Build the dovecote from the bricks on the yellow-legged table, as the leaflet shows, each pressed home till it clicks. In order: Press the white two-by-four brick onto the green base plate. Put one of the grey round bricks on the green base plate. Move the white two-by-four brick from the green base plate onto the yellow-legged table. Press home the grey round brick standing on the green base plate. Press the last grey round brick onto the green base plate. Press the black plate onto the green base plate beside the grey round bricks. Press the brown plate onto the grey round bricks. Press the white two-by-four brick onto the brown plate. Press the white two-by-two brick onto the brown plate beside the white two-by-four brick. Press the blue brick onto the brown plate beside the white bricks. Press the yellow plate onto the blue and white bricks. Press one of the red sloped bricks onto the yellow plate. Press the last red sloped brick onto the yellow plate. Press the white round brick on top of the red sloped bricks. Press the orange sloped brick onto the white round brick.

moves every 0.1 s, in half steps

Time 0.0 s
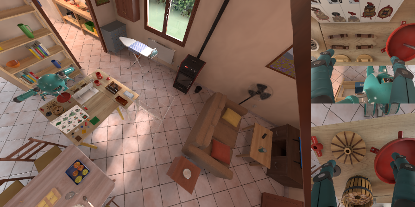C560 R066924492500600500561500580126t500425646i512574647m488574647e006884452 L145900560500600499439499421126t500575645i512426647m488426647e140876626

hold
R500496500 L500496500
R500486502e507504496 L500486502e500492500
R500476502e514500493 L498474501e498478500
R500466500e512490495 L498466500e496466501
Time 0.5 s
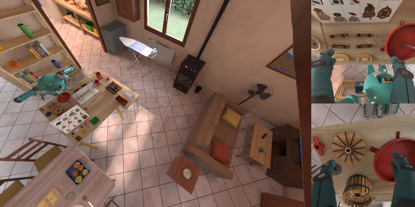C560 R066921492500600500561499580126t500425646i512574647m488574647e007884451 L145896560500600499439499421126t500575645i512426647m488426647e140873625

R500458500e511482496 L498458500e494460501
R500450500e513478499 L500448500e490454498
R500448500498500500500e512474501 L500446500e488450499
R500454500e506470501 L500454500499500498500e492456500
R500460500e504470501 L500460500e494460501
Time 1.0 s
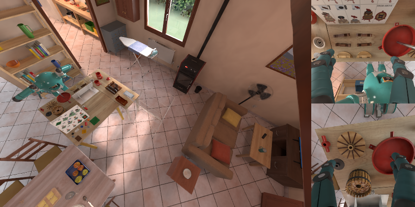C560 R066906492501600500561500580126t500425646i512574647m488574647e010877451 L145882560501600499439499421126t500575645i512426647m488426647e137861625

R500460500e504472501 L500460500500500500500e494460501
R500458500e506470501 L500458500e492456498
R500460502e503468503 L500460500e494460499
R500460502e501468502 L500460500e494460501
R500462500e501468502 L500462500e496462501
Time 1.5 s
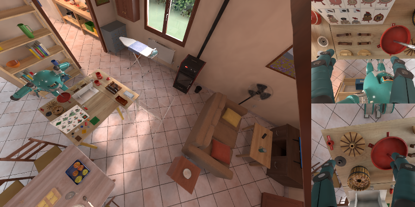C560 R066895492501600500561500580126t500425646i512574647m488574647e011869452 L145870560500600499439499421126t500575645i512426647m488426647e135849625

R500458500e501468502 L500458500e494458501
R500458500e501466504 L500456500e494456501
R500456500e501464504 L498456500e494456501
R500456500e501464504 L498456500e494456501
R500456500e499464506 L500456500e492456500
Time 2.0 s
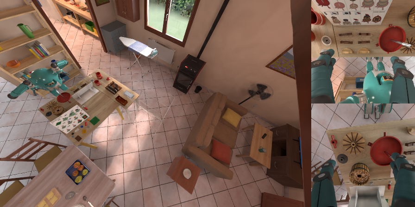C560 R066882492501600500561500580126t500425646i512574647m488574647e011859453 L145858560501600499439499421126t500575645i512426647m488426647e134837625

R500462500e499466506 L500462500e494460501
R500468500e497470505 L500468498e498466500
R502476499e495472505 L502476499e498468501
R502488499e499488504 L504490499e498478501
R502500499501500502500e506506499 L505502497501500502500e501496496
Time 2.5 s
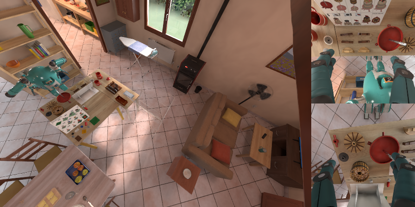C560 R066876492500600500561500580126t500425646i512574647m488574647e011851455 L145852560500600499439499421126t500575645i512426647m488426647e132828625

L502504499
R500498500
hold
L498496501
L504498501500502498500
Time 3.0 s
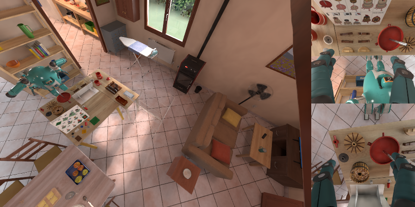C560 R066876492500600501561500580126t500425646i512574647m488574647e012853455 L145852560500600499439499421126t500575645i512426647m488426647e133828624

L519498505506512499500
L535496510513524499500
L541494510521540497500
L538494511526550496500
L537494511527554492500
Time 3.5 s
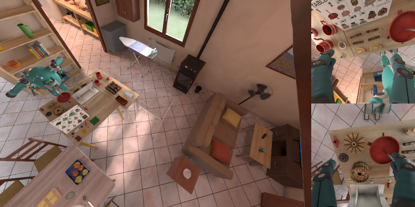C560 R066876492500600501561500580126t500425646i512574647m488574647e012852455 L155852563505599516417513446126t500575645i512426647m488426647e127821619

L538496511527554490500
L538496511526554486500
L537496511525556483500e490490498
L536498513523556483500e495492511
L536498515521554480500
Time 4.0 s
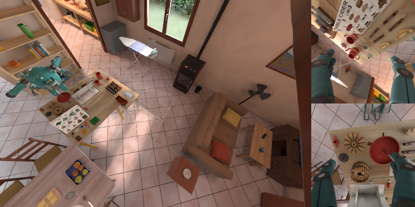C560 R066876492500600501561500580126t500425646i512574647m488574647e012852455 L165851566528591530405531495126t500575645i512426647m488426647e124817616

L536496515520554478500
L536498515518554477500
L536498515516554475500
L538498515512550476500
L538498515509540481500
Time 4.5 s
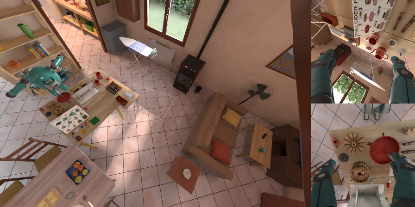C560 R066876492500600501561500580126t500425646i512574647m488574647e012852455 L177850570563575519427548549126t500575645i512426647m488426647e125818629

R500500500 L536498513505526487500
L521500507501512494500
hold
L500498500
hold
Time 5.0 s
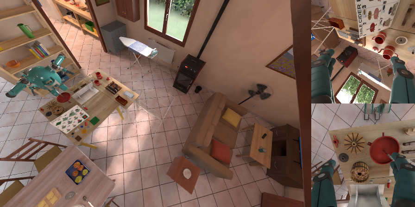C560 R066876492500600501561500580126t500425646i512574647m488574647e012852454 L181850572567572515434550556126t500575645i512426647m488426647e126820635

hold
hold
B500502500
B500503500
B500504500
B500505500
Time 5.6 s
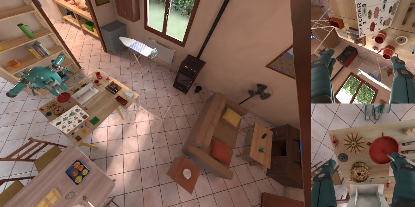C560 R067876493500600501561500580126t500425646i512574647m488574647e012852455 L182850573567572515434550555126t500575645i512426647m488426647e127820635

B500506500
B499507500
B499507500
B500508500
B500510500
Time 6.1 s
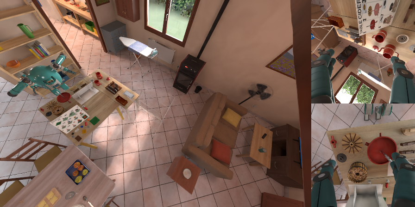C560 R069876497500600501561500580126t500425646i512574647m488574647e014852459 L184850576567572515434550555126t500575645i512426647m488426647e129820639

B499511500
B499512500
B499513500
B499514500
B500515500
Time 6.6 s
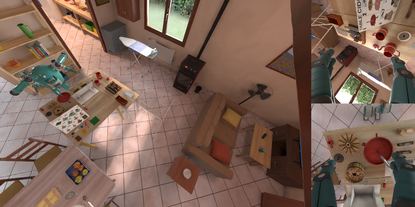C560 R073876503500600501561500580126t500425646i512574647m488574647e018852464 L188850582567572515434550555126t500575645i512426647m488426647e133820644

B500516500
B499517500
B499518500
B499518500
B499519501
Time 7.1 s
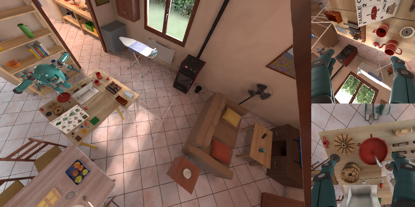C560 R079876511500600501561500580126t500425646i512574647m488574647e024852472 L194850590567573515434550555126t500575645i512426647m488426647e138820652

B499521501
B499522500
B499522500
B499523500
B499524500
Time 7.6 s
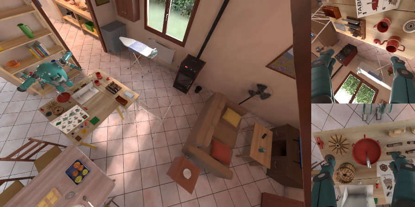C560 R086876521500600501561500580126t500425646i512574647m488574647e031852482 L201850600567572515434550555126t500575645i512426647m488426647e145820662

B499525500
B498526500
B498526500
B499527500
B499528500
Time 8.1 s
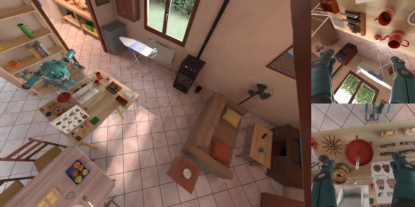C560 R094876532500600501560500580126t500425646i512574647m488574647e039852494 L208850611567572515434550555126t500575645i512426647m488426647e153820674

B499529500
B498530500
B498530500
B499530501
B499531501
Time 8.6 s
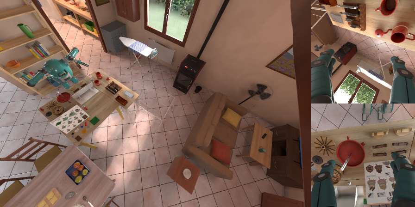C560 R104876547500600501560500580126t500425646i512574647m488574647e049852507 L219850626567572515433550555126t500575645i512426647m488426647e163820688

B498533500
B498533500
B498534500
B498534500
B499535500
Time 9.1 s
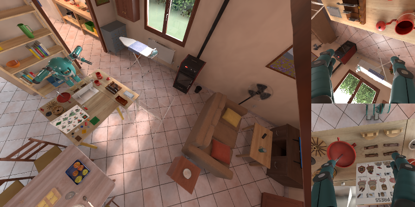C560 R115876562500600501560500580126t500425646i512574647m488574647e059852523 L229850642567572515433550555126t500575645i512426647m488426647e173820703

B499535500
B498536500
B498536500
B498537500
B498537501
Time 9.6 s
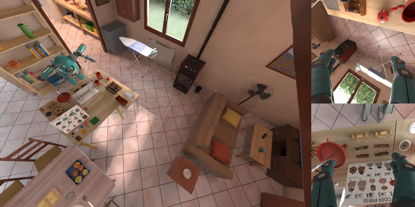C560 R127876579500600501560500580126t500425646i512574647m488574647e071852539 L241850658567572515433550555126t500575645i512426647m488426647e185820720

B498537501
B498538500
B498539500
B498539500
B498539500
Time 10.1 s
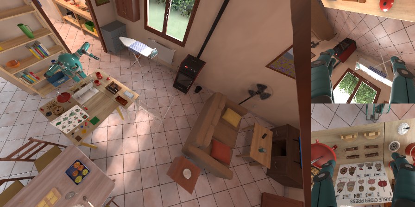C560 R138876595500600501560500580126t500425646i512574647m488574647e083852557 L252850675567573515433550555126t500575645i512426647m488426647e197820737

B498539500
B498539500
B498540500
B498540501
B498540501
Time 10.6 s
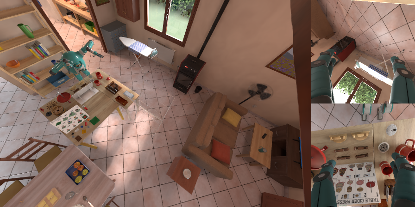C560 R152876615500600501560500580126t500425646i512574647m488574647e096852575 L266850695567573515433550555126t500575645i512426647m488426647e209820755

B498540500
B498541500
B498541500
B498541500
B498541500
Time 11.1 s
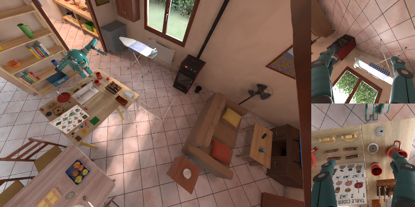C560 R165876633500600501560500580126t500425646i512574647m488574647e109852593 L279850714567573515433550555126t500575645i512426647m488426647e222820774

B498541500
B498541500
B498541501
B498541501
B498541500
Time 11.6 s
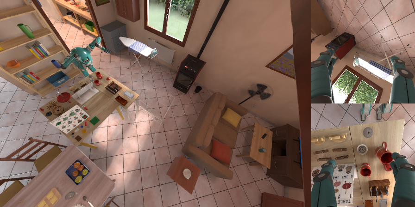C560 R178876652500600501560500580126t500425646i512574647m488574647e122852612 L292850733567573515433550555126t500575645i512426647m488426647e235820793

B498540500
B498540500
B498540500
B498541500
B498540500
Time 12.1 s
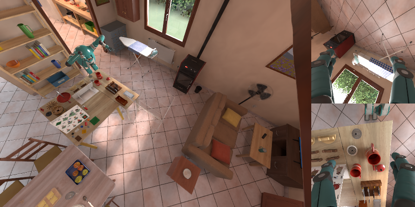C560 R190876671500600501560500580126t500425646i512574647m488574647e135852631 L305850751567573515433550555126t500575645i512426647m488426647e248820812

B498540500
B498540501
B498539501
B499539500
B499539500
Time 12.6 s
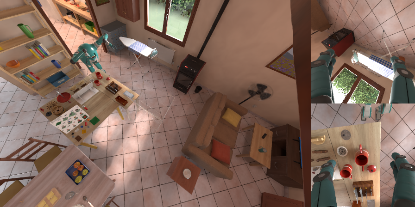C560 R203876689500600501560500580126t500425646i512574647m488574647e148852649 L317850769567572515433550555126t500575645i512426647m488426647e260820830

B498538500
B498538500
B498537500
B498537500
B498537500
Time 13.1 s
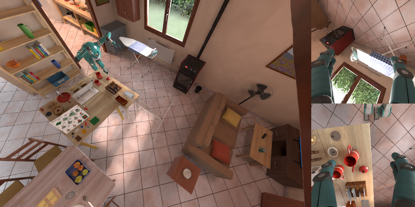C560 R215876706500600501560500580126t500425646i512574647m488574647e159852666 L329850787567572516433550555126t500575645i512426647m488426647e272820847

B498536500
B498535501
B498535501
B499535500
B499534500
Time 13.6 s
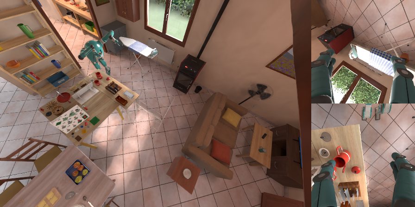C560 R226876722500600501560500580126t500425646i512574647m488574647e171852683 L340850803567573516433550555126t500575645i512426647m488426647e283820864

B498533500
B498533500
B498533500
B499532500
B499531500
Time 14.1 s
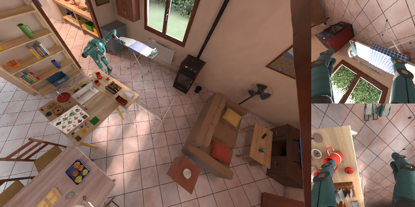C560 R236876738500600500560500580126t500425646i512574647m488574647e181852698 L350850818567573516433550555126t500575645i512426647m488426647e294820879

B498530500
B498529500
B499528500
B499528501
B499527501
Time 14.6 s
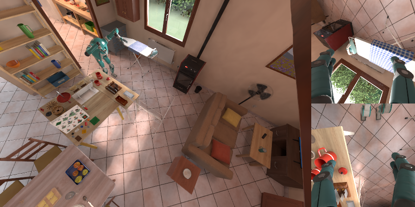C560 R246876751500600501560500580126t500425646i512574647m488574647e191852711 L359850831567573516433550555126t500575645i512426647m488426647e303820893

B499527500
B498526500
B498525500
B499524500
B499523500
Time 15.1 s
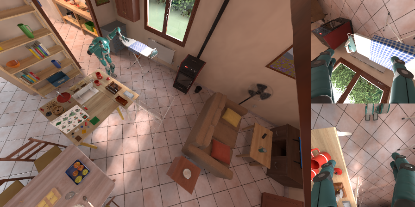C560 R253876762500600500560500580126t500425646i512574647m488574647e199852723 L367850843567572516433550555126t500575645i512426647m488426647e311820904

B499522500
B499521500
B499520500
B499519500
B499519500
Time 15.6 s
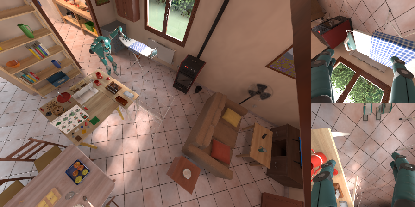C560 R260876772500600501560500580126t500425646i512574647m488574647e205852732 L374850853567573516433550555126t500575645i512426647m488426647e317820914

B499518500
B499517500
B499516500
B500515500
B500514500
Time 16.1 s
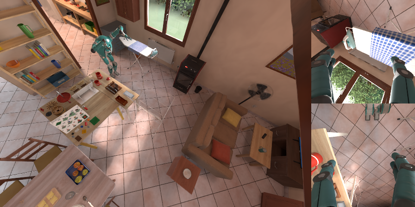C560 R264876779500600500560500580126t500425646i512574647m488574647e210852740 L378850859567572516433550555126t500575645i512426647m488426647e323820922

B499512501
B499511501
B499511500
B500510499
B500509500
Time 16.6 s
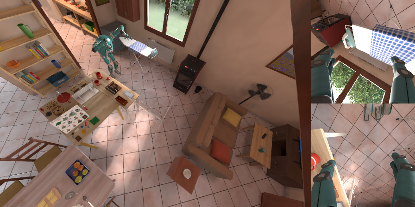C560 R268876784500600500560500580126t500425646i512574647m488574647e214852745 L382850865567573516433550555126t500575645i512426647m488426647e326820927

B500508500
B499507500
B499506500
B500504500
B500503500
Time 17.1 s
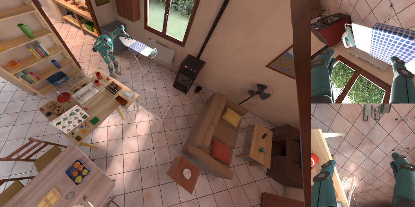C560 R270876787500600500560500580126t500425646i512574647m488574647e216852748 L384850868567573516433550555126t500575645i512426647m488426647e328820930

B500503500
hold
hold
hold
hold
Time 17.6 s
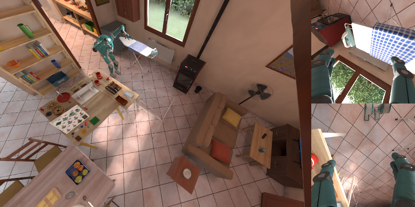C560 R270876787500600501560500580126t500425646i512574647m488574647e216852749 L384850868567572516433550555126t500575645i512426647m488426647e328820931

B501500500
B504501500
B508501500
B512502500
B515502501
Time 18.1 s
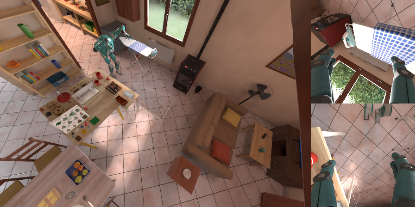C560 R274876785500600501560500580126t500425646i512574647m488574647e219852747 L388850866567572516433550555126t500575645i512426647m488426647e331820929

B519503501
B523503501
B526504501
B530504501
B533505501
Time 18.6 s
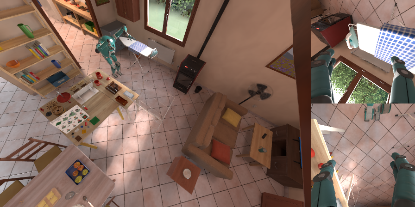C560 R287876779500600500559500581126t500425646i512574647m488574647e231852741 L400850860567572516433550554126t500575645i512426647m488426647e343820923

B537505501
B540506501
B543506501
B546507501
B549507501
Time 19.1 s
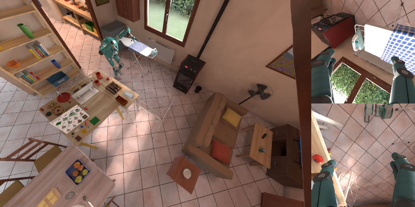C560 R308876768500600500559500581126t500425646i512574647m488574647e252852730 L421850850567572516433550554126t500575645i512426647m488426647e363820912

B552508502
B554508502
B557508502
B559508501
B561509502
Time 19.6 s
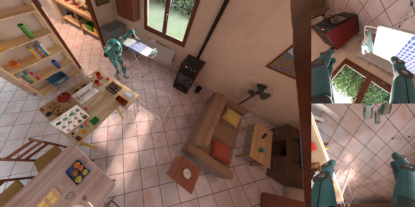C560 R337876753500600500558500581126t500425646i512574647m488574647e280852715 L449850835567572517432550554126t500575645i512426647m488426647e390820898

B563509502
B566510502
B568510502
B569510502
B570510502
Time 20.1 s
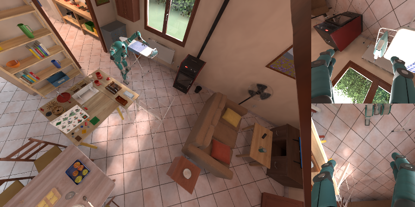C560 R371876736500600501558500582126t500425646i512574647m488574647e314852698 L483850819567573517432550553126t500575645i512426647m488426647e422820882

B571510502
B571510502
B572511502
B573511502
B574511502
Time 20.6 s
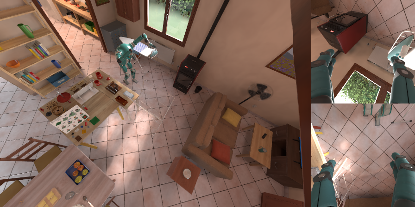C560 R408876718500600500557500582126t500425646i512574647m488574647e351852679 L519850802567573518431550552126t500575645i512426647m488426647e458820864

B574511502
B574511502
B574510503
B573510503
B572511502
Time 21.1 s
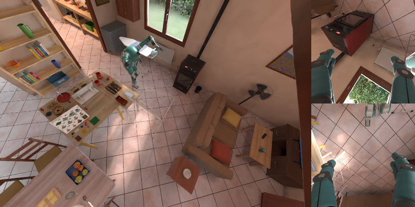C560 R446876699500600501556500583126t500425646i512574647m488574647e390852661 L556850785566573518431550552126t500575645i512426647m488426647e494820846

B572511502
B571510502
B570510502
B568510502
B566510502
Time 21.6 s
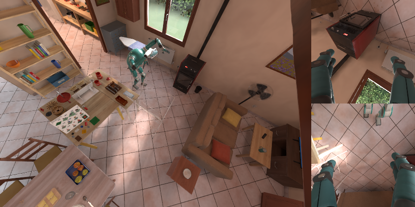C560 R482876682500600501556500583126t500425646i512574647m488574647e426852643 L592850769566573519430550551126t500575645i512426647m488426647e529820830

B565509502
B563509502
B561509502
B559509502
B556508501
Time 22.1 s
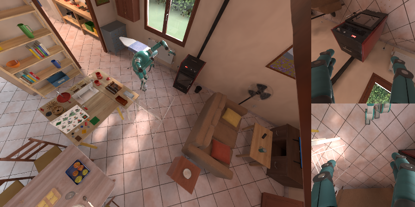C560 R514876668500600501555500584126t500425646i512574647m488574647e459852628 L623850755566573519430550551126t500575645i512426647m488426647e561820815

B553508501
B551507502
B549507502
B545507501
B542506501
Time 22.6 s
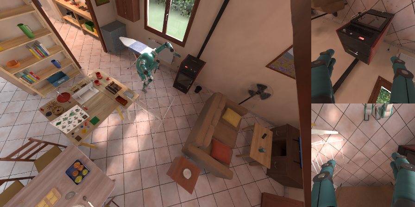C560 R539877656500600501555500584126t500425646i512574647m488574647e485852616 L648850744566573520430550550126t500575645i512426647m488426647e586820804

B539505501
B536505501
B532505501
B529504501
B525504501
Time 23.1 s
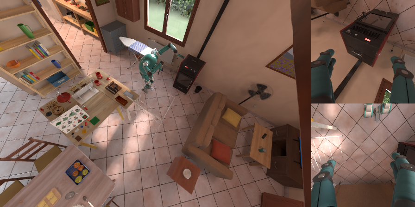C560 R555876649500600501554500584126t500425646i512574647m488574647e503852607 L663850737566573520429550550126t500575645i512426647m488426647e603820796

B522503501
B518502500
B514502500
B511502500
B507501500
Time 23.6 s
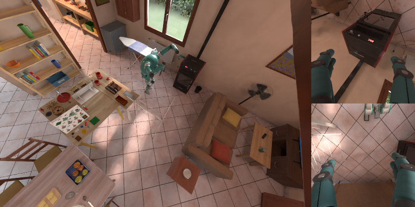C560 R564876645500600501554500584126t500425646i512574647m488574647e512852603 L672850733566573520429550550126t500575645i512426647m488426647e612820792

hold
B502500500
B505500500
B509500500
B514500500
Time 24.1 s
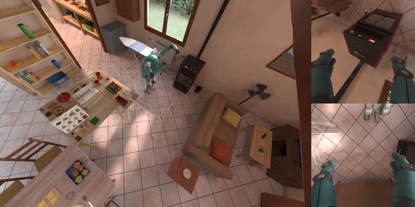C560 R566876643500600500554500584126t500425646i512574647m488574647e514852602 L674850732566572520430550550126t500575645i512426647m488426647e614820790

B519500500
B523500500
B526500500
B530500500
B534500500
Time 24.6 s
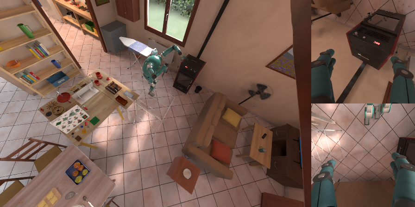C560 R578876636500600500554500584126t500425646i512574647m488574647e525852595 L686850724566572520430550550126t500575645i512426647m488426647e625820783

B538500500
B542500500
B545500500
B548500500
B551500500
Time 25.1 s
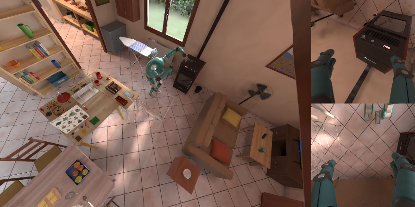C560 R598876622500600500554500584126t500425646i512574647m488574647e545852582 L707850710566572520430550550126t500575645i512426647m488426647e645820770

B554500500
B557500500
B560501500
B563501500
B565500500
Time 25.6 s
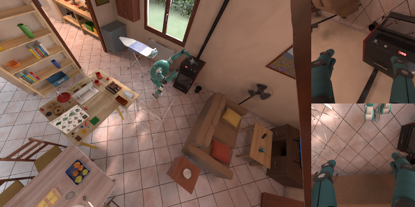C560 R623876606500600500554500584126t500425646i512574647m488574647e572852564 L731850694566572520430550550126t500575645i512426647m488426647e672820753

B566500500
B568500500
B570500500
B571500500
B572500500
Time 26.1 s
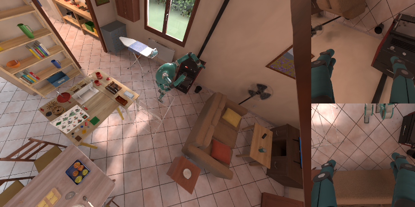C560 R655876585500600500554500584126t500425646i512574647m488574647e604852543 L764850673566573520430550550126t500575645i512426647m488426647e704820732

B573500500
B574500500
B574500500
B574500500
B574500500
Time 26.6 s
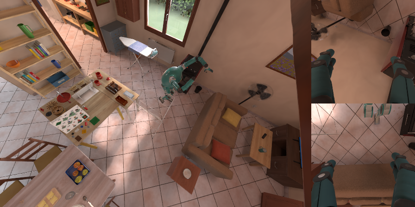C560 R693876560500600501554500584126t500425646i512574647m488574647e638852521 L801850648566573520429550550126t500575645i512426647m488426647e738820709

B573500500
B573500500
B572500500
B571500500
B570500500
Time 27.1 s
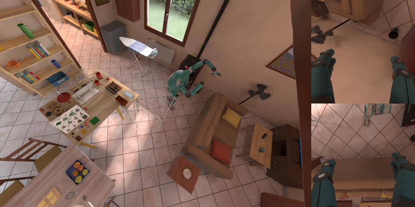C560 R724876540500600501554500584126t500425646i512574647m488574647e672852498 L832850628566573520429550550126t500575645i512426647m488426647e772820687

B568500500
B566500500
B564500500
B562500500
B560500500
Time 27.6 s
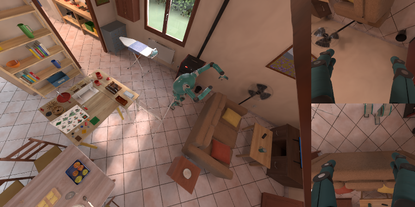C560 R757876518500600501554500584126t500425646i512574647m488574647e702852478 L865850607566573520429550550126t500575645i512426647m488426647e802820667

B557500500
B554500500
B551500500
B547501500
B544501500
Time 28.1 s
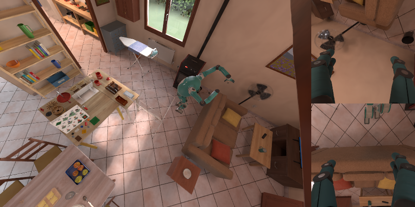C560 R781876503500600501554500584126t500425646i512574647m488574647e727852462 L889850591566573520429550550126t500575645i512426647m488426647e827820651

B541500500
B537500500
B533500500
B530500500
B526500500
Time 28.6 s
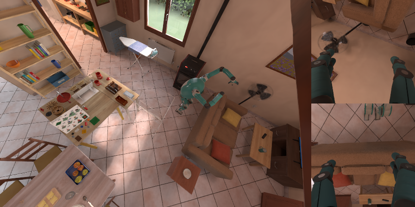C560 R797876492500600501554500584126t500425646i512574647m488574647e744852451 L905850581566573520429550550126t500575645i512426647m488426647e844820640

B521500500
B517500500
B513500500
B509500500
hold
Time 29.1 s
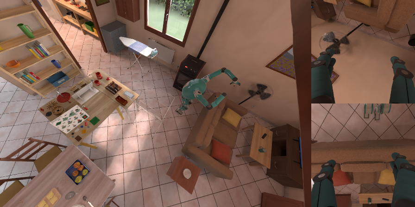C560 R803876488500600501554500584126t500425646i512574647m488574647e751852447 L911850576566573520429550550126t500575645i512426647m488426647e851820635

hold
hold
hold
hold
hold
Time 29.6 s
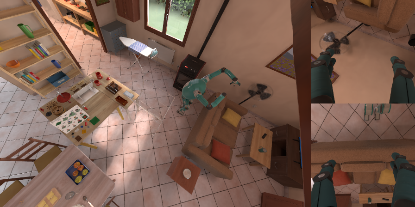C560 R803876488500600501554500584126t500425646i512574647m488574647e751852447 L911850577566573520429550550126t500575645i512426647m488426647e851820635

hold
hold
R506500485501516496500e478486497 L483512494499492504500
R511500472502532490500e456470496 L466524488496480509500
R510498467501542486500e443462499 L459528484492464517500e498492483
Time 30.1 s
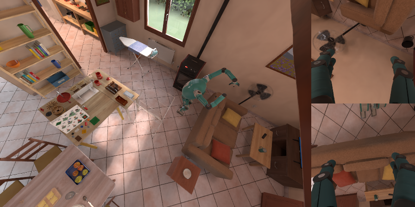C560 R805876485504600501567496574126t500425646i512574647m488574647e747849446 L906853575560576525422548541126t500575645i512426647m488426647e851819633

R507498471502550484500e445468499 L457528484486450523500e506500448
R508500475500554484500e457484498 L459532482484444525500e509508447
R510500476498554483500 L461530483482444523500e507508461
R509496478496552483500 L460526486479446520500e506504477
R507500477495552485500 L460530488477444519500e507508489
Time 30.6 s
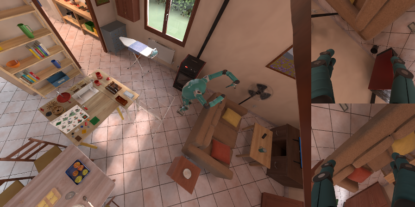C560 R807876478519598494593484533126t500425646i512574647m488574647e736844446 L894862571526591532406531487126t500575645i512426647m488426647e853820621

R509500478494552484500 L460530488474444516500
R510498476491552486500 L460530488472444514500
R509500478491552487500 L459532490472444512500
R511498480489554487500 L458530488471444508500
R511498478486554489500 L455532489470444505500
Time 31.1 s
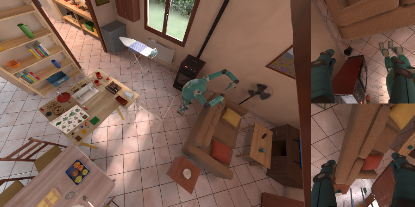C560 R810876471523594474595473485126t500425646i512574647m488574647e736843446 L882870567503599514425511435126t500575645i512426647m488426647e855823627

R511500478488552491500 L457532490472446504500e495508554
R512500474489544493500e525488508 L459530490479460501500e493502539
R513498472489534495500e514482510 L463524489488476499500
R506498483493520496500 L477514493494490501500
R501500494
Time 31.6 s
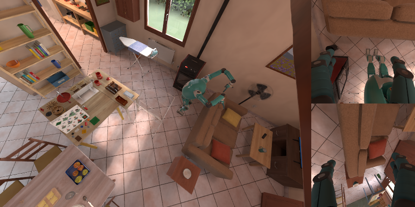C560 R813876465517590460585466459126t500425646i512574647m488574647e742840449 L873877564500600500445500417126t500575645i512426647m488426647e854824636

hold
L502500500500500500500
hold
L500500500 B501498500
B502495500
B503492500
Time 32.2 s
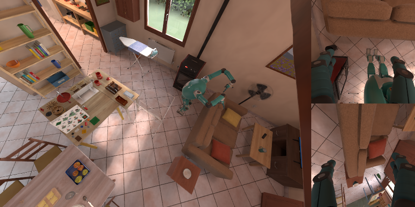C560 R813875463517590460585466459126t500425646i512574647m488574647e742840447 L872877563500600500445500416126t500575645i512426647m488426647e854825635

B505488500
B507485500
B508482500
B509479500
B510476500
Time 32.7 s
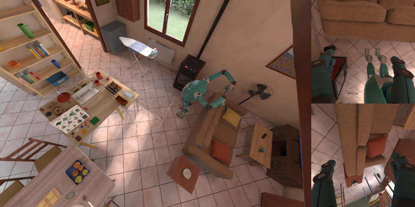C560 R811875453517590460585466459126t500425646i512574647m488574647e740840438 L871877553500600500445500417126t500575645i512426647m488426647e852825626

B511474500
B512471500
B513469500
B514467500
B515466500
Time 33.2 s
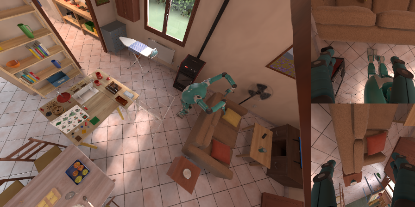C560 R808876437517590460585466459126t500425646i512574647m488574647e737840421 L868877536500600500445500417126t500575645i512426647m488426647e849825608

B516464501
B516463501
B516463500
B516462500
B516462500
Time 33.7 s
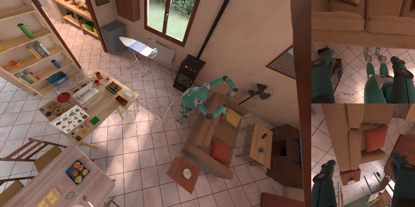C560 R804875413517590460585466459126t500425646i512574647m488574647e733840399 L863877512500600500445500416126t500575645i512426647m488426647e845825586

B517462500
B517462500
B516463500
B515464500
B514466500
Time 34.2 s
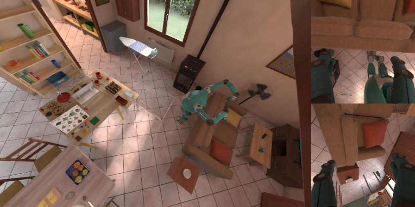C560 R800876390517590460585466459126t500425646i512574647m488574647e729840376 L860877490500600500445500416126t500575645i512426647m488426647e842825564

B514468500
B513469500
B512471500
B512473500
B511476500
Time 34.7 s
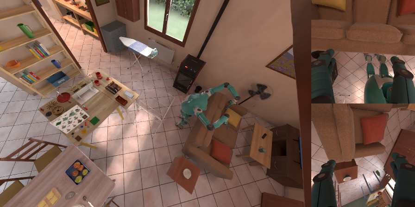C560 R797876373517590460585466459126t500425646i512574647m488574647e726840358 L856877473500600500445500416126t500575645i512426647m488426647e838825546

B509479501
B507482501
B506485500
B505489499
B504492500
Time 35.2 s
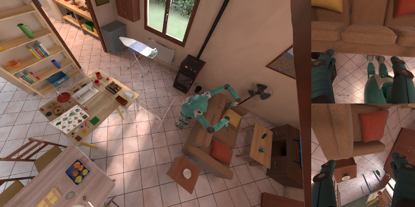C560 R795876364517590460585466459126t500425646i512574647m488574647e724840348 L855877463500600500445500416126t500575645i512426647m488426647e836825536

R501500502 B502495500
hold
B500499500
B500497500
B500494500
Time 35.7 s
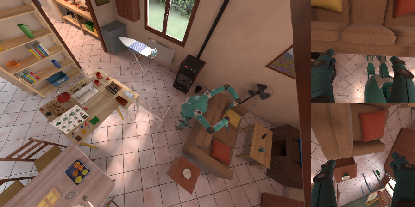C560 R795875363517590460585466460126t500425646i512574647m488574647e724840346 L854877462500600500445500416126t500575645i512426647m488426647e836825534

B500491500
B500489500
B500487500
B500485500
B501483500
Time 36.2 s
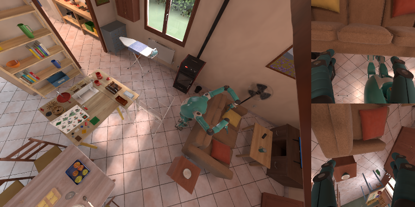C560 R791876357517590460585466460126t500425646i512574647m488574647e720840341 L851877456500600500445500416126t500575645i512426647m488426647e832825529

B501481500
B500479500
B499477500
B500475500
B500473500
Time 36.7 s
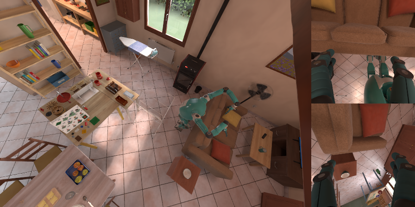C560 R784875346517590460585466460126t500425646i512574647m488574647e714840331 L844877446500600500445500416126t500575645i512426647m488426647e826825519

B500471500
B500470500
B500469500
B500467500
B500466500
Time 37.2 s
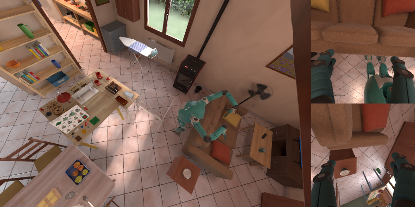C560 R775875332517590460585466460126t500425646i512574647m488574647e704840317 L834877431500600500445500416126t500575645i512426647m488426647e817825505

B500465500
B500464500
B500463500
B500462500
B500461500
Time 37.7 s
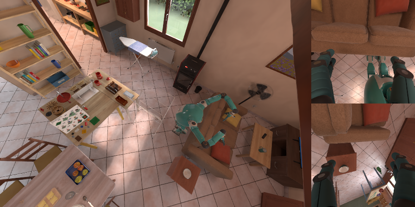C560 R763876314517590460585466460126t500425646i512574647m488574647e693840300 L823877414500600500445500416126t500575645i512426647m488426647e806825488

B500461500
B500461500
B500461500
B500461500
B500461500
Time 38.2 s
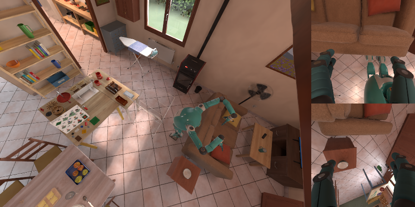C560 R751876296517590460585466459126t500425646i512574647m488574647e681840281 L811877396500600500445500416126t500575645i512426647m488426647e794825469

B500460500
B500461500
B500461500
B500462500
B500463500
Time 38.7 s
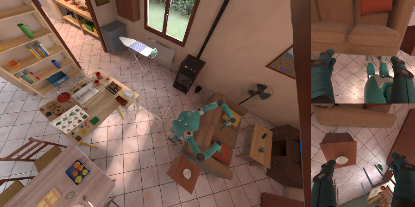C560 R741876280517590460585466459126t500425646i512574647m488574647e670840263 L800877379500600500445500416126t500575645i512426647m488426647e782825451

B500464500
B500465500
B500466500
B500467500
B500469500
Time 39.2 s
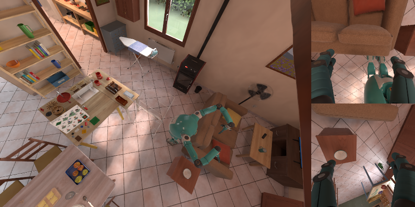C560 R730876263517590460585466459126t500425646i512574647m488574647e659840247 L790877363500600500445500416126t500575645i512426647m488426647e771825435

B500470500
B500472499
B500473500
B500475500
B500477500
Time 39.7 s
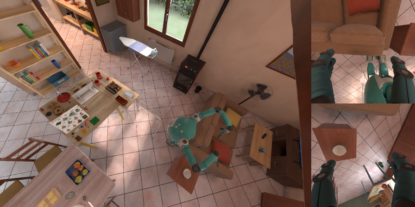C560 R721876249517590460585466459126t500425646i512574647m488574647e650840234 L780877349500600500445500416126t500575645i512426647m488426647e763825422

B500479500
B500481500
B500483500
B500485500
B500487500
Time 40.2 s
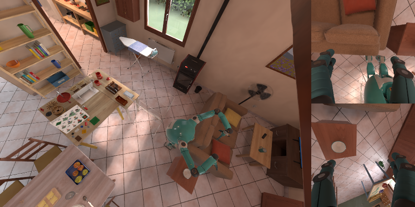C560 R715876241517590460585466459126t500425646i512574647m488574647e645840226 L775877341500600500445500416126t500575645i512426647m488426647e757825413

B500489500
B500492500
B500494500
B500496500
hold
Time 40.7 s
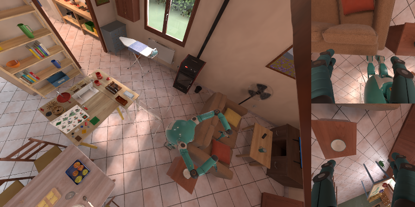C560 R713876238517590460585466459126t500425646i512574647m488574647e642840222 L773877338500600500445500416126t500575645i512426647m488426647e755825410

hold
B500499500
B500498500
B500497500
B500496500
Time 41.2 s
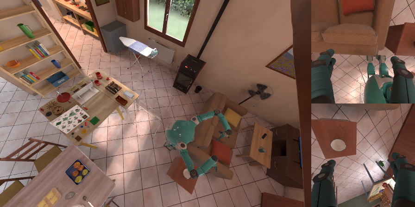C560 R713876238517590460585466459126t500425646i512574647m488574647e642840221 L773877337500600500445500416126t500575645i512426647m488426647e754825409

B500495500
B500494500
B500493500
B500492500
B500492500
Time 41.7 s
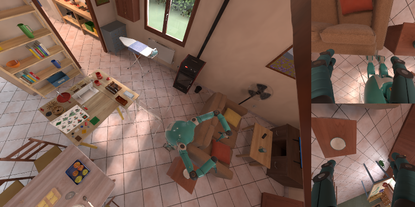C560 R711876234517590460585466459126t500425646i512574647m488574647e640840218 L771877334500600500445500416126t500575645i512426647m488426647e752825406

B500492500
B500491500
B500491500
B500490500
B500490500
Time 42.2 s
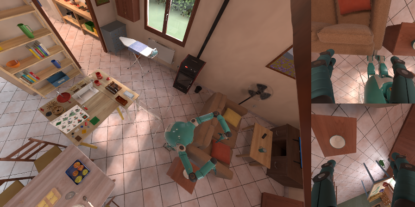C560 R708876230517590460585466459126t500425646i512574647m488574647e637840214 L768877330500600500445500416126t500575645i512426647m488426647e750825402

B500490500
B500490500
B500489500
B500489500
B500489500
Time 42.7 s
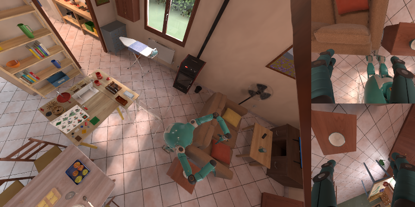C560 R705876225517590460585466459126t500425646i512574647m488574647e634840209 L765877325500600500445500416126t500575645i512426647m488426647e746825397

B500490500
B500490500
B500490500
B500491500
B500492500
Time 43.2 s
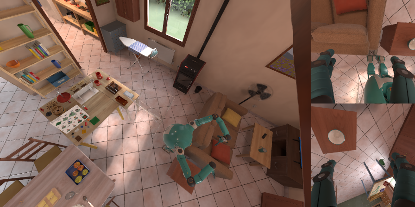C560 R702876221517590460585466459126t500425646i512574647m488574647e631840205 L762877320500600500445500416126t500575645i512426647m488426647e743825393

B500492500
B500492500
B500493500
B500494500
B500494500
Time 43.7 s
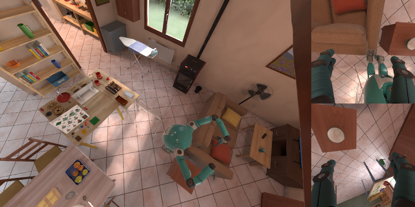C560 R700876218517590460585466459126t500425646i512574647m488574647e629840201 L760877317500600500445500416126t500575645i512426647m488426647e741825389

B500495500
B500496500
B500497500
hold
hold
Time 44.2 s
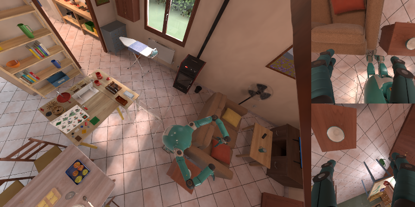C560 R699876216517590460585466459126t500425646i512574647m488574647e628840200 L759877316500600500445500416126t500575645i512426647m488426647e740825388

hold
hold
hold
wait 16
B496496500
B490488500
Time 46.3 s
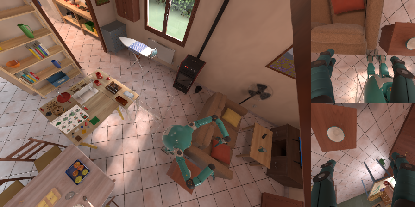C560 R699876216517590460585466459126t500425646i512574647m488574647e627840200 L759877316500600500445500416126t500575645i512426647m488426647e739825387

B483479500
B479474500
B479475500
B483480500
B490488500
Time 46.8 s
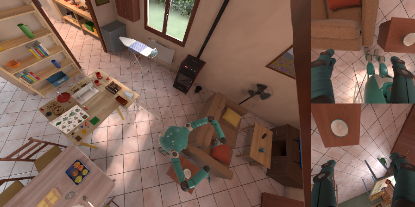C560 R682875211518590460585465459126t500425646i512574647m488574647e612840195 L742876311500600500445500416126t500575645i512426647m488426647e724824383

B497495500
B500496500
B500492500
B499486500
B497480500
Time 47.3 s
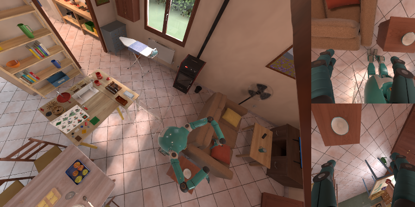C560 R680876208517590460585466460126t500425646i512574647m488574647e609840192 L740877308500600500445500416126t500575645i512426647m488426647e721825380

B497475500
B496472500
B496469500
B496467500
B496465500
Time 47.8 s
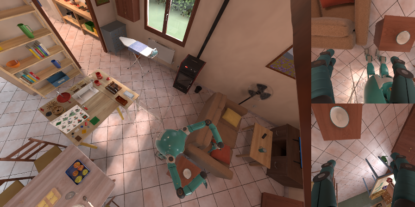C560 R669876196517590460585466459126t500425646i512574647m488574647e598840179 L729877296500600500445500416126t500575645i512426647m488426647e711825367

B496464500
B496464500
B495466500
B495468500
B496470500
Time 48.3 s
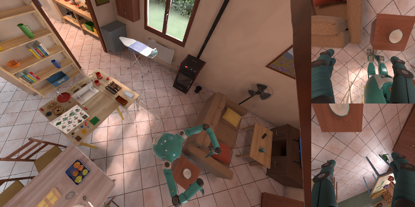C560 R657876181517590460585466459126t500425646i512574647m488574647e586840165 L716877280500600500445500416126t500575645i512426647m488426647e698825352

B497473500
B498477500
B498482500
B498487500
B499492500
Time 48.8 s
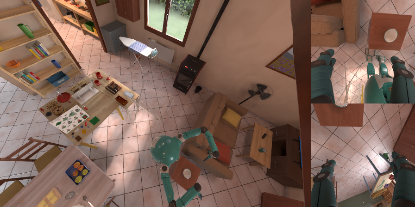C560 R649876172517590460585466459126t500425646i512574647m488574647e578840156 L709877271500600500445500416126t500575645i512426647m488426647e690825343

hold
B500498497
B500496490
B500493483
B501490477
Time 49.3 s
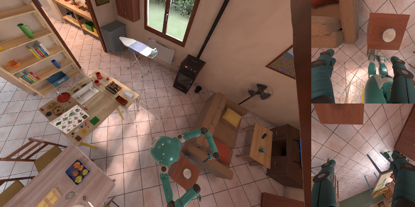C560 R645876168516590459584466457126t500425646i512574647m488574647e573840154 L707877266500600500443500418126t500575645i512426647m488426647e690825338

B501486472
B501483466
B500481460
B500479454
B500477448
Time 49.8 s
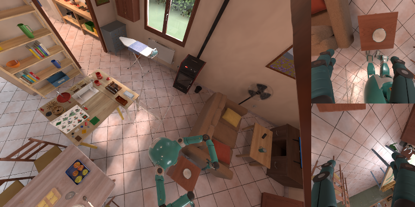C560 R625876154511590458578466447126t500425646i512574647m488574647e549840148 L699877244500600500433500426126t500575645i512426647m488426647e691825314

B500475444
B500472439
B500470435
B500468431
B500467428
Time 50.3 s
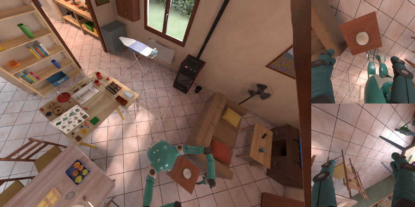C560 R580876133500590456562466429126t500425646i512574647m488574647e508840147 L674877201500600500416500445126t500575645i512426647m488426647e685825274

B500466425
B500464422
B500463420
B499463419
B499463418
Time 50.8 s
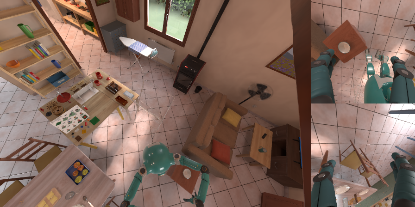C560 R521876124487590458537466414126t500425646i512574647m488574647e457840159 L632877161500600500404500473126t500575645i512426647m488426647e665824227

B499462417
B499462416
B500462417
B500463418
B500463420
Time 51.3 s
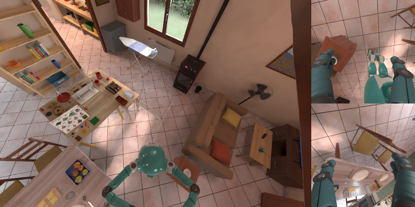C560 R466876133476590464511466407126t500425646i512574647m488574647e410840188 L582877136500600500400500501126t500575645i512426647m488426647e628824187

B499464422
B499465424
B500466426
B500468430
B500470434
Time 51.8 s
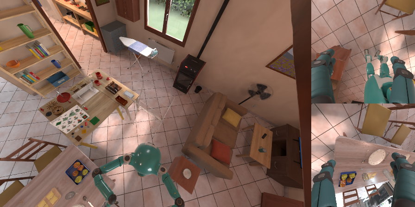C560 R410876161466590473481466408126t500425646i512574647m488574647e377840226 L521877127500600500406500533126t500575645i512426647m488426647e586824162

B500472437
B500474442
B500476447
B501478453
B501480458
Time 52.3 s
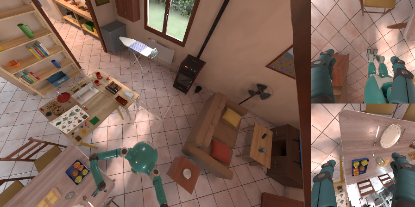C560 R378876189461590481462466414126t500425646i512574647m488574647e360840260 L479877132500600500415500553126t500575645i512426647m488426647e551824152

B501483463
B500486469
B500489475
B500492482
B500495488
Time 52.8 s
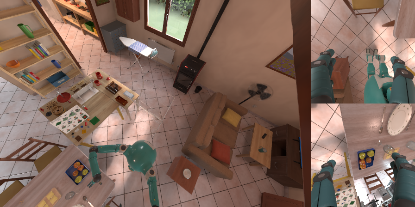C560 R365876206459590486452466419126t500425646i512574647m488574647e355840278 L459877138500600500421500562126t500575645i512426647m488426647e532824150

B500497494
B501498497
B504497495
B506495490
B509491485
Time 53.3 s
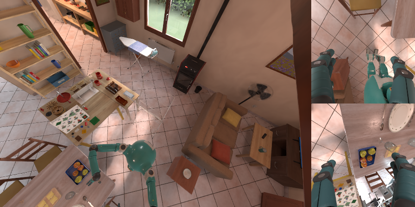C560 R362875209458590487450466420126t500425646i512574647m488574647e353840281 L454877139500600500423500564126t500575645i512426647m488426647e527825149

B512488480
B514485475
B516483470
B519481466
B521478462
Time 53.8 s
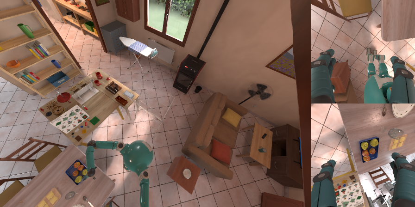C560 R345875221457590492442466426126t500425646i512574647m488574647e343840294 L429877142500600500430500571126t500575645i512426647m488426647e503825144

B523475459
B525473455
B527471451
B529469447
B531467444
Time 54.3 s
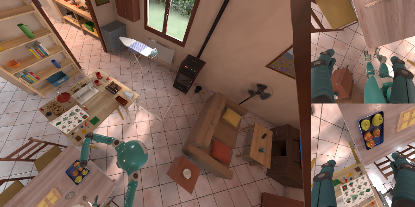C560 R318875246456590499430466437126t500425646i512574647m488574647e330840318 L387877153500600500444500583126t500575645i512426647m488426647e460825143

B532465441
B533464439
B534462437
B535461435
B536461434
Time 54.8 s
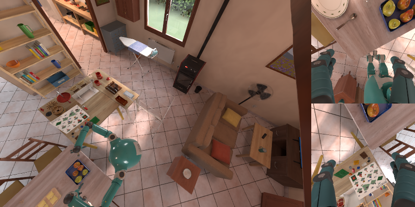C560 R291876286457590510417466456126t500425646i512574647m488574647e319840354 L335877179500600500465500594126t500575645i512426647m488426647e404825152

B536460433
B537459431
B537458431
B537458431
B537459431
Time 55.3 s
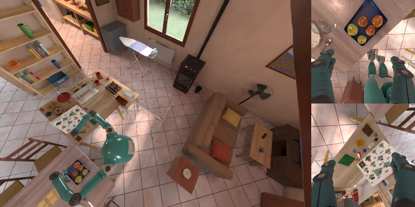C560 R273876332461590520409466477126t500425646i512574647m488574647e318840394 L292877217500600500488500599126t500575645i512426647m488426647e347825177

B537459431
B537460432
B536461434
B535461436
B534462437
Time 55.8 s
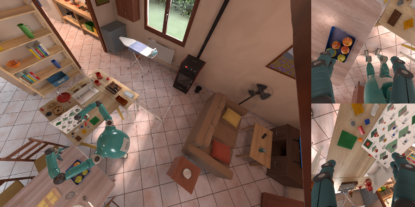C560 R268876390468590530406466503126t500425646i512574647m488574647e327840433 L253877275500600500517500599126t500575645i512426647m488426647e299825216

B533464439
B531466442
B530467445
B529469447
B527471450
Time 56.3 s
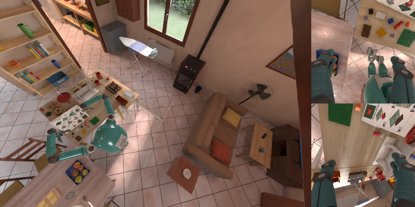C560 R275876434475590536409466524126t500425646i512574647m488574647e342840464 L235877325500600500538500592126t500575645i512426647m488426647e267824258

B525474455
B523476459
B521478462
B519480467
B516483471
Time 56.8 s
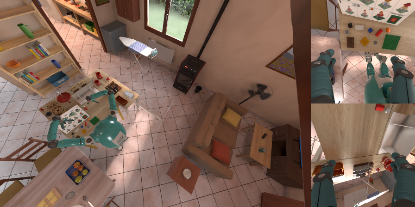C560 R286876464481590539414466538126t500425646i512574647m488574647e357840483 L230877363500600500552500585126t500575645i512426647m488426647e250824292

B513486476
B511489480
B509492485
B506495490
B503497495
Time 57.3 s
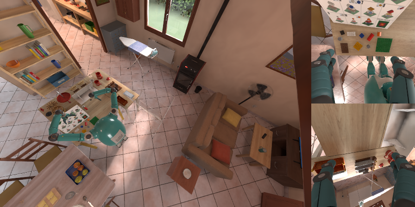C560 R292876477484590540417466544126t500425646i512574647m488574647e364840490 L229877379500600500558500582126t500575645i512426647m488426647e245824307

hold
hold
hold
hold
hold
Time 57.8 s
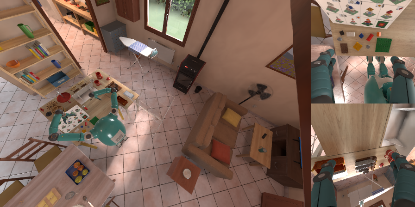C560 R293876477484590541417466544126t500425646i512574647m488574647e365840491 L229877380500600500558500581126t500575645i512426647m488426647e245825308

hold
hold
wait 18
L493520488t500492500i500509500m500509500
L485544476500498500500t500488500i500512500m500512500
L478566464500496500500t500489500i500511500m500511500
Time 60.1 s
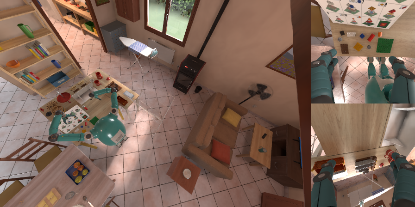C560 R293876477484590541417466544126t500425646i512574647m488574647e365840491 L228881378500600500558500582117t500568646i512434647m488434647e244827305

L474580455500494500500t500491500i500511500m500511500
L471588450500492500500t500493500i500511500m500511500
L469590449500490500500t500494500i500511500m500511500e496534458
L469590449500490500500t500494500i500511500m500511500e499530463
L471590450500490500500t500493500i500511497m500511497e498532465
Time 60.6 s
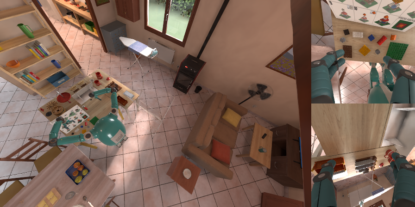C560 R293876477484590541417466544126t500425646i512574647m488574647e365840491 L220905364500600500551500586089t500556646i512450647m488450647e242837294

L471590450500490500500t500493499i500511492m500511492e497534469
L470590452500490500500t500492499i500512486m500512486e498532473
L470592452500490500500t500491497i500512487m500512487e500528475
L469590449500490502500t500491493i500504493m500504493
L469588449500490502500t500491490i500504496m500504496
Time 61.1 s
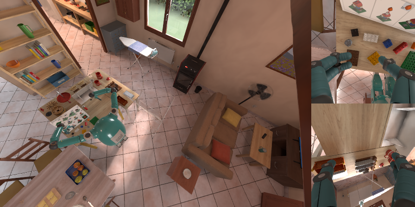C560 R293876477484590541417466544126t500425646i512574647m488574647e365840491 L212930350500600500543500590057t500543643i512469632m488469632e241845287

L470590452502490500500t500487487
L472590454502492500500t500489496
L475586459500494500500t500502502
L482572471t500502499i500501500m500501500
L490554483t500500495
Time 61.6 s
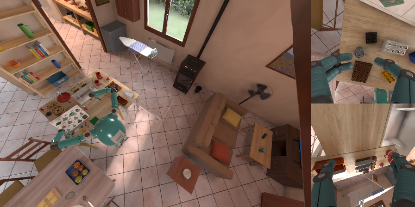C560 R293876477484590541417466544126t500425646i512574647m488574647e365840491 L205954338501600500537500593047t500534635i512471630m488471630e238853287

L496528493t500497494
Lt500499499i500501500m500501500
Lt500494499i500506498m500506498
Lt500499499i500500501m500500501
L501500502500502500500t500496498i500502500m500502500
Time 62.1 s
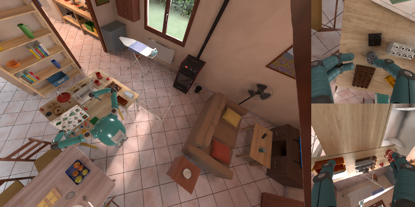C560 R293876477484590541417466544126t500425646i512574647m488574647e365840491 L204958337500600500537500593039t500530630i512474630m488474630e238854288

L503496515500514500500t500501500i500497501m500497501
L504492528500530500500
L504492534500542500500
L504494534500550500500
L505494532500554500500
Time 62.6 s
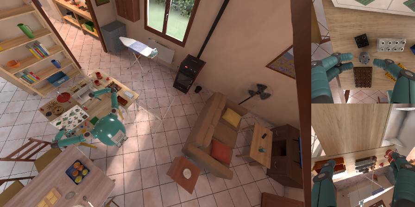C560 R293876477484590541417466544126t500425646i512574647m488574647e365840491 L205956344500600500563500577041t500530629i512471630m488471630e236855292

L505494530500554500500
L507494532500552500500
L507496532500552500500
L504498534500554500500
L504500534502550500500e490502526
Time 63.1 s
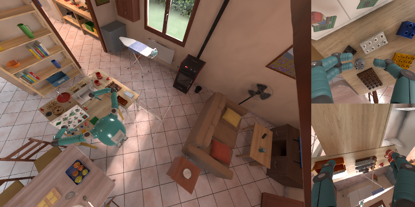C560 R293876477484590541417466544126t500425646i512574647m488574647e365840491 L207955353500600499593500536041t500530629i512471631m488471631e233855297

L503508530502530500500e492500527
L503516523500512500500
L503512513
hold
L500500500
hold
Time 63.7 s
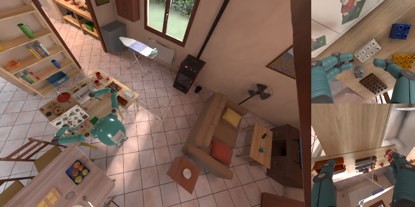C560 R293876477484590541417466544126t500425646i512574647m488574647e365840491 L207957358500600500598500522042t500530629i512471631m488471631e232856302

L500504500
L500518500
L498532500500500498500
L498534500
L498528500
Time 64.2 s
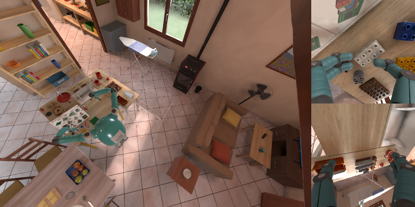C560 R293876477484590541417466544126t500425646i512574647m488574647e365840491 L207963358501600500598499522041t500530629i512471631m488471631e231859304

L500518500
Lt500495502i500505500m500505500
Lt500496503
Li500505500m500505500
Li500505500m500505500
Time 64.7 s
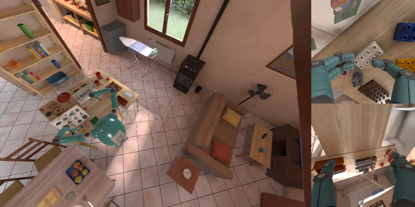C560 R293876477484590541417466544126t500425646i512574647m488574647e365840491 L208963359501600501598499522034t500526627i512475630m488475630e231860304

Li500505500m500501500
Lt500503503i500505500
Lt500500502i500502499m500503499
L497512497t500494500i500507497m500508497
Lt500487497i500511494m500512494
Lt500486496i500513494m500514494
L500496500t500487497i500513494m500514494
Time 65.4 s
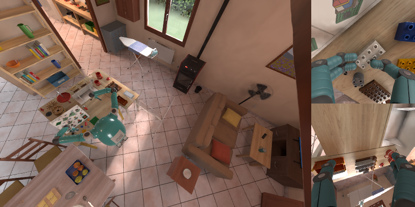C560 R293876477484590541417466544126t500425646i512574647m488574647e364840491 L207964359501600501598499522026t500523625i512480630m488479630e231860304

L502472500
L509440506
L523416518t500487494
L542416531t500489494i500509495m500510495e513458497
L561430545500502500500t500490495i500509496m500509496e507462512
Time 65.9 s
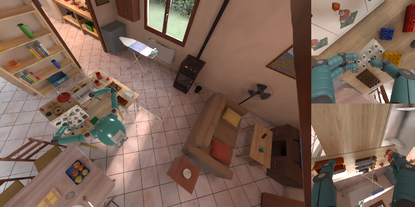C560 R293875477484590541417466544126t500425646i512574647m488574647e365840491 L212947362500600500597500522026t500523628i512481630m488480630e233852301

L575450557498504500500i500508496m500508496e502470527
L581468565e497476549
L583484565500502500500
L585492567500502500500
L587502568500502500500
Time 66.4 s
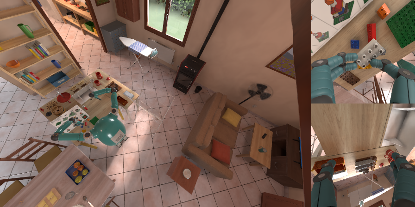C560 R293875477484590541417466544126t500425646i512574647m488574647e365840491 L234939380500600500598500520026t500523628i512481630m488480630e232846314

L587506568500504500500e500492586
L585516567e505494594
L581528565500502500500
L572544558
L561566547500502500500
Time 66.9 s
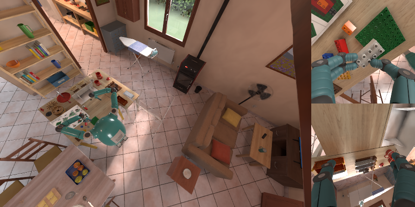C560 R293875477484590541417466544126t500425646i512574647m488574647e365840491 L257945398500600499598500517026t500523628i512481630m488480630e234847340

L542572532
L521562517t500489494i500508497m500508497
L505542505t500490494
L500518500
L500504500
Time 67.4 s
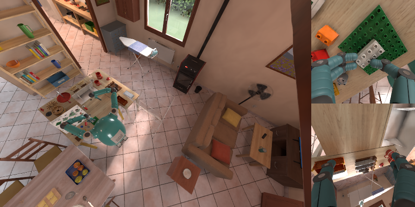C560 R293876477484590541417466544126t500425646i512574647m488574647e365840491 L263959403500600499599500517025t500523628i512481631m488479631e234857351

hold
hold
L501500496503504497500
L501500494504506493500
L501502494502504492500
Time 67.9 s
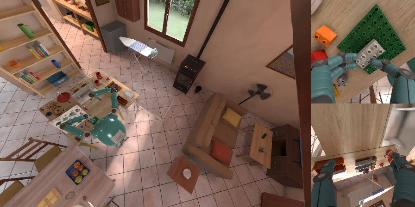C560 R293876477484590541417466544126t500425646i512574647m488574647e365840491 L263959402503600501599497514025t500522628i512481631m488479631e233857349

L501506496499504494500
hold
hold
hold
L498500500
L498502500502498500500
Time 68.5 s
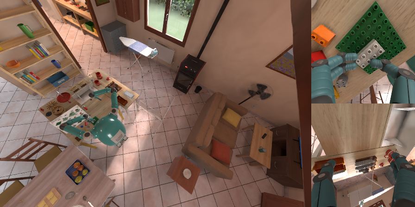C560 R293876477484590541417466544126t500425646i512574647m488574647e365840491 L263960402505600501599495513025t500522628i512481631m488479631e233858348

L500504500e501496502
L500506498
L500510500t500490494m500509496
L500516500
L500518500t500489493i500510495m500511495
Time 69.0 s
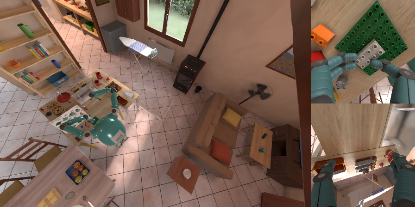C560 R293875477484590541417466544126t500425646i512574647m488574647e365840491 L263961402505600502599495513026t500522626i512480631m488479631e233858348

L500520500t500488494i500512494m500513494
L500524500i500513494
L500526500t500488497i500514493m500514493
L500526500t500488498m500514494
hold
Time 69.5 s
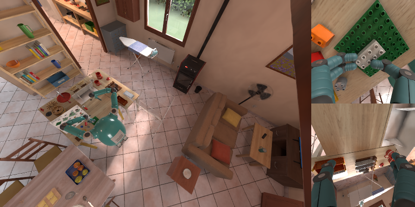C560 R293876477484590541417466544126t500425646i512574647m488574647e365840491 L263962402505600503599495513026t500523625i512480630m488479630e233859348

hold
L500530500
L500534500
L500534500
hold
L500534500
hold
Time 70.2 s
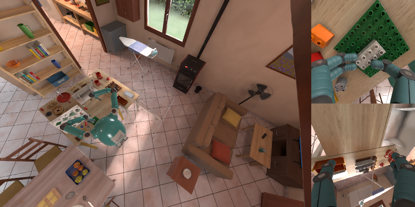C560 R293876477484590541417466544126t500425646i512574647m488574647e364840491 L263962402505600503599495513027t500524624i512481629m488479629e233859348

L500532500
L500518500
L500506500t500490499i500510497m500510497
L500504500t500497499i500504499m500504499
L500504500t500501499i500500499m500500499
Lt500503500i500498499m500498499
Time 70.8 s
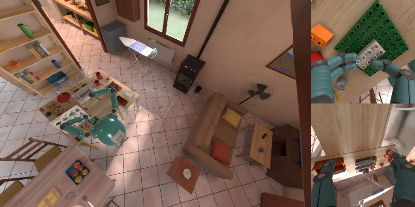C560 R293875477484590541417466544126t500425646i512574647m488574647e365840491 L263962402505600502599495513027t500524625i512481630m488479630e233859348

Lt500504501i500496499m500496499
Lt500505501i500495500m500495500
Lt500505501
Lt500505501
hold
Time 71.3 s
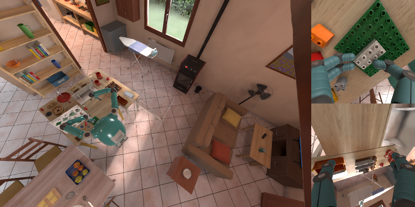C560 R293875477484590541417466544126t500425646i512574647m488574647e365840491 L263962402505600502599495513037t500529625i512476629m488474629e233859348

Lt500503501
hold
Lt500501500
L500500500
L500484500
L499464498t500499500i500499500m500499500
L492456484500498502500t500498502i500497501m500498501
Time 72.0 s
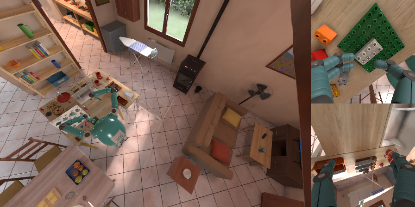C560 R293875477484590541417466544126t500425646i512574647m488574647e365840491 L263958402505600502599495513039t500531625i512475629m488474629e233857346

L483462467498494501500t500499503i500496501m500497501e497468462
L471476448497488503500t500500503e494470447
L461492429499484504500e492480430
L460504427499484504500
L463516432497486503500t500500501
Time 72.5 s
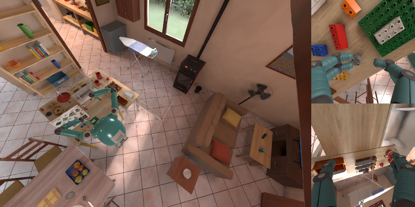C560 R293875477484590541417466544126t500425646i512574647m488574647e365840491 L254953385501600501597499526041t500530629i512472630m488471630e231850330

L474524453497492503500
L486526474
L494518490
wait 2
L500500500
L500502500
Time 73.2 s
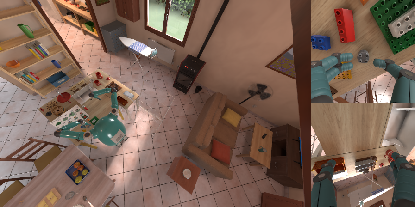C560 R293875477484590541417466544126t500425646i512574647m488574647e365840491 L251958379500600500596500528042t500530629i512472630m488471630e230853325

L501516496
L504530493
L503532495
L500528498t500495500i500504500m500504500
L500516500t500494500
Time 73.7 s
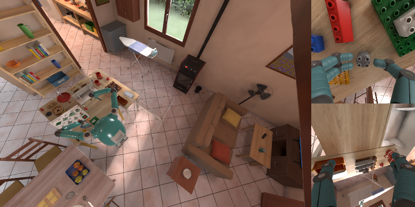C560 R293876477484590541417466544126t500425646i512574647m488574647e365840491 L252963378500600500596500528041t500530629i512472630m488471630e229857326

Li500504500m500504500
L500500500i500504501m500504501
Lt500498500i500504501m500504501
Lt500498500i500505500m500505500
Lt500497500i500505500m500505500
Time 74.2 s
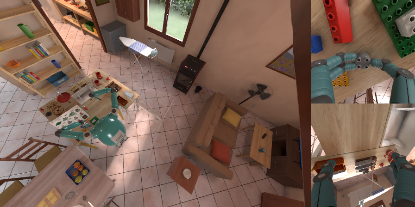C560 R293876477484590541417466544126t500425646i512574647m488574647e365840491 L252965378500600500596500528027t500523630i512479631m488479631e229858326

Lt500497500i500505500m500505500
Lt500499499i500502499m500502499
Lt500493496i500506497m500506497
Lt500487492i500511494m500511494
Lt500485492i500512494m500512494
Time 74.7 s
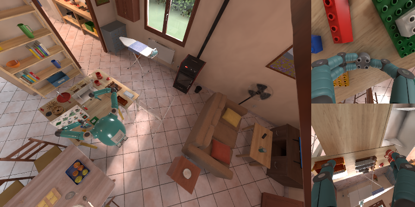C560 R293876477484590541417466544126t500425646i512574647m488574647e365840491 L252965378500600500596500528024t500522628i512481630m488481631e229858326

L500496500t500484492i500514493m500514493
L501478502e505482503
L507460512500504500500
L521456534500522500500m500515493
L534460555500540500500
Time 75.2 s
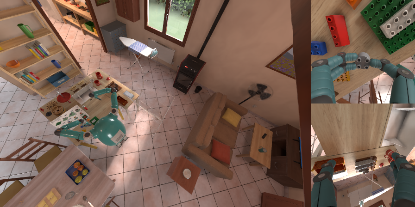C560 R293875477484590541417466544126t500425646i512574647m488574647e365840491 L255957384500600500599500517024t500522629i512481631m488481631e230853328

L541472569498554500500
L544484574498562500500e516496580
L544490574500562498500e519500576
L544492574502562499500e522502573
L544496574502560499500
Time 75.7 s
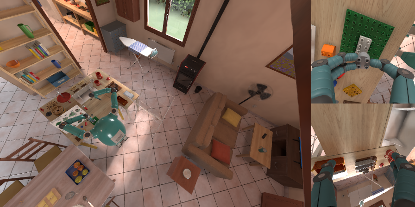C560 R293876477484590541417466544126t500425646i512574647m488574647e364840491 L267953404500600501592500460024t500522629i512481631m488481631e235852349

L543500572500552500500
L532512555500532500500
L521520534500514500500
L511514515
L503506505
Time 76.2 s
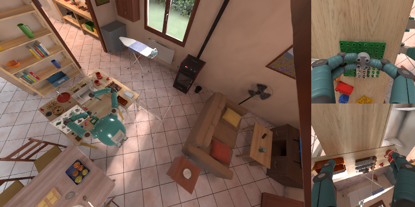C560 R293876477484590541417466544126t500425646i512574647m488574647e364840491 L273955415500600500581500441024t500522629i512481631m488481631e240856362

hold
hold
L506502508502500500500
L512506517
L515508522501500502500
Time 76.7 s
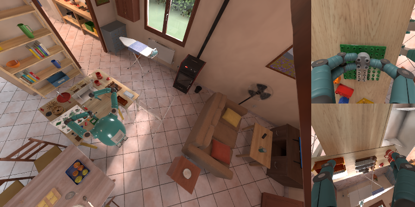C560 R293876477484590541417466544126t500425646i512574647m488574647e364840491 L275956418500600501581501442024t500522629i512481631m488481631e240857364

L517506525503498503500
L517506525503498503500
L515506522501500502500e520500527
L516508520501500502500e519502525
L514510520
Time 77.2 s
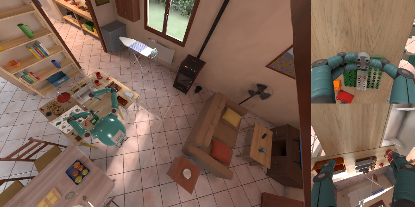C560 R293875477484590541417466544126t500425646i512574647m488574647e365840491 L279958424497600503582504442024t500522629i512481631m488481631e245858371

L510520511501500502500
L503520505
L500512500
L500504500t500485493i500515492m500515492
hold
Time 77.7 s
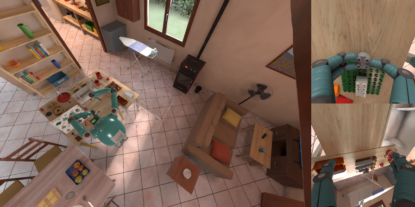C560 R293876477484590541417466544126t500425646i512574647m488574647e365840491 L280962425496600503582505442024t500522629i512481631m488481631e246861373

hold
L491502487499500498500
L483502477497500497500
L488504483
L497506495
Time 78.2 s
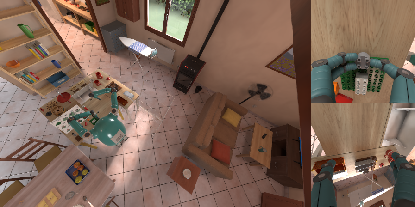C560 R293876477484590541417466544126t500425646i512574647m488574647e365840491 L278962422498600502582503442024t500522629i512481631m488481631e244861370

L500510500
L500514500
L500516500
L500518500
L500522500
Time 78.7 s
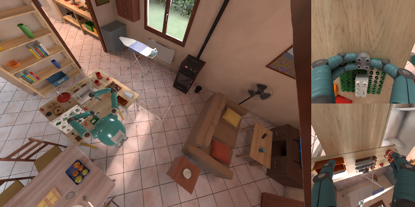C560 R293875477484590541417466544126t500425646i512574647m488574647e365840491 L278964422497600502582504442024t500522628i512481630m488481630e244862371

L500524500t500484492i500514494m500514494
L500524500
hold
hold
hold
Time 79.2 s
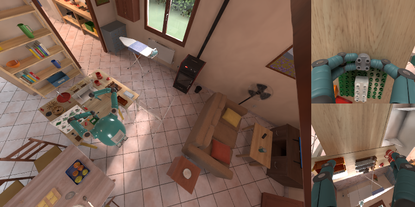C560 R293876477484590541417466544126t500425646i512574647m488574647e365840491 L278964422497600502582504442024t500522628i512482630m488481630e244863371

L499512498
L499504498t500488495i500510496m500511496
L500502500t500496499i500504499m500504499
Lt500501500i500499500m500500499
L500504500t500503500i500498500m500498500
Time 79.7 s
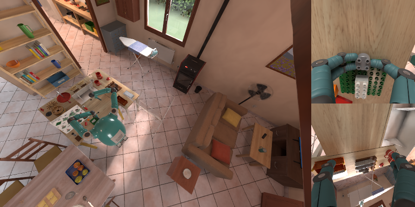C560 R293875477484590541417466544126t500425646i512574647m488574647e365840491 L278964422498600502582503442025t500523628i512481630m488480630e244863371

Lt500504500i500496500m500496499
Lt500505501i500496500m500495500
Lt500506500i500492500m500492500
Lt500504501
hold
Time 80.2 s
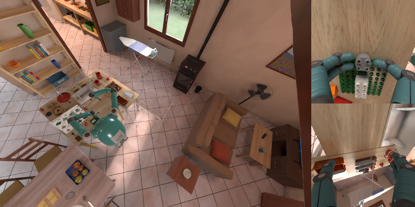C560 R293875477484590541417466544126t500425646i512574647m488574647e365840491 L278964422498600502582503442040t500530629i512473630m488472630e244863371

Li500497500
Lt500500501
hold
L500496500
L499478498
L495458495t500496500i500504500m500504500
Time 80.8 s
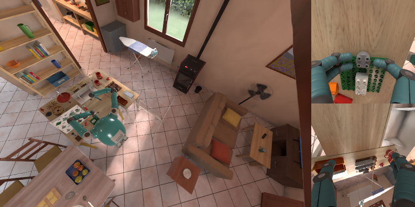C560 R293876477484590541417466544126t500425646i512574647m488574647e365840491 L278961422498600502582503442042t500530630i512471630m488471630e244862370

L476454478500498500500t500495499i500503500m500503500e485460468
L454460458t500497500e474462446
L436474442498494500500t500496498i500503499m500503499e464474428
L424488433499490498500t500492497i500507498m500507498e461484415
L419498427499488498500t500501500i500501500m500501500e464492411
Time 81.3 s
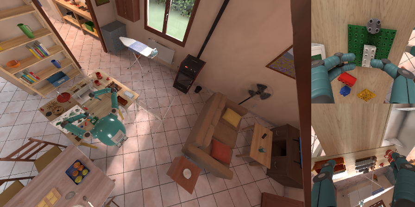C560 R293876477484590541417466544126t500425646i512574647m488574647e365840491 L262953407498600501585502447027t500522627i512477629m488477629e236853354

L419500427500488500500t500503502i500498501m500498501e470490409
L419502425500490500500t500505502e477492408
L419500427498490500500i500498501m500498501
L421502428499488498500
L420500430500488500500
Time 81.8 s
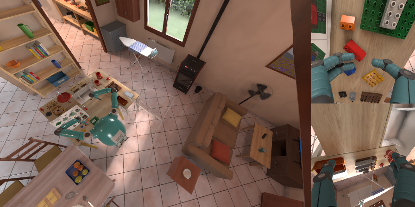C560 R293876477484590541417466544126t500425646i512574647m488574647e365840491 L239953387499600501590502457035t500527629i512474630m488474631e230852328

L419502427498488500500
L419500427498488500500e503500427
L421500428498488500500e506498430
L421500428500488500500e508502438
L421502428500488498500e510506443
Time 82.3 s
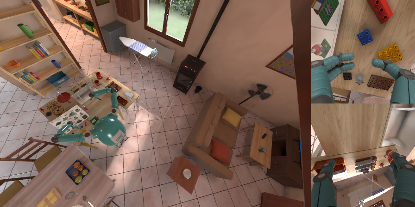C560 R293876477484590541417466544126t500425646i512574647m488574647e365840491 L217954366499600501595501467035t500527629i512474631m488474631e231853308

L418500429500490498500e510504451
L422506430498492500500
L428508438500494500500
L448520453500496500500
L468524472
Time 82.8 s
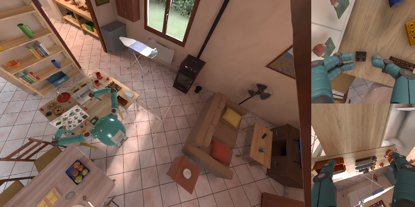C560 R293876477484590541417466544126t500425646i512574647m488574647e365840491 L199957349500600500596500473035t500527629i512474631m488474631e233856298

L484518488
hold
hold
hold
L501516496
L500532492
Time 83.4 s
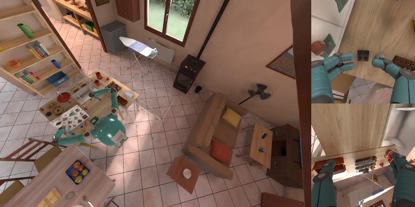C560 R293876477484590541417466544126t500425646i512574647m488574647e365840491 L198960348500600500596500473035t500527629i512474631m488474631e233858298

L499534494
L499528498t500494500i500504500m500504500
L500520498i500505500m500505500
L500520498498500501500t500494501i500505500m500505500
Li500505500m500505500
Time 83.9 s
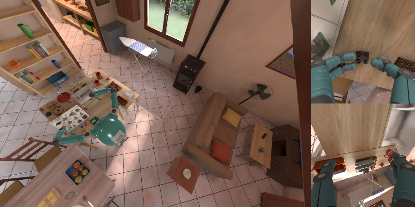C560 R293876477484590541417466544126t500425646i512574647m488574647e365840491 L198963347502600499596498473028t500524629i512479631m488479631e232860300

Li500505500m500505500
Lt500496501i500505500m500505500
Lt500495500i500505500m500505500
Lt500494500i500505500m500505500
Lt500494500i500505500m500505500
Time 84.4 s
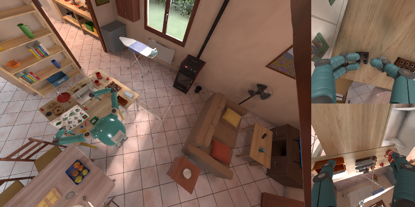C560 R293876477484590541417466544126t500425646i512574647m488574647e365840491 L198963348502600499596497473021t500523629i512485631m488485631e232860300

Lt500493500i500505500m500505500
Li500505500m500505500
Lt500493500i500505500m500505500
Lt500492500i500505500m500505500
Lt500493500i500505500m500505500
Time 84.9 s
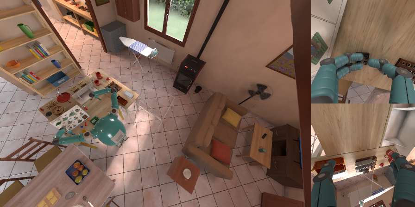C560 R293876477484590541417466544126t500425646i512574647m488574647e365840491 L198965348502600499596498473007t500517629i512494630m488494630e231861300

Lt500499500i500500501m500500501
Lt500497499i500500499m500500499
L499504498
L502484500t500497499
L511462507500498500500t500497499i500502500m500501500
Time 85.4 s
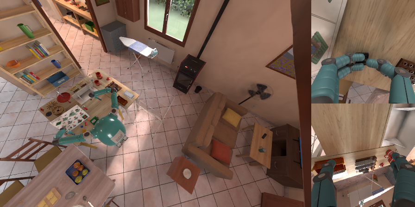C560 R293876477484590541417466544126t500425646i512574647m488574647e365840491 L198964348500600499596500473002t500514628i512495629m488495629e232860299

L536454523500492500500t500497499m500502500e508468494
L563462540500484502500t500497502i500501502m500501502
L578476551500472502500t500496502
L587488558500460502500t500496501
L589494558500454502500t500495500
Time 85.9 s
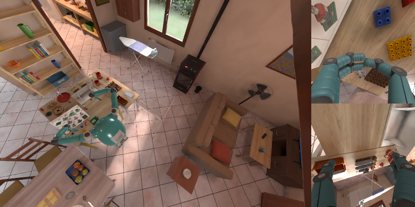C560 R293875477484590541417466544126t500425646i512574647m488574647e365840491 L215955359499600499600501494000t500509629i512496631m488496631e233853301

L573498548500462502500t500499499i500501499m500501499e493486539
L535500525t500497498i500504498m500504498
Lt500494496i500506496m500506496
L499502498500498498500t500494496
L499500498t500497498i500502498m500502498
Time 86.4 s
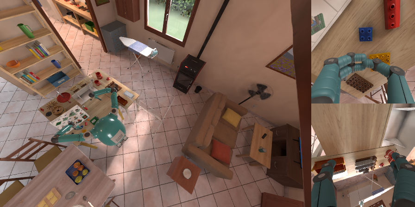C560 R293876477484590541417466544126t500425646i512574647m488574647e365839491 L224955366498600499599502511000t500506628i512498629m488498629e232852306

Lt500501501i500499501m500499501
L500500500t500502502i500498502m500498502
Lt500511510i500492506m500491508
Lt500532519i500472519m500471519
Lt500555517i500448518m500448518
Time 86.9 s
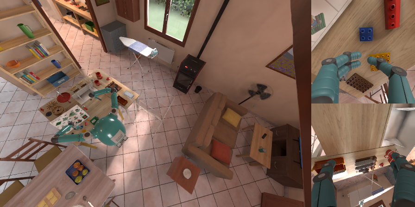C560 R293876477484590541417466544126t500425646i512574647m488574647e365839491 L224955365498600499599502511029t500526644i512481644m488480644e232852306

Lt500555507i500449511m500450510
Lt500535499i500458500m500459499
Lt500515497i500475496m500476496
Lt500506498i500486496m500486496
Lt500502500m500493498
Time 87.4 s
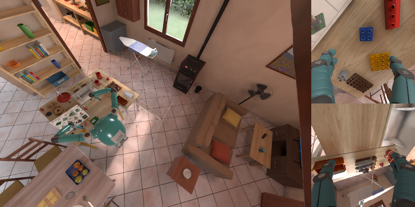C560 R293876477484590541417466544126t500425646i512574647m488574647e365839491 L224955365498600499599502511126t500573646i512428647m488428647e232852306

R496504499t500505500i500495500m500495500 L505500503500498500500t500495500i500502499m500503499
R479514493500496500500t500512500i500488500m500488500 L519498517500486500500t500485500i500511500m500511500
R460528488500488498500t500511500i500489500m500489500 L528496527498470500500t500489499i500512500m500511500
R442542486503472497500t500510499i500490499m500490499 L530498530498456500500t500492499i500511500m500511500
R432548482505456495500t500507499i500490499m500490499 L528498527498444500500t500496499i500511499m500511499
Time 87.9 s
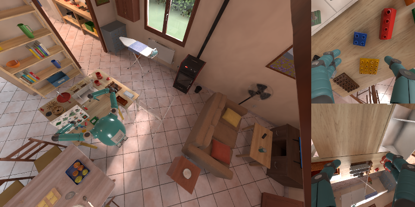C560 R283883474480590539411467530103t500439646i512559647m488559647e358842490 L230954371499600498593502537101t500559646i512441647m488441647e231851311

R437544481506446493500t500506500i500496500m500496500 L529496525498440500500t500496500i500511500m500511500
R444538485506442493500t500505500i500496500m500496500 L527496523498440500500t500495500i500511500m500511500e499492531
R448536486507442496500t500502502i500493501m500493501e485518503 L527496523500440498500t500494500i500512500m500512500e501492531
R450536486509442496500t500499500i500498500m500498500 L527498525500440498500t500492500i500512500m500512500
R448536486509440498500t500500499i500499500m500499500 L525496524499438498500t500492500i500512500m500512500
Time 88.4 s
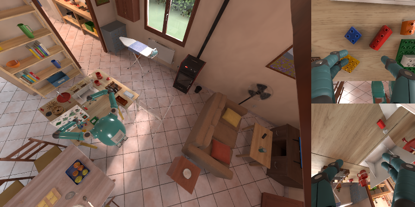C560 R267893470465589530407472477092t500443646i512552647m488552647e351848490 L238953378502600497558501581074t500550646i512459647m488459647e231850319

R448540486507440497500t500512500i500492500m500492500 L525498522499438498500t500492500i500512500m500512500
R450538486509440498500t500502500i500501500m500501500 L525498522500440500500t500492500i500505500m500505500
R453538483510442500500 L527498523500440498500t500491500i500505500m500505500
R458542478508442500500 L525496522500438498500t500491500i500504500m500504500e503494523
R460544476508440502500e491526502 L525496524500438498500t500493500i500501500m500501500e504490526
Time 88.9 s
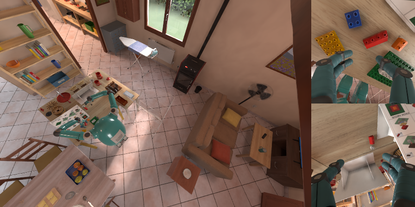C560 R253904464453587514434476428090t500446646i512553647m488553647e347856491 L245952384505600499503501600052t500538646i512468647m488469647e231850325

R465546473509440504500e493526503 L525496524500440498500t500496499i500505499m500505499
R472548469509442504500 L527498523500440498500t500496500i500501500m500501500
R482552463507442504500 L528500521500440498500t500496499i500503499m500503499
R489548460507440506500 L527496523502440499500t500491498i500506499m500506499
R498548458507440506500 L527498523502438500500t500498500i500501500m500501500e505490522
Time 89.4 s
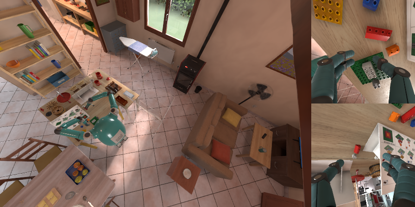C560 R247918454447584491485480403090t500446646i512553647m488553647e346865492 L253951391507600504448500585039t500529645i512473646m488473646e232848331

R504548458505440505500 L527498525502440500500i500498501m500498501e508488529
R512546458504440507500 L532498530502444499500e509488533
R519546455503442507500 L536502531502452499500
R525540457502442509500 L531504526500472500500i500499500m500499500
R527540457502440509500 L521508517
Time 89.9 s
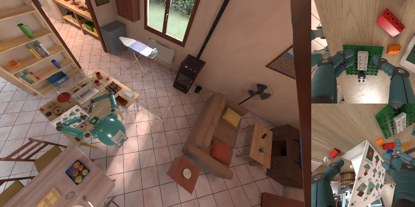C560 R252929441453581465540485410090t500446646i512553647m488553647e347874493 L261952399505600507419500559043t500531646i512470647m488470647e234846341

R529538456500440508500 L508506508
R529536456500440508500
R531538458498440508500
R531538456498440508500
R533540454496440507500e482540488
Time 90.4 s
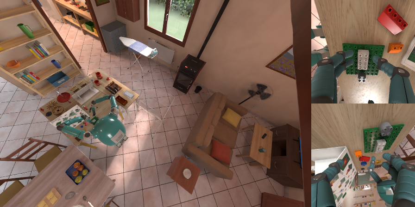C560 R260938430470577444580489441090t500446646i512553647m488553647e346886492 L262952399505600507419500559044t500531646i512470647m488470647e234847342

R534542451496442507500e479538485
R538548443497452505500e481540483
R538550443497466503500e488538483
R531546458498482501500e496530489
R518534476500494502500
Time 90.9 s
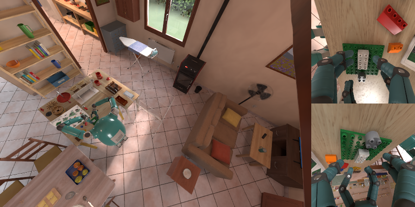C560 R271952415490574434597492476090t500446646i512553647m488553647e342896488 L262952399505600507419500559044t500531646i512470647m488470647e234847342

R509518490500498500500 L500502500
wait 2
R500500500
hold
R497506493 L503506505
R492514480 L507514512
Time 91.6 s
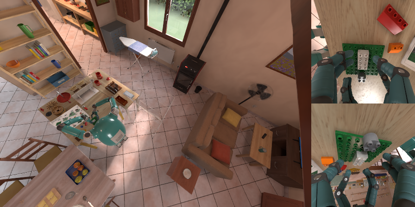C560 R271953414490574434597492476090t500446646i512553647m488553647e342898487 L262953400505600507419500559044t500531646i512470647m488470647e234848343

R490522475498500501500 L509520514502500499500
R492526480 L507524512
R496522489498500500500 L504526507
R499516494 L501524502
R500512498 L500518500
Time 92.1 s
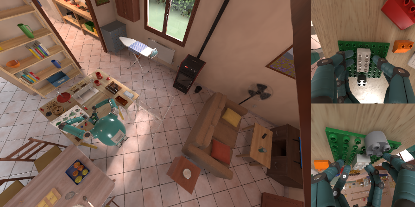C560 R269958409489573432597492476090t500446646i512553647m488553647e340902484 L264959402506600508419500559044t500531646i512470647m488470647e234852347

R501516496
R501520494
R501524494t500498500 Lt500499500i500501500m500501500
R504526493 Lt500495500i500505500m500505500
hold
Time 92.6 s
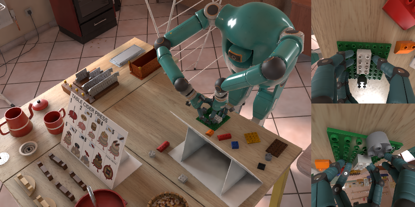C544 R543838578565573477541493591089t500448645i512555646m488553647e482782661 L549840572493600507428500431041t500530646i512471647m488471647e597733533

Rt500496500i500498501 Lt500495500i500505500m500505500
Lt500498500i500506500m500501500
Rt500496500 Li500502500m500502500
Rt500496500 Lt500493498i500506498m500506498
Rt500495500i500498502 Lt500492498
Lt500491498i500509498m500506499
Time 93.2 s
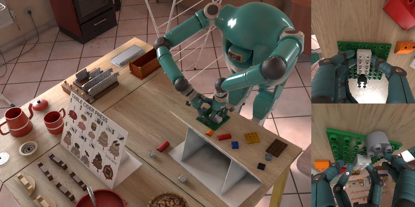C544 R543838578565573477541493591089t500447645i512554646m488553647e482782661 L549840572494600507428500431032t500524645i512472647m488478646e597733533

L500500498500500502500i500511497m500505499
Rt500495500 Lt500491497i500512497m500505499
Rt500494500 Lt500490497m500505499
Ri500498501 Lt500495499i500506499m500502500
Lt500501500i500499500m500499500
Lt500502500i500498500m500498500
Ri500498502 L498500498t500503500i500496500m500497500
Rt500493501 Lm500497500
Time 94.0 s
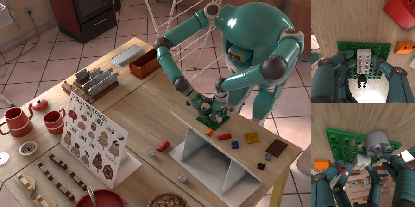C544 R543838578565573477540493591090t500446645i512553646m488553647e482782661 L549840572493600507428500431036t500527646i512470647m488477646e598733533

Lt500502500i500499500m500496500
Rt500493500 Lt500502500i500502500m500496500
R508526500i500498501
L500500496496500496500
L500500498489498489500
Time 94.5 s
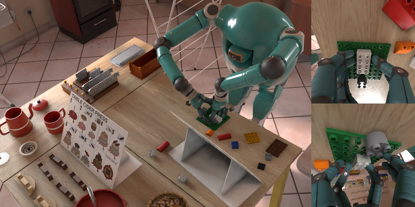C544 R543838578565573477540493591089t500446646i512553647m488553647e482782661 L549840571495600504428500431040t500529646i512471647m488473646e597732533

L498500498489498489500
Rt500492499
hold
Lt500499500i500501500
Ri500499500 Lt500495500i500505500m500504501
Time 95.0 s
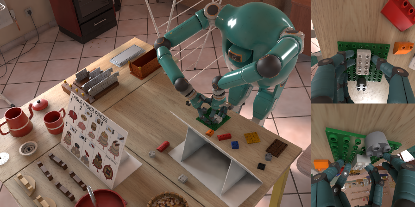C544 R543838578565573477540493591090t500446646i512553647m488553647e482782661 L549840572499600501428499430040t500529646i512472647m488473646e593732536

hold
L500502498t500495500i500505500m500504500
Lt500495500i500505500m500506500
Rt500492499i500500501 Lt500499500i500505500m500506500
Li500506500m500502500
Lt500492497i500505498m500505498
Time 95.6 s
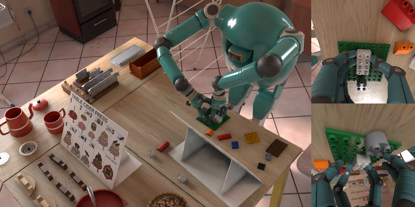C544 R543838578565573477540493591090t500446645i512553646m488553647e482782661 L549840572499600501428499430029t500525646i512479647m488479647e593732536

Lt500480493i500511496m500512496
Lt500471487i500518492m500519492
Lt500471487i500520492m500520492
Ri500500502 Li500521492m500521492
hold
hold
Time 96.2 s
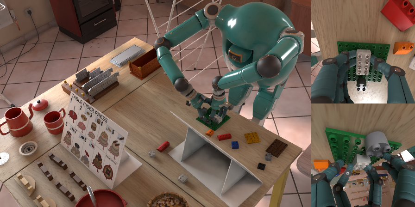C544 R543838578565573477540492591090t500446645i512553647m488553647e482782661 L549840572499600501428499430025t500522645i512480646m488480646e593732536

hold
Ri500501501
L500498498
L500494498
Rt500491500 L500492498
L500490500
L498486500
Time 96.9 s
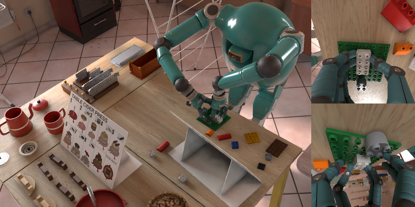C544 R543838578565573477540493591090t500446646i512553647m488553647e482783661 L549839571499600501429500430026t500522645i512480647m488480646e594732535

Rt500491499 L498484500
L498484500
Ri500502501 L500488500e500484506
Ri500503500 Le498494504
hold
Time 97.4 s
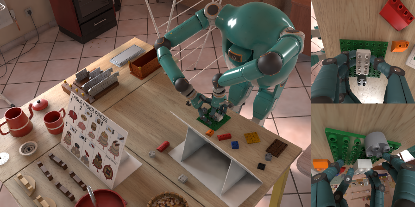C544 R543838578565572477540492591090t500445646i512552647m488553647e482782661 L549837572499600501428499430025t500522645i512479647m488479647e594729536

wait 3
Ri500504500
L498502496
hold
L498502496
hold
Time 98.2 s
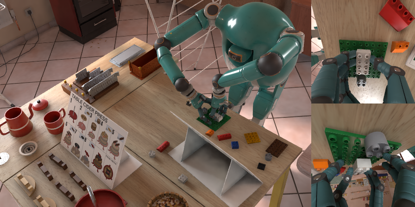C544 R543838578565572477540493591090t500446646i512552646m488553647e482783661 L549837571498600501428499430025t500522645i512479647m488479647e594729536

L500502498
Ri500505501
R502522502 L504496496
R502516502 L510482493
R502510502t500492498 L523478483
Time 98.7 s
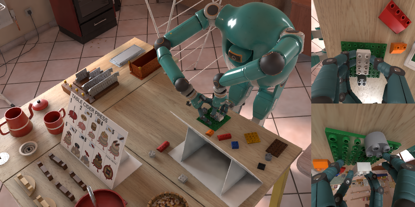C544 R543838578565573478540492591090t500445646i512552647m488553647e482783661 L551834570498600501428499430025t500522645i512479647m488479647e596728535

R500504500i500506500 L541488474
R500492500502502502500 L556498467502500498500
R500476500502504506500t500493499i500506499e492472498 L564502461e563490475
R498470502503506510500t500500501i500504499e488458493 L566502462e567490478
R496476504507510516500t500511502i500496500m500497500 L566502464502500500500e569496478
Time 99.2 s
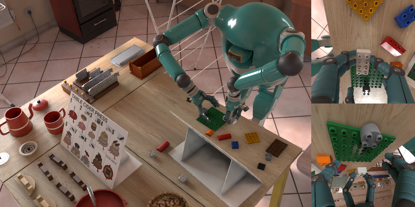C544 R543834578561576478542492590100t500438644i512558647m488553647e480777660 L565833562499600502428500430025t500522645i512479647m488479647e612725529

R494484506509512521500t500518501i500491500m500492500 L558510467e565508480
R492488508509512523500t500521500i500486501m500488500 L545522474e551526481
R491496510511510523500t500516499i500488500m500489500 L529534484e529536484
R491498510511510523500t500491500i500504500m500507500 L510536493500500498500t500473488m500522491
R491498510511512521500 L502530498
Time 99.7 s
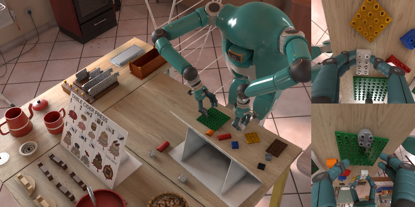C544 R541831581539590480554495584076t500455646i512548647m488546647e480766656 L576840556499600503428501430025t500522645i512479646m488479647e623731525

R491502512513512521500 L500518500
R491500510511510521500i500503499 L500506500t500486495i500511496m500511496
R491500510511510521500 Lt500499500i500501500m500500501
R492500508513512521500t500499500 Lt500501500i500499500m500499500
R492502508515512521500 Lt500502500i500497500m500497500
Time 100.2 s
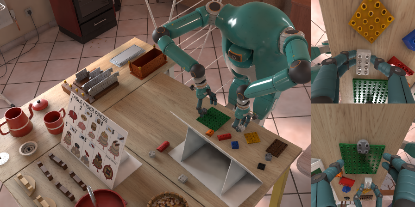C544 R538832584519598488564497577090t500446646i512553646m488553647e482759649 L576841556499600502428501430029t500524646i512478647m488478647e622732524

R491502510513510521500 Lt500503500i500496500m500496500
R491502510513510521500 Lt500507500i500492500m500492500
R489502509513512519500 L500496500i500494500m500494500
R487502511513510517500 L500488500
R489502511509506513500 L500480500
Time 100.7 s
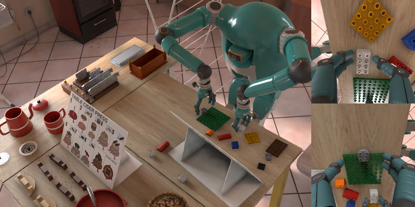C544 R534832587501600499571500570090t500446646i512553646m488553647e486755642 L576840556499600502428501430043t500531646i512471647m488470647e623732524

L500474500
L500472500
R500500502502500500500 L500474502
L500482500
hold
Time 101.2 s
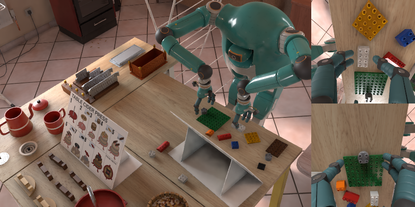C544 R534832588499600501572500570090t500446646i512553646m488553647e486755641 L576833556499600502428501430044t500531646i512470647m488470647e626728525

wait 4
L500500502
hold
hold
hold
Rt500509500i500491500m500492500 L483494515506502504500t500505500i500494500m500494500
Rt500512496i500487496m500489497 L464490528512506507500e480496503
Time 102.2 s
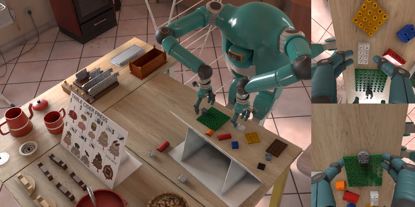C544 R534832588499600501572500570087t500447646i512552646m488551647e486755641 L574833557498600504428501431046t500532646i512469647m488469647e626728525

Ri500487494m500489495 L456492534519510511500
Rt500506495i500486485m500487487 L452494533527514516500i500498500m500498500
R500498498t500505493i500488487m500488486 L450496531533516518500
Rt500511489i500497493m500491489 L448500527535518518500
Rt500510489i500497497m500497495 L447504525535518518500
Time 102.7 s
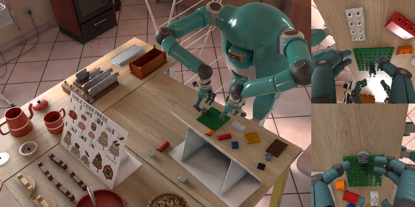C544 R534832587499600501572500570050t500463636i512531632m488531632e486755641 L561831566487595530419507442054t500536646i512465647m488465647e624734524

Rt500507496i500500499m500501500 L444508527535518518500
Rt500503504i500494497m500496499 L444510527535516516500
Rt500495503i500499500m500499500 L446512527533516514500
Rt500500497 L454518528524512509500
Rt500502496i500498500m500497499 L465524526512506505500
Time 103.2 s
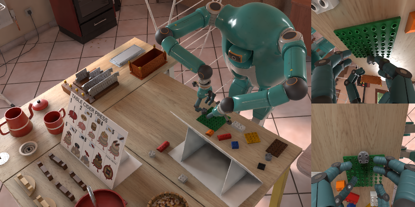C544 R534832587499600501572500570043t500468632i512529631m488529630e486755641 L545835575482579559410511458054t500536646i512465647m488465647e619752522

Rt500509495i500492498m500492498 L479516517504502502500
Rt500501498i500499500m500499500
Rt500499500i500503501m500503501
hold
hold
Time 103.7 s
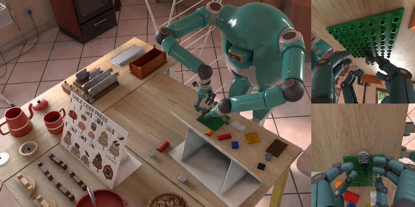C544 R534832587499600501572500570040t500471630i512528631m488528630e486755641 L544837576482578560410511458054t500536646i512465647m488465647e616754523

Rt500499500
R500512500500500498500e500500502 L500504498
R500530502498500496500 L502514494500498500500
R500542502498500494500 L502520492498498500500
R500542500 L500518496
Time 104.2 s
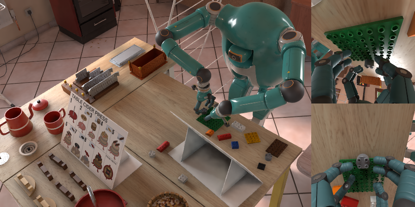C544 R534839588502600500572498569041t500470629i512529631m488529630e486758642 L544840575481579559410511457054t500536646i512465647m488465647e616755523

R500528500 L498512500
R502514500500498500500 L500512502
L502514504
R500500500 L502518504
Rt500505500i500496500m500496500 L502520504t500502501
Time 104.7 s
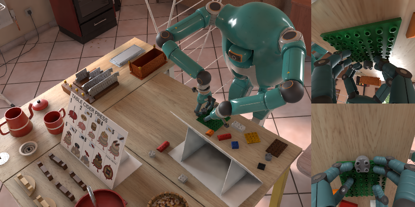C544 R534842588502600500571498570041t500470630i512529631m488528630e486761642 L543840575480579558410509457053t500534645i512464646m488465647e616756523

Rt500506500i500495500m500495500 Lt500503501
Ri500495500m500495500 Lt500504501
Rt500503500i500495500m500495500 Lt500505501
Rt500497500i500495500m500495500
Ri500495500m500495500 Lt500506502i500502501
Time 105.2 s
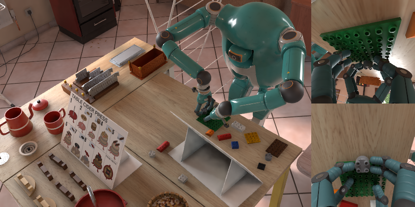C544 R534842588502600500571498570030t500474630i512521631m488521630e486761642 L543840575480579558410509457053t500534645i512464646m488465647e616756523

Ri500495500m500495500
Ri500495500m500495500 Lt500507502
Ri500495500m500495500
Ri500500499m500498500
Rt500507498i500497498m500498498 Lt500507502
Rt500513495i500493496m500494496 Lt500508501i500502500
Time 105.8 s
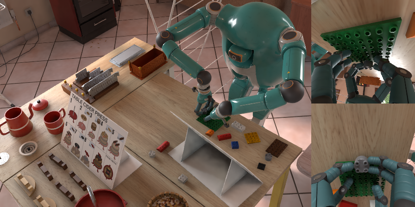C544 R535842588502600500571498570028t500472630i512517631m488516631e486761642 L543840575480579558410509457053t500535645i512464647m488465647e616756523

Rt500517492i500488494m500489494
Rt500517492i500486493m500487493
Rt500515493m500486493 Lt500509502
R498496498t500512496i500488495m500489495
R498494498
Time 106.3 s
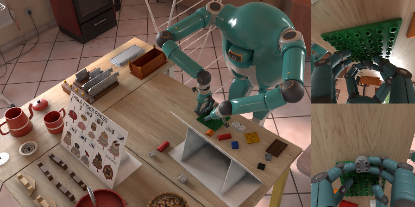C544 R534842588502600500571498570024t500477629i512518631m488517631e486761642 L543840575480579558410509457053t500535645i512465646m488465647e616756523

R498492498t500512495i500487494m500488494
R498490500t500514493i500486492m500486492
R498490500t500515492i500484491m500485491 Lt500510502i500502501
R498492500t500515493i500485492
R498494500t500511495i500488493m500488493 Lt500510501
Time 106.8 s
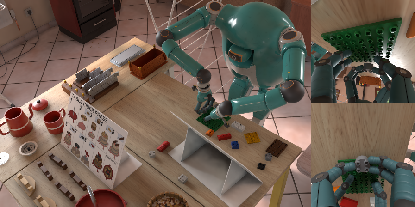C544 R534839588502600500571498570023t500477629i512517632m488517631e486759642 L543840575480579558410509457053t500535646i512465647m488465647e616756523

R498494498 Lt500510501
Lt500511501
Li500501500
hold
L500520504
hold
R498500500 Lt500511501i500500501
hold
R496500500
L500520504
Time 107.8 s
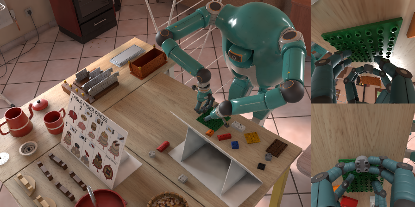C544 R534838588502600500571498570023t500477629i512517631m488517631e486759642 L544840575480579558410509457054t500536645i512466647m488465647e616756523

Li500499500
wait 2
L500508502t500510501
L502496500
L504476496500500496500
L513456489494500496500t500503500i500501500m500501500
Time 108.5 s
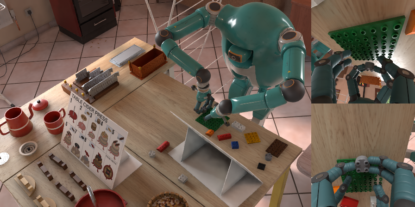C544 R534838588502600500571498570023t500477629i512517631m488517631e486759642 L544837574481580558410510457063t500545646i512465647m488465647e617754523

L529452476482498493500t500486498i500508499m500508499e516428499
R502502498 L544458466471496488500t500498499i500499500m500500499e520412503
R508498492 L548464461463496486500t500496500i500498500m500498500
R515494487502500498500 L550470457461496486500t500499500
R519498483506500498500 L554480457463494486500
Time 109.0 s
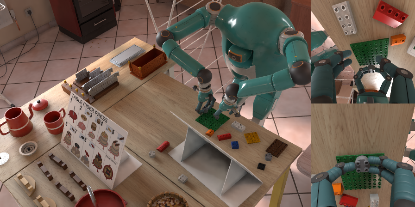C544 R536837586503600502571497570023t500477629i512517631m488517631e487759640 L557826564489595530413505451056t500538646i512465646m488465647e622733524

R517498479506500500500 L554484457463494486500
R517498481504500500500 L554490457461496484500
R515500485502500498500 L554494457463496486500
R508500492 L550496461474498491500
R504500498 L542498468488498493500e528486502
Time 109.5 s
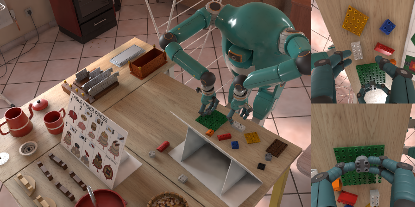C544 R540837582504600505571494570023t500477629i512517631m488517631e491760635 L572824552499600501415500447055t500537645i512465646m488465647e628723526

Ri500487492 L525500481496500496500
R500502500
hold
L498502500500500500500
hold
hold
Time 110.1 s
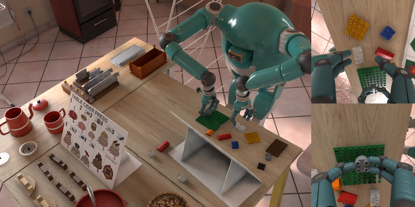C544 R540837582504600504571494570023t500476629i512517631m488517631e491760635 L574824550500600500415500447055t500537645i512465646m488465647e630722526

hold
hold
R502502500
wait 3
R496506500502498502500
R492512498
R492514498500498500500
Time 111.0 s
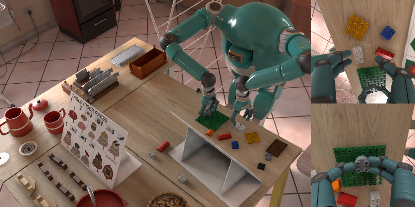C544 R539839582503600505571494571023t500476629i512517631m488517631e491760634 L573824550500600500415500447055t500537645i512465646m488465647e630722526

R496512500
R498508500
hold
hold
hold
R500504500
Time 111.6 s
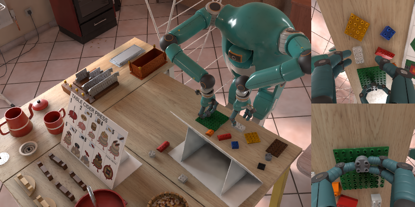C544 R539840582503600505570494571024t500476629i512517631m488517631e491762635 L573824550500600500415500447055t500537645i512465646m488465647e630722526

R500508500
R502510500t500511496e502500496
R500514500t500512496i500486492e504500496
R500516500t500514495i500485491m500487493 L500500500
R500518500t500515494i500484490m500486492 L500500500
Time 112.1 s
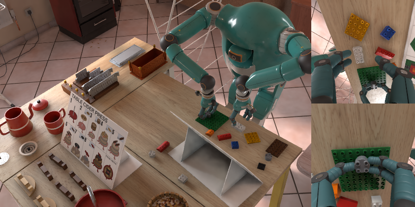C544 R539842581503600505570494571024t500476629i512517631m488517631e492762634 L574824551500600500415500447055t500537645i512465646m488465647e630722527

R500520500t500516494m500485492
R500524500t500517491i500485493m500486493
hold
hold
hold
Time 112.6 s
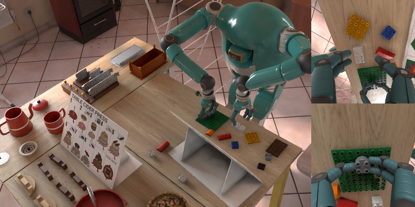C544 R539843581503600504570495571024t500477628i512518630m488517630e492762634 L574824551500600500415500447055t500537645i512465646m488465647e629722527

hold
R500512502
R502504502
R506502506
R509502511
R513504515
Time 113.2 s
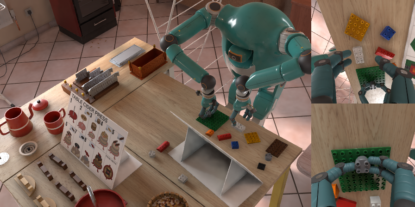C544 R540842583503600505570494571024t500477628i512518631m488517631e492762634 L574824551500600500415500447055t500537645i512465646m488465647e630722526

R515504517
R515504515
R511504513
hold
hold
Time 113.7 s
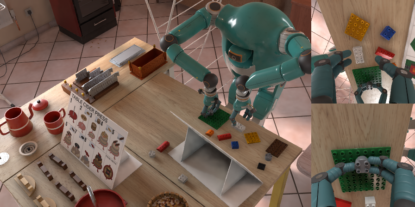C544 R542842585503600505570494571024t500477628i512518631m488517631e492762635 L574824551500600500415500447055t500537645i512465646m488465647e630722527

hold
Lt500502501i500498501m500498501
Lt500511503i500489502m500488502
Lt500525503i500480502m500475502
Lt500530500i500468500m500471500
Lt500525498i500471498m500473498
Lm500483497
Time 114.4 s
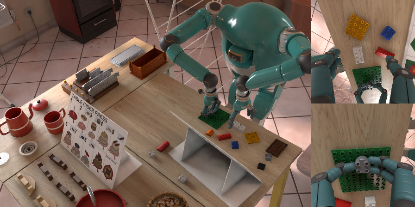C544 R542842585503600505570494571024t500477628i512518631m488517631e492762635 L574824551500600500415500447108t500564648i512439649m488438649e630722527

Lt500509498
hold
Lt500502499
Rt500509497i500492497m500492497
Rt500500501i500499500m500499500
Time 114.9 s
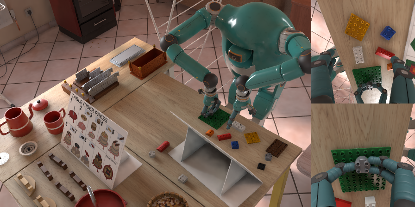C544 R542842585503600505570494571024t500476628i512518631m488517631e492762635 L574824551500600500415500447126t500575645i512426647m488426646e630722527

R502504502t500498500i500501500m500501500
Rt500497500i500503500m500503500
Rt500496500i500504500m500505500
Rt500493500i500510500m500511500
Rt500492501i500509500m500511500
Rt500493502m500510500
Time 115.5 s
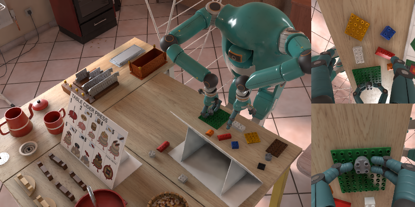C544 R543843585503600505570494571040t500469628i512526631m488526631e492762635 L574824551500600500415500447126t500575645i512426647m488426646e630722527

Rt500495502i500503499m500506499
Rm500501499
R498490500t500497503m500499500 L507502490500506500500t500491500i500508500m500509500
R498470500t500498502m500498500 L518506473500516500500t500488500i500512500m500512500
R490452507t500498507i500511511m500509511 L524508459500530500500t500489500i500511500m500511500
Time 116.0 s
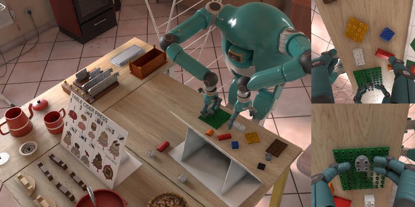C544 R542839586503600505570494571048t500464631i512529630m488530630e491761635 L575824548500600500412500452116t500567646i512434647m488434647e633723526

R473442521t500492513i500512515m500511515 L526508457500546500500t500491500i500510500m500511500
R454444536t500493513 L524508459500556500500t500493500i500511500m500511500
R439450549i500505506m500505506 L524508461500560500500t500494500i500511500m500511500
R431458554i500503503m500503503e458462576 L522508461500560500500t500494500i500510500m500511500e528504500
R427464556e462464580 L522508463500560500500t500494499i500511497m500511496e530512498
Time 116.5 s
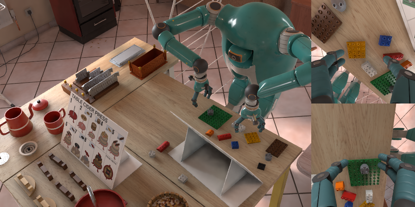C544 R529825596503600504570495571070t500456646i512543646m488543646e481750650 L582827536500600500400500501089t500556646i512450647m488450647e643726525

R427466556e467470584 L524508463500560500500t500493499i500511493m500511492e536522498
R429466556502500498500t500499500e473474587 L526510461500560500500t500492500i500512488m500513486
R427464556e479474589 L522508461500560500500t500491497i500512486m500512487
R427468556e485476587 L522508461500560500500t500491493i500509490m500504493
R429468556t500499500e491478586 L524508461500560500500t500491490i500503495m500503497
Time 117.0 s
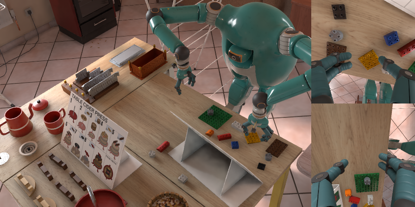C544 R511817610504600505570494571071t500456646i512544647m488544647e474743674 L588829527500600500413500550059t500545644i512468633m488469632e651730526

R431466552e498476580 L524508461500560500500t500487487i500502499m500502499
R441472547 L524508461500560500500t500490495i500503499m500501499
R454478536 L524510463500560500500t500493502i500507498m500506498
R471488520 L524512461500558500500t500504503i500500501m500501500
R488496507 L524516455500558500500t500501496i500498501
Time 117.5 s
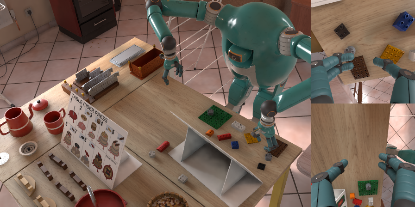C544 R494809622503600505570494571072t500455646i512544647m488544647e474738691 L596832515500600500459500591041t500531636i512474630m488473630e657732526

L524522459500546500500t500500494
L520528467500524500500t500498496i500499500
L513524479500510500500t500496499i500505498m500505498
L504512492t500500499i500499500m500499500
Lt500500499i500499500m500499500
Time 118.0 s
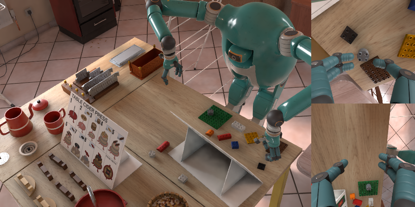C544 R494809622503600505570494571072t500455646i512544647m488544647e474738691 L601837508500600500481500598039t500530630i512474630m488473630e658734526

hold
L500500500
L500510500
L502524500498498500500
L502532500
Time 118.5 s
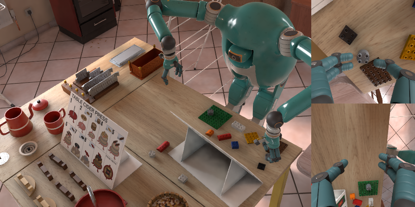C544 R494809622503600505570494571072t500455646i512544647m488544647e474738691 L601841508500600500480501598042t500530629i512472630m488472630e657735525

L500532500e482506495
L500522500500500502500t500494500i500505500m500505500
L498510500
L500502500
Li500505500m500505500
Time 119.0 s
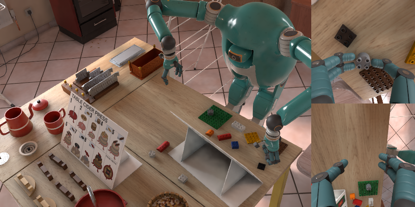C544 R494809622503600505570494571072t500455646i512544647m488544647e474738691 L601845508500600500480500598031t500525629i512476630m488476630e654736524

Lt500498500i500505500m500505500
Lt500498500
Lt500497500i500505500m500505500
Lt500502500i500505500m500499500
Lt500498499i500502499m500502499
Lt500491496i500505497m500507497
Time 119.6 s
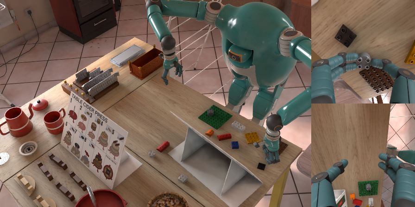C544 R494809622503600505570494571072t500455646i512544647m488544647e474738691 L601844508500600499480500598026t500525630i512482631m488480630e654736524

Lt500487494i500507496m500509496
Lt500491496i500506497m500507497
L500488502t500490495i500508496m500509496
L498468504
L485458519500504500500t500488495i500511495m500511495
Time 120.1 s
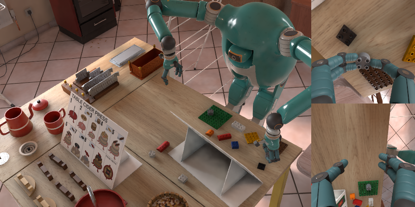C544 R494809622503600505570494571072t500455646i512544647m488544647e474738691 L601842508500600499480500598024t500522629i512481630m488481630e656735525

L470460544500512498500
L452468565500522498500m500512495
R500500500 L442480579502534500500t500487494e458488494
L441490585502540498500i500512494e438486493
L439494585500542498500m500513494
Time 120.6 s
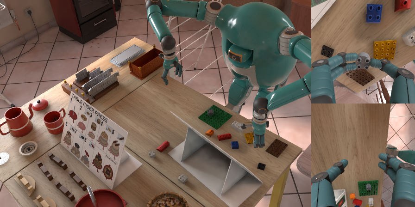C544 R494809622503600505570494571072t500455646i512544647m488544647e474738691 L587834526500600500504500600024t500522629i512481631m488481631e647731524

L439494585500544500500
L439494585502544500500t500486493
L439496587502542498500i500513493e410498503
L439496585502542498500m500514493e407496509
L437494585500542500500t500485493e407498515
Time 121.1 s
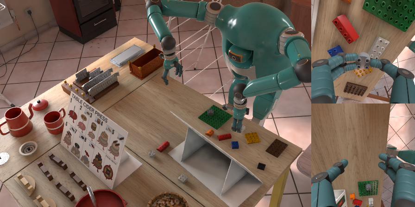C544 R494809622503600505570494571072t500455646i512544647m488544647e474739691 L570832550502600500544499590024t500522629i512481631m488481631e624731524

L437494585500542500500i500514493e407498521
L441498585502538498500e406504527
L441502581502530498500t500484492m500515492e408508533
L452510565500520500500e426510530
L470518542500510502500
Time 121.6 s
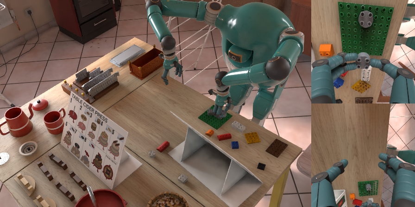C544 R494809622503600505570494571072t500455646i512544647m488544647e474738691 L554833572503600500570498571024t500522629i512481631m488481631e599732532

L485520521
L496514508
hold
hold
hold
hold
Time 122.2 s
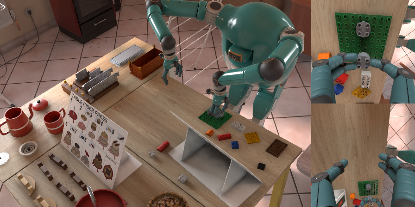C544 R494809622503600505570494571072t500455646i512544647m488544647e474738691 L552835575502600500571498571024t500522629i512481631m488481631e596734533

L498512496498498504500
L498522494498498508500
L500528498498500508500
L500526498498500506500
L500516500
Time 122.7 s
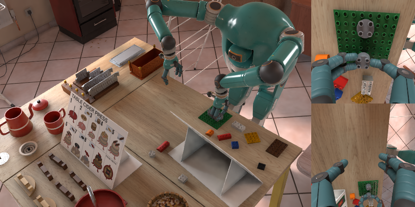C544 R494809622503600505570494571072t500455646i512544647m488544647e474738691 L552841574497600498570503571024t500522629i512481631m488481631e596737533

hold
hold
L500502500
L500502502498500502500
L500504502
L502506500
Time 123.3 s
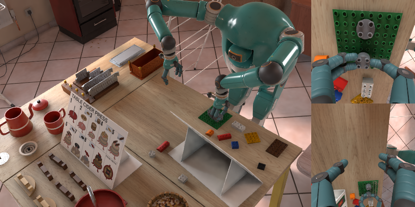C544 R494809622503600505570494571072t500455646i512544647m488544647e474738691 L552842574496600497570505571024t500522629i512481631m488481631e595738533

L502512500
L500516500
L500518500
L500518500
L500522500
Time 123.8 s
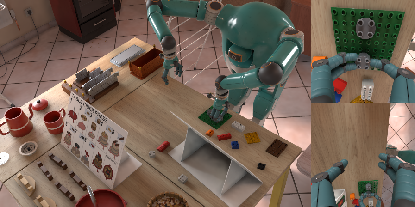C544 R494809622503600505570494571072t500455646i512544647m488544647e474738691 L552843574495600497570505571024t500522628i512482630m488481630e595739533

L500524500
L502524500m500514494
hold
hold
L502510498
L502504498t500488495i500510496m500511496
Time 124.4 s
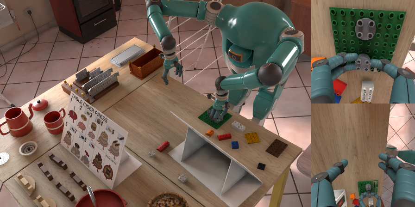C544 R494809622503600505570494571072t500455646i512544647m488544647e474738691 L551844574495600497570505571024t500522628i512482630m488480630e595740533

L502504498t500496499i500504499m500504499
L502504498t500501500i500499500m500499500
Lt500502500i500498500m500498500
Lt500504500i500496500m500496500
Lt500505500i500495500m500496500
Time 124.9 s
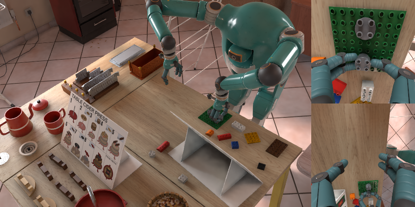C544 R494809622503600505570494571072t500455646i512544647m488544647e474738691 L552844574496600497570505571028t500524628i512480630m488478630e595740533

Lt500509502i500491500m500493500
Lt500509503
Lt500508503
Lt500507503
hold
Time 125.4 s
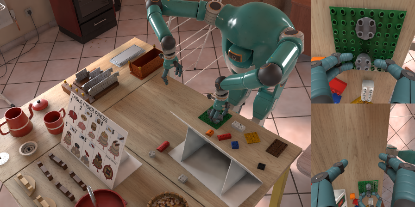C544 R494809622503600505570494571072t500455646i512544647m488544647e474738691 L552844574496600497570505571044t500532629i512471630m488471630e595740533

Lt500505502
L502500500
L502482500e504480500
L506460496t500499501i500504500m500503500e514464499
L521452479500492500500t500494499
L538460458500480500500i500503500
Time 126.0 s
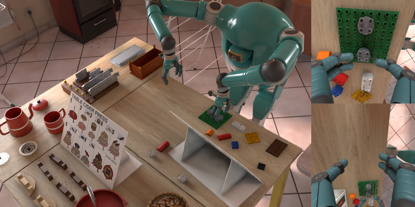C544 R494809622503600505570494571072t500455646i512544647m488544647e474738691 L554837572496600497568505573042t500533630i512473630m488473630e599734532

L551476443502464500500
L558488437502448498500
L560496437502440498500t500497499i500502500m500502500e579492478
L558500437500438498500t500497500i500500501m500500501e575490484
L554500435500438498500t500497499i500502499m500502499
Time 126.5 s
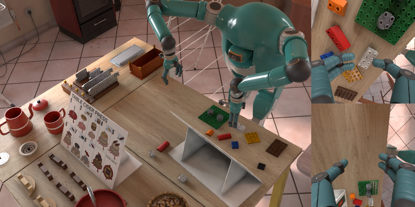C544 R494809622503600505570494571072t500455646i512544647m488544647e474738691 L569833555498600497527503596035t500527629i512475631m488475630e621730525

L550500433502438500500t500499500i500499500m500499500
L546502428502438500500
L540500426500440500500m500499501
L536500424500440498500
L532500424502440498500
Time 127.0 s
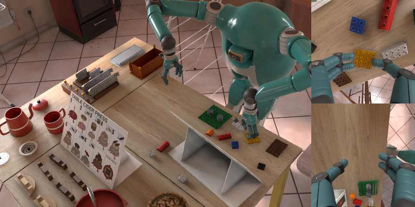C544 R494809622503600505570494571072t500455646i512544647m488544647e474738691 L582833535500600498468502595035t500526629i512475630m488474631e641732524

L526500419502438500500e536502504
L520500419500438502500e526500503
L517500417500438500500e520504501
L517502417502440500500e510504501
L517506413502448500500
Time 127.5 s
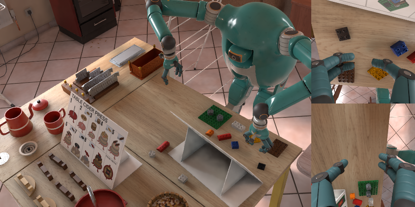C544 R494809622503600505570494571072t500455646i512544647m488544647e474738691 L588834512500600500421500561035t500526629i512475630m488474631e648733524

L515510415500460500500
L509518436498476500500
L506524460
L503516482
L500506494500500502500
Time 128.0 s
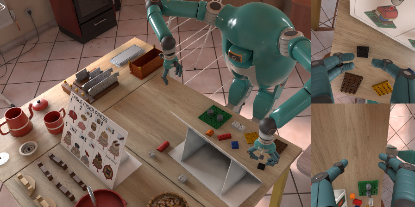C544 R494809622503600505570494571072t500455646i512544647m488544647e474738691 L591838497500600500410500544035t500526629i512475630m488474631e646736523

hold
hold
L498516498
L498532494500500498500
L500536496
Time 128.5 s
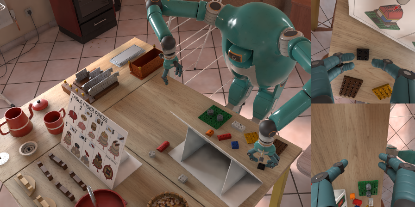C544 R494809622503600505570494571072t500455646i512544647m488544647e474738691 L591840497500600500410500543035t500526629i512475630m488474631e645738522

L500530498
L500516498
hold
hold
Lt500496500i500504500m500505499
Lt500495500i500505500
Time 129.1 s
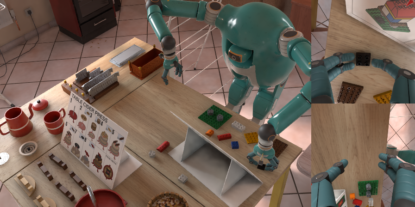C544 R494809622503600505570494571072t500455646i512544647m488544647e474738691 L591845496500600500410500543034t500526629i512475630m488475631e643740522

Lm500505500
Lt500497500i500505500m500505500
Li500505500m500505500
Lt500498500i500505500m500505500
Lt500497500i500505500m500505500
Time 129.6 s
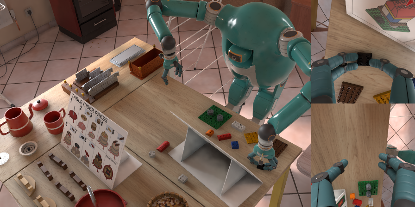C544 R494809622503600505570494571072t500455646i512544647m488544647e474738691 L591845496500600500410500543022t500521629i512482631m488482630e643740522

Lt500500499i500501499m500501499
Lt500497498i500503498m500501499
Lt500494497i500506497m500503498
L500498502t500495497i500505497
L498478506t500494498i500506498
L495458512
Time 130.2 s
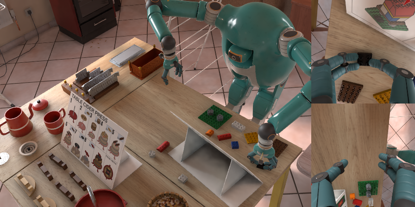C544 R494809622503600505570494571072t500455646i512544647m488544647e474738691 L591843497500600500410500543020t500521629i512482631m488485630e644739522

L486456539
L474464569500504500500e502468506
L467478588498508500500
L463488598500512500500
L462496602502514498500
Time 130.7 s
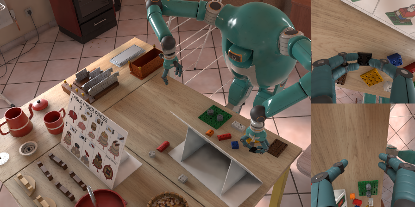C544 R494809622503600505570494571072t500455646i512544647m488544647e474738691 L583835516500600500412500548020t500520630i512482631m488485630e643733523

L460496602500512500500
L460496602500512500500e446488501
L460496602502514500500e436488504
L460496602502514500500
L460496602500512502500
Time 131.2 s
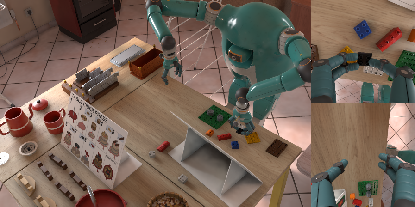C544 R494809622503600505570494571072t500455646i512544647m488544647e474738691 L572834544500600500419500559020t500520630i512482631m488485630e628730524

L462498602500512500500
L462498602502514500500e413498521
L460498602502514500500
L460498600500512502500
L463500596500510502500
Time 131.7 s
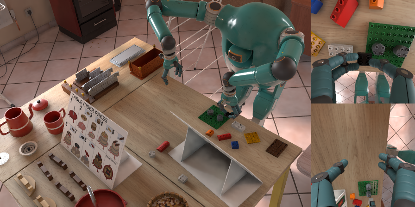C544 R494809622503600505570494571072t500455646i512544647m488544647e474739691 L561833573499600500427499569020t500520630i512482631m488485630e604731530

L465506590502508500500
L474516567e434518536
L484524539e459516522
L493516518t500494497i500507497
hold
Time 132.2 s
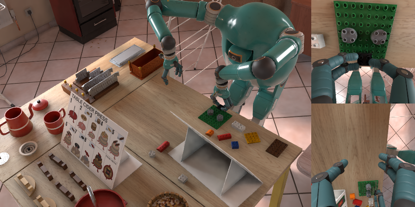C544 R494809622503600505570494571072t500455646i512544647m488544647e474739691 L555837588500600501430499571020t500520630i512482631m488485630e589735538

L500500500
hold
L500502498
L500510496500500502500
L502518494502498504500
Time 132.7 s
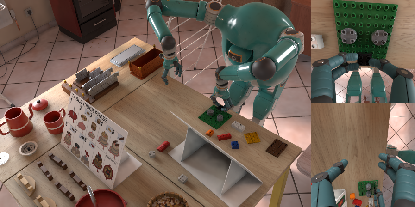C544 R494809622503600505570494571072t500455646i512544647m488544647e474739691 L555839588498600501430498571020t500520630i512482631m488485630e589736537

L502522496
L500520498
L500512500
hold
hold
L500500498t500492496i500508496m500504499
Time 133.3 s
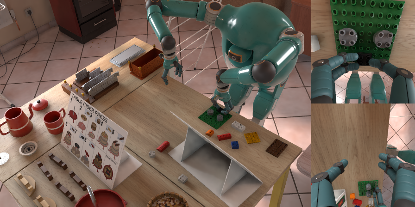C544 R494809622503600505570494571072t500455646i512544647m488544647e474739691 L555842588498600502429497570020t500520630i512482631m488485630e589739537

L500502498t500489493i500512494m500507497
L500504500t500487493m500508497
L500506500t500486492i500513493m500509496
L500510500i500514493m500510497
L500516500t500484491i500516492m500511496
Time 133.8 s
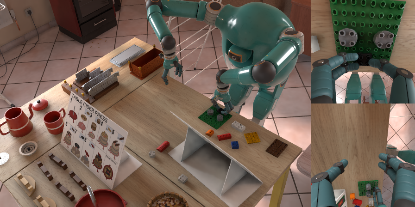C544 R494809622503600505570494571072t500455646i512544647m488544647e474739691 L555843587498600502429497570020t500520629i512482631m488485630e589739536

L500520500t500483490i500517491m500512495
L500524500500500500500i500516492m500513493
L500528500m500513494
L500532500
hold
hold
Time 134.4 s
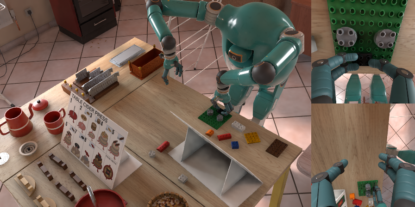C544 R494809622503600505570494571072t500455646i512544647m488544647e474739691 L555844588497600502429497571020t500519628i512481630m488484628e589741536

hold
L500514498
L500504498t500488495i500513496m500510497
L500504498t500496498i500505499m500504499
Lt500501500i500499500m500499500
Lt500502499i500497499m500497499
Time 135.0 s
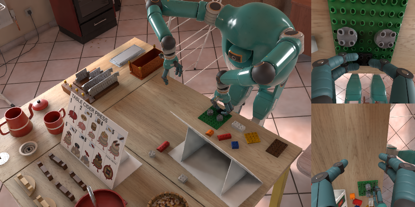C544 R494809622503600505570494571072t500455646i512544647m488544647e474739691 L555844587497600502429497571020t500520628i512482630m488485629e589741536

Lt500504500i500496500m500496500
Lt500505500i500495500m500494500
L500502500t500507502i500493501m500491502
Lt500508502i500493501m500492502
Lt500507503i500493501m500495502
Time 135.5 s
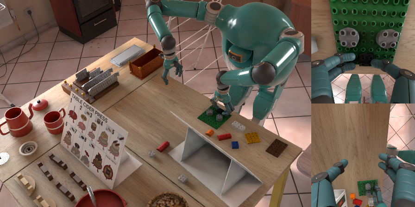C544 R494809622503600505570494571072t500455646i512544647m488544647e474739691 L555844587497600502429497570032t500525628i512476630m488476630e589741536

Lt500507503
L500498502t500506503i500498501
L500482500e502480504
L504464496t500508502i500498500m500496500
L517454481500502500500i500499500
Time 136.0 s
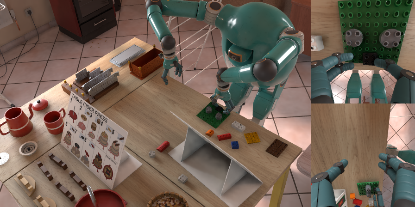C544 R494809622503600505570494571072t500455646i512544647m488544647e474738691 L555840587497600502429497570042t500532631i512472631m488474631e590737536

L534460462500508500500
L549472441500516500500t500501500
L562486427500522498500t500498499e590476465
L566496424498526498500t500497499e596480467
L566500424498528498500t500496499e600486471
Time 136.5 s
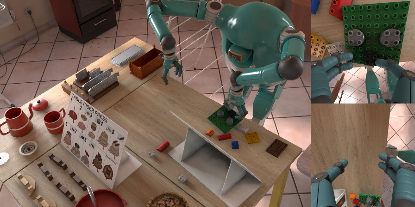C544 R494809622503600505570494571072t500455646i512544647m488544647e474738691 L571833569498600501444498583046t500534631i512471631m488471630e612729528

L568502424500528498500t500497499e601490480
L566500422500530498500t500497499
L564498423498530498500t500497499e611504490
L566500424498530498500e616514496
L566502422500530500500t500498499e616518506
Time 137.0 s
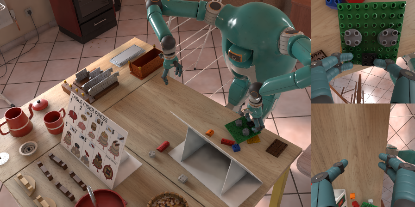C544 R494809622503600505570494571072t500455646i512544647m488544647e474738691 L590833547499600501469498595042t500531630i512471631m488471630e643729524

L566502424500530500500e609518514
L566498424498530498500
L564500423498528498500
L562508427498524500500
L556512433500518500500
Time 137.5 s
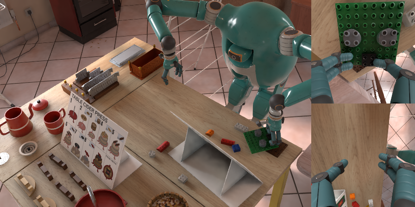C544 R494809622503600505570494571072t500455646i512544647m488544647e474738691 L608834526500600500493500600042t500530629i512471631m488471630e668732530

L541518450500510500500
L524522469
L511516487
Lt500501500
hold
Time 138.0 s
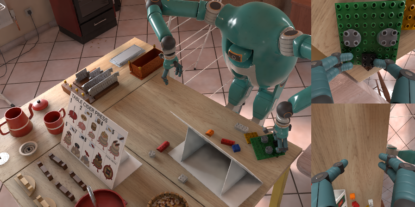C544 R494809622503600505570494571072t500455646i512544647m488544647e474738691 L613838520500600500495500600042t500530629i512471631m488471630e671734531

hold
hold
Lt500500501
hold
hold
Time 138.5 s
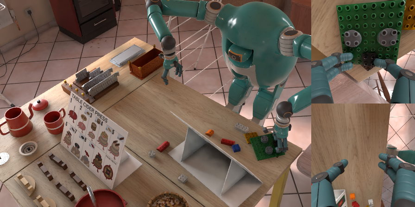C544 R494809622503600505570494571072t500455646i512544647m488544647e474738691 L613838520500600500496500600043t500531630i512471631m488471630e671734531

Lt500499500
L500498500
L500494502498498502500
L500492502496498504500
L502494502496498504500
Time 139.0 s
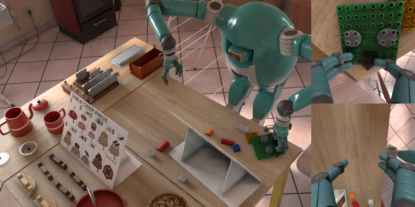C544 R494809622503600505570494571072t500455646i512544647m488544647e474738691 L613837521499600499495501600043t500531631i512471631m488471630e672733532

L502494502496496506500
L502494502496496506500
L502494502496496506500t500499499
L502494504496496506500
L500492502496496504500
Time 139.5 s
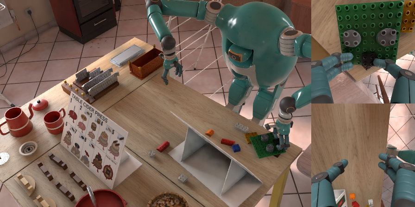C544 R494809622503600505570494571072t500455646i512544647m488544647e474738691 L614835521493600494490505599042t500530630i512471631m488471630e677733534

L500492502496496504500
L502494502496498506500
L502494502496498506500
L502494502496498504500t500501500
hold
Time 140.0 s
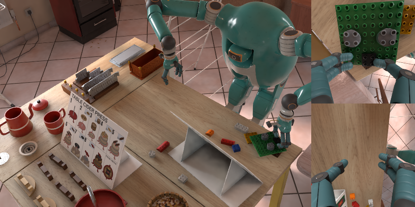C544 R494809622503600505570494571072t500455646i512544647m488544647e474738691 L614833522490599490488509599043t500531630i512471631m488471630e680733537

L500498502
hold
hold
L494500506502500502500
L487502513504500502500t500499499
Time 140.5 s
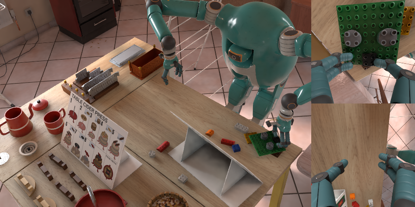C544 R494809622503600505570494571072t500455646i512544647m488544647e474738691 L613833523489599491488508599043t500531630i512471631m488471630e680733537

L479500521502498502500
L475500527
L470500532500494500500
L464498540500490500500
L460498544500488500500
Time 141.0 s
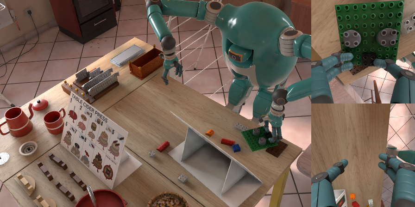C544 R494809622503600505570494571072t500455646i512544647m488544647e474738691 L604833532489599490482507598043t500531630i512471631m488471630e673733532

L459498546500486500500
L459498546500484500500
L459500546500484500500t500499500
L459500546500484500500e433500478
L461500548500484500500e429500480
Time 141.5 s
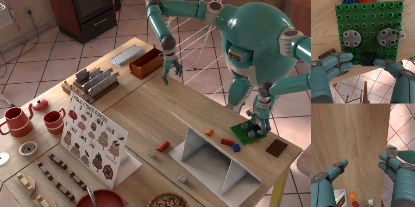C544 R494809622503600505570494571072t500455646i512544647m488544647e474738691 L593833545491599489468507594042t500530630i512471631m488471630e657734526

L459498548500484500500e427504482
R500496500 L459498548500484502500e425504488
L459500546500484502500
R500500500 L459498546500484500500t500501500
R500500500 L459500548500484500500
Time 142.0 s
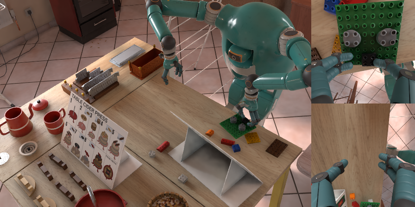C544 R494809622503600505570494571072t500455646i512544647m488544647e474738691 L583833556492599488455507589042t500530630i512471631m488471630e635736522

R502498498 L457500548500484500500
R513504483498500498500 L459500548500484500500
R528510467494498496500 L459498546500484500500t500499500e423506512
R536514458488496491500 L457500546500484502500e423508518
R541514454485492485500 L457498548500484502500e427508520
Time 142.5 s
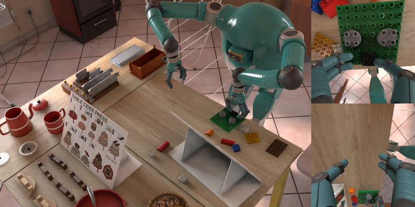C544 R501811615508600499568495573072t500455646i512544647m488544647e474740686 L570833571494599487440507580043t500531630i512471631m488471630e613739525

R539514454483492483500 L459500546500488500500e431510522
R538516456481492483500 L460500544500492500500e437510525
R538514456481492483500 L462500540500494500500e442508527
R538514456483492483500 L466500538
R538518456483490481500 L472508531
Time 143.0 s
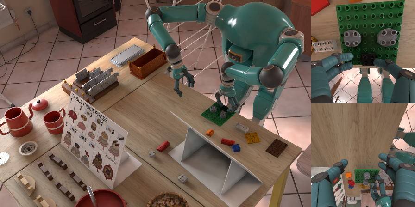C544 R512815602525595485561496579072t500455646i512544647m488544647e473746682 L559833582496599486436508576043t500531630i512471631m488471630e596742532

R538516456483490481500 L479514523
R538516456483492481500e501526478 L485522513
R538516456483492481500 L492526508
R538518456483492481500 L498524504
R538522456485492481500 L500520502
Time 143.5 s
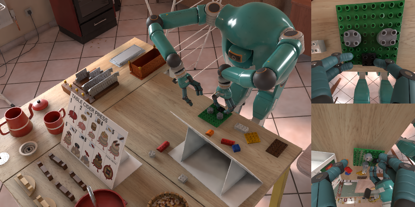C544 R523819590544586473554499584072t500455646i512544647m488544647e473756676 L557840585496599487436508576043t500531630i512471631m488471630e590747535

R539524454487492483500
R539526454487494485500 L500502498
R536524460491496489500
R530522468e510518466 L500500500
R517512481
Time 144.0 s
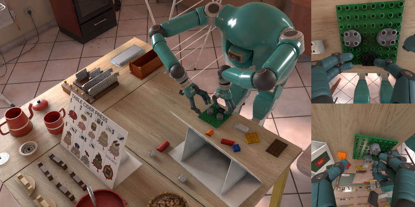C544 R533825579553579469550500587072t500455646i512544647m488544647e476766667 L557840585496599487436508576043t500531630i512471631m488471630e590748534

hold
hold
hold
hold
R506504494498500496500 L500504500
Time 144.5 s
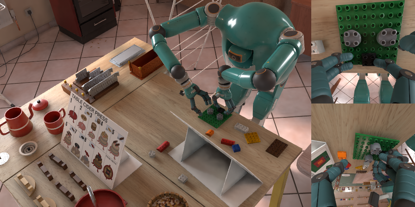C544 R533825578553579469550500586072t500455646i512544647m488544647e476766666 L557840585496599487436508576043t500531630i512471631m488471630e590748534

R511508487496500494500 L500510500
R515514483 L500510500
R517520481 L500508500t500500499
R513526489 L500506500
R504524496 L500504500
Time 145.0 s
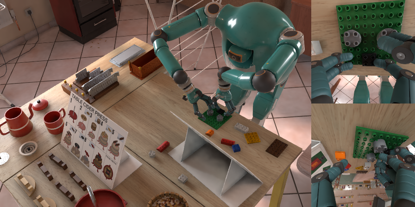C544 R537830575555577468550500586072t500455646i512544647m488544647e478770662 L557843585496599487436508576043t500531630i512471631m488471630e590750535

R500518500
R500512500
R500510500
R500508500
R502510500
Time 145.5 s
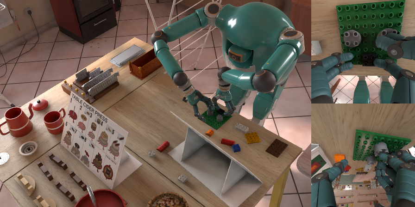C544 R536832574556577468550500586072t500455646i512544646m488544647e478772662 L556843585496599487436507576043t500531630i512471631m488471630e590750535

R502512500 Lt500499500
hold
hold
L500498500
L500496500
Ri500499501 L500494500
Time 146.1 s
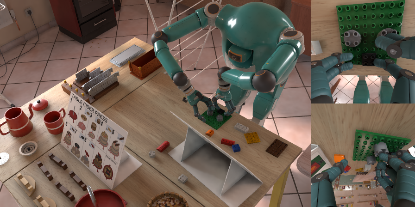C544 R537833574556577469550499586072t500455646i512544646m488544647e479773662 L557843585496599487436508576043t500531630i512471631m488471630e590750535

L500492500
L500488500
R502510500498500502500 L500486502
L498486502
L498486500
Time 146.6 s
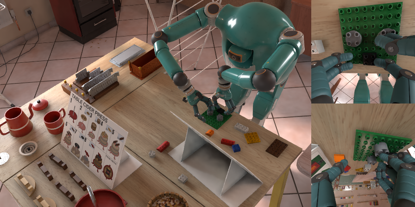C544 R537832574556577469550499587072t500455646i512545646m488544647e479772661 L557841585496599486436508576044t500532632i512471631m488471630e590749535

Ri500498502 L498488500
hold
hold
Ri500498501
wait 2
Ri500497501
L502502496
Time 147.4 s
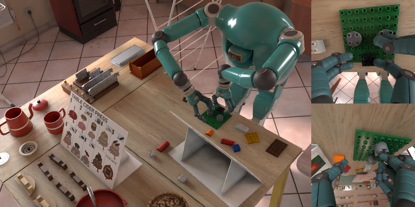C544 R537832574556577469550499587072t500455646i512545647m488544647e479773661 L556839585496599486436508576042t500530630i512471631m488471630e591748534

hold
L500500498
hold
Lt500501500
Lt500499500i500505500m500505500
R500510500496498498500 L498500502504498500500i500512500m500512500
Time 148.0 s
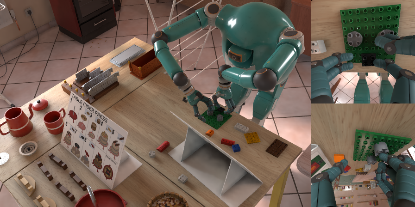C544 R537832574556577469550499587072t500455646i512544647m488544647e479772661 L557839585496599487436507576040t500530630i512474631m488473630e591748534

R500508500492496492500 L496502504508494498500t500499500m500512500
R502508500492496492500i500497501 L494502506510492499500t500496499i500500499m500499499
R502506500492496492500 L494502508512492499500
R502504500492496492500 L494502506512492497500t500492498i500499499m500499499
R502504500492496492500 L494502506512492497500t500494499e504502498
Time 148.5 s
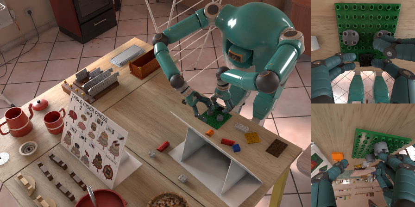C544 R537832574564569468546499589071t500455646i512543647m488544647e479777664 L555840587498600497430501572029t500524629i512478630m488477630e593750533

Ri500498500 L496502506510494497500
L498502504508496498500i500502500
Ri500499500 Lt500499500i500502500m500501500
L498500500t500499500m500501500
Lt500498500i500502500m500502500
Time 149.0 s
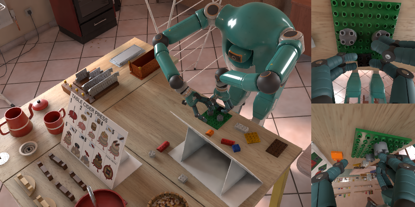C544 R537832574566568467545499589071t500455646i512543647m488544647e479779664 L554840587499600501428498570024t500521628i512480630m488480629e594750532

hold
Ri500500499 Li500502499m500502500
Lt500498499i500503499
L502502500t500497499m500502500
R498502500 L502504500498502502500i500504499m500502500
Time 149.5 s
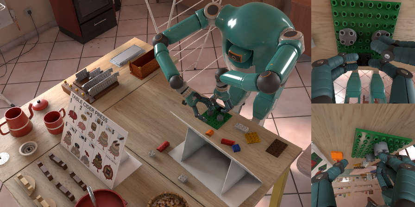C544 R537832574566568467545499589071t500455646i512543646m488544647e479779664 L555840587499600501428498570019t500519629i512483629m488482629e594750532

Ri500500501 L502508498498506504500i500502500
L502510498498506506500
Ri500501501 L502510498498504504500t500497499i500502500
R500502502500500500500 L502508500m500501500
L500504500500502500500i500503499
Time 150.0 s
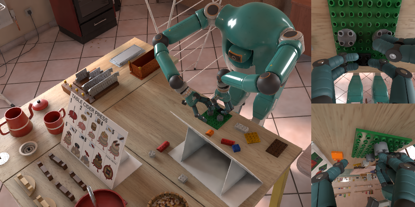C544 R537832574566568467545499589071t500455646i512543647m488544647e479779664 L555843587496600499431498573019t500518629i512483630m488483630e594751532

L500500500m500502500
hold
Lt500497499
hold
Ri500502500 L500500500498498500500
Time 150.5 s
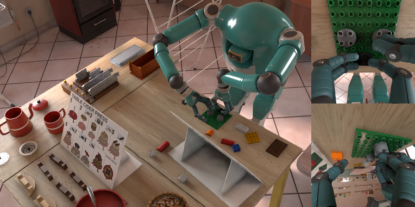C544 R537832574566568467545499589071t500455646i512543647m488544647e479779665 L555842587496600499431498573018t500519629i512483630m488483630e594751532

L498498502494494498500t500495497i500504498m500503499
L498500502494494496500
L500504500496498498500
Ri500502500 L500510500t500494497i500506498m500504499
L500512500
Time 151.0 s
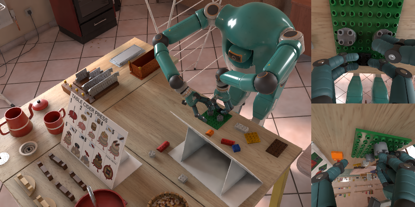C544 R537832574566568467545499589071t500455646i512543647m488544647e479779665 L555843587497600496430501571018t500518629i512483630m488483630e592751533

Ri500503500 L500514500t500493496m500505498
L500518500i500507497m500506498
L500518500
L500520500t500492496i500508497
L500520500
Lt500491497m500508498
Ri500504500
Lt500490496i500510497
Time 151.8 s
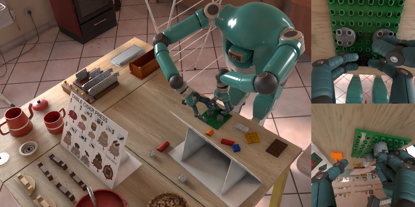C544 R537832574566568467546499589071t500455646i512543646m488544647e479779665 L555844587497600496430501571019t500518628i512483629m488483629e592752533

hold
R500504498 L500516500
R502508498 L500512500t500488495m500510497
R502510500 L500508500
R502512500i500504501e500498498 L500502500i500511496
Lt500494497i500506498m500505498
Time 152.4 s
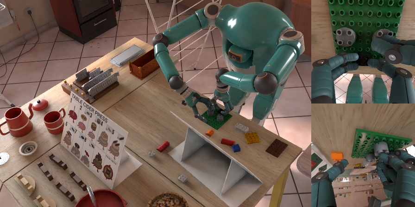C544 R537832574566568467545499589072t500455646i512545646m488544647e479779664 L555844587498600496430501571018t500518629i512483630m488483630e592752533

L500502500t500500499i500500499m500500499
Lt500502499i500498499m500498499
Ri500503502 Lt500504500i500497500m500497500
Lt500505500i500495500m500495500
Ri500502502 Lt500511501i500491501m500490501
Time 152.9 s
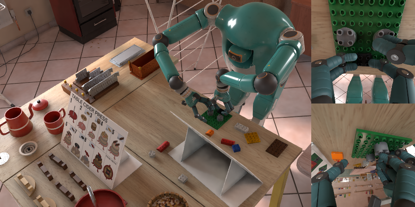C544 R537832574566568468545498589072t500455646i512545646m488544647e479778664 L555844587498600496430501571024t500520627i512479629m488479629e592752533

Lt500513502m500490502
Lt500514503i500494501
Lt500513503m500497501
Ri500501501 Lt500512503
Ri500500501 Lt500511504
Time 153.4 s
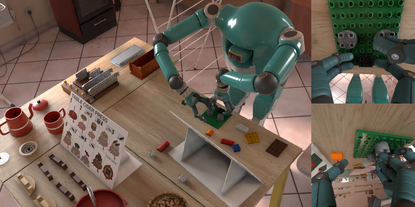C544 R537832574566568468545498589073t500455646i512546647m488544647e479778664 L555844588498600496430501571045t500534629i512472631m488471631e592752533

Lt500501501
Lt500498501
Ri500499501 Lt500496501
L500502498t500496500
Lt500496500
Ri500498501
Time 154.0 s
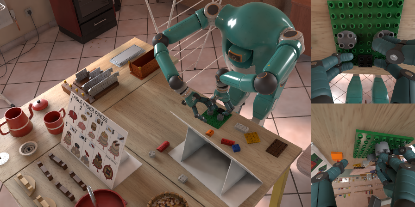C544 R537832574566568468545498589073t500455646i512546647m488544647e479778664 L555844588498600496430501571043t500531630i512472631m488471631e592752533

Lt500498500
hold
Ri500498501
hold
Ri500497501
hold
L500498500
R504512498 L500494500
Ri500496501 L500488498
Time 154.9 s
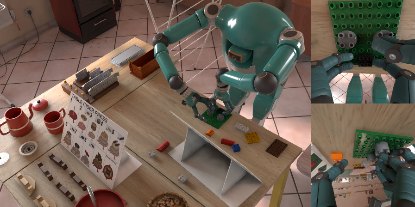C544 R537832574566568468545498589072t500455646i512545647m488544647e479778664 L555843588498600496430501571040t500529630i512472631m488471631e592752533

L500482498t500501500
R502508500 L500480498
R500500500 L502480498
R498492500 L504480496e504478498
R498484500 L504482494
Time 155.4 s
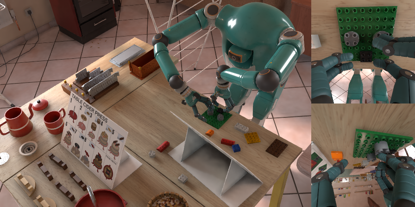C544 R537831574566568468545499589071t500455646i512542647m488544647e479778664 L555837587497600496430501571041t500530630i512472631m488471631e593748533

R494480506i500500499 L504488494
R489478513i500502499 L504494496
R491484512 L502498498
hold
R500500500
R500500500
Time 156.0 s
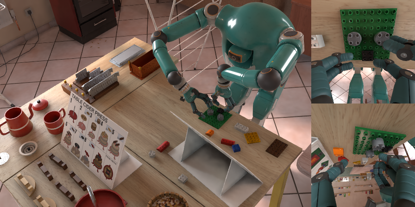C544 R535827576565568467545500589072t500455646i512544646m488544647e478775667 L556836586498600496430501571041t500530630i512472631m488471631e594746532

Li500499500
R491492512 L507500488
R477480525 L516500467500502500500
R466468538506504506500 L527500441502508498500
R459462546509508517500e482438541 L536498422502518498500
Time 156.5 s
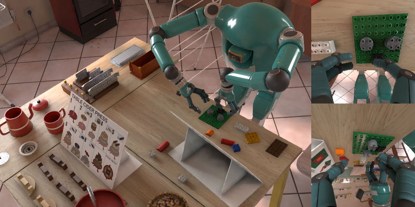C544 R529822583562571467547499588072t500455646i512544646m488544647e475772673 L560836577498600497433501574042t500530630i512471631m488471631e602745528

R459462546513510523500e484426537 L543498412502524500500
R461468546515510525500 L547498408502528498500
R461474546517510525500 L553498409502530498500
R459478546517512525500 L555498411500530498500e601478487
R459482546517512525500 L561498415500530498500e594478497
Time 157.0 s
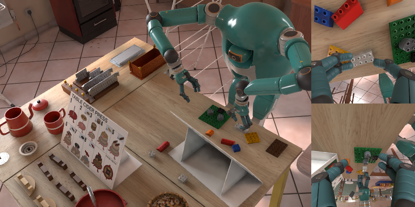C544 R518815596540588473557500582072t500455646i512544646m488544647e473754682 L575835552498600498455501589042t500530630i512471631m488471631e630739522

R459484546517510523500 L563496419502530498500
R461486546517510523500 L568496424502530498500
R461488546519510523500 L576498428500530498500
R459488546521510523500 L582498432500530498500
R459488548521512523500e503468510 L583498438500530498500
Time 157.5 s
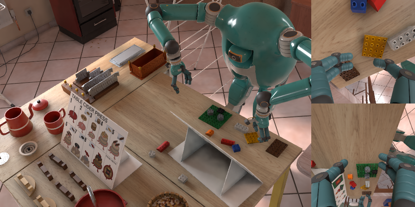C544 R506812609516598487565500576072t500455646i512544646m488544647e473745687 L596834531499600500482500598042t500530630i512471631m488471631e657736525

R459488548519512523500e506468508 L583502444500528498500
R459490548519510521500 L579506448502522498500
R459490546517508517500 L562512457500514498500
R462492542511506511500 L542522472
R474494529506502506500 L521520485
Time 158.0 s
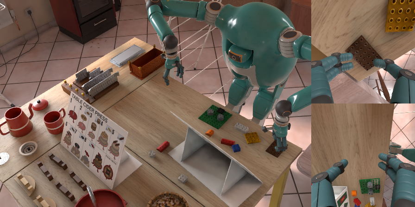C544 R495809622500600499571500571072t500455646i512544646m488544647e474739692 L613837520500600500496500600042t500530630i512471631m488471631e672736531

R489498513 L506510496500500500500
L500502498
hold
hold
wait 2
L498500502
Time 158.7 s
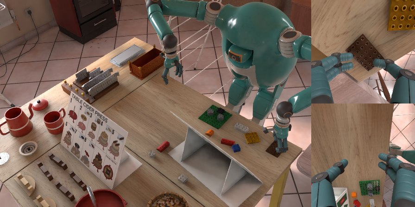C544 R494809623500600500570500571072t500455646i512544646m488544647e474739694 L613838520500600500496500600042t500530630i512471631m488471631e673736531

hold
hold
L500502502
L502514502
L504530502
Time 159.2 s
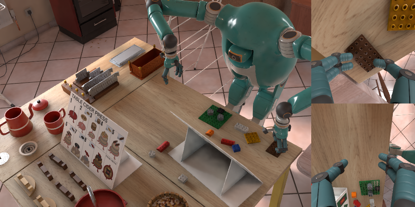C544 R494809623500600500570500571072t500455646i512544646m488544647e474739694 L613840521500600500496500600042t500530630i512471631m488471631e672736531

L504534500
L502526500t500495500i500504500m500504500
L502514502i500505500m500505500
Lt500495500i500505500m500505500
L500504500t500501500i500501500m500501500
Lt500497498i500503498m500504498
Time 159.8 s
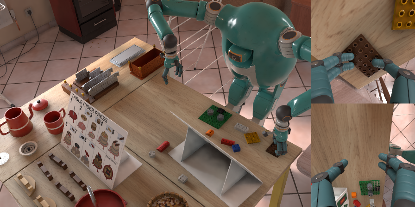C544 R494809623500600500570500571072t500455646i512544646m488544647e474739694 L614844521500600500496500600037t500527630i512473631m488473631e670738530

Lt500493496i500506497m500507497
L500500500t500491496i500508497m500508497
L498482502
L490462505500498500500t500490496m500509497
L465456518500490500500
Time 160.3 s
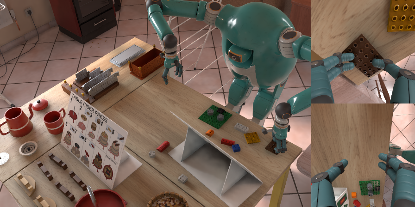C544 R494809622500600500570500571072t500455646i512544646m488544647e474739694 L613841521500600500495500600036t500528630i512474630m488474630e671737530

L440460531500478500500e465486488
L422472538500462500500e437492477
L412484543500448498500
L411490547500442498500
L413494549500440500500
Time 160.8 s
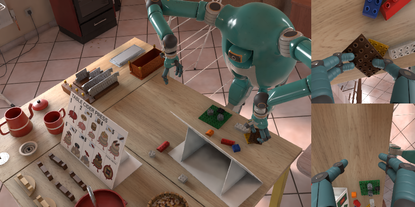C544 R494809622500600500570500571072t500455646i512544646m488544647e474739694 L592834532501600500458500591036t500528630i512474630m488474630e654736524

L415494553500440502500
L417494560500440502500e406502491
L422492566500438500500
L428492570500438500500
L434494574500440500500
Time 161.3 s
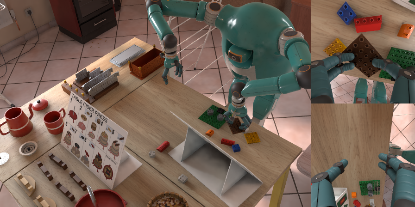C544 R494809622500600500570500571072t500455646i512544646m488544647e474739694 L567832551500600501413500549036t500528630i512474630m488474630e629737522

L437494581500440502500e409502515
L443494583500438502500
L447494585500440500500
L449500581500452500500
L452504575500466502500
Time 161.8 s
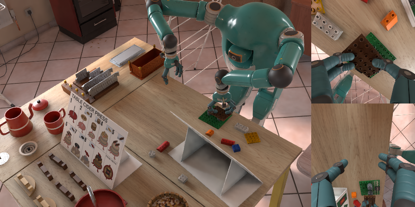C544 R494809622500600500570500571072t500455646i512544646m488544647e474739694 L552831574500600500400500500036t500528630i512474630m488474630e604739528

L465514556502482502500e440512529
L480522533502492500500
L491516514
hold
hold
hold
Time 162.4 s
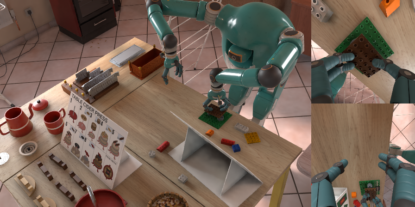C544 R494809622500600500570500571072t500455646i512544646m488544647e474739694 L548834580500600501400500494036t500528630i512474630m488474630e595742532

hold
hold
L502500498
hold
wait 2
L500510498498500502500
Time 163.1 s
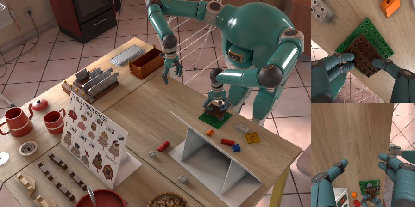C544 R494809622500600500570500571072t500455646i512544646m488544647e474739694 L548834580499600501400499494036t500528630i512474630m488474630e595742532

L502518498
L502514500500502502500
hold
hold
hold
L500498498498498500500t500485492i500512496m500512495
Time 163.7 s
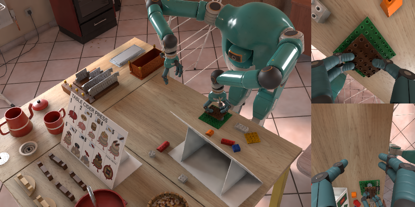C544 R494809622500600500570500571072t500455646i512544646m488544647e474739694 L548837580498600501400498495036t500528630i512474630m488474630e595744532

L500500498t500483491i500513495m500514494
L500504500t500482491i500514495
L500506500m500515494
L500510500
L500516500
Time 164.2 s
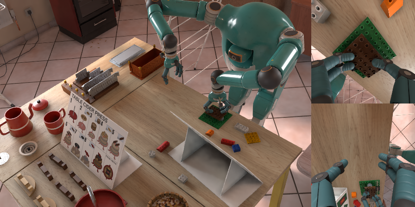C544 R494809622500600500570500571072t500455646i512544646m488544647e474739694 L548837580498600500400498494036t500527630i512474631m488474630e595744532

L500520500
L500524498
L500528498
L500528498
hold
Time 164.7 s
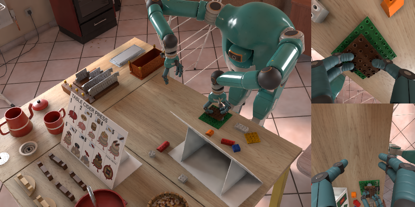C544 R494809623500600500570500571072t500455646i512544646m488544647e474739694 L548839580497600499400497494037t500527629i512473630m488473630e594745532

hold
L498502498500500500500
hold
hold
hold
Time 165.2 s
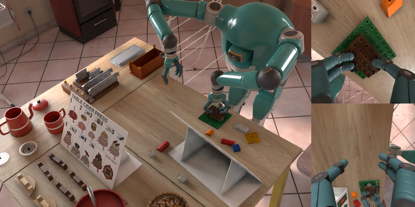C544 R494809623500600500570500571072t500455646i512544646m488544647e474739694 L547838579497600499400497494036t500527629i512474630m488474630e594745532

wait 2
R500502500 Lt500487494i500512496m500512496
R500502500 Lt500495498i500504499m500504499
Lt500501500i500499500m500499500
Lt500502500i500498500m500498500
Lt500503500i500497500m500497500
hold
L500502500m500499500
L500496500t500503501i500498501
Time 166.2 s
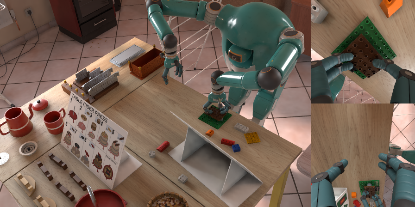C544 R494809623500600500570500571072t500455646i512544646m488544647e474739694 L547838579497600499400497494040t500529629i512472630m488471630e594745532

L500490500i500498501
L500482500
L502476500t500499500
L500476500t500499500
L500478500
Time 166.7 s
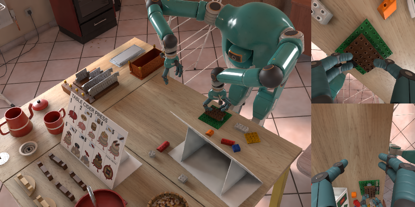C544 R494809622500600500570500571072t500455646i512544646m488544647e474739694 L547833579497600499400497494042t500530630i512471631m488471630e596742532

hold
L500496500
hold
hold
L519502485500490500500t500501500m500499501
L538502468500478498500
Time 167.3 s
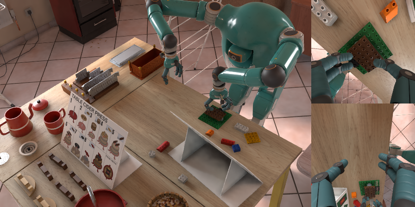C544 R494809623500600500570500571072t500455646i512544646m488544647e474739694 L550832577497600499401497489043t500530630i512471631m488471631e598741531

L553502455500460498500m500499500e555492475
L559504451500444498500e566490474
L561504449502438498500e576494474
L563504447502438498500
L563508447502440498500
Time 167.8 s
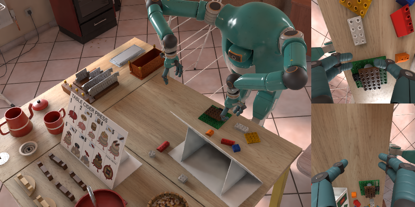C544 R494809623500600500570500571072t500455646i512544646m488544647e474739694 L565832565499600500417499444043t500531630i512471631m488470630e617739524

L559512451502446498500
L546520462500466498500
L529526476500486500500
L513518489500496500500
L502506496
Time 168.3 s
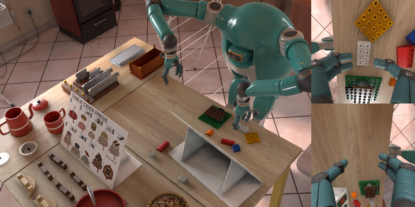C544 R494809622500600500570500571072t500455646i512544646m488544647e474739694 L576837556500600501436500423043t500531630i512471631m488470630e631742521

hold
L500500500
L500502500
L502514498
L504528496
L504532496498500500500e490514499
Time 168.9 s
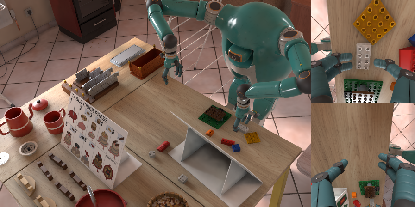C544 R494809623500600500570500571072t500455646i512544646m488544647e474739694 L577840555500600500436500424043t500531630i512471631m488470630e630743521

L502528498e488510499
L500514500
hold
hold
L500500500t500495500i500504500m500504500
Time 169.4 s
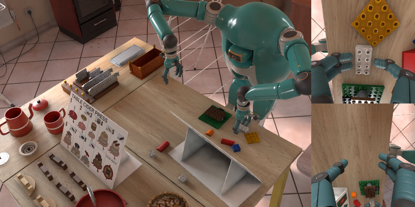C544 R494809622500600500570500571072t500455646i512544646m488544647e474739694 L577844555500600500436500424043t500531630i512471631m488470630e629745521

Lt500494500i500505500m500505500
Li500505500m500505500
Lt500497500i500505500m500505500
Lt500498500i500505500m500505500
Lt500498500i500505500m500505500
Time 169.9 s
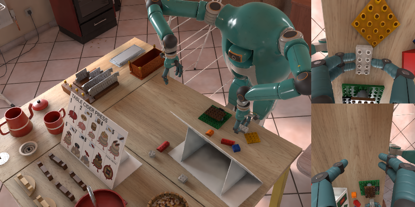C544 R494809623500600500570500571072t500455646i512544646m488544647e474739694 L577844555500600500436500424030t500525630i512478631m488478630e629745521

Lt500502500i500505500m500505500
Lt500499498i500502499m500502499
Lt500491495i500506496m500506497
Lt500484492i500510494m500510495
L500498500t500484492i500511494m500511494
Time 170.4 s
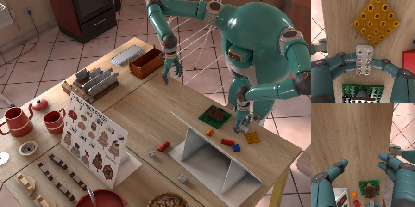C544 R494809622500600500570500571072t500455646i512544646m488544647e474739694 L577844555500600500436500424026t500523628i512480630m488480630e629745521

L498482502t500484493i500513495m500513495
L492464504i500514495m500513495
L475454517
L454454530500502500500t500484492m500513494
L436464541e435484510
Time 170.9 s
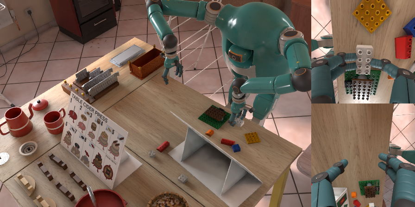C544 R494809622500600500570500571072t500455646i512544646m488544647e474739694 L569834560500600499435500424026t500523629i512480630m488480630e625741522

L425474548502502500500e419490518
L421480552e415496523
L423484550500502500500e416500527
L429490548e422504530
L438498543e434510528
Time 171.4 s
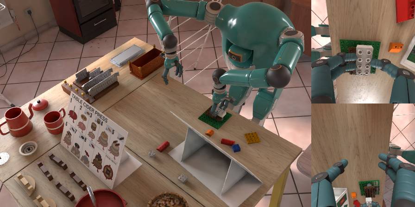C544 R494809623500600500570500571072t500455646i512544646m488544647e474739694 L549830573500600500434500425026t500523629i512480630m488480630e602740529

L454508530e455512522
L473518517e471514512
L490514505e488510505
L498504502
hold
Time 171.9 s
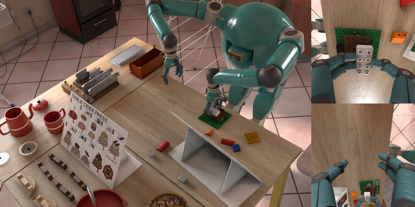C544 R494809622500600500570501571072t500455646i512544646m488544647e474739694 L543832577500600500434500425026t500523629i512480630m488480630e595742532

hold
L502512498
L502522498500500502500
L502516500
hold
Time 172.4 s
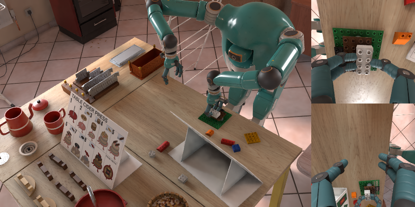C544 R494809622500600500570500571072t500455646i512544646m488544647e474739694 L544835576499600500434500425026t500523629i512480630m488480630e595744532

L500500500
hold
L500502500
L500504500
L500506500
L500512500
L500516500500500498500
L500520500
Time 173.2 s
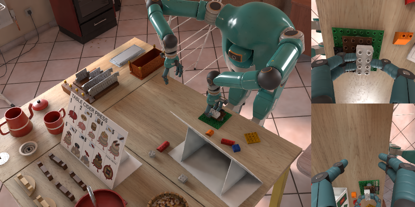C544 R494809623500600500570500571072t500455646i512544646m488544647e474739694 L544836576499600500434499425026t500523629i512480630m488480630e594745532

L500524500
L500526500
L500526500
hold
hold
L498500498500500500500
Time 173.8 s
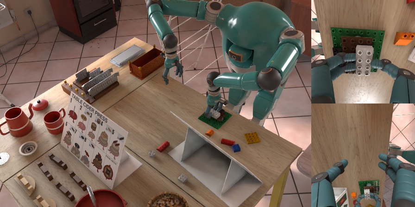C544 R494809623500600500570500571072t500455646i512544646m488544647e474739694 L544837576499600500434499425026t500523628i512480629m488480628e594746532

hold
L498504500
R500500500
hold
L500504500
hold
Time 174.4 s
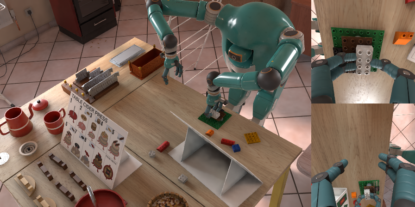C544 R494809623500600500570500571072t500455646i512544646m488544647e474739694 L543837576499600500434499425026t500523629i512480630m488480629e594746532

R500500500 Lt500489495i500510496m500510497
Lt500497499i500503499m500503499
Lt500501500i500499500m500499500
Lt500502500i500498500m500498500
Lt500503500i500497500m500497500
L500504500t500504501i500495500m500496500
Lt500507500i500492500m500493500
Lt500504501m500494501
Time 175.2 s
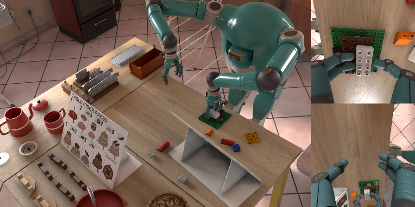C544 R494809623500600500570500571072t500455646i512544646m488544647e474739694 L543837576499600500434499425040t500530629i512473630m488474630e594746532

Lt500502500i500496500
hold
L500496500
L500480500
L504462504t500492500i500505500m500505500
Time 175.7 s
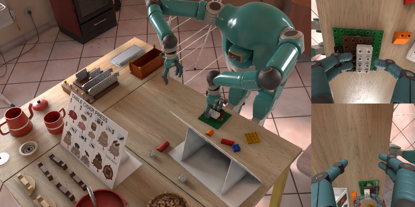C544 R494809622500600500570500571072t500455646i512544646m488544647e474739694 L543835576499600500434499425043t500531629i512470630m488471630e595745532

L517448517i500511500m500510500
L532442530m500507500
L544448538i500505500m500505500
L548458543i500503500m500503500e506468504
L540470538t500499500e500472508
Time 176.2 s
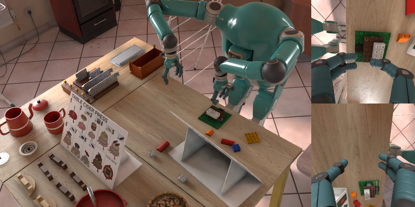C544 R494809623500600500570500571072t500455646i512544646m488544647e474739694 L553820586499600500434499425025t500523629i512481630m488480630e598736532

L527482527t500497500
L513492513t500499500i500501500m500501500
Lt500495498i500505498m500505498
L500500500t500499500i500501500m500501500
Lt500496499i500503499m500503499
Lt500500501i500498501m500498501 B501500500
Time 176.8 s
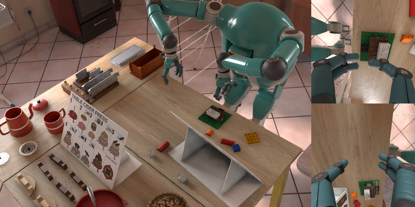C544 R494809622500600500570500571072t500455646i512544646m488544647e474739694 L556819588499600500434499425018t500519629i512484630m488483630e598733533

B508498501
B521495502
B535492502
B547489503
B554487504
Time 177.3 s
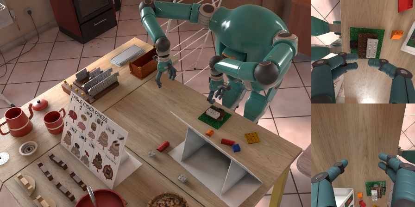C544 R482809614499600500570501571072t500455646i512544646m488544647e462739685 L544819581499600500434499424020t500519629i512482630m488482630e586733525

B557487504
B555487503
B550488503
B542490503
B531493502
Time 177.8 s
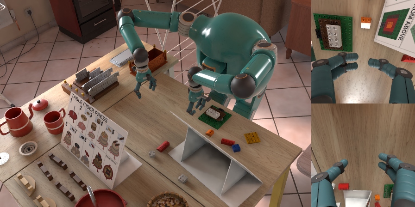C544 R457809597500600500569500572072t500455646i512544646m488544647e436739668 L519819564499600500436500424020t500519629i512482630m488482630e563733510

B517496501
hold
hold
hold
hold
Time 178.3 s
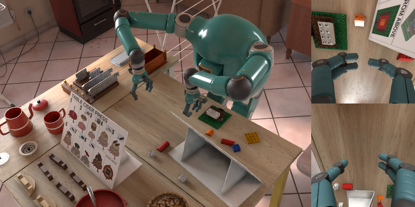C544 R454809595500600500569501573072t500455646i512544646m488544647e432739666 L517819562499600500436499423020t500519629i512482630m488482630e559733507

hold
hold
hold
hold
Le493468514
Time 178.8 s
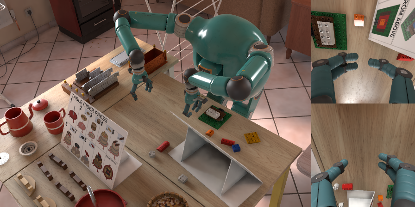C544 R454809595500600500569500573072t500455646i512544646m488544647e432739666 L516819562499600500436500423020t500519629i512482630m488482630e559733507

Le486436529
Le486420537
Re500500500 Le484424545
Le481430551
Le481434555
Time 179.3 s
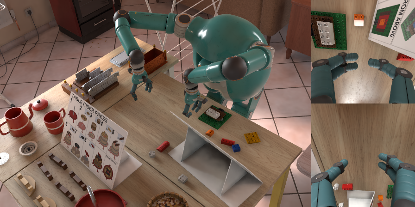C544 R454809595500600500569500573072t500455646i512544646m488544647e432739666 L516819562499600500435499424020t500519629i512482630m488482630e555714518

L500500498e481436561
Le480438567
Le480446569
Le480454569
Le482460567
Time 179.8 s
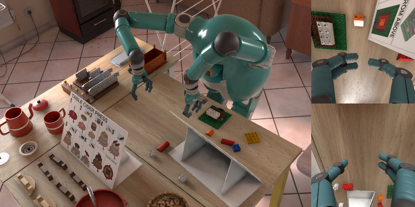C544 R454809595500600500569500573072t500455646i512544646m488544647e432739666 L516819562499600500435500424020t500519629i512482630m488482630e549698536

Le485472557
L500500500500498500500
L500500498
hold
hold
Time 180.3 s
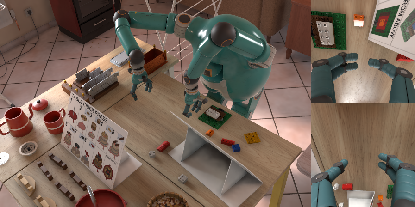C544 R454809595500600500569500573072t500455646i512544646m488544647e432739666 L516819562499600500436500423020t500519629i512482630m488482630e548694543

L500496502
L500476502e521494483
L498452500e544490460
L492430496e561496441
L482414491500496498500e566504433
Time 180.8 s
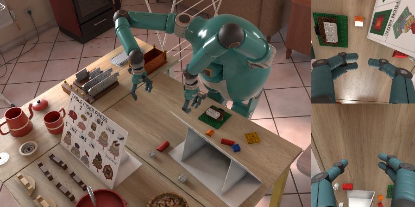C544 R454809595500600500569500573072t500455646i512544646m488544647e432739666 L515809562498600500436499423020t500519629i512482630m488482630e556693536

L467410482500492498500e553516439
L451414473500490500500e534510464
L438430465500488500500
L426444460500486500500
L416462457500486498500
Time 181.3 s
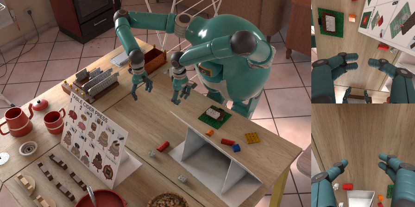C544 R454809595500600500569500573072t500455646i512544646m488544647e432739666 L501788553499600500444500417020t500519629i512482630m488482630e563696527

L410472453500486500500
L409486451500486500500
L409492451500486500500
L409498449500486502500
L411498445498486502500
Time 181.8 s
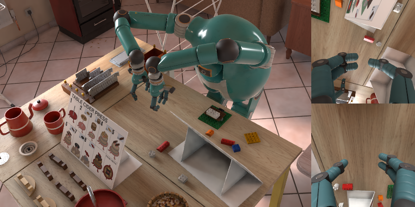C544 R454809595500600500569500573072t500455646i512544646m488544647e432739666 L476784539500600501456501410020t500519629i512482630m488482630e548706530

L419498436498484502500
L432498424500484502500
L463500412500486502500
L495500406498486502500
L527498407498484502500
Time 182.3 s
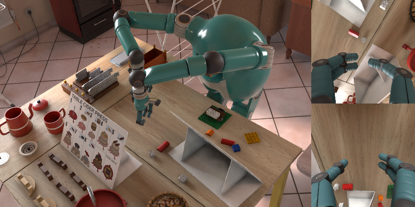C544 R454809595500600500569500573072t500455646i512544646m488544647e432739666 L463784517500600500469500405020t500519629i512482630m488482630e537720531

L553498415500484502500e544484456
L570500424500486502500
L578504432498486500500
L580518436498486498500
L575530440500486500500
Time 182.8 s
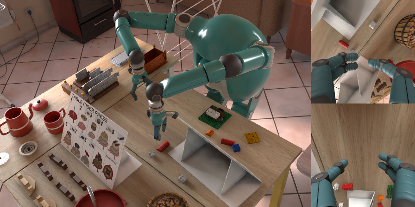C544 R454809595500600500569500573072t500455646i512544646m488544647e432739666 L482785497500600500483500401020t500519629i512482630m488482630e553715519

L567550444500484500500
L559568451500484500500
L548582461500486500500
L536590470500486500500
L527596477500486498500e501534486
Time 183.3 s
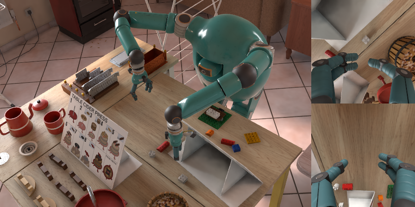C544 R454809595500600500569500573072t500455646i512544646m488544647e432739666 L498805485500600500497500400020t500519629i512482630m488482630e564721509

L519598485500488500500
L511598491500492500500
L506592492500496500500
L502578496
L500556500
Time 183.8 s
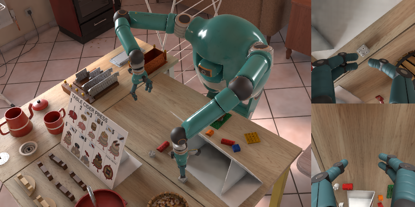C544 R454809595500600500569500573072t500455646i512544646m488544647e432739666 L501831482500600500504500400020t500519629i512482630m488482630e560734506

L500528500
L500508500
hold
hold
L500516496500498500500
L501534490
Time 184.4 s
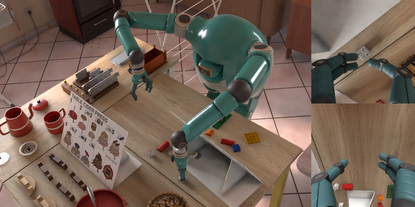C544 R454809595500600500569500573072t500455646i512544646m488544647e432739666 L501835482500600500504500400020t500519629i512482630m488482630e559737506

L500538492
L500530496
L500518498
L500506500
hold
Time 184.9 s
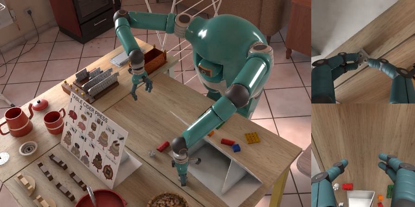C544 R454809595500600500569500573072t500455646i512544646m488544647e432739666 L501842481500600500504500400020t500519629i512482630m488482630e558742506

Lt500496500i500504500m500504500
Lt500495500i500505500m500505500
Lt500495500m500505500
Lt500501500i500501500m500501500
Lt500497497i500503498m500503498
Lt500494496i500506497m500505497
L500498500t500491494i500507496m500507496
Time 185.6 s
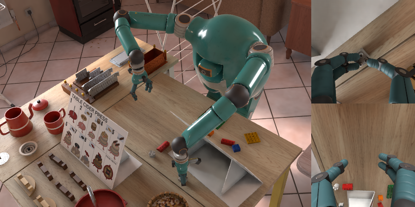C544 R454809595500600500569500573072t500455646i512544646m488544647e432739666 L501842481500600500504500400015t500517629i512485630m488485630e558742506

L500476500
L500450500t500490494i500508496m500508496
L500424500
L504408502
L504396502
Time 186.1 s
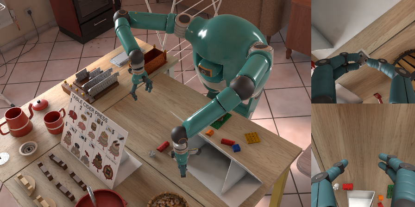C544 R454809595500600500569500573072t500455646i512544646m488544647e432739666 L501824481500600500504500400015t500517629i512485630m488485630e562732506

L504394504
L506394506e521440511
L508396508e523442515
L509396511e525446515
L513398511
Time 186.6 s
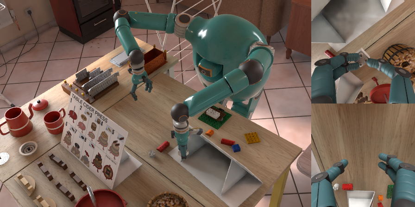C544 R454809595500600500569500573072t500455646i512544646m488544647e432739666 L503794483500600500505500400015t500517629i512485630m488485630e569716509

L515396515
L521400521
L527404527e542464510
L532406532e548468509
L544420542e558474505
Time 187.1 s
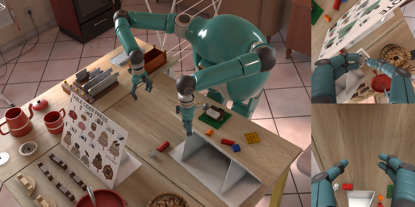C544 R454809595500600500569500573072t500455646i512544646m488544647e432739666 L509770489500600500505500400015t500517629i512485630m488485630e580704513

L555434555e568480502
L565464564e576494496
L570490568e581504492
L572520570500500498500e577518488
L567538566e569526488
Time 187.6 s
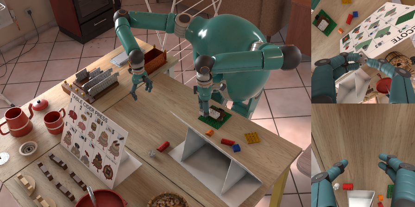C544 R454809595500600500569500573072t500455646i512544646m488544647e432739666 L529763509500600499505499400015t500517629i512485630m488485630e601703512

L557564555
L544580544
L528590530
L517592517
L510578509
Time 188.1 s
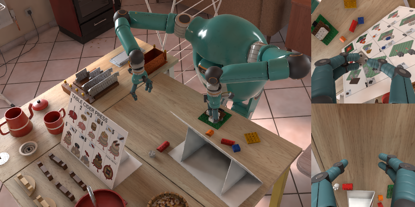C544 R454809595500600500569500573072t500455646i512544646m488544647e432739666 L538786518500600500505500400015t500517629i512485630m488485630e610711508

L504556502
L500528500
L500508500
hold
L500500500
B499500501
B495501509
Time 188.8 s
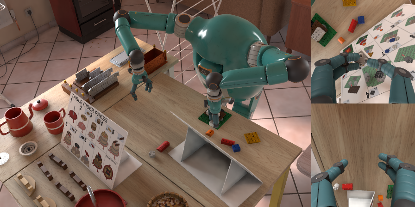C544 R454809595500600500569500573072t500455646i512544646m488544647e432739666 L538791518500600500505500400015t500517629i512485630m488485630e609714507

B489502524
B482503541
B475503554
B471504562
B470504565
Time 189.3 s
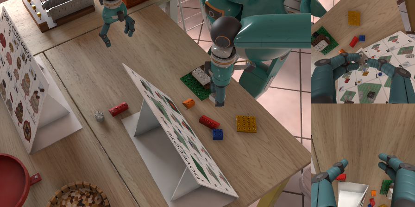C552 R455708490500600500574500567072t500455646i512544646m488544647e439638562 L534690407500600500497500400015t500517629i512485630m488485630e604613390

B471503563
B475503555
B481502542
B489502526
B496501510
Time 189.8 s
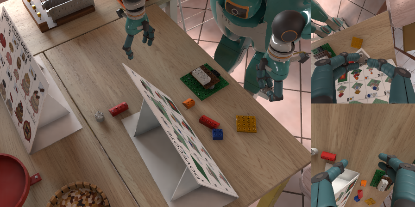C552 R472708477499600500561500579072t500455646i512544646m488544647e443638544 L564690410500600500515500401015t500517629i512485630m488485630e637613406

hold
hold
hold
hold
hold
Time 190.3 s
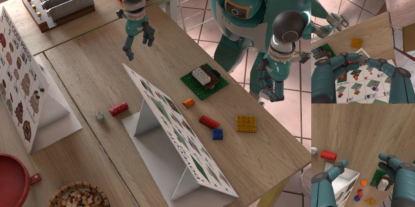C552 R472708476500600500560500580072t500455646i512544646m488544647e443638544 L565690410500600500516500401015t500517629i512485630m488485630e637613406

hold
L498502502
L489510518500506500500
L480520536500514500500
L473526550500532500500
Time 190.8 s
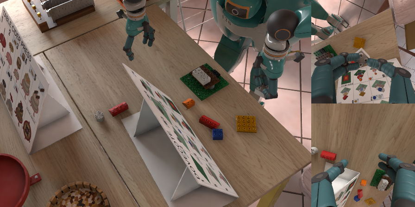C552 R473708476500600500560500580072t500455646i512544646m488544647e443638544 L563692414500600500511500401015t500517629i512485630m488485630e633612405

L468530557500550500500
L466530557500560500500
L469530554500562500500e438496495
L469530554500562500500
L469530554500560500500
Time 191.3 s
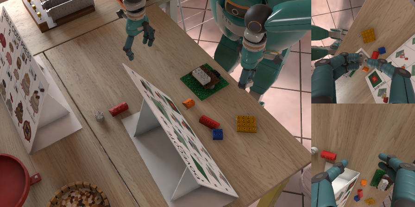C552 R473708476500600500560500580072t500455646i512544646m488544647e443638544 L553701431500600499452500412015t500517629i512485630m488485630e616612403

L469530554502560500500
L469528554500560502500
L471528554500560502500e434508506
L471528554500560500500e429508511
L469528553500560500500e429518511
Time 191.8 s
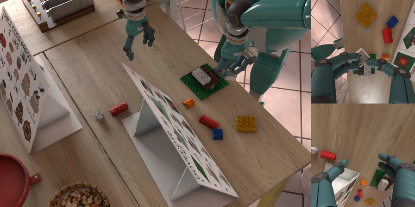C552 R473708476500600500560500580072t500455646i512544646m488544647e443638544 L544709446500600499412499453015t500517629i512485630m488485630e597615404

L469530553502560500500e431520513
L469530553502560500500e434520514
L469530554500560502500e431520521
L468536557500556502500
L468538557500550500500
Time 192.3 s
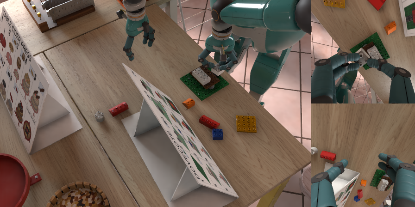C552 R473708476500600500560500580072t500455646i512544646m488544647e443638544 L535719461499600500400499507015t500517629i512485630m488485630e577621410

L476540545500532500500m500507497
L485540527
L492524512502502502500
hold
hold
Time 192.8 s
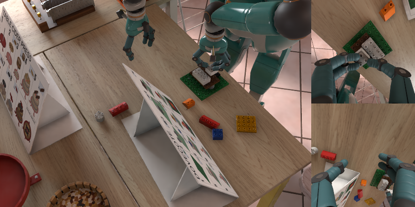C552 R473708476500600500560500580072t500455646i512544646m488544647e443638544 L532725467499600501402499517015t500517629i512485630m488485631e568628413

hold
L502512502
L502524502
L502526500
L498522498
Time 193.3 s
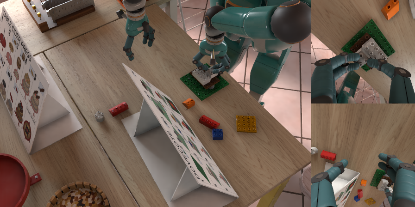C552 R473708476500600500560500580072t500455646i512544646m488544647e443638544 L533730467499600501402499517015t500517629i512485630m488485631e567630413

L498514498
hold
hold
hold
L500500500502498500500t500485491i500512494m500511495
L502502500t500484489i500513493m500513494
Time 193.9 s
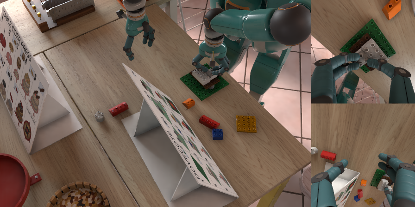C552 R473708476500600500560500580072t500455646i512544646m488544647e443638544 L533731467499600501401499517014t500516630i512485631m488485631e566632413

L500504500t500483489i500514493
L500506500m500514493
L500508500
L500512500
L500516500
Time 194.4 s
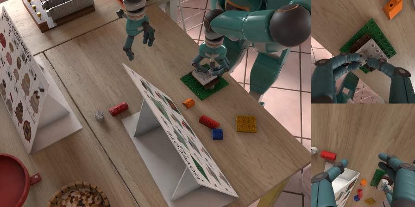C552 R473708476500600500560500580072t500455646i512544646m488544647e443638544 L532732467499600502401499516014t500516630i512485630m488485631e566633413

L502516500
hold
L500514500500500498500
hold
hold
L502508500t500491495i500508497m500508497e497498505
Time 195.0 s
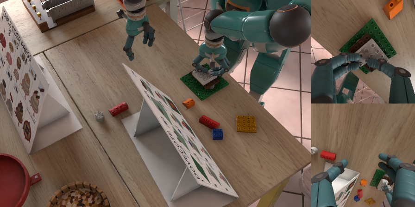C552 R473708476500600500560500580072t500455646i512544646m488544647e443638544 L533732467499600502401498516014t500516630i512485630m488485631e566633413

L502500500t500499500i500501500m500501500
L500494498500502498500t500501500i500498500m500498500
L500488498499502496500t500503500i500497500m500497500
L500490498500502498500t500504500i500496500m500496500
Li500498500
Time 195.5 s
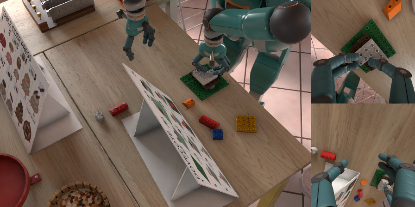C552 R473708476500600500560500580072t500455646i512544646m488544647e443638544 L533730467500600501402500518019t500519630i512483630m488483631e566631413

Lt500501499i500499500
Lt500493499i500504500m500505500
Li500505500
Li500505500m500506500
Lt500497500i500504500m500504499
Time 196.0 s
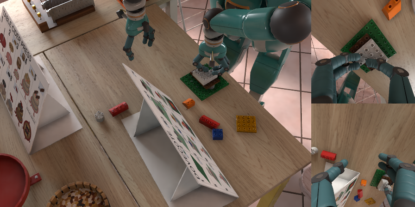C552 R473708476500600500560500580072t500455646i512544646m488544647e443638544 L533731466500600501402500518011t500514629i512486630m488486631e566631413

Lt500500499i500501499m500502499
Lt500495497i500505498m500505497
Lt500500499i500501499m500501499
Lt500496498i500504498m500504498
Lt500501501i500500501m500500501
L500508500t500497499i500503499m500502499
L500514500t500502502i500498502m500498502
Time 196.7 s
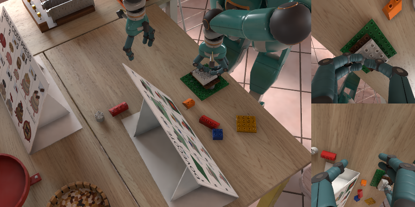C552 R473708476500600500560500580072t500455646i512544646m488544647e443638544 L533732467500600501402500518002t500510627i512491629m488491629e566632413

L500514500
L498512500
L500518500t500502502i500497503m500498502
L500520500m500498502
L500520500t500503503m500498503
Lt500503504i500497504m500497504
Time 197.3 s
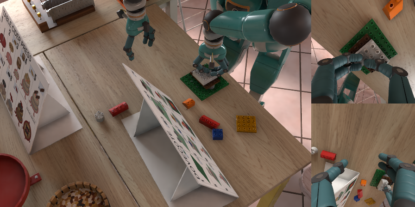C552 R473708476500600500560500580072t500455646i512544646m488544647e443638544 L533732466500600501402500518003t500510627i512490628m488490628e566633413

Lt500504504
Lt500502502i500498502m500498502
L500518500t500499501i500500501m500500501
L500512500t500498500i500501501m500501501
L500502500t500497500i500502501m500502501
L502496500i500502500m500502500
L500488500i500502500m500502500
L500480502t500505503i500497502m500498502
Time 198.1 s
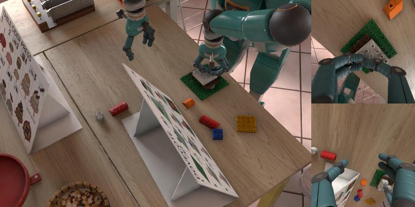C552 R472708476500600500560500580072t500455646i512544646m488544647e443638544 L533731466500600501402500518000t500507627i512492628m488492628e566632413

L500476502i500497502
L500476500t500504502
L500480500
L500488500
hold
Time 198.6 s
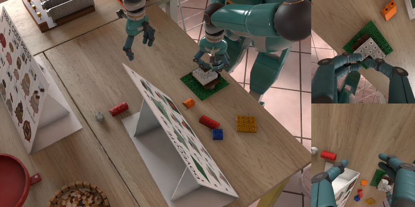C552 R473708476500600500560500580072t500455646i512544646m488544647e443638544 L533726467500600501402500518005t500512629i512489630m488490630e568628413

hold
hold
L502502477500510500500t500508500i500492500m500492500e513496492
L502502455500524500500e529494480
L502502447500540498500
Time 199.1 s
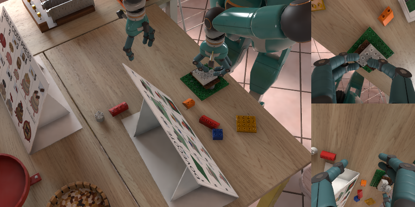C552 R473708476500600500560500580072t500455646i512544646m488544647e443638544 L533726460500600501405500530018t500518629i512483630m488483630e571628411

L503502449500554500500
L503506451500560500500
L501504453500560500500
L501504453500560498500e528500485
L501502453500562498500e526498487
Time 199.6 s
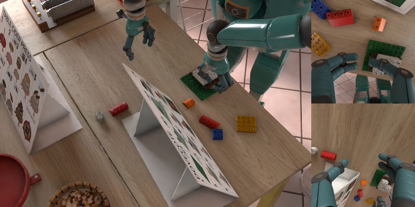C552 R473708476500600500560500580072t500455646i512544646m488544647e443638544 L534727446501600500436500577021t500520629i512481630m488482631e580629405

L501502453500562500500e526504487
L502504455500562500500e528508485
L501502453500562500500e528504487
L501502453500562500500e526502489
L502504455502562500500
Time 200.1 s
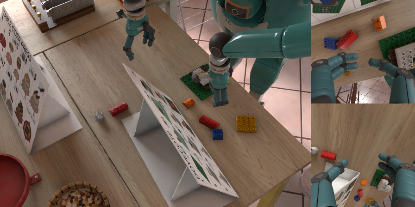C552 R473708476500600500560500580072t500455646i512544646m488544647e443638544 L534727433501600500489500599021t500520629i512481630m488482631e588630402

L501504453502562500500
L501502453500562500500
L502502455500562500500
L502504455500562500500e521504492
L501506453500562500500e517502495
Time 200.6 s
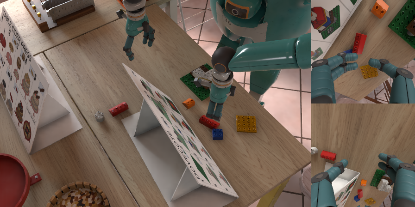C552 R473708476500600500560500580072t500455646i512544646m488544647e443638544 L535728422501600500541500591021t500520629i512481630m488482631e595632399

L500508447500560500500
L502512445502554502500
L503522453502536500500
L500524465500516500500
L499518484
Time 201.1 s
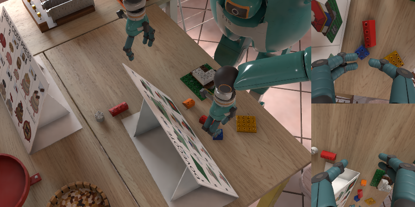C552 R473708476500600500560500580072t500455646i512544646m488544647e443638544 L536733408500600501573499568021t500520629i512481630m488482631e599637397

hold
hold
L500500500
L500502500
L501516504498500500500
L503530508
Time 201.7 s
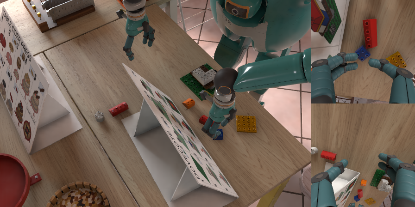C552 R473708476500600500560500580072t500455646i512544646m488544647e443638544 L536736409500600500573500568021t500520629i512481630m488482631e598638397

L503534506
L500528502
L498516500
L500506500
hold
Lt500494500i500504500m500504500
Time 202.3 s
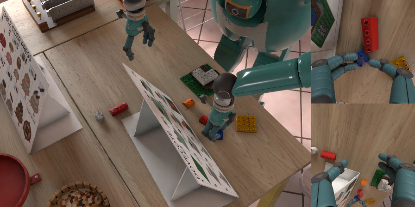C552 R473708476500600500560500580072t500455646i512544646m488544647e443638544 L536741409500600500573500568021t500520629i512481630m488482631e597641397

Li500505500m500505500
Lt500494500m500505500
Lt500500499i500500499m500501500
Lt500498497i500502498m500502498
Li500502499
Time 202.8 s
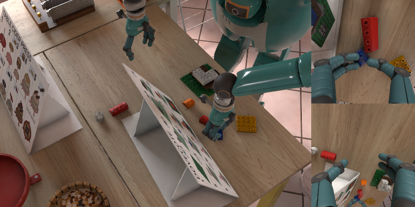C552 R473708476500600500560500580072t500455646i512544646m488544647e443638544 L536741409500600500573500568015t500517629i512484630m488484631e597641397

L500496500t500497499m500503499
L500476502t500496499i500502500
L499452506500498500500i500503499m500503499
L498430523500492500500t500495497i500504498m500504498e507450507
L498418543500484500500i500505498m500505498
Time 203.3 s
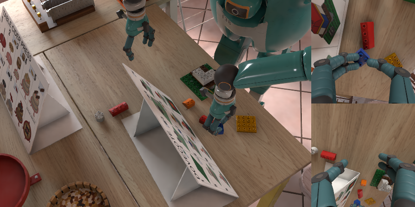C552 R473708476500600500560500580072t500455646i512544646m488544647e443638544 L536731411500600500571500570015t500516629i512484630m488485631e598635397

L494430568500476500500t500494497
L494448587500470500500i500506498
L492468599502470500500t500493496i500506497m500506497
L491482603502470500500
L491494605500468500500t500492496i500507497m500507497e434482530
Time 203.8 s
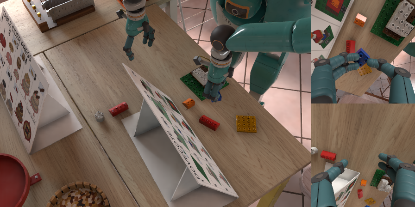C552 R473708476500600500560500580072t500455646i512544646m488544647e443638544 L534718432500600500553500585015t500516630i512484631m488485631e591626402

L491500605500468500500t500491495e429482535
L491502607502468500500
L491504605502468500500t500490494i500508496m500508496
L490510601500472500500
L493520595500478502500
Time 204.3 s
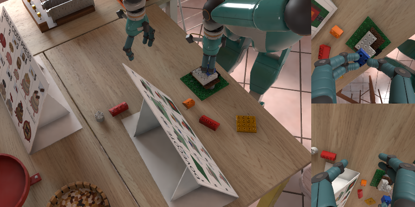C552 R473708476500600500560500580072t500455646i512544646m488544647e443638544 L531719465500600500524500597014t500516630i512485631m488485631e570624413

L494528568502486502500
L497532537
L498524513
hold
L500500500
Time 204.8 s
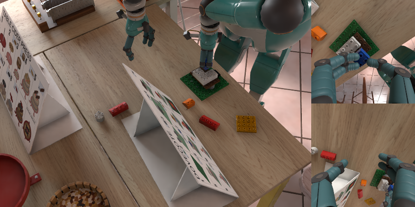C552 R473708476500600500560500580072t500455646i512544646m488544647e443638544 L530725475500600501518499598014t500516630i512485631m488485631e562628419

hold
L500502500
L500512500e493500507
L500522500500502498500e489506508
L500524498e492518501
L499522496e496518499
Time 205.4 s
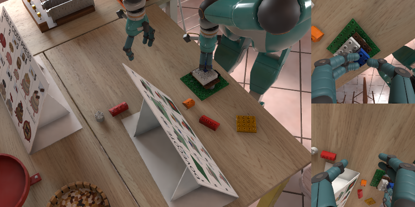C552 R472708476500600500560500580072t500455646i512544646m488544647e443638544 L530729475501600501519499598014t500516630i512485631m488485631e560630419

L499514496
hold
hold
hold
L500500500500502500500t500485491i500512493m500512494
L498502500498502502500t500484490i500514492m500514493
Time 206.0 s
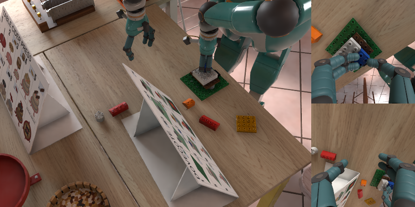C552 R473708476500600500560500580072t500455646i512544646m488544647e443638544 L530731474500600501519499598014t500516630i512485631m488485631e560631419

L498504500t500483489
L500506500
L500510500i500514492
L500512500
L500514498
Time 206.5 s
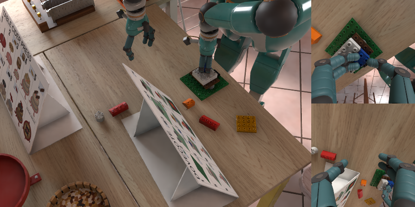C552 R473708476500600500560500580072t500455646i512544646m488544647e443638544 L529732475499600501520500598014t500516631i512485630m488485630e559632420

L500516498
hold
hold
hold
L500506500t500487492i500511495m500511495
L502500500t500495498i500504499m500504499
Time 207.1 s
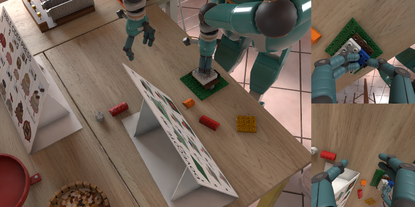C552 R473708476500600500560500580072t500455646i512544646m488544647e443638544 L529732474499600500520500598014t500516630i512485630m488485631e559632420

L500494500502498498500t500501500i500499500m500499500
L500488500502496500500t500502500i500498500m500498500
L500490500t500503500i500497500m500497500
Lt500503500m500497500
hold
Lt500493499i500505500m500505500
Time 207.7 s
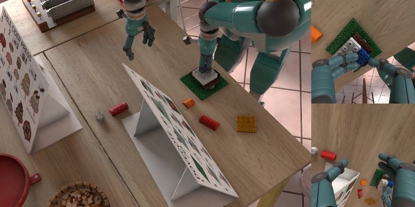C552 R473708476500600500560500580072t500455646i512544646m488544647e443638544 L529731475500600501518499598020t500520630i512482631m488482631e560631419

Lt500493499i500505500m500505500
Li500505500m500505500
Lt500500499i500501499m500501499
Lt500495497i500504498m500505498
Lt500501500i500501500m500501500
Lt500496498i500505498m500505498
Lt500501502i500500501m500500501
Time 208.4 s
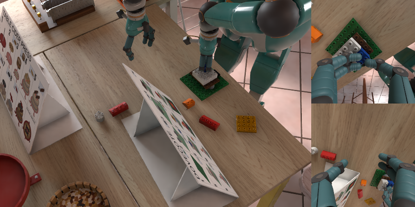C552 R473708476500600500560500580072t500455646i512544646m488544647e443638544 L529731474500600501518499598004t500511628i512490629m488490629e560631419

L500504500t500497499i500502499m500502499
L500510500t500501501i500499501m500499501
L500514500t500501501i500499501m500499501
L500514500
L500516500m500498502
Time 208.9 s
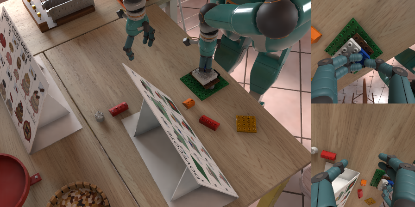C552 R473708476500600500560500580072t500455646i512544646m488544647e443638544 L529732474499600501518499598003t500511628i512490629m488491629e560632419

L500520500t500502502i500498502
L500520500i500498503m500498503
hold
Lt500501502i500498502m500498502
Lt500499500i500500501m500500501
L500520500t500497499i500502500m500502500
L500514500t500496499i500503500m500503500
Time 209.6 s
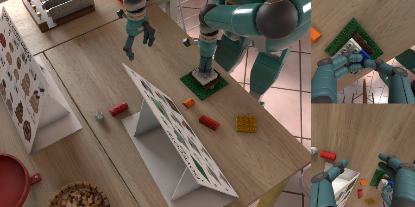C552 R473708476500600500560500580072t500455646i512544646m488544647e443638544 L529733474499600501518499598002t500509626i512491627m488491627e559633419

L502504502502500498500
L503496504
L501490504t500499501
L500482502t500505504i500496503m500496503
L502478500
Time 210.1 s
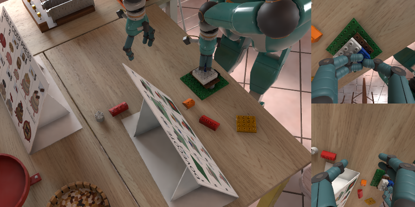C552 R473708476500600500560500580072t500455646i512544646m488544647e443638544 L530730475500600502518498598001t500509628i512491629m488491629e560632419

L500476500i500497502
L500482500
L500492500t500501500
hold
R500500500 Lt500502500i500499500m500499500
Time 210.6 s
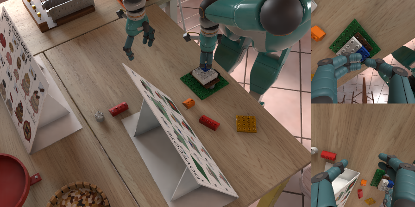C552 R473708476500600500560500580072t500455646i512544646m488544647e443638544 L530727475500600502518498598006t500512629i512489630m488489630e561629419

L508502486500502500500t500510500i500490500m500490500
L518504466500504500500t500518500i500482500m500482500
L530506442500514500500
L537506424500526500500
L543508415500534500500e576490451
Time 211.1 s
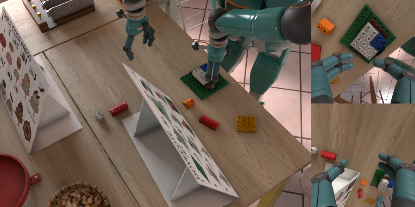C552 R473708476500600500560500580072t500455646i512544646m488544647e443638544 L537728460500600502532499595040t500529629i512472630m488472631e572629410

L544510410500538498500
L544508410500540498500
L546508410500540500500
L546508408498538500500
L546510408498538500500e582496481
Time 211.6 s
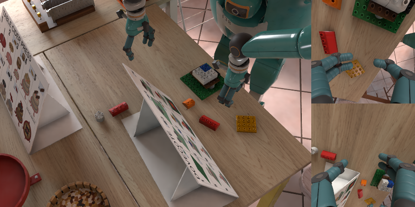C552 R473708476500600500560500580072t500455646i512544646m488544647e443637544 L548730438500600501561499579042t500530629i512471630m488471631e596628399

L543512413500536500500e573496488
L540516417500532500500
L531522437498520500500
L521530460500508498500
L508520478
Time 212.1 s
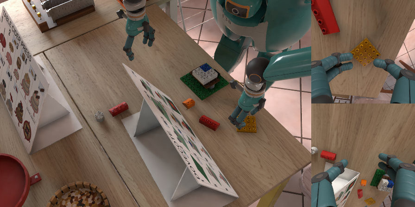C552 R473708476500600500560500580072t500455646i512544646m488544647e443637544 L559736418500600501578499563042t500530629i512471630m488471631e612630397

hold
L500502500498500500500
hold
hold
L499516504
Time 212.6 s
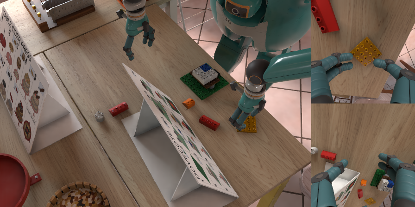C552 R473708476500600500560500580072t500455646i512544646m488544647e444637544 L559737418500600500578500563042t500530629i512471630m488471631e612630397

L499530506
L499534504
L500528502t500495500i500504500m500504500
L500516502t500494500i500505500m500505500
Li500505500m500505500
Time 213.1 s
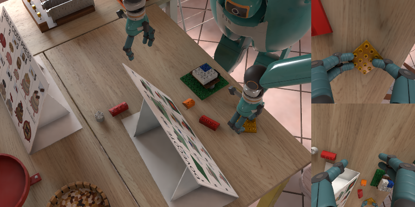C552 R473708476500600500560500580072t500455646i512544646m488544647e444637544 L559744419500600500578500563037t500527629i512473631m488474631e609635396

Lt500501500i500501500m500501500
Lt500497499i500503499m500503499
L500504500t500494498i500505498m500505498
L500500500t500495498i500504498m500504498
L498482502t500494498i500505498m500505498
L494460511500496500500t500493497i500506498m500506498
L480448534500486500500t500492497e485464509
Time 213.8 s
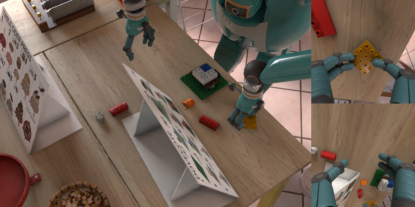C552 R473708476500600500560500580072t500455646i512544646m488544647e443637544 L557738420500600500576500565036t500528630i512474630m488474630e610633396

L464450558500476502500e461470511
L455460573500468500500e438478516
L448470583500460500500t500490496i500508498m500508498
L445474586500458500500
L447480587502458500500
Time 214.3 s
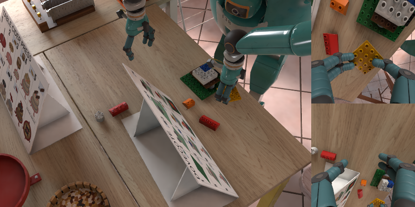C552 R473708476500600500560500580072t500455646i512544646m488544647e443637544 L544728442500600500550500587036t500527630i512474631m488474631e592627401

L447478585502456502500t500489495i500509497m500509497e419490535
L447480585500456502500
L448484583500464500500
L453492576502472502500
L467506553502482502500
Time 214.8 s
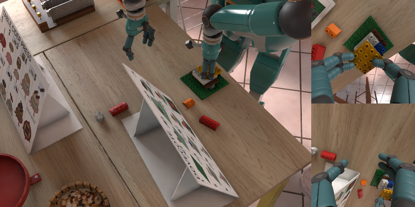C552 R472708476500600500560500580072t500455646i512544646m488544647e443638544 L530724464499600501518499598036t500527630i512474631m488474631e570626412

L481516530
L492512514
hold
L500500500
hold
L500502500
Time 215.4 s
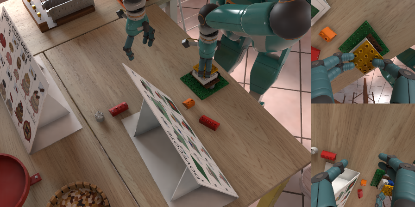C552 R473708476500600500560500580072t500455646i512544646m488544647e443638544 L528726467499600502517498599036t500527630i512474631m488474631e566629415

L500510498498502498500
L500518498
L500514498
L498504498500500498500
hold
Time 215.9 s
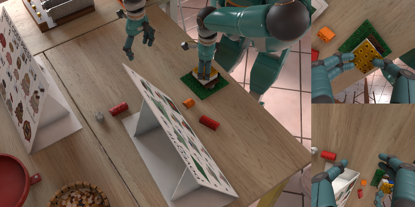C552 R473708476500600500560500580072t500455646i512544646m488544647e443638544 L528729466501600501518499598036t500527630i512474631m488474631e564630415

L500500500500500500500
hold
Lt500487494i500510496m500510496
L500500502t500483491i500514494m500514494
Lt500482491
L500504500502500502500i500515494m500515494
L500506500
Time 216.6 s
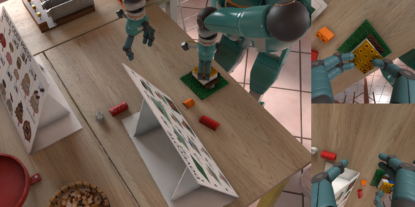C552 R473708476500600500560500580072t500455646i512544646m488544647e443638544 L528729467500600501518499598036t500527630i512474631m488474631e565631415

L500510500500500500500
L500516500
L500520500e491508506
L500524500
L500526500
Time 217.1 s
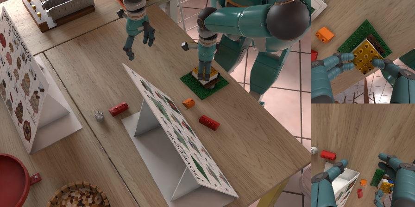C552 R473708476500600500560500580072t500455646i512544646m488544647e443638544 L528730467500600501518499598037t500527629i512474630m488474630e564631415

L500530500
L500534500
L502536500
L502532500
hold
hold
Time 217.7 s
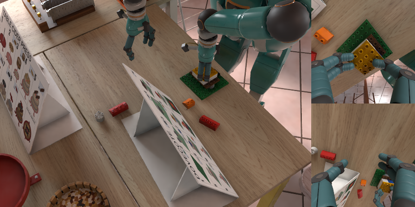C552 R473708476500600500560500580072t500455646i512544646m488544647e443638544 L528731467499600502518498598037t500528628i512474630m488474629e564632415

L502516500
L502504500t500486495i500512497m500512497
L502502500t500495498i500504499m500504499
Lt500501499i500499499m500499499
Lt500502499i500498499m500498499
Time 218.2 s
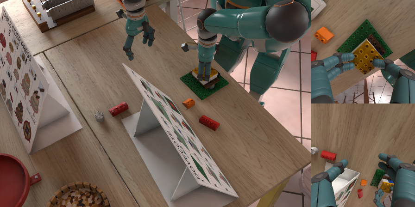C552 R473708476500600500560500580072t500455646i512544646m488544647e443638544 L528731467500600501518499598037t500528629i512474630m488474630e564631415

Li500498500
Lt500502500
L500500502
L500494502
L500488500
L500482500m500499501
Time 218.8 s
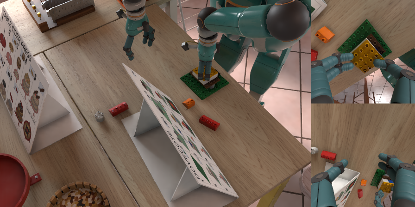C552 R473708476500600500560500580072t500455646i512544646m488544647e443638544 L528729467500600501518499598041t500530628i512472630m488473629e565630415

L500478500t500500501i500499501
L500476500m500499501
L500478500
L500488500
hold
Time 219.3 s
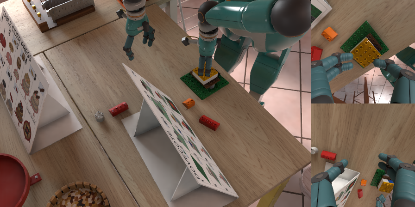C552 R473708476500600500560500580072t500455646i512544646m488544647e443638544 L528724467500600501518499598042t500530629i512472631m488472630e566627415

hold
L499484486500494500500t500503501i500496501m500496501
L500470469500486500500t500507507i500488512m500488512
L502472447500470500500t500514515i500483516m500483516e541476480
L503482426500454500500t500514514i500487512
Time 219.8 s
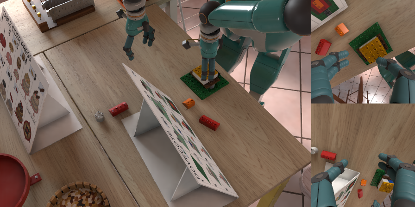C552 R473708476500600500560500580072t500455646i512544646m488544647e443638544 L528719458500600501501499600067t500541640i512457644m488457644e572624412

L501488416500444500500
L500496414500442500500
L500502414498442500500
L501506416498442498500
L501516418500442498500e530508484
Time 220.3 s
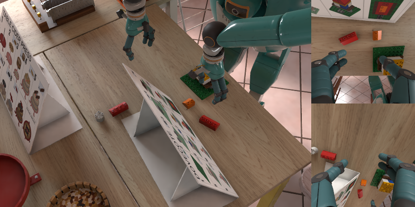C552 R473708476500600500560500580072t500455646i512544646m488544647e443638544 L529719434500600501448499585076t500547645i512454646m488454647e586624404

L500530423500444500500t500501500e522516486
L501548437498448500500e508526488
L501562451498456500500e496534491
L499560472498472500500
L500548488
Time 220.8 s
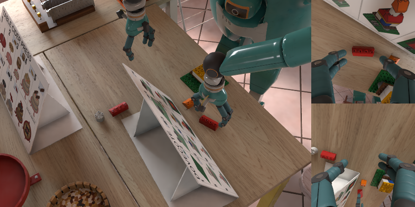C552 R473708476500600500560500580072t500455646i512544646m488544647e443638544 L529732421500600500420500560077t500548645i512454646m488454647e587631401

L500526498
L500510500500500500500
hold
hold
L498514500
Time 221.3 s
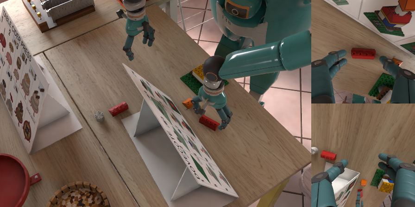C552 R473708476500600500560500580072t500455646i512544646m488544647e443638544 L529735420500600500419500559077t500548645i512454646m488454647e586633401

L498528500
L500530500
L500524500t500496498i500504497m500504497
L500518500t500495497i500505496m500505496
L500512500i500506494m500506494
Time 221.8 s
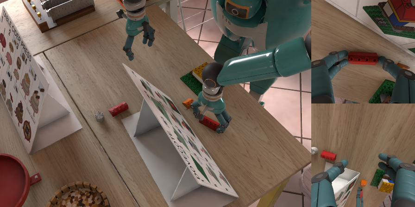C552 R473708476500600500560500580072t500455646i512544646m488544647e443638544 L529742420500600500419500559068t500544643i512458643m488458644e584638401

Lt500495493i500505493m500505493
Lt500494492i500505493m500505493
Li500504493m500504493
Lt500495501i500503501m500502501
Lt500487502i500509501m500509501
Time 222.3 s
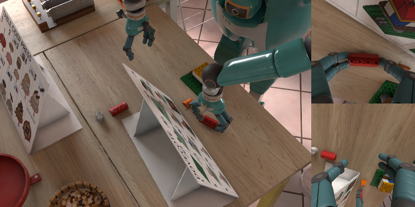C552 R473708476500600500560500580072t500455646i512544646m488544647e443638544 L529742420500600500419500559061t500541637i512463636m488463636e584638401

Lt500477498i500515500m500515500
Lt500475495i500518497m500519497
L500496502t500475492i500519494m500519494
L501474504t500475490i500519493
L500452510500506500500
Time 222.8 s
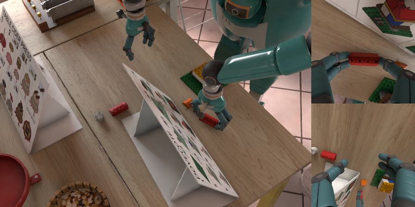C552 R473708476500600500560500580072t500455646i512544646m488544647e443638544 L529738421500600500420500560057t500539640i512465637m488465638e585636401

L501448526500526500500i500517494m500517494
L503458540500546500500e499468508
L502470544500558500500e494474509
L502478542500562500500e488484510
L502484542500562500500
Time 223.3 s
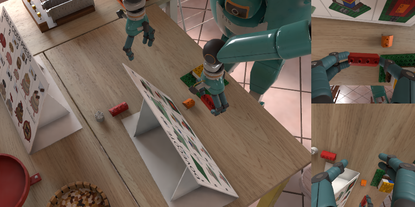C552 R473708476500600500560500580072t500455646i512544646m488544647e443638544 L529729432499600500457500590057t500538639i512464637m488464637e585629403

L502484542500562500500
L502486542502560500500
L502488544502560500500
L502488544500562500500e482492512
L502486544500562500500e480490514
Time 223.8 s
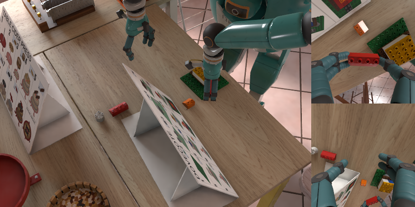C552 R473708476500600500560500580072t500455646i512544646m488544647e443638544 L529725444499600500514500599057t500538639i512464637m488464637e581627405

L502488544500562498500e478492514
L502488542502562500500e480494514
L502490544502562500500
L502488544500560500500
L503490550500558500500
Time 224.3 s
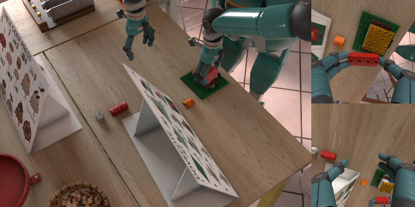C552 R473708476500600500560500580072t500455646i512544646m488544647e443638544 L530722457499600501567500574057t500538639i512464637m488464637e575625409

L502494553502554500500
L502506544502534500500
L502516532500514500500e473506517
L501512516e482502513
hold
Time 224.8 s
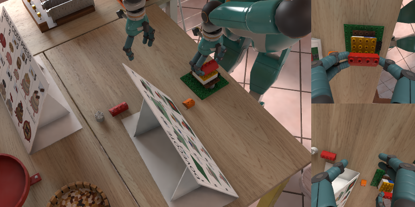C552 R472708476500600500560500580072t500455646i512544646m488544647e443638544 L530723466499600501582500558057t500538639i512464637m488464637e568627413

L500500500
hold
hold
L498508498
L498516498
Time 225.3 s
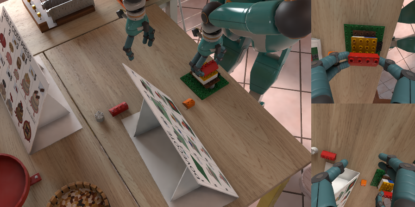C552 R473708476500600500560500580072t500455646i512544646m488544647e443638544 L530724465499600501582500558057t500538639i512464637m488464637e568627413

L500520500502500500500
L500516500
L500510500
hold
hold
hold
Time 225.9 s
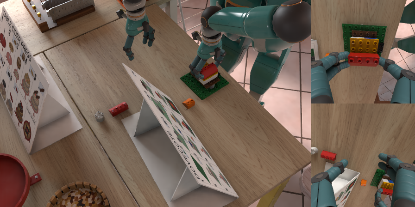C552 R473708476500600500560500580072t500455646i512544646m488544647e443638544 L530728465499600502582499558057t500538639i512464637m488464637e567630413

L500502500500500502500
L500506500
L500510500
L500514500t500475490i500517496m500517496
L502518500
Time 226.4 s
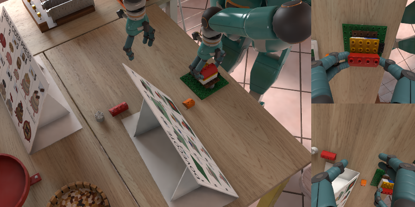C552 R473708476500600500560500580072t500455646i512544646m488544647e443638544 L530728466498600502582500558057t500538638i512464636m488464636e567630413

L502522500
L502524500t500476492i500518495
L500524498
hold
hold
L502510500t500481496i500513498m500513498
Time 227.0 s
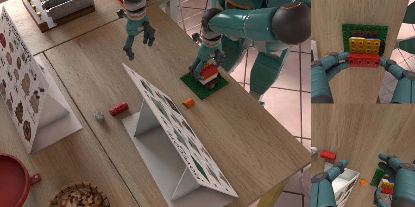C552 R473708476500600500560500580072t500455646i512544646m488544647e443638544 L530730465498600502582501558057t500539637i512465635m488465635e567631413

L502502500t500493499i500505500m500505500
L502500500t500500501i500500502m500500502
L502494502t500500502i500498503m500498503
L503466504500498498500t500501504i500497505m500497505
L501440506499498496500t500502505i500499505m500496506e510456508
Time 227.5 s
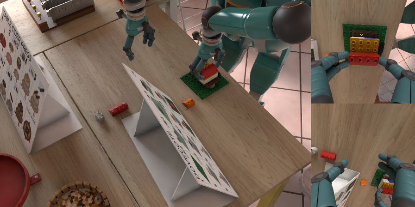C552 R473708476500600500560500580072t500455646i512544646m488544647e443638544 L530728466499600502582500558062t500541639i512462638m488462638e568629413

L499452504t500507506i500497507m500496507e508462509
Lt500505504i500494506m500494506
Li500493504
Lt500506500i500504494m500505494
Lt500497499i500513485m500513484
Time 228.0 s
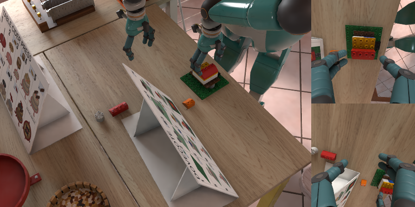C552 R473708476500600500560500580072t500455646i512544646m488544647e443638544 L530720466500600502581499558075t500549646i512457645m488457645e569624414

Lt500490492i500513486m500512485
Lt500487489i500511491m500510491
Lt500488487i500510497m500510497
Lt500490490i500511499m500512499
Lt500493494i500512500m500512500
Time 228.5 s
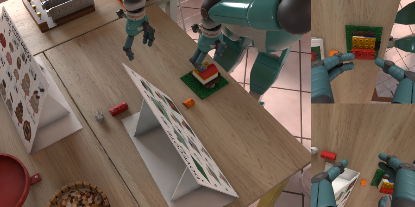C552 R473708476500600500560500580072t500455646i512544646m488544647e443638544 L530720466500600502581499558039t500532632i512476631m488476631e569624414

Lt500494498i500512500m500512500
Lt500494500i500505500m500505500
Lt500489500i500505500m500505500
Lt500488500i500503500m500504500
Lt500488500i500503500
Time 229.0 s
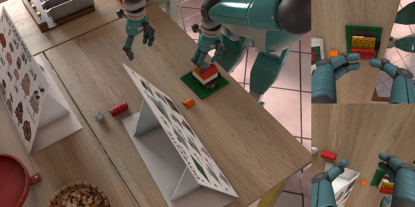C552 R473708476500600500560500580072t500455646i512544646m488544647e443638544 L530720466500600502581499558016t500520630i512487631m488487631e569624414

Lt500498498i500504498m500504498
Lt500499500i500501500m500501500
Lt500499498i500502499m500502499
Lt500492496i500505497m500505497
L500504500t500498500i500501500m500501500
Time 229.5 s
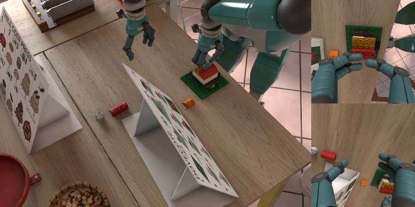C552 R473708476500600500560500580072t500455646i512544646m488544647e443638544 L530720466500600502581499558002t500512627i512492629m488492628e569624414

L500522500t500496499i500503499m500503499
L500540500t500501502i500497502m500497502
L500534500t500501502
L500520502
L500516500i500497502m500498501
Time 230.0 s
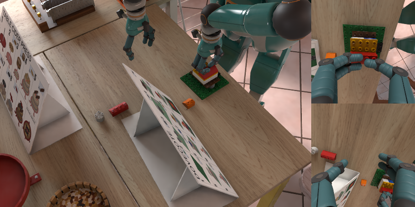C552 R473708476500600500560500580072t500455646i512544646m488544647e443638544 L530726466500600502581499558003t500511627i512491628m488490630e567628414

L498518500i500496503
L498518500t500502504
Li500496505
Lt500504505i500497503
Lt500502503i500500501m500502499
L500516498t500500502i500501500m500503498
L500522498m500503498
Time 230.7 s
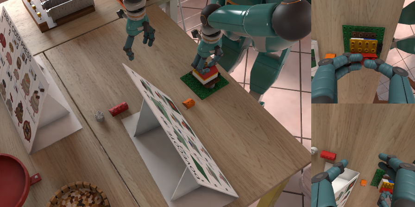C552 R473708476500600500560500580072t500455646i512544646m488544647e443638544 L530726467500600502581499558002t500510625i512491629m488490630e567629414

L500524498i500501500
L499524496
Lt500501505i500501501m500501501
Lt500501505
Lt500500505i500501501m500501501
L501520496t500501505
L500510498
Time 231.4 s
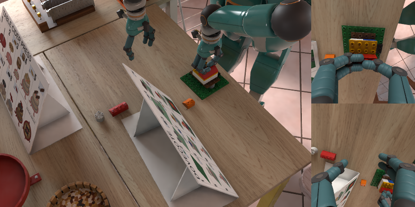C552 R473708476500600500560500580072t500455646i512544646m488544647e443638544 L530727467500600502581499558000t500507622i512493627m488494627e567630414

L500500498t500502505i500499502m500499502
L500498498t500505506i500497502m500496502
L500498500t500509505i500492502m500492502
L502492500t500512505i500490502m500489502
L502484500t500512504i500491501
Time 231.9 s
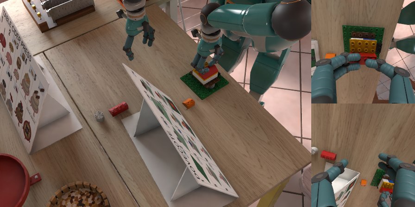C552 R473708476500600500560500580072t500455646i512544646m488544647e443638544 L530725467500600502581499558013t500516628i512485630m488485630e567629414

L500478500t500508503
L500476500t500503501
L500478500
L500480502t500499500e505482503
L500486500e505482503
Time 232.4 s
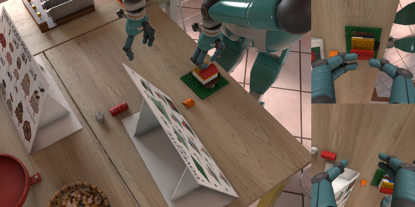C552 R473708476500600500560500580072t500455646i512544646m488544647e443638544 L530719467500600502581499558021t500520630i512481631m488482631e569624414

L500496500e500496502
hold
hold
R484508489500502500500 L510494478500496500500
R465518474500504500500 L522492455500488500500
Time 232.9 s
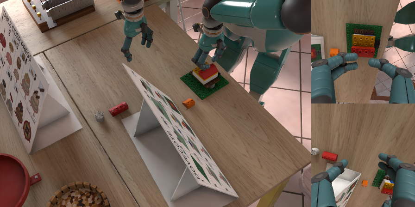C552 R471709475500600500561500579072t500455646i512544646m488544647e443638544 L531718465500600501580499559021t500520630i512481631m488482631e571623413

R448530459500512500500 L533490435500470500500
R437536447500518500500 L538486422500452500500
R437540436500520502500 L543484415500442500500e590480467
R444542429500522502500 L543484413500440500500
R459542420498522502500e513528426 L543482413500440500500
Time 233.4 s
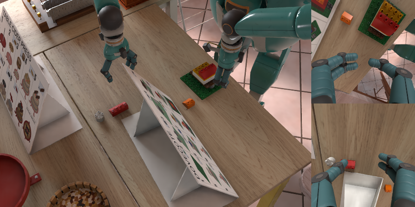C552 R455720457500600500574499567072t500455646i512544646m488544647e444645532 L543714441499600502542499591021t500520630i512481631m488482631e594620403

R476542413498522502500e519528417 L545484412500440500500
R490542410498520502500e527532414 L543482413498440500500
R501542418498518500500 L543484413498440498500
R504540442498512500500 L541482413500444500500
R502538467 L540486419500454500500
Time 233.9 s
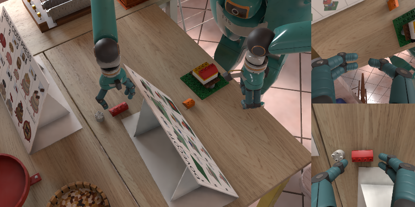C552 R453731437501600500584499555072t500455646i512544646m488544647e451654511 L555709417498600501488499599021t500520630i512481631m488482631e619619400

R499522486 L535488435500472498500
L524490453500488498500
L511494473
hold
hold
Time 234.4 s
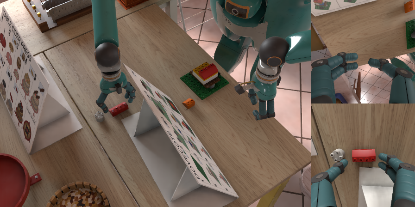C552 R453733436500600500584500555072t500455646i512544646m488544647e452656509 L560708408499600501479499598021t500520630i512481631m488482631e628620401

hold
R502500500
hold
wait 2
R500516502
R501532506500502502500
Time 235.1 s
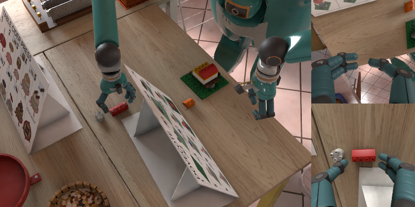C552 R453734436500600500584500555072t500455646i512544646m488544647e452657509 L559708408499600501479499598021t500520630i512481631m488482631e628620401

R501536506
R503530504
R505518503
R507506505t500503496i500496495m500496495
R507506505t500504500i500497500m500498500
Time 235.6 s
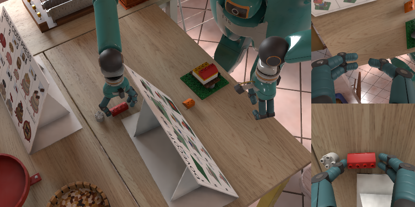C552 R454740438500600500584500554069t500456645i512542645m488542646e452660509 L559708408499600501479499598021t500520630i512481631m488482631e628620401

R505508503t500513498i500491499m500492499
R502506502t500521495i500485498m500485498
Rt500522493i500483496m500484497 L498502500
Rt500521494i500483496m500483497
Rt500522494i500482496m500482497
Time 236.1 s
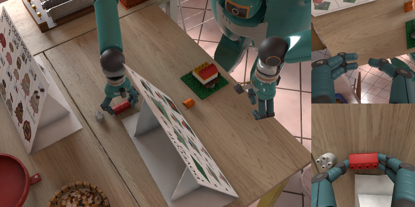C552 R455741438500600500584500554058t500463643i512538644m488538644e452660509 L559708408499600501479499598021t500520630i512481631m488482631e628620401

R498502500t500523493i500481495m500481496
R496482503
R493458505i500481496
R478450514e489464518
R469458528
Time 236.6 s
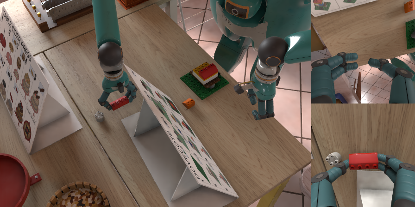C552 R453734440499600500584501554058t500463643i512538644m488538644e450656512 L559708408499600501479499598021t500520630i512481631m488482631e628620401

R479470539
R502482544502500498500
R536484552
R566482559
R584480558500498500500
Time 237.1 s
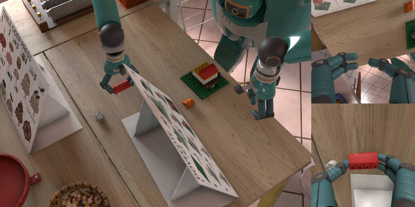C552 R458727453500600500584500554058t500463643i512538644m488538644e445650524 L559708408499600501479499598021t500520630i512481631m488482631e628620401

R591482554e493478528
R593482552e495478519
R597482549502498498500e499486506
R598482547e501490496 Le500492502
R599482541502498500500e505492481
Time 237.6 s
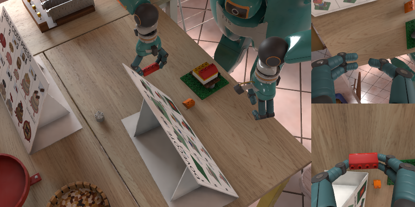C552 R484722468499600500583500556058t500463643i512538644m488538644e444646529 L559708408499600501479499598021t500520630i512481631m488482631e628619401

R602482534502496500500e508496466
R604482525e513498451
R606482513e524498431 L502500500
R606482499e535500414
R601488483500498500500e544502406
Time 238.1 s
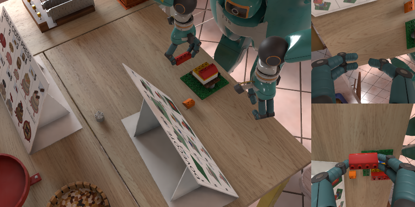C552 R512717474499600501582500557058t500463643i512538644m488538644e450645512 L559708408499600501479499598021t500520630i512481631m488482631e628619401

R591496477e550506409
R565508480e541512435
R539518489e526516463
R518514497
R506506499
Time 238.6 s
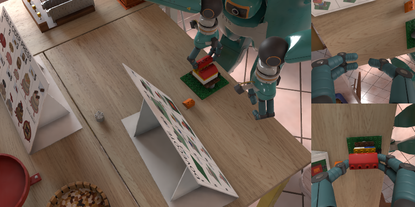C552 R528719470499600501582500558058t500463643i512538644m488538644e460648496 L559708408499600501479499598021t500520630i512481631m488482631e628619401

R500500498500498498500
hold
hold
R499510506500502498500
R498520513
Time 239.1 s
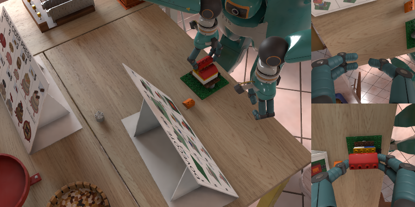C552 R528719470500600501581500558058t500463643i512538644m488538644e459649497 L559708408499600501479499598021t500520630i512481631m488482631e628619401

R499526508
R500526502
R502516498498500500500
R500506498
hold
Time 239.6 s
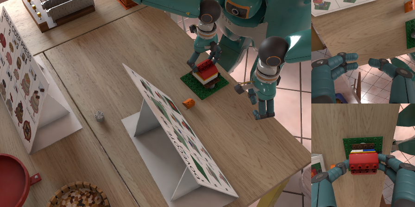C552 R528725471500600500582500558057t500463643i512538644m488538644e459652497 L559708408499600501479499598021t500520630i512481631m488482631e628619401

hold
R500500500502500500500
R500502500502502502500
R500504498
R500506498
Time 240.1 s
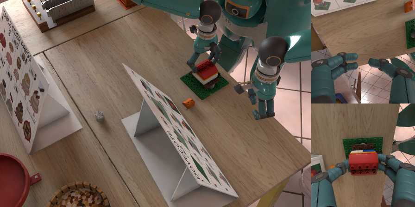C552 R528725471500600501582500557057t500463643i512538644m488538644e460652497 L559708408499600501479499598021t500520630i512481631m488482631e628619401

R500510500
R500516502
R500520502
R500524500
R500528500502500500500
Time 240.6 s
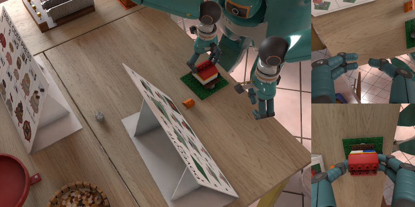C552 R528726471500600501582500557057t500463642i512537643m488537643e460653497 L559708409499600501479499598021t500520630i512481631m488482631e628619401

R500530500
hold
hold
R498522502
hold
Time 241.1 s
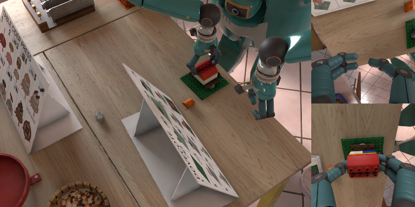C552 R528728471500600501582499557057t500463642i512537643m488537643e460654497 L559708408499600501479499598021t500520630i512481631m488482631e628619401

R498514502
R498506500
R500498500
R500494500t500517496i500488498m500487498
R500494500t500509497i500492498m500489498
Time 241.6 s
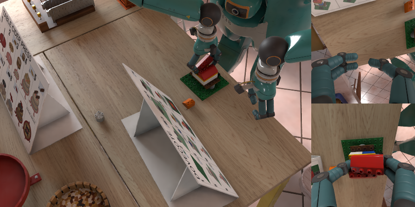C552 R528727471499600501582500557048t500469641i512532643m488535643e460654497 L559708408499600501479499598021t500520630i512481631m488482631e628619401

R500500500t500510497m500489498
R500502500t500511496i500493498m500489497
Ri500493498
R500504500t500510497i500492498m500491498
Rt500511497
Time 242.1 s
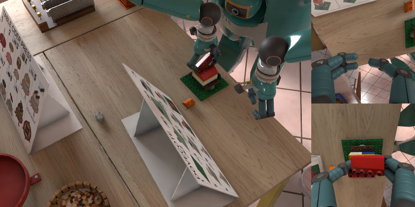C552 R528727471500600501582500557042t500471640i512531642m488530642e460654497 L559708408499600501479499598021t500520630i512481631m488482631e628619401

Rt500512496i500491498m500491498
Rt500509497i500493498m500493498
Rt500503499i500498499m500498499
Rt500499501i500501501m500501501
Rt500498504i500502504m500502504
Rt500497504m500502504
Rt500496503i500503504m500503504
Rt500496502
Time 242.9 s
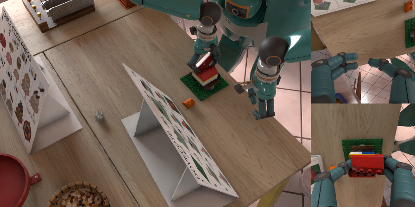C552 R528726471499600501582500557047t500470642i512535646m488535646e460653497 L559708409499600501479499598021t500520630i512481631m488482631e628619401

Rt500495503i500501502
Ri500500501
Rt500494503i500499500
Rt500493502m500499500
hold
Rt500492502
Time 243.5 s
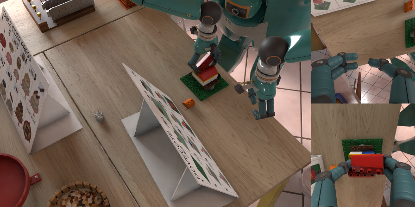C552 R528726471499600501582500557048t500470644i512535647m488535647e460653497 L559708409499600501479499598021t500520630i512481631m488482631e628619401

Rt500492502
Rt500491502
hold
Rt500491502
Rt500491502
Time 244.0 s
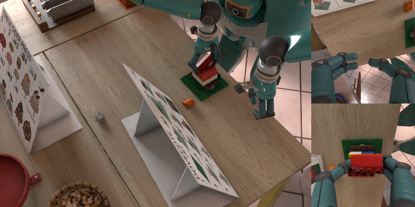C552 R528726471499600501582500557049t500468644i512535647m488535647e460653497 L559708409499600501479499598021t500520630i512481631m488482631e628619401

Rt500490502
hold
hold
hold
Rt500491501
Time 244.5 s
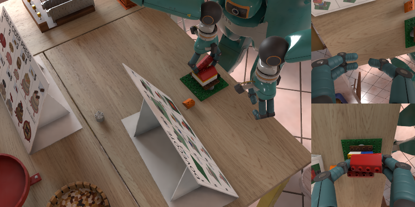C552 R528726471499600501582500557051t500467644i512535647m488535647e460653496 L559708409499600501479499598021t500520630i512481631m488482631e628619401

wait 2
Rt500493501
Rt500494501
Rt500495501
hold
Rt500496501
hold
Rt500497502
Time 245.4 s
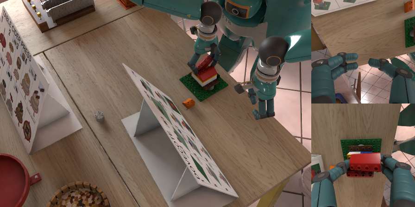C552 R528726471499600501582500557052t500465644i512535647m488535647e460653496 L559708408499600501479499598021t500520630i512481631m488482631e628619401

Rt500498502
hold
Rt500498501
hold
Rt500498501
hold
Rt500499501
Rt500499500
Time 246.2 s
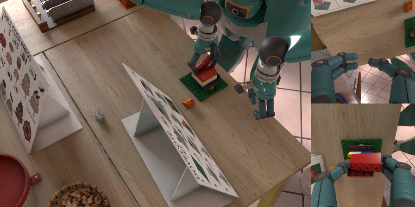C552 R528726471499600500582501557051t500466644i512535647m488535647e460653497 L559708408499600501479499598021t500520630i512481631m488482631e628619401

hold
Rt500499500
hold
Rt500500501
hold
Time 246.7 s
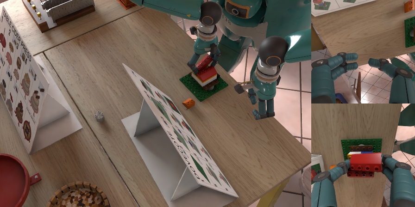C552 R528726471499600500582501557051t500467644i512535647m488535647e460653497 L559708408499600501479499598021t500520630i512481631m488482631e628619401

hold
hold
Rt500500501
hold
hold
Rt500500501
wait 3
R500504502500500500500
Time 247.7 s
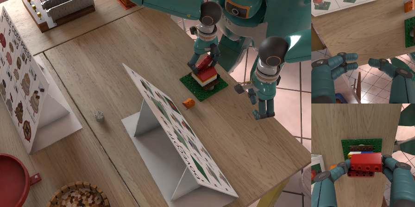C552 R528726471499600500582501557050t500467644i512535647m488535647e460653497 L559708408499600501479499598021t500520630i512481631m488482631e628619401

R500500500497500505500t500501501
R500498498495500507500
R500496500494500509500
R500496500494500509500t500500499
R500496500494500509500t500499499
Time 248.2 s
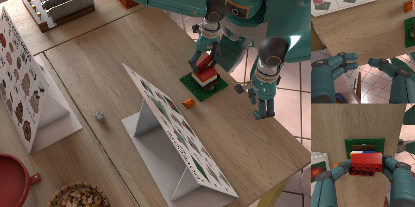C552 R527726470492600495582510557050t500468645i512535647m488535647e462652494 L559708408499600501479499598021t500520630i512481631m488482631e628619401

R500498500495500507500
hold
R500500500
hold
hold
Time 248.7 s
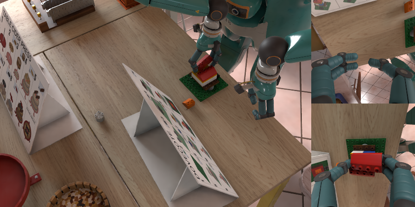C552 R527725470488599493582513556051t500467644i512535647m488535647e463651492 L559708408499600501479499598021t500520630i512481631m488482631e628619401

hold
R504502501496504503500
R508504501491506504500
R508506501489506506500
R506506501489508508500
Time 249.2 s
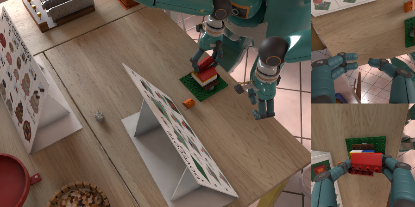C552 R528726470485598488583519552051t500467644i512535647m488535647e465652490 L559708408499600501479499598021t500520630i512481631m488482631e628619401

R504506499491506506500e514498485
R502504500494502503500
hold
hold
hold
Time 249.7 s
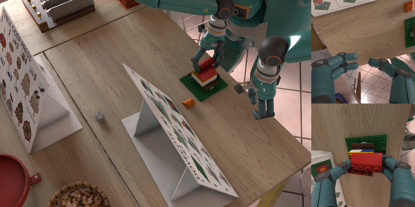C552 R529727470482597484584524549051t500467644i512535647m488535647e467652488 L559708408499600501479499598021t500520630i512481631m488482631e628619401

R500502498496504501500
R501502496494506501500
R502502498496504501500
Rt500498500i500503500m500503500
Rt500483502i500516500m500516500
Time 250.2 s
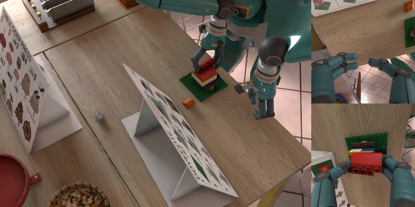C552 R529727470481596482585525546054t500466644i512536647m488536647e468653488 L559708408499600501479499598021t500520630i512481631m488482631e628619401

Rt500479502i500519500m500519500
Rt500481501i500517500m500517500
Rt500489499i500510499m500510499
Rt500494499
Rm500503499
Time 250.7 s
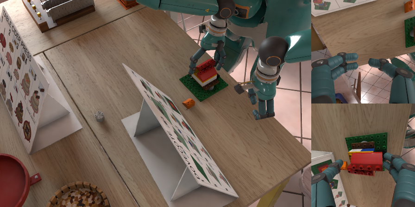C552 R529727470481596482585525546096t500443645i512556647m488556647e468653488 L559708408499600501479499598021t500520630i512481631m488482631e628619401

Rt500498500
Ri500501500
hold
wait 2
R500496502509496492500
R501492506516492485500t500503500i500497500m500497500
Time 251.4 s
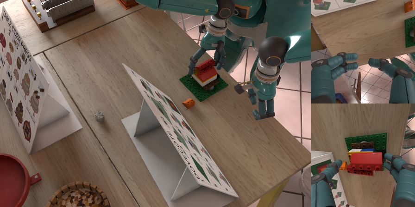C552 R529727470483597484585522548099t500441645i512557647m488557646e467652489 L559708408499600501479499598021t500520630i512481631m488482631e628619401

R499490506519492482500t500507501m500495501
R501490506519492480500t500504500m500496500
R503490504517492481500t500503500i500496500m500495500
R501492504516492485500i500496500
R500496502510494490500t500501500
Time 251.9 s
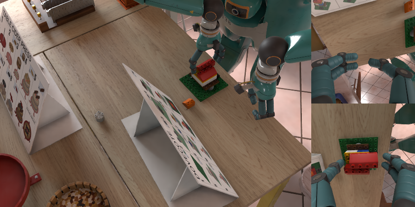C552 R530724472501600500583500556088t500447646i512552647m488551647e460651496 L559708408499600501479499598021t500520630i512481631m488482631e628619401

Rt500503500i500496500m500496500
Rt500513500i500490500m500489500
Rt500503500i500496500m500496500
Rt500501500
Rt500499500i500497500m500497500
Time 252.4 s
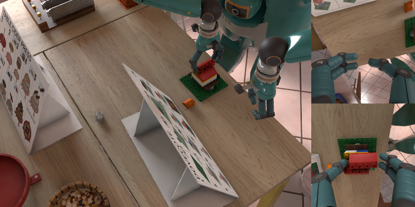C552 R530724472502600502582497557076t500452646i512546647m488545647e460652497 L559708408499600501479499598021t500520630i512481631m488482631e628619401

R500502500t500499499i500498499m500499499
R500506502t500503499i500496497m500497497
R500508502t500504497
R500508500t500507500i500495499m500495499
Rt500515499i500489497m500489497
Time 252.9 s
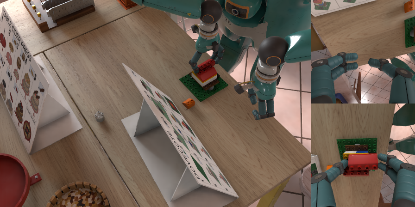C552 R530725472502600502582497557067t500457644i512541644m488541644e460653496 L559708408499600501479499598021t500520630i512481631m488482631e628619401

R500502500t500502500i500499500m500499500
Rt500509498i500495499m500495499
Rt500520495i500488498m500488498
R500502500t500526493i500481496m500481496
hold
Rt500523493i500481496m500481496
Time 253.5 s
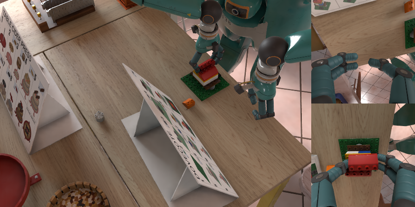C552 R530726472502600502582497557058t500463643i512537643m488537643e460653496 L559708408499600501479499598021t500520630i512481631m488482631e628619401

hold
hold
R500496500
R498492500
R495492497500502502500
R491496494503504504500
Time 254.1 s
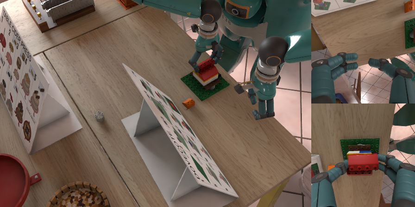C552 R529724472501600502583498556058t500463643i512537643m488537643e460652497 L559708408499600501479499598021t500520630i512481631m488482631e628619401

R490500492
R491502494
R495504495
R499504496
hold
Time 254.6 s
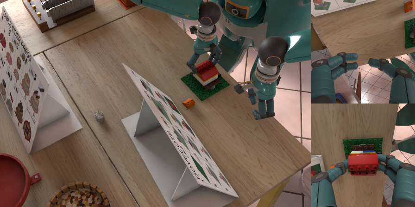C552 R528725470501600503583498556058t500463643i512537643m488537643e460652497 L559708408499600501479499598021t500520630i512481631m488482631e628619401

R500502500
hold
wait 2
R500502498
R500504498
R500504500
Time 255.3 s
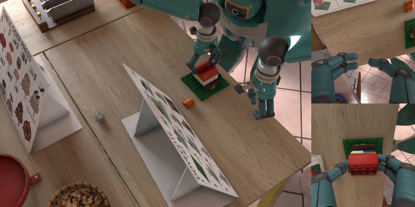C552 R528726470501600503583498556058t500463643i512537643m488537643e460652497 L559708408499600501479499598021t500520630i512481631m488482631e628619401

R500504500
R500506500
hold
hold
R500508500
R500512500
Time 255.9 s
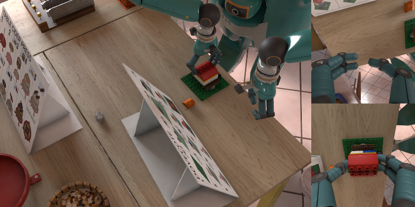C552 R528726470501600503583498556057t500463643i512537643m488537643e460653497 L559708408499600501479499598021t500520630i512481631m488482631e628619401

R500516502
R500520502
R500524500
R498524500
R498522500
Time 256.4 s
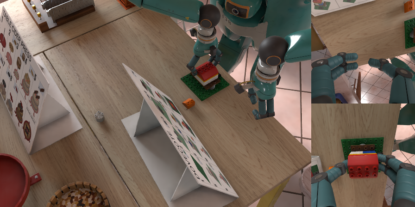C552 R528728470501600502583498556057t500462642i512537643m488537642e460654497 L559708409499600501479499598021t500520630i512481631m488482631e628619401

hold
hold
R498512500
R498504500t500518496i500487498m500487498
R498504500t500506499i500495500m500495500
Rt500499501i500500501m500500501
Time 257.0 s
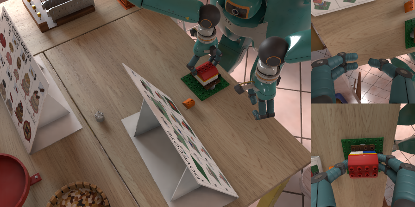C552 R528727470501600503583498556059t500461642i512538643m488537643e460654497 L559708408499600501479499598021t500520630i512481631m488482631e628619401

Rt500498503i500501504m500501504
Rt500497503i500503504m500503504
Rt500497502i500503503m500503503
Rt500493501i500507501m500508501
Rt500493500i500507500
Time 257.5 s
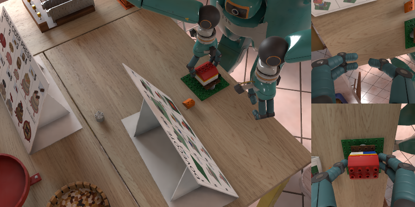C552 R528728470501600503583498556072t500455645i512544647m488544647e460654497 L559708408499600501479499598021t500520630i512481631m488482631e628619401

Rt500494500i500506500m500506500
Rt500496500i500504500m500504500
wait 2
R500498500
R500492500
R500484500
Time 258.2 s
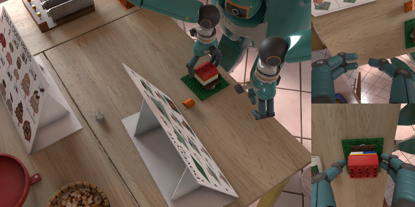C552 R528727470501600503583498556082t500450645i512549647m488549647e460654497 L559708408499600501479499598021t500520630i512481631m488482631e628619401

R500476500
R500472500
R500470498
R500470500
R500482500
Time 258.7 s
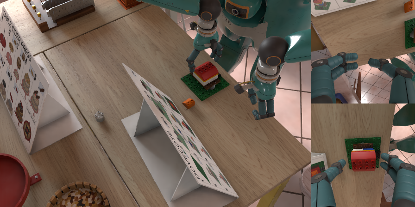C552 R528720470501600503583498556082t500450645i512549647m488549647e459649497 L559708408499600501479499598021t500520630i512481631m488482631e628619401

hold
hold
R478502502t500506499i500497500m500497500
R452504505500502500500t500511493i500489492m500489492
R428508507500504500500t500513489i500489491m500489491
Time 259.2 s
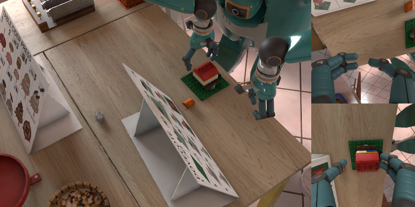C552 R525719470501600503583498555077t500453645i512547647m488548647e456648502 L559708408499600501479499598021t500520630i512481631m488482631e628619401

R410510509500508500500t500511487i500487485m500487485
R402510508500510500500t500510490i500489489m500489489
R399510506500512500500t500506499i500500501m500500501e466488582
R397510503500512502500t500505502i500498503m500497503
R396510499498512502500t500495503i500498498m500498498
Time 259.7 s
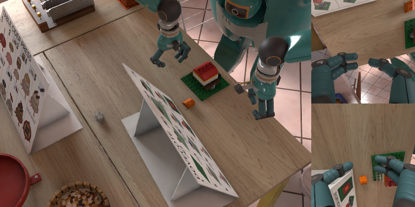C552 R499722472501600502588498548046t500470632i512532635m488533635e446646523 L559708408499600501479499598021t500520630i512481631m488482631e628619401

R399512490498512500500t500496497i500498495m500498495
R401512480500512502500t500500496m500500496
R405510469500512502500i500499498m500499498
R409510460498512502500t500503498
R413512449498512502500t500500501i500497499m500498499e503506483
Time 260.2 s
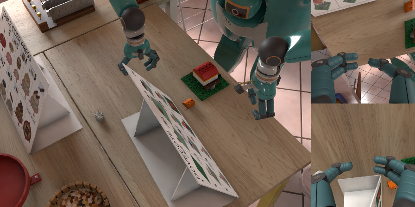C552 R472725466501600502593498537043t500469630i512529631m488529631e444648532 L559708408499600501479499598021t500520630i512481631m488482631e628619401

R419510438498512502500t500501500i500499500m500499500e508508464
R426508428498512502500e513514449
R433510425498512502500e517520440
R436510420498512502500e524522432
R438512420498512502500e529524425
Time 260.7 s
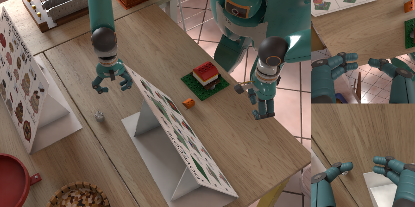C552 R449728445501600501597499525041t500470630i512528631m488528630e448652517 L559708408499600501479499598021t500520630i512481631m488482631e628619401

R443512423498510502500e536526422
R448516430498506502500e544530421
R462520446498504502500e543526435
R478528468e534526453
R489520484
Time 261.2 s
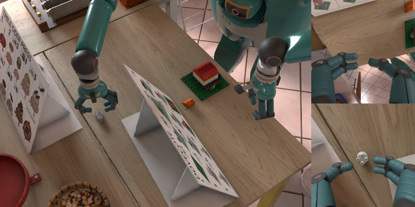C552 R437734429501600501598499520041t500470630i512528631m488528630e459660498 L559708408499600501479499598021t500520630i512481631m488482631e628619401

hold
hold
hold
R500518502500500502500
R503536504
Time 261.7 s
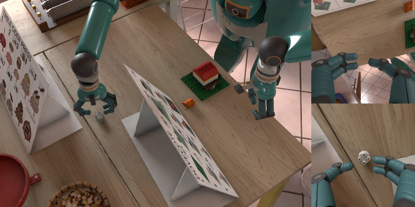C552 R437736428500600500598500520041t500470630i512528631m488528630e460661498 L559708408499600501479499598021t500520630i512481631m488482631e628619401

R505538503
R502530500
R500518500
hold
hold
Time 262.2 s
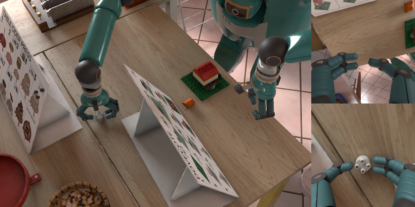C552 R437743429500600500598500520041t500470630i512528631m488528630e461665497 L559708408499600501479499598021t500520630i512481631m488482631e628619401

Rt500505500i500495500m500495500
R500500500
Ri500495500m500495500
Rt500503500i500495500m500495500
Ri500495500m500495500
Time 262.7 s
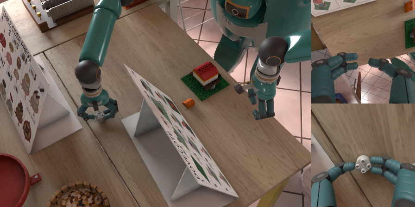C552 R437743429500600500598500520029t500476630i512522631m488522630e461665497 L559708408499600501479499598021t500520630i512481631m488482631e628619401

Rt500502500i500495500m500495500
Rt500501500i500495500m500495500
Rt500502498i500498499m500499499
Rt500508495i500494497m500494497
Rt500515492i500490494m500490495
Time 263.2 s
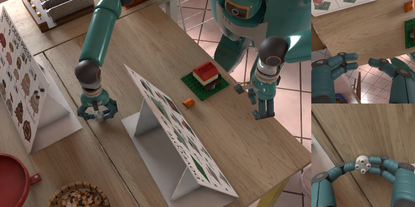C552 R437743429500600500598500520024t500477628i512519631m488519630e461665497 L559708408499600501479499598021t500520630i512481631m488482631e628619401

R500488502t500515492i500488493m500488494
R505466505t500516493i500486493m500486494
R516454519500502500500
R534456542500504500500
R550462562500506498500i500485492e451454576
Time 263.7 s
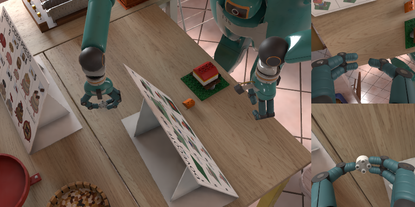C552 R443733435499600500598501518024t500478629i512519631m488519631e454658505 L559708408499600501479499598021t500520630i512481631m488482631e628619401

R561470574500510498500e458456579
R568478581502512498500e466466580
R571484585502512498500e473474574
R574484582501514496500e480476567
R579482575501514496500e486478556
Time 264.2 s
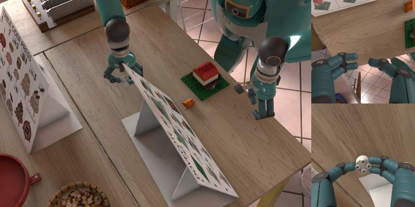C552 R461726457500600500600500506024t500478629i512519631m488519631e445649526 L559708408499600501479499598021t500520630i512481631m488482631e628619401

R585482564502514498500m500485492e492482536
R593482554502514498500e496484521
R599480541500512498500
R603480528500512498500
R606480515502514498500
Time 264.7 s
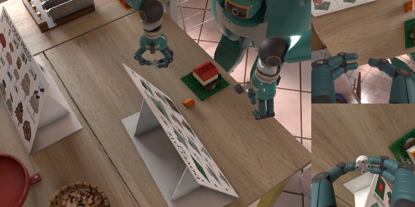C552 R488721470500600500600500494024t500478629i512519631m488519631e444645530 L559708408499600501479499598021t500520630i512481631m488482631e628619401

R609482504502514498500
R609482494500512498500e525496424
R608482488500512498500e535494414
R605484487502512498500e542498411
R601488487500510498500
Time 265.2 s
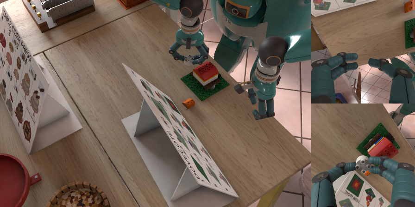C552 R518716468501600501598499483024t500478629i512519631m488519631e452644508 L559708408499600501479499598021t500520630i512481631m488482631e628619401

R588498490500506498500
R561510491
R534518496
R514512499
hold
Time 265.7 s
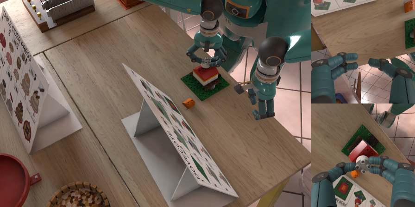C552 R530718467502600501598498481024t500478629i512519631m488519631e461647496 L559708408499600501479499598021t500520630i512481631m488482631e628619401

hold
R500504500499502496500
R500510502499502492500
R501514504499500492500t500515493m500485491
R500514502499500494500
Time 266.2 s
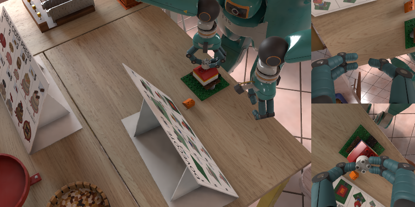C552 R530721467507600500598493480024t500478629i512519631m488519631e459649498 L559708408499600501479499598021t500520630i512481631m488482631e628619401

R500510500
hold
R500500500
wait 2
R502500500502500502500
hold
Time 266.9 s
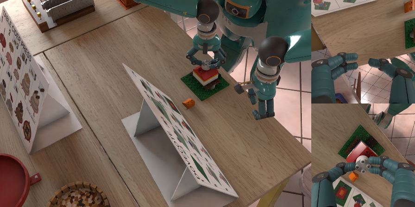C552 R530721467507600501598493480024t500478629i512519631m488519631e459651498 L559708408499600501479499598021t500520630i512481631m488482631e628619401

R502500500502500502500
R500502500
R500504500
R500506502
hold
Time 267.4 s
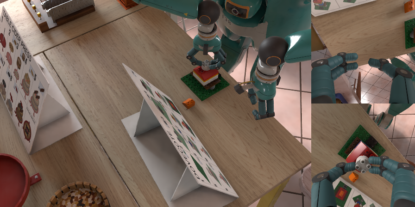C552 R530722467506600501598494480024t500478629i512519631m488519630e459651497 L559708408499600501479499598021t500520630i512481631m488482631e628619401

hold
R500506500
R500512500
R500516500
R500516500
R500520500t500515494i500485492
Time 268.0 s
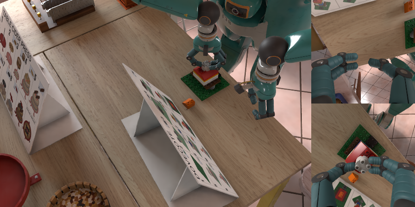C552 R530723467506600501598494480024t500478629i512519630m488518630e459652497 L559708409499600501479499598021t500520630i512481631m488482631e628619401

R500522500
R498522500t500517492i500486494m500487495
hold
hold
R498510502
R498504502t500513495i500489496m500490496
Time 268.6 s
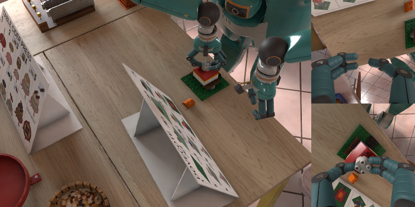C552 R530724467506600501598494480024t500477629i512519630m488518630e459652497 L559708408499600501479499598021t500520630i512481631m488482631e628619401

R498504502t500504498i500496498m500496498
Rt500499500i500500499m500500499
Rt500497500i500502500m500502500
R500504500t500496501i500503500m500503500
R500502500t500495501i500504500m500504500
Rt500493500i500509500m500509500
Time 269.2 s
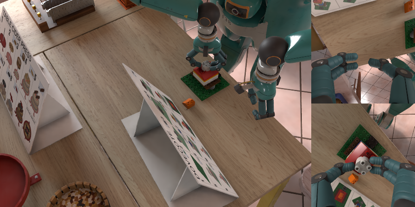C552 R530724467506600501598494480029t500474629i512521630m488521630e460652497 L559708408499600501479499598021t500520630i512481631m488482631e628619401

Rt500496501m500508501
hold
hold
Ri500501501
R500494500
R500484500
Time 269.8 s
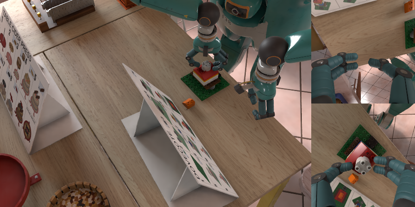C552 R530723467506600501598494480043t500469630i512530631m488529631e459652497 L559708408499600501479499598021t500520630i512481631m488482631e628619401

R500476500
R500470500
R500468500e500472502
R500472500
R500482500
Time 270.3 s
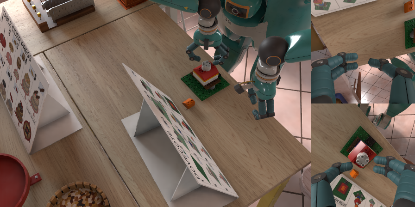C552 R530716467506600501598494480043t500469630i512530631m488529631e459646498 L559708408499600501479499598021t500520630i512481631m488482631e628619401

hold
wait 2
Rt500498502i500502502m500502502
Rt500490509i500511510m500512510
Rt500478515i500527516m500528516
Rt500465513i500533513m500533513
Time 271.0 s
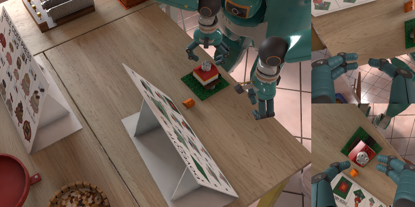C552 R530715467506600501598494480057t500463636i512537638m488537637e459646498 L559708408499600501479499598021t500520630i512481631m488482631e628619401

Rt500467506i500527506m500527506
Rt500480501
Rt500490499i500510499m500510499
hold
hold
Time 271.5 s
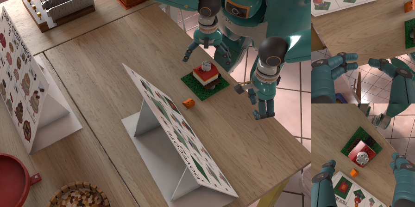C552 R530715467506600501598494480126t500425645i512574647m488574646e459646498 L559708408499600501479499598021t500520630i512481631m488482631e628619401

R499480496500498500500t500511500i500490500m500490500
R496460491500492500500t500513500i500488500m500487500
R483450475498480502500t500511500i500489500m500488500
R471452454498468502500t500508500i500489500m500489500
R460468436501460504500t500506500i500489500m500488500
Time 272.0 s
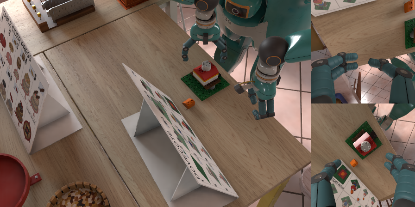C552 R527705462505600501600495495103t500439646i512560647m488559647e459640498 L559708408499600501479499598021t500520630i512481631m488482631e628619401

R452488428501456504500t500506500i500489500m500488500
R455516431499454504500t500506499i500489500m500488500
R460542438497454505500t500507499i500489500m500488500
R469566453497454505500t500507500i500489500m500488500
R480582469496454503500t500508500i500489500m500488500e506542489
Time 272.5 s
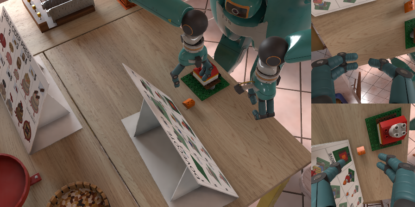C552 R515714443501600501591498541073t500450646i512541647m488539647e461646495 L559708408499600501479499598021t500520630i512481631m488482631e628619401

R488588482498458502500t500509500i500488500m500489500e506542491
R492584489498466502500t500509500i500489500m500495500e505544493
R497568496498480500500t500509500i500495500m500495500
R500548500498492500500t500512500i500496500
R500524500t500502499i500497499
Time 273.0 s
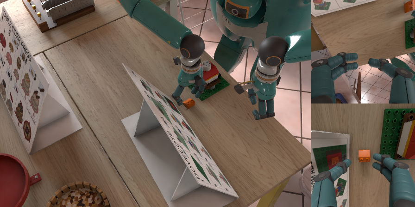C552 R514732441500600500581500559048t500465646i512530647m488529647e463657493 L559708408499600501479499598021t500520630i512481631m488482631e628619401

Rt500510498i500490498m500490498
Rt500502500i500499500m500499500
Rt500511499i500494499m500494499
Rt500501501i500504501m500504501
hold
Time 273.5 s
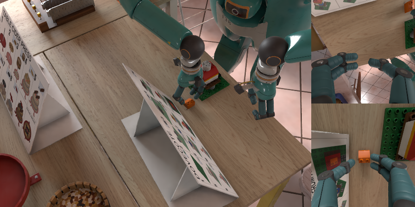C552 R514733441500600500581500559037t500472645i512526646m488525646e463657493 L559708408499600501479499598021t500520630i512481631m488482631e628619401

hold
R500498500
hold
Rm500501500
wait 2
R502516500500502500500
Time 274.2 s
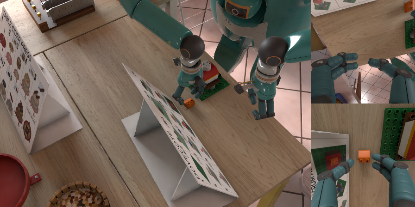C552 R514733441500600500581500559041t500470645i512528647m488529647e463657493 L559708408499600501479499598021t500520630i512481631m488482631e628619401

R504532501
R504536501500502500500
R502528502
R500516502
R500506500
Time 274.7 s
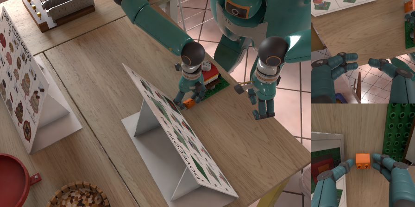C552 R515740442500600500582500558041t500470645i512528647m488529647e464662493 L559708408499600501479499598021t500520630i512481631m488482631e628619401

hold
Rt500504500i500495500m500496500
Rt500505500m500495500
Rt500505500i500495500m500495500
Rt500505500i500495500m500495500
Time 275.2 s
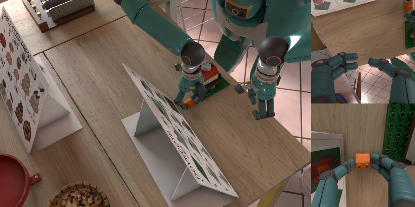C552 R515740442500600500582500558033t500475645i512524647m488525647e464662493 L559708408499600501479499598021t500520630i512481631m488482631e628619401

Rt500505500i500495500m500495500
Rt500505500i500495500m500495500
Rt500501500i500499500m500499500
Rt500511496i500491497m500492497
Rt500521491i500483494m500484494
Rt500528487i500478492m500479492
R500496500t500526488i500479492
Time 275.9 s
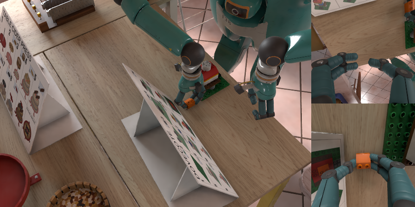C552 R515740442500600500582500557026t500479645i512522646m488522646e464662493 L559708408499600501479499598021t500520630i512481631m488482631e628619401

R500478500t500526488i500478492m500479493
R500456500
R505434507m500479492
R511418514500502500500e491448506
R518414529500502498500e490444510
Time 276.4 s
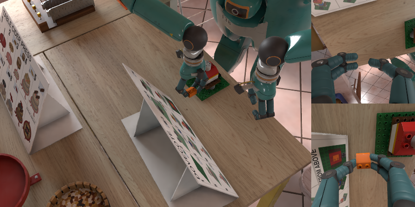C552 R516724444500600499582500557025t500479645i512522646m488522646e462654494 L559708408499600501479499598021t500520630i512481631m488482631e628619401

R528422544502502498500
R538436560502502498500
R543452569
R543470569
R540482562500502498500
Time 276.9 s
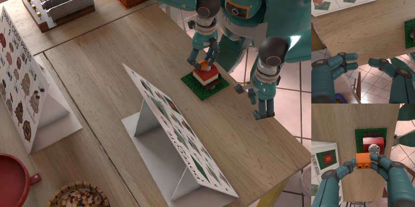C552 R527710461501600499583499556025t500479645i512522646m488522646e460644497 L559708408499600501479499598021t500520630i512481631m488482631e628619401

R529498546
R515512526
R506512511e504500497
hold
hold
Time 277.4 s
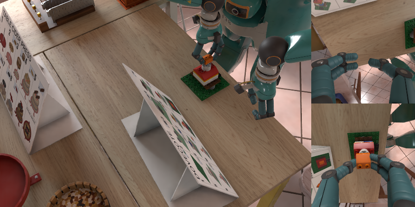C552 R530711467502600499583499556025t500479645i512522646m488522646e460644496 L559708408499600501479499598021t500520630i512481631m488482631e628619401

R500502500
hold
hold
R502508500502500502500
R504514499504502501500
R504516499504502501500
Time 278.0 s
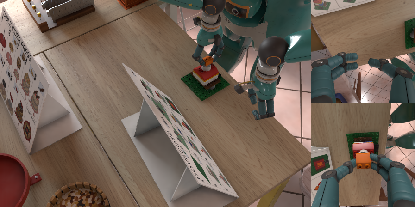C552 R530713467501600502584498555025t500479645i512522646m488522646e461645495 L559708408499600501479499598021t500520630i512481631m488482631e628619401

R502514500
R500508500
hold
hold
R500502502
R500502502500502500500
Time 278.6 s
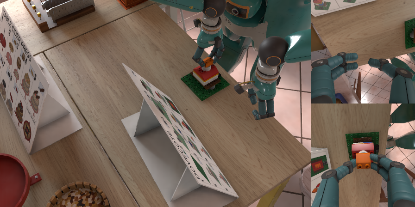C552 R530715467501600502584498555025t500479645i512522646m488522646e462646495 L559708408499600501479499598021t500520630i512481631m488482631e628619401

R500502500
R500504500
R500504500
R500504500
hold
R500504500
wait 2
R500508500
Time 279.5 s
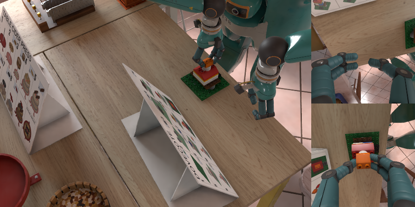C552 R530715467501600502584498554025t500479645i512522646m488522646e462647495 L559708408499600501479499598021t500520630i512481631m488482631e628619401

R500514500
R500518502
R500518502
R500520500
R500524500
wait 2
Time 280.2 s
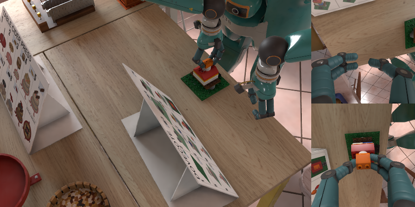C552 R530717467501600501584498554025t500479644i512521646m488521645e462648495 L559708409499600501479499598021t500520630i512481631m488482631e628619401

R500512500
R500502500t500520492i500484495m500485496
R500502500500500500500t500507498i500494499m500495499
Rt500499500i500501500m500501500
Rt500498500i500502500m500502500
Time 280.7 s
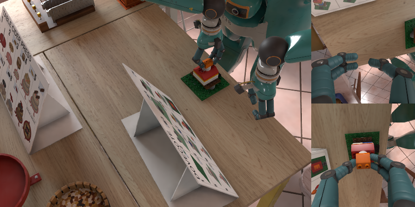C552 R530716467501600502584498554029t500477645i512523646m488523646e462648495 L559708408499600501479499598021t500520630i512481631m488482631e628619401

Rt500497500i500503500m500503500
Rt500497500i500503500m500503500
Rt500491500i500508500m500508500
hold
hold
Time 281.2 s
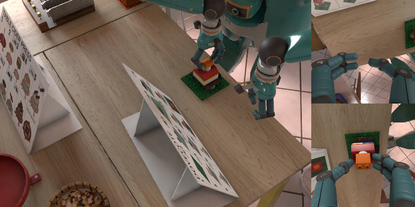C552 R530717467501600502584498554045t500468645i512531646m488531646e462648494 L559708408499600501479499598021t500520630i512481631m488482631e628619401

Rt500497501
R500498500m500501501
R500492500i500501500
R500484500
R500478500
R500472500
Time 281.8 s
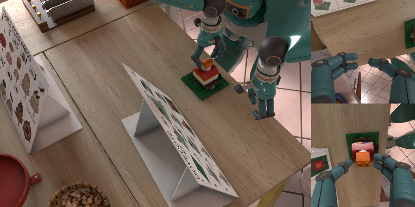C552 R530713467501600502584498554049t500466646i512532646m488533647e462646495 L559708408499600501479499598021t500520630i512481631m488482631e628619401

R500468500
R500470500
R500482500
hold
hold
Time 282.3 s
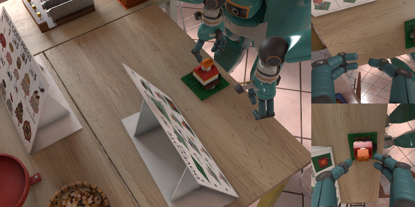C552 R530707467501600502584498554049t500466646i512532646m488533647e461642495 L559708408499600501479499598021t500520630i512481631m488482631e628619401

hold
hold
hold
R500502500
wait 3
R496480503t500492500i500508500m500508500
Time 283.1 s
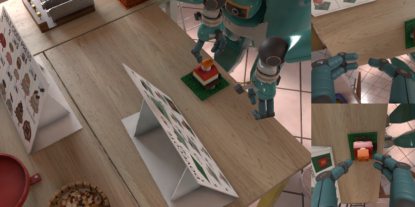C552 R530707467501600502584498554049t500466646i512533646m488533647e461642495 L559708408499600501479499598021t500520630i512481631m488482631e628619401

R487460508t500489500i500511500m500511500
R459462522
R431474535
R415488546e445488598
R407500550e447492611
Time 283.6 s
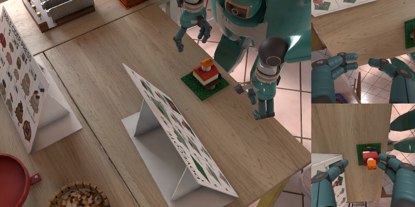C552 R517700474501600501584499554070t500456646i512543646m488543647e452637511 L559708408499600501479499598021t500520630i512481631m488482631e628619401

R406506550502500500500
R411508549
R428506540
R448504528
R474500513
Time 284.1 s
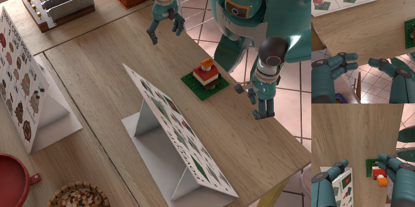C552 R495702486501600502584498554070t500456646i512543646m488543647e444637539 L559708408499600501479499598021t500520630i512481631m488482631e628619401

R492500501
R500500498
hold
hold
hold
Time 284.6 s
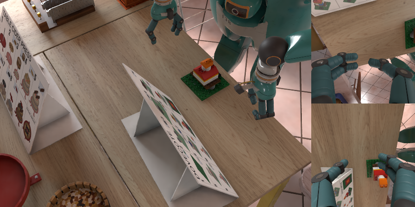C552 R494702486501600502584498554070t500456646i512543646m488543647e444637540 L559708408499600501479499598021t500520630i512481631m488482631e628619401

hold
hold
hold
hold
hold
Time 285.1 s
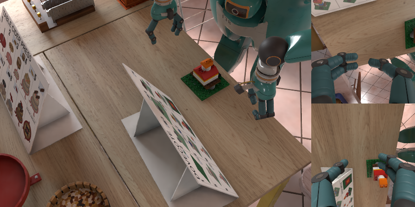C552 R494702486501600502584498554070t500456646i512543646m488543647e444637540 L559708408499600501479499598021t500520630i512481631m488482631e628619401

done
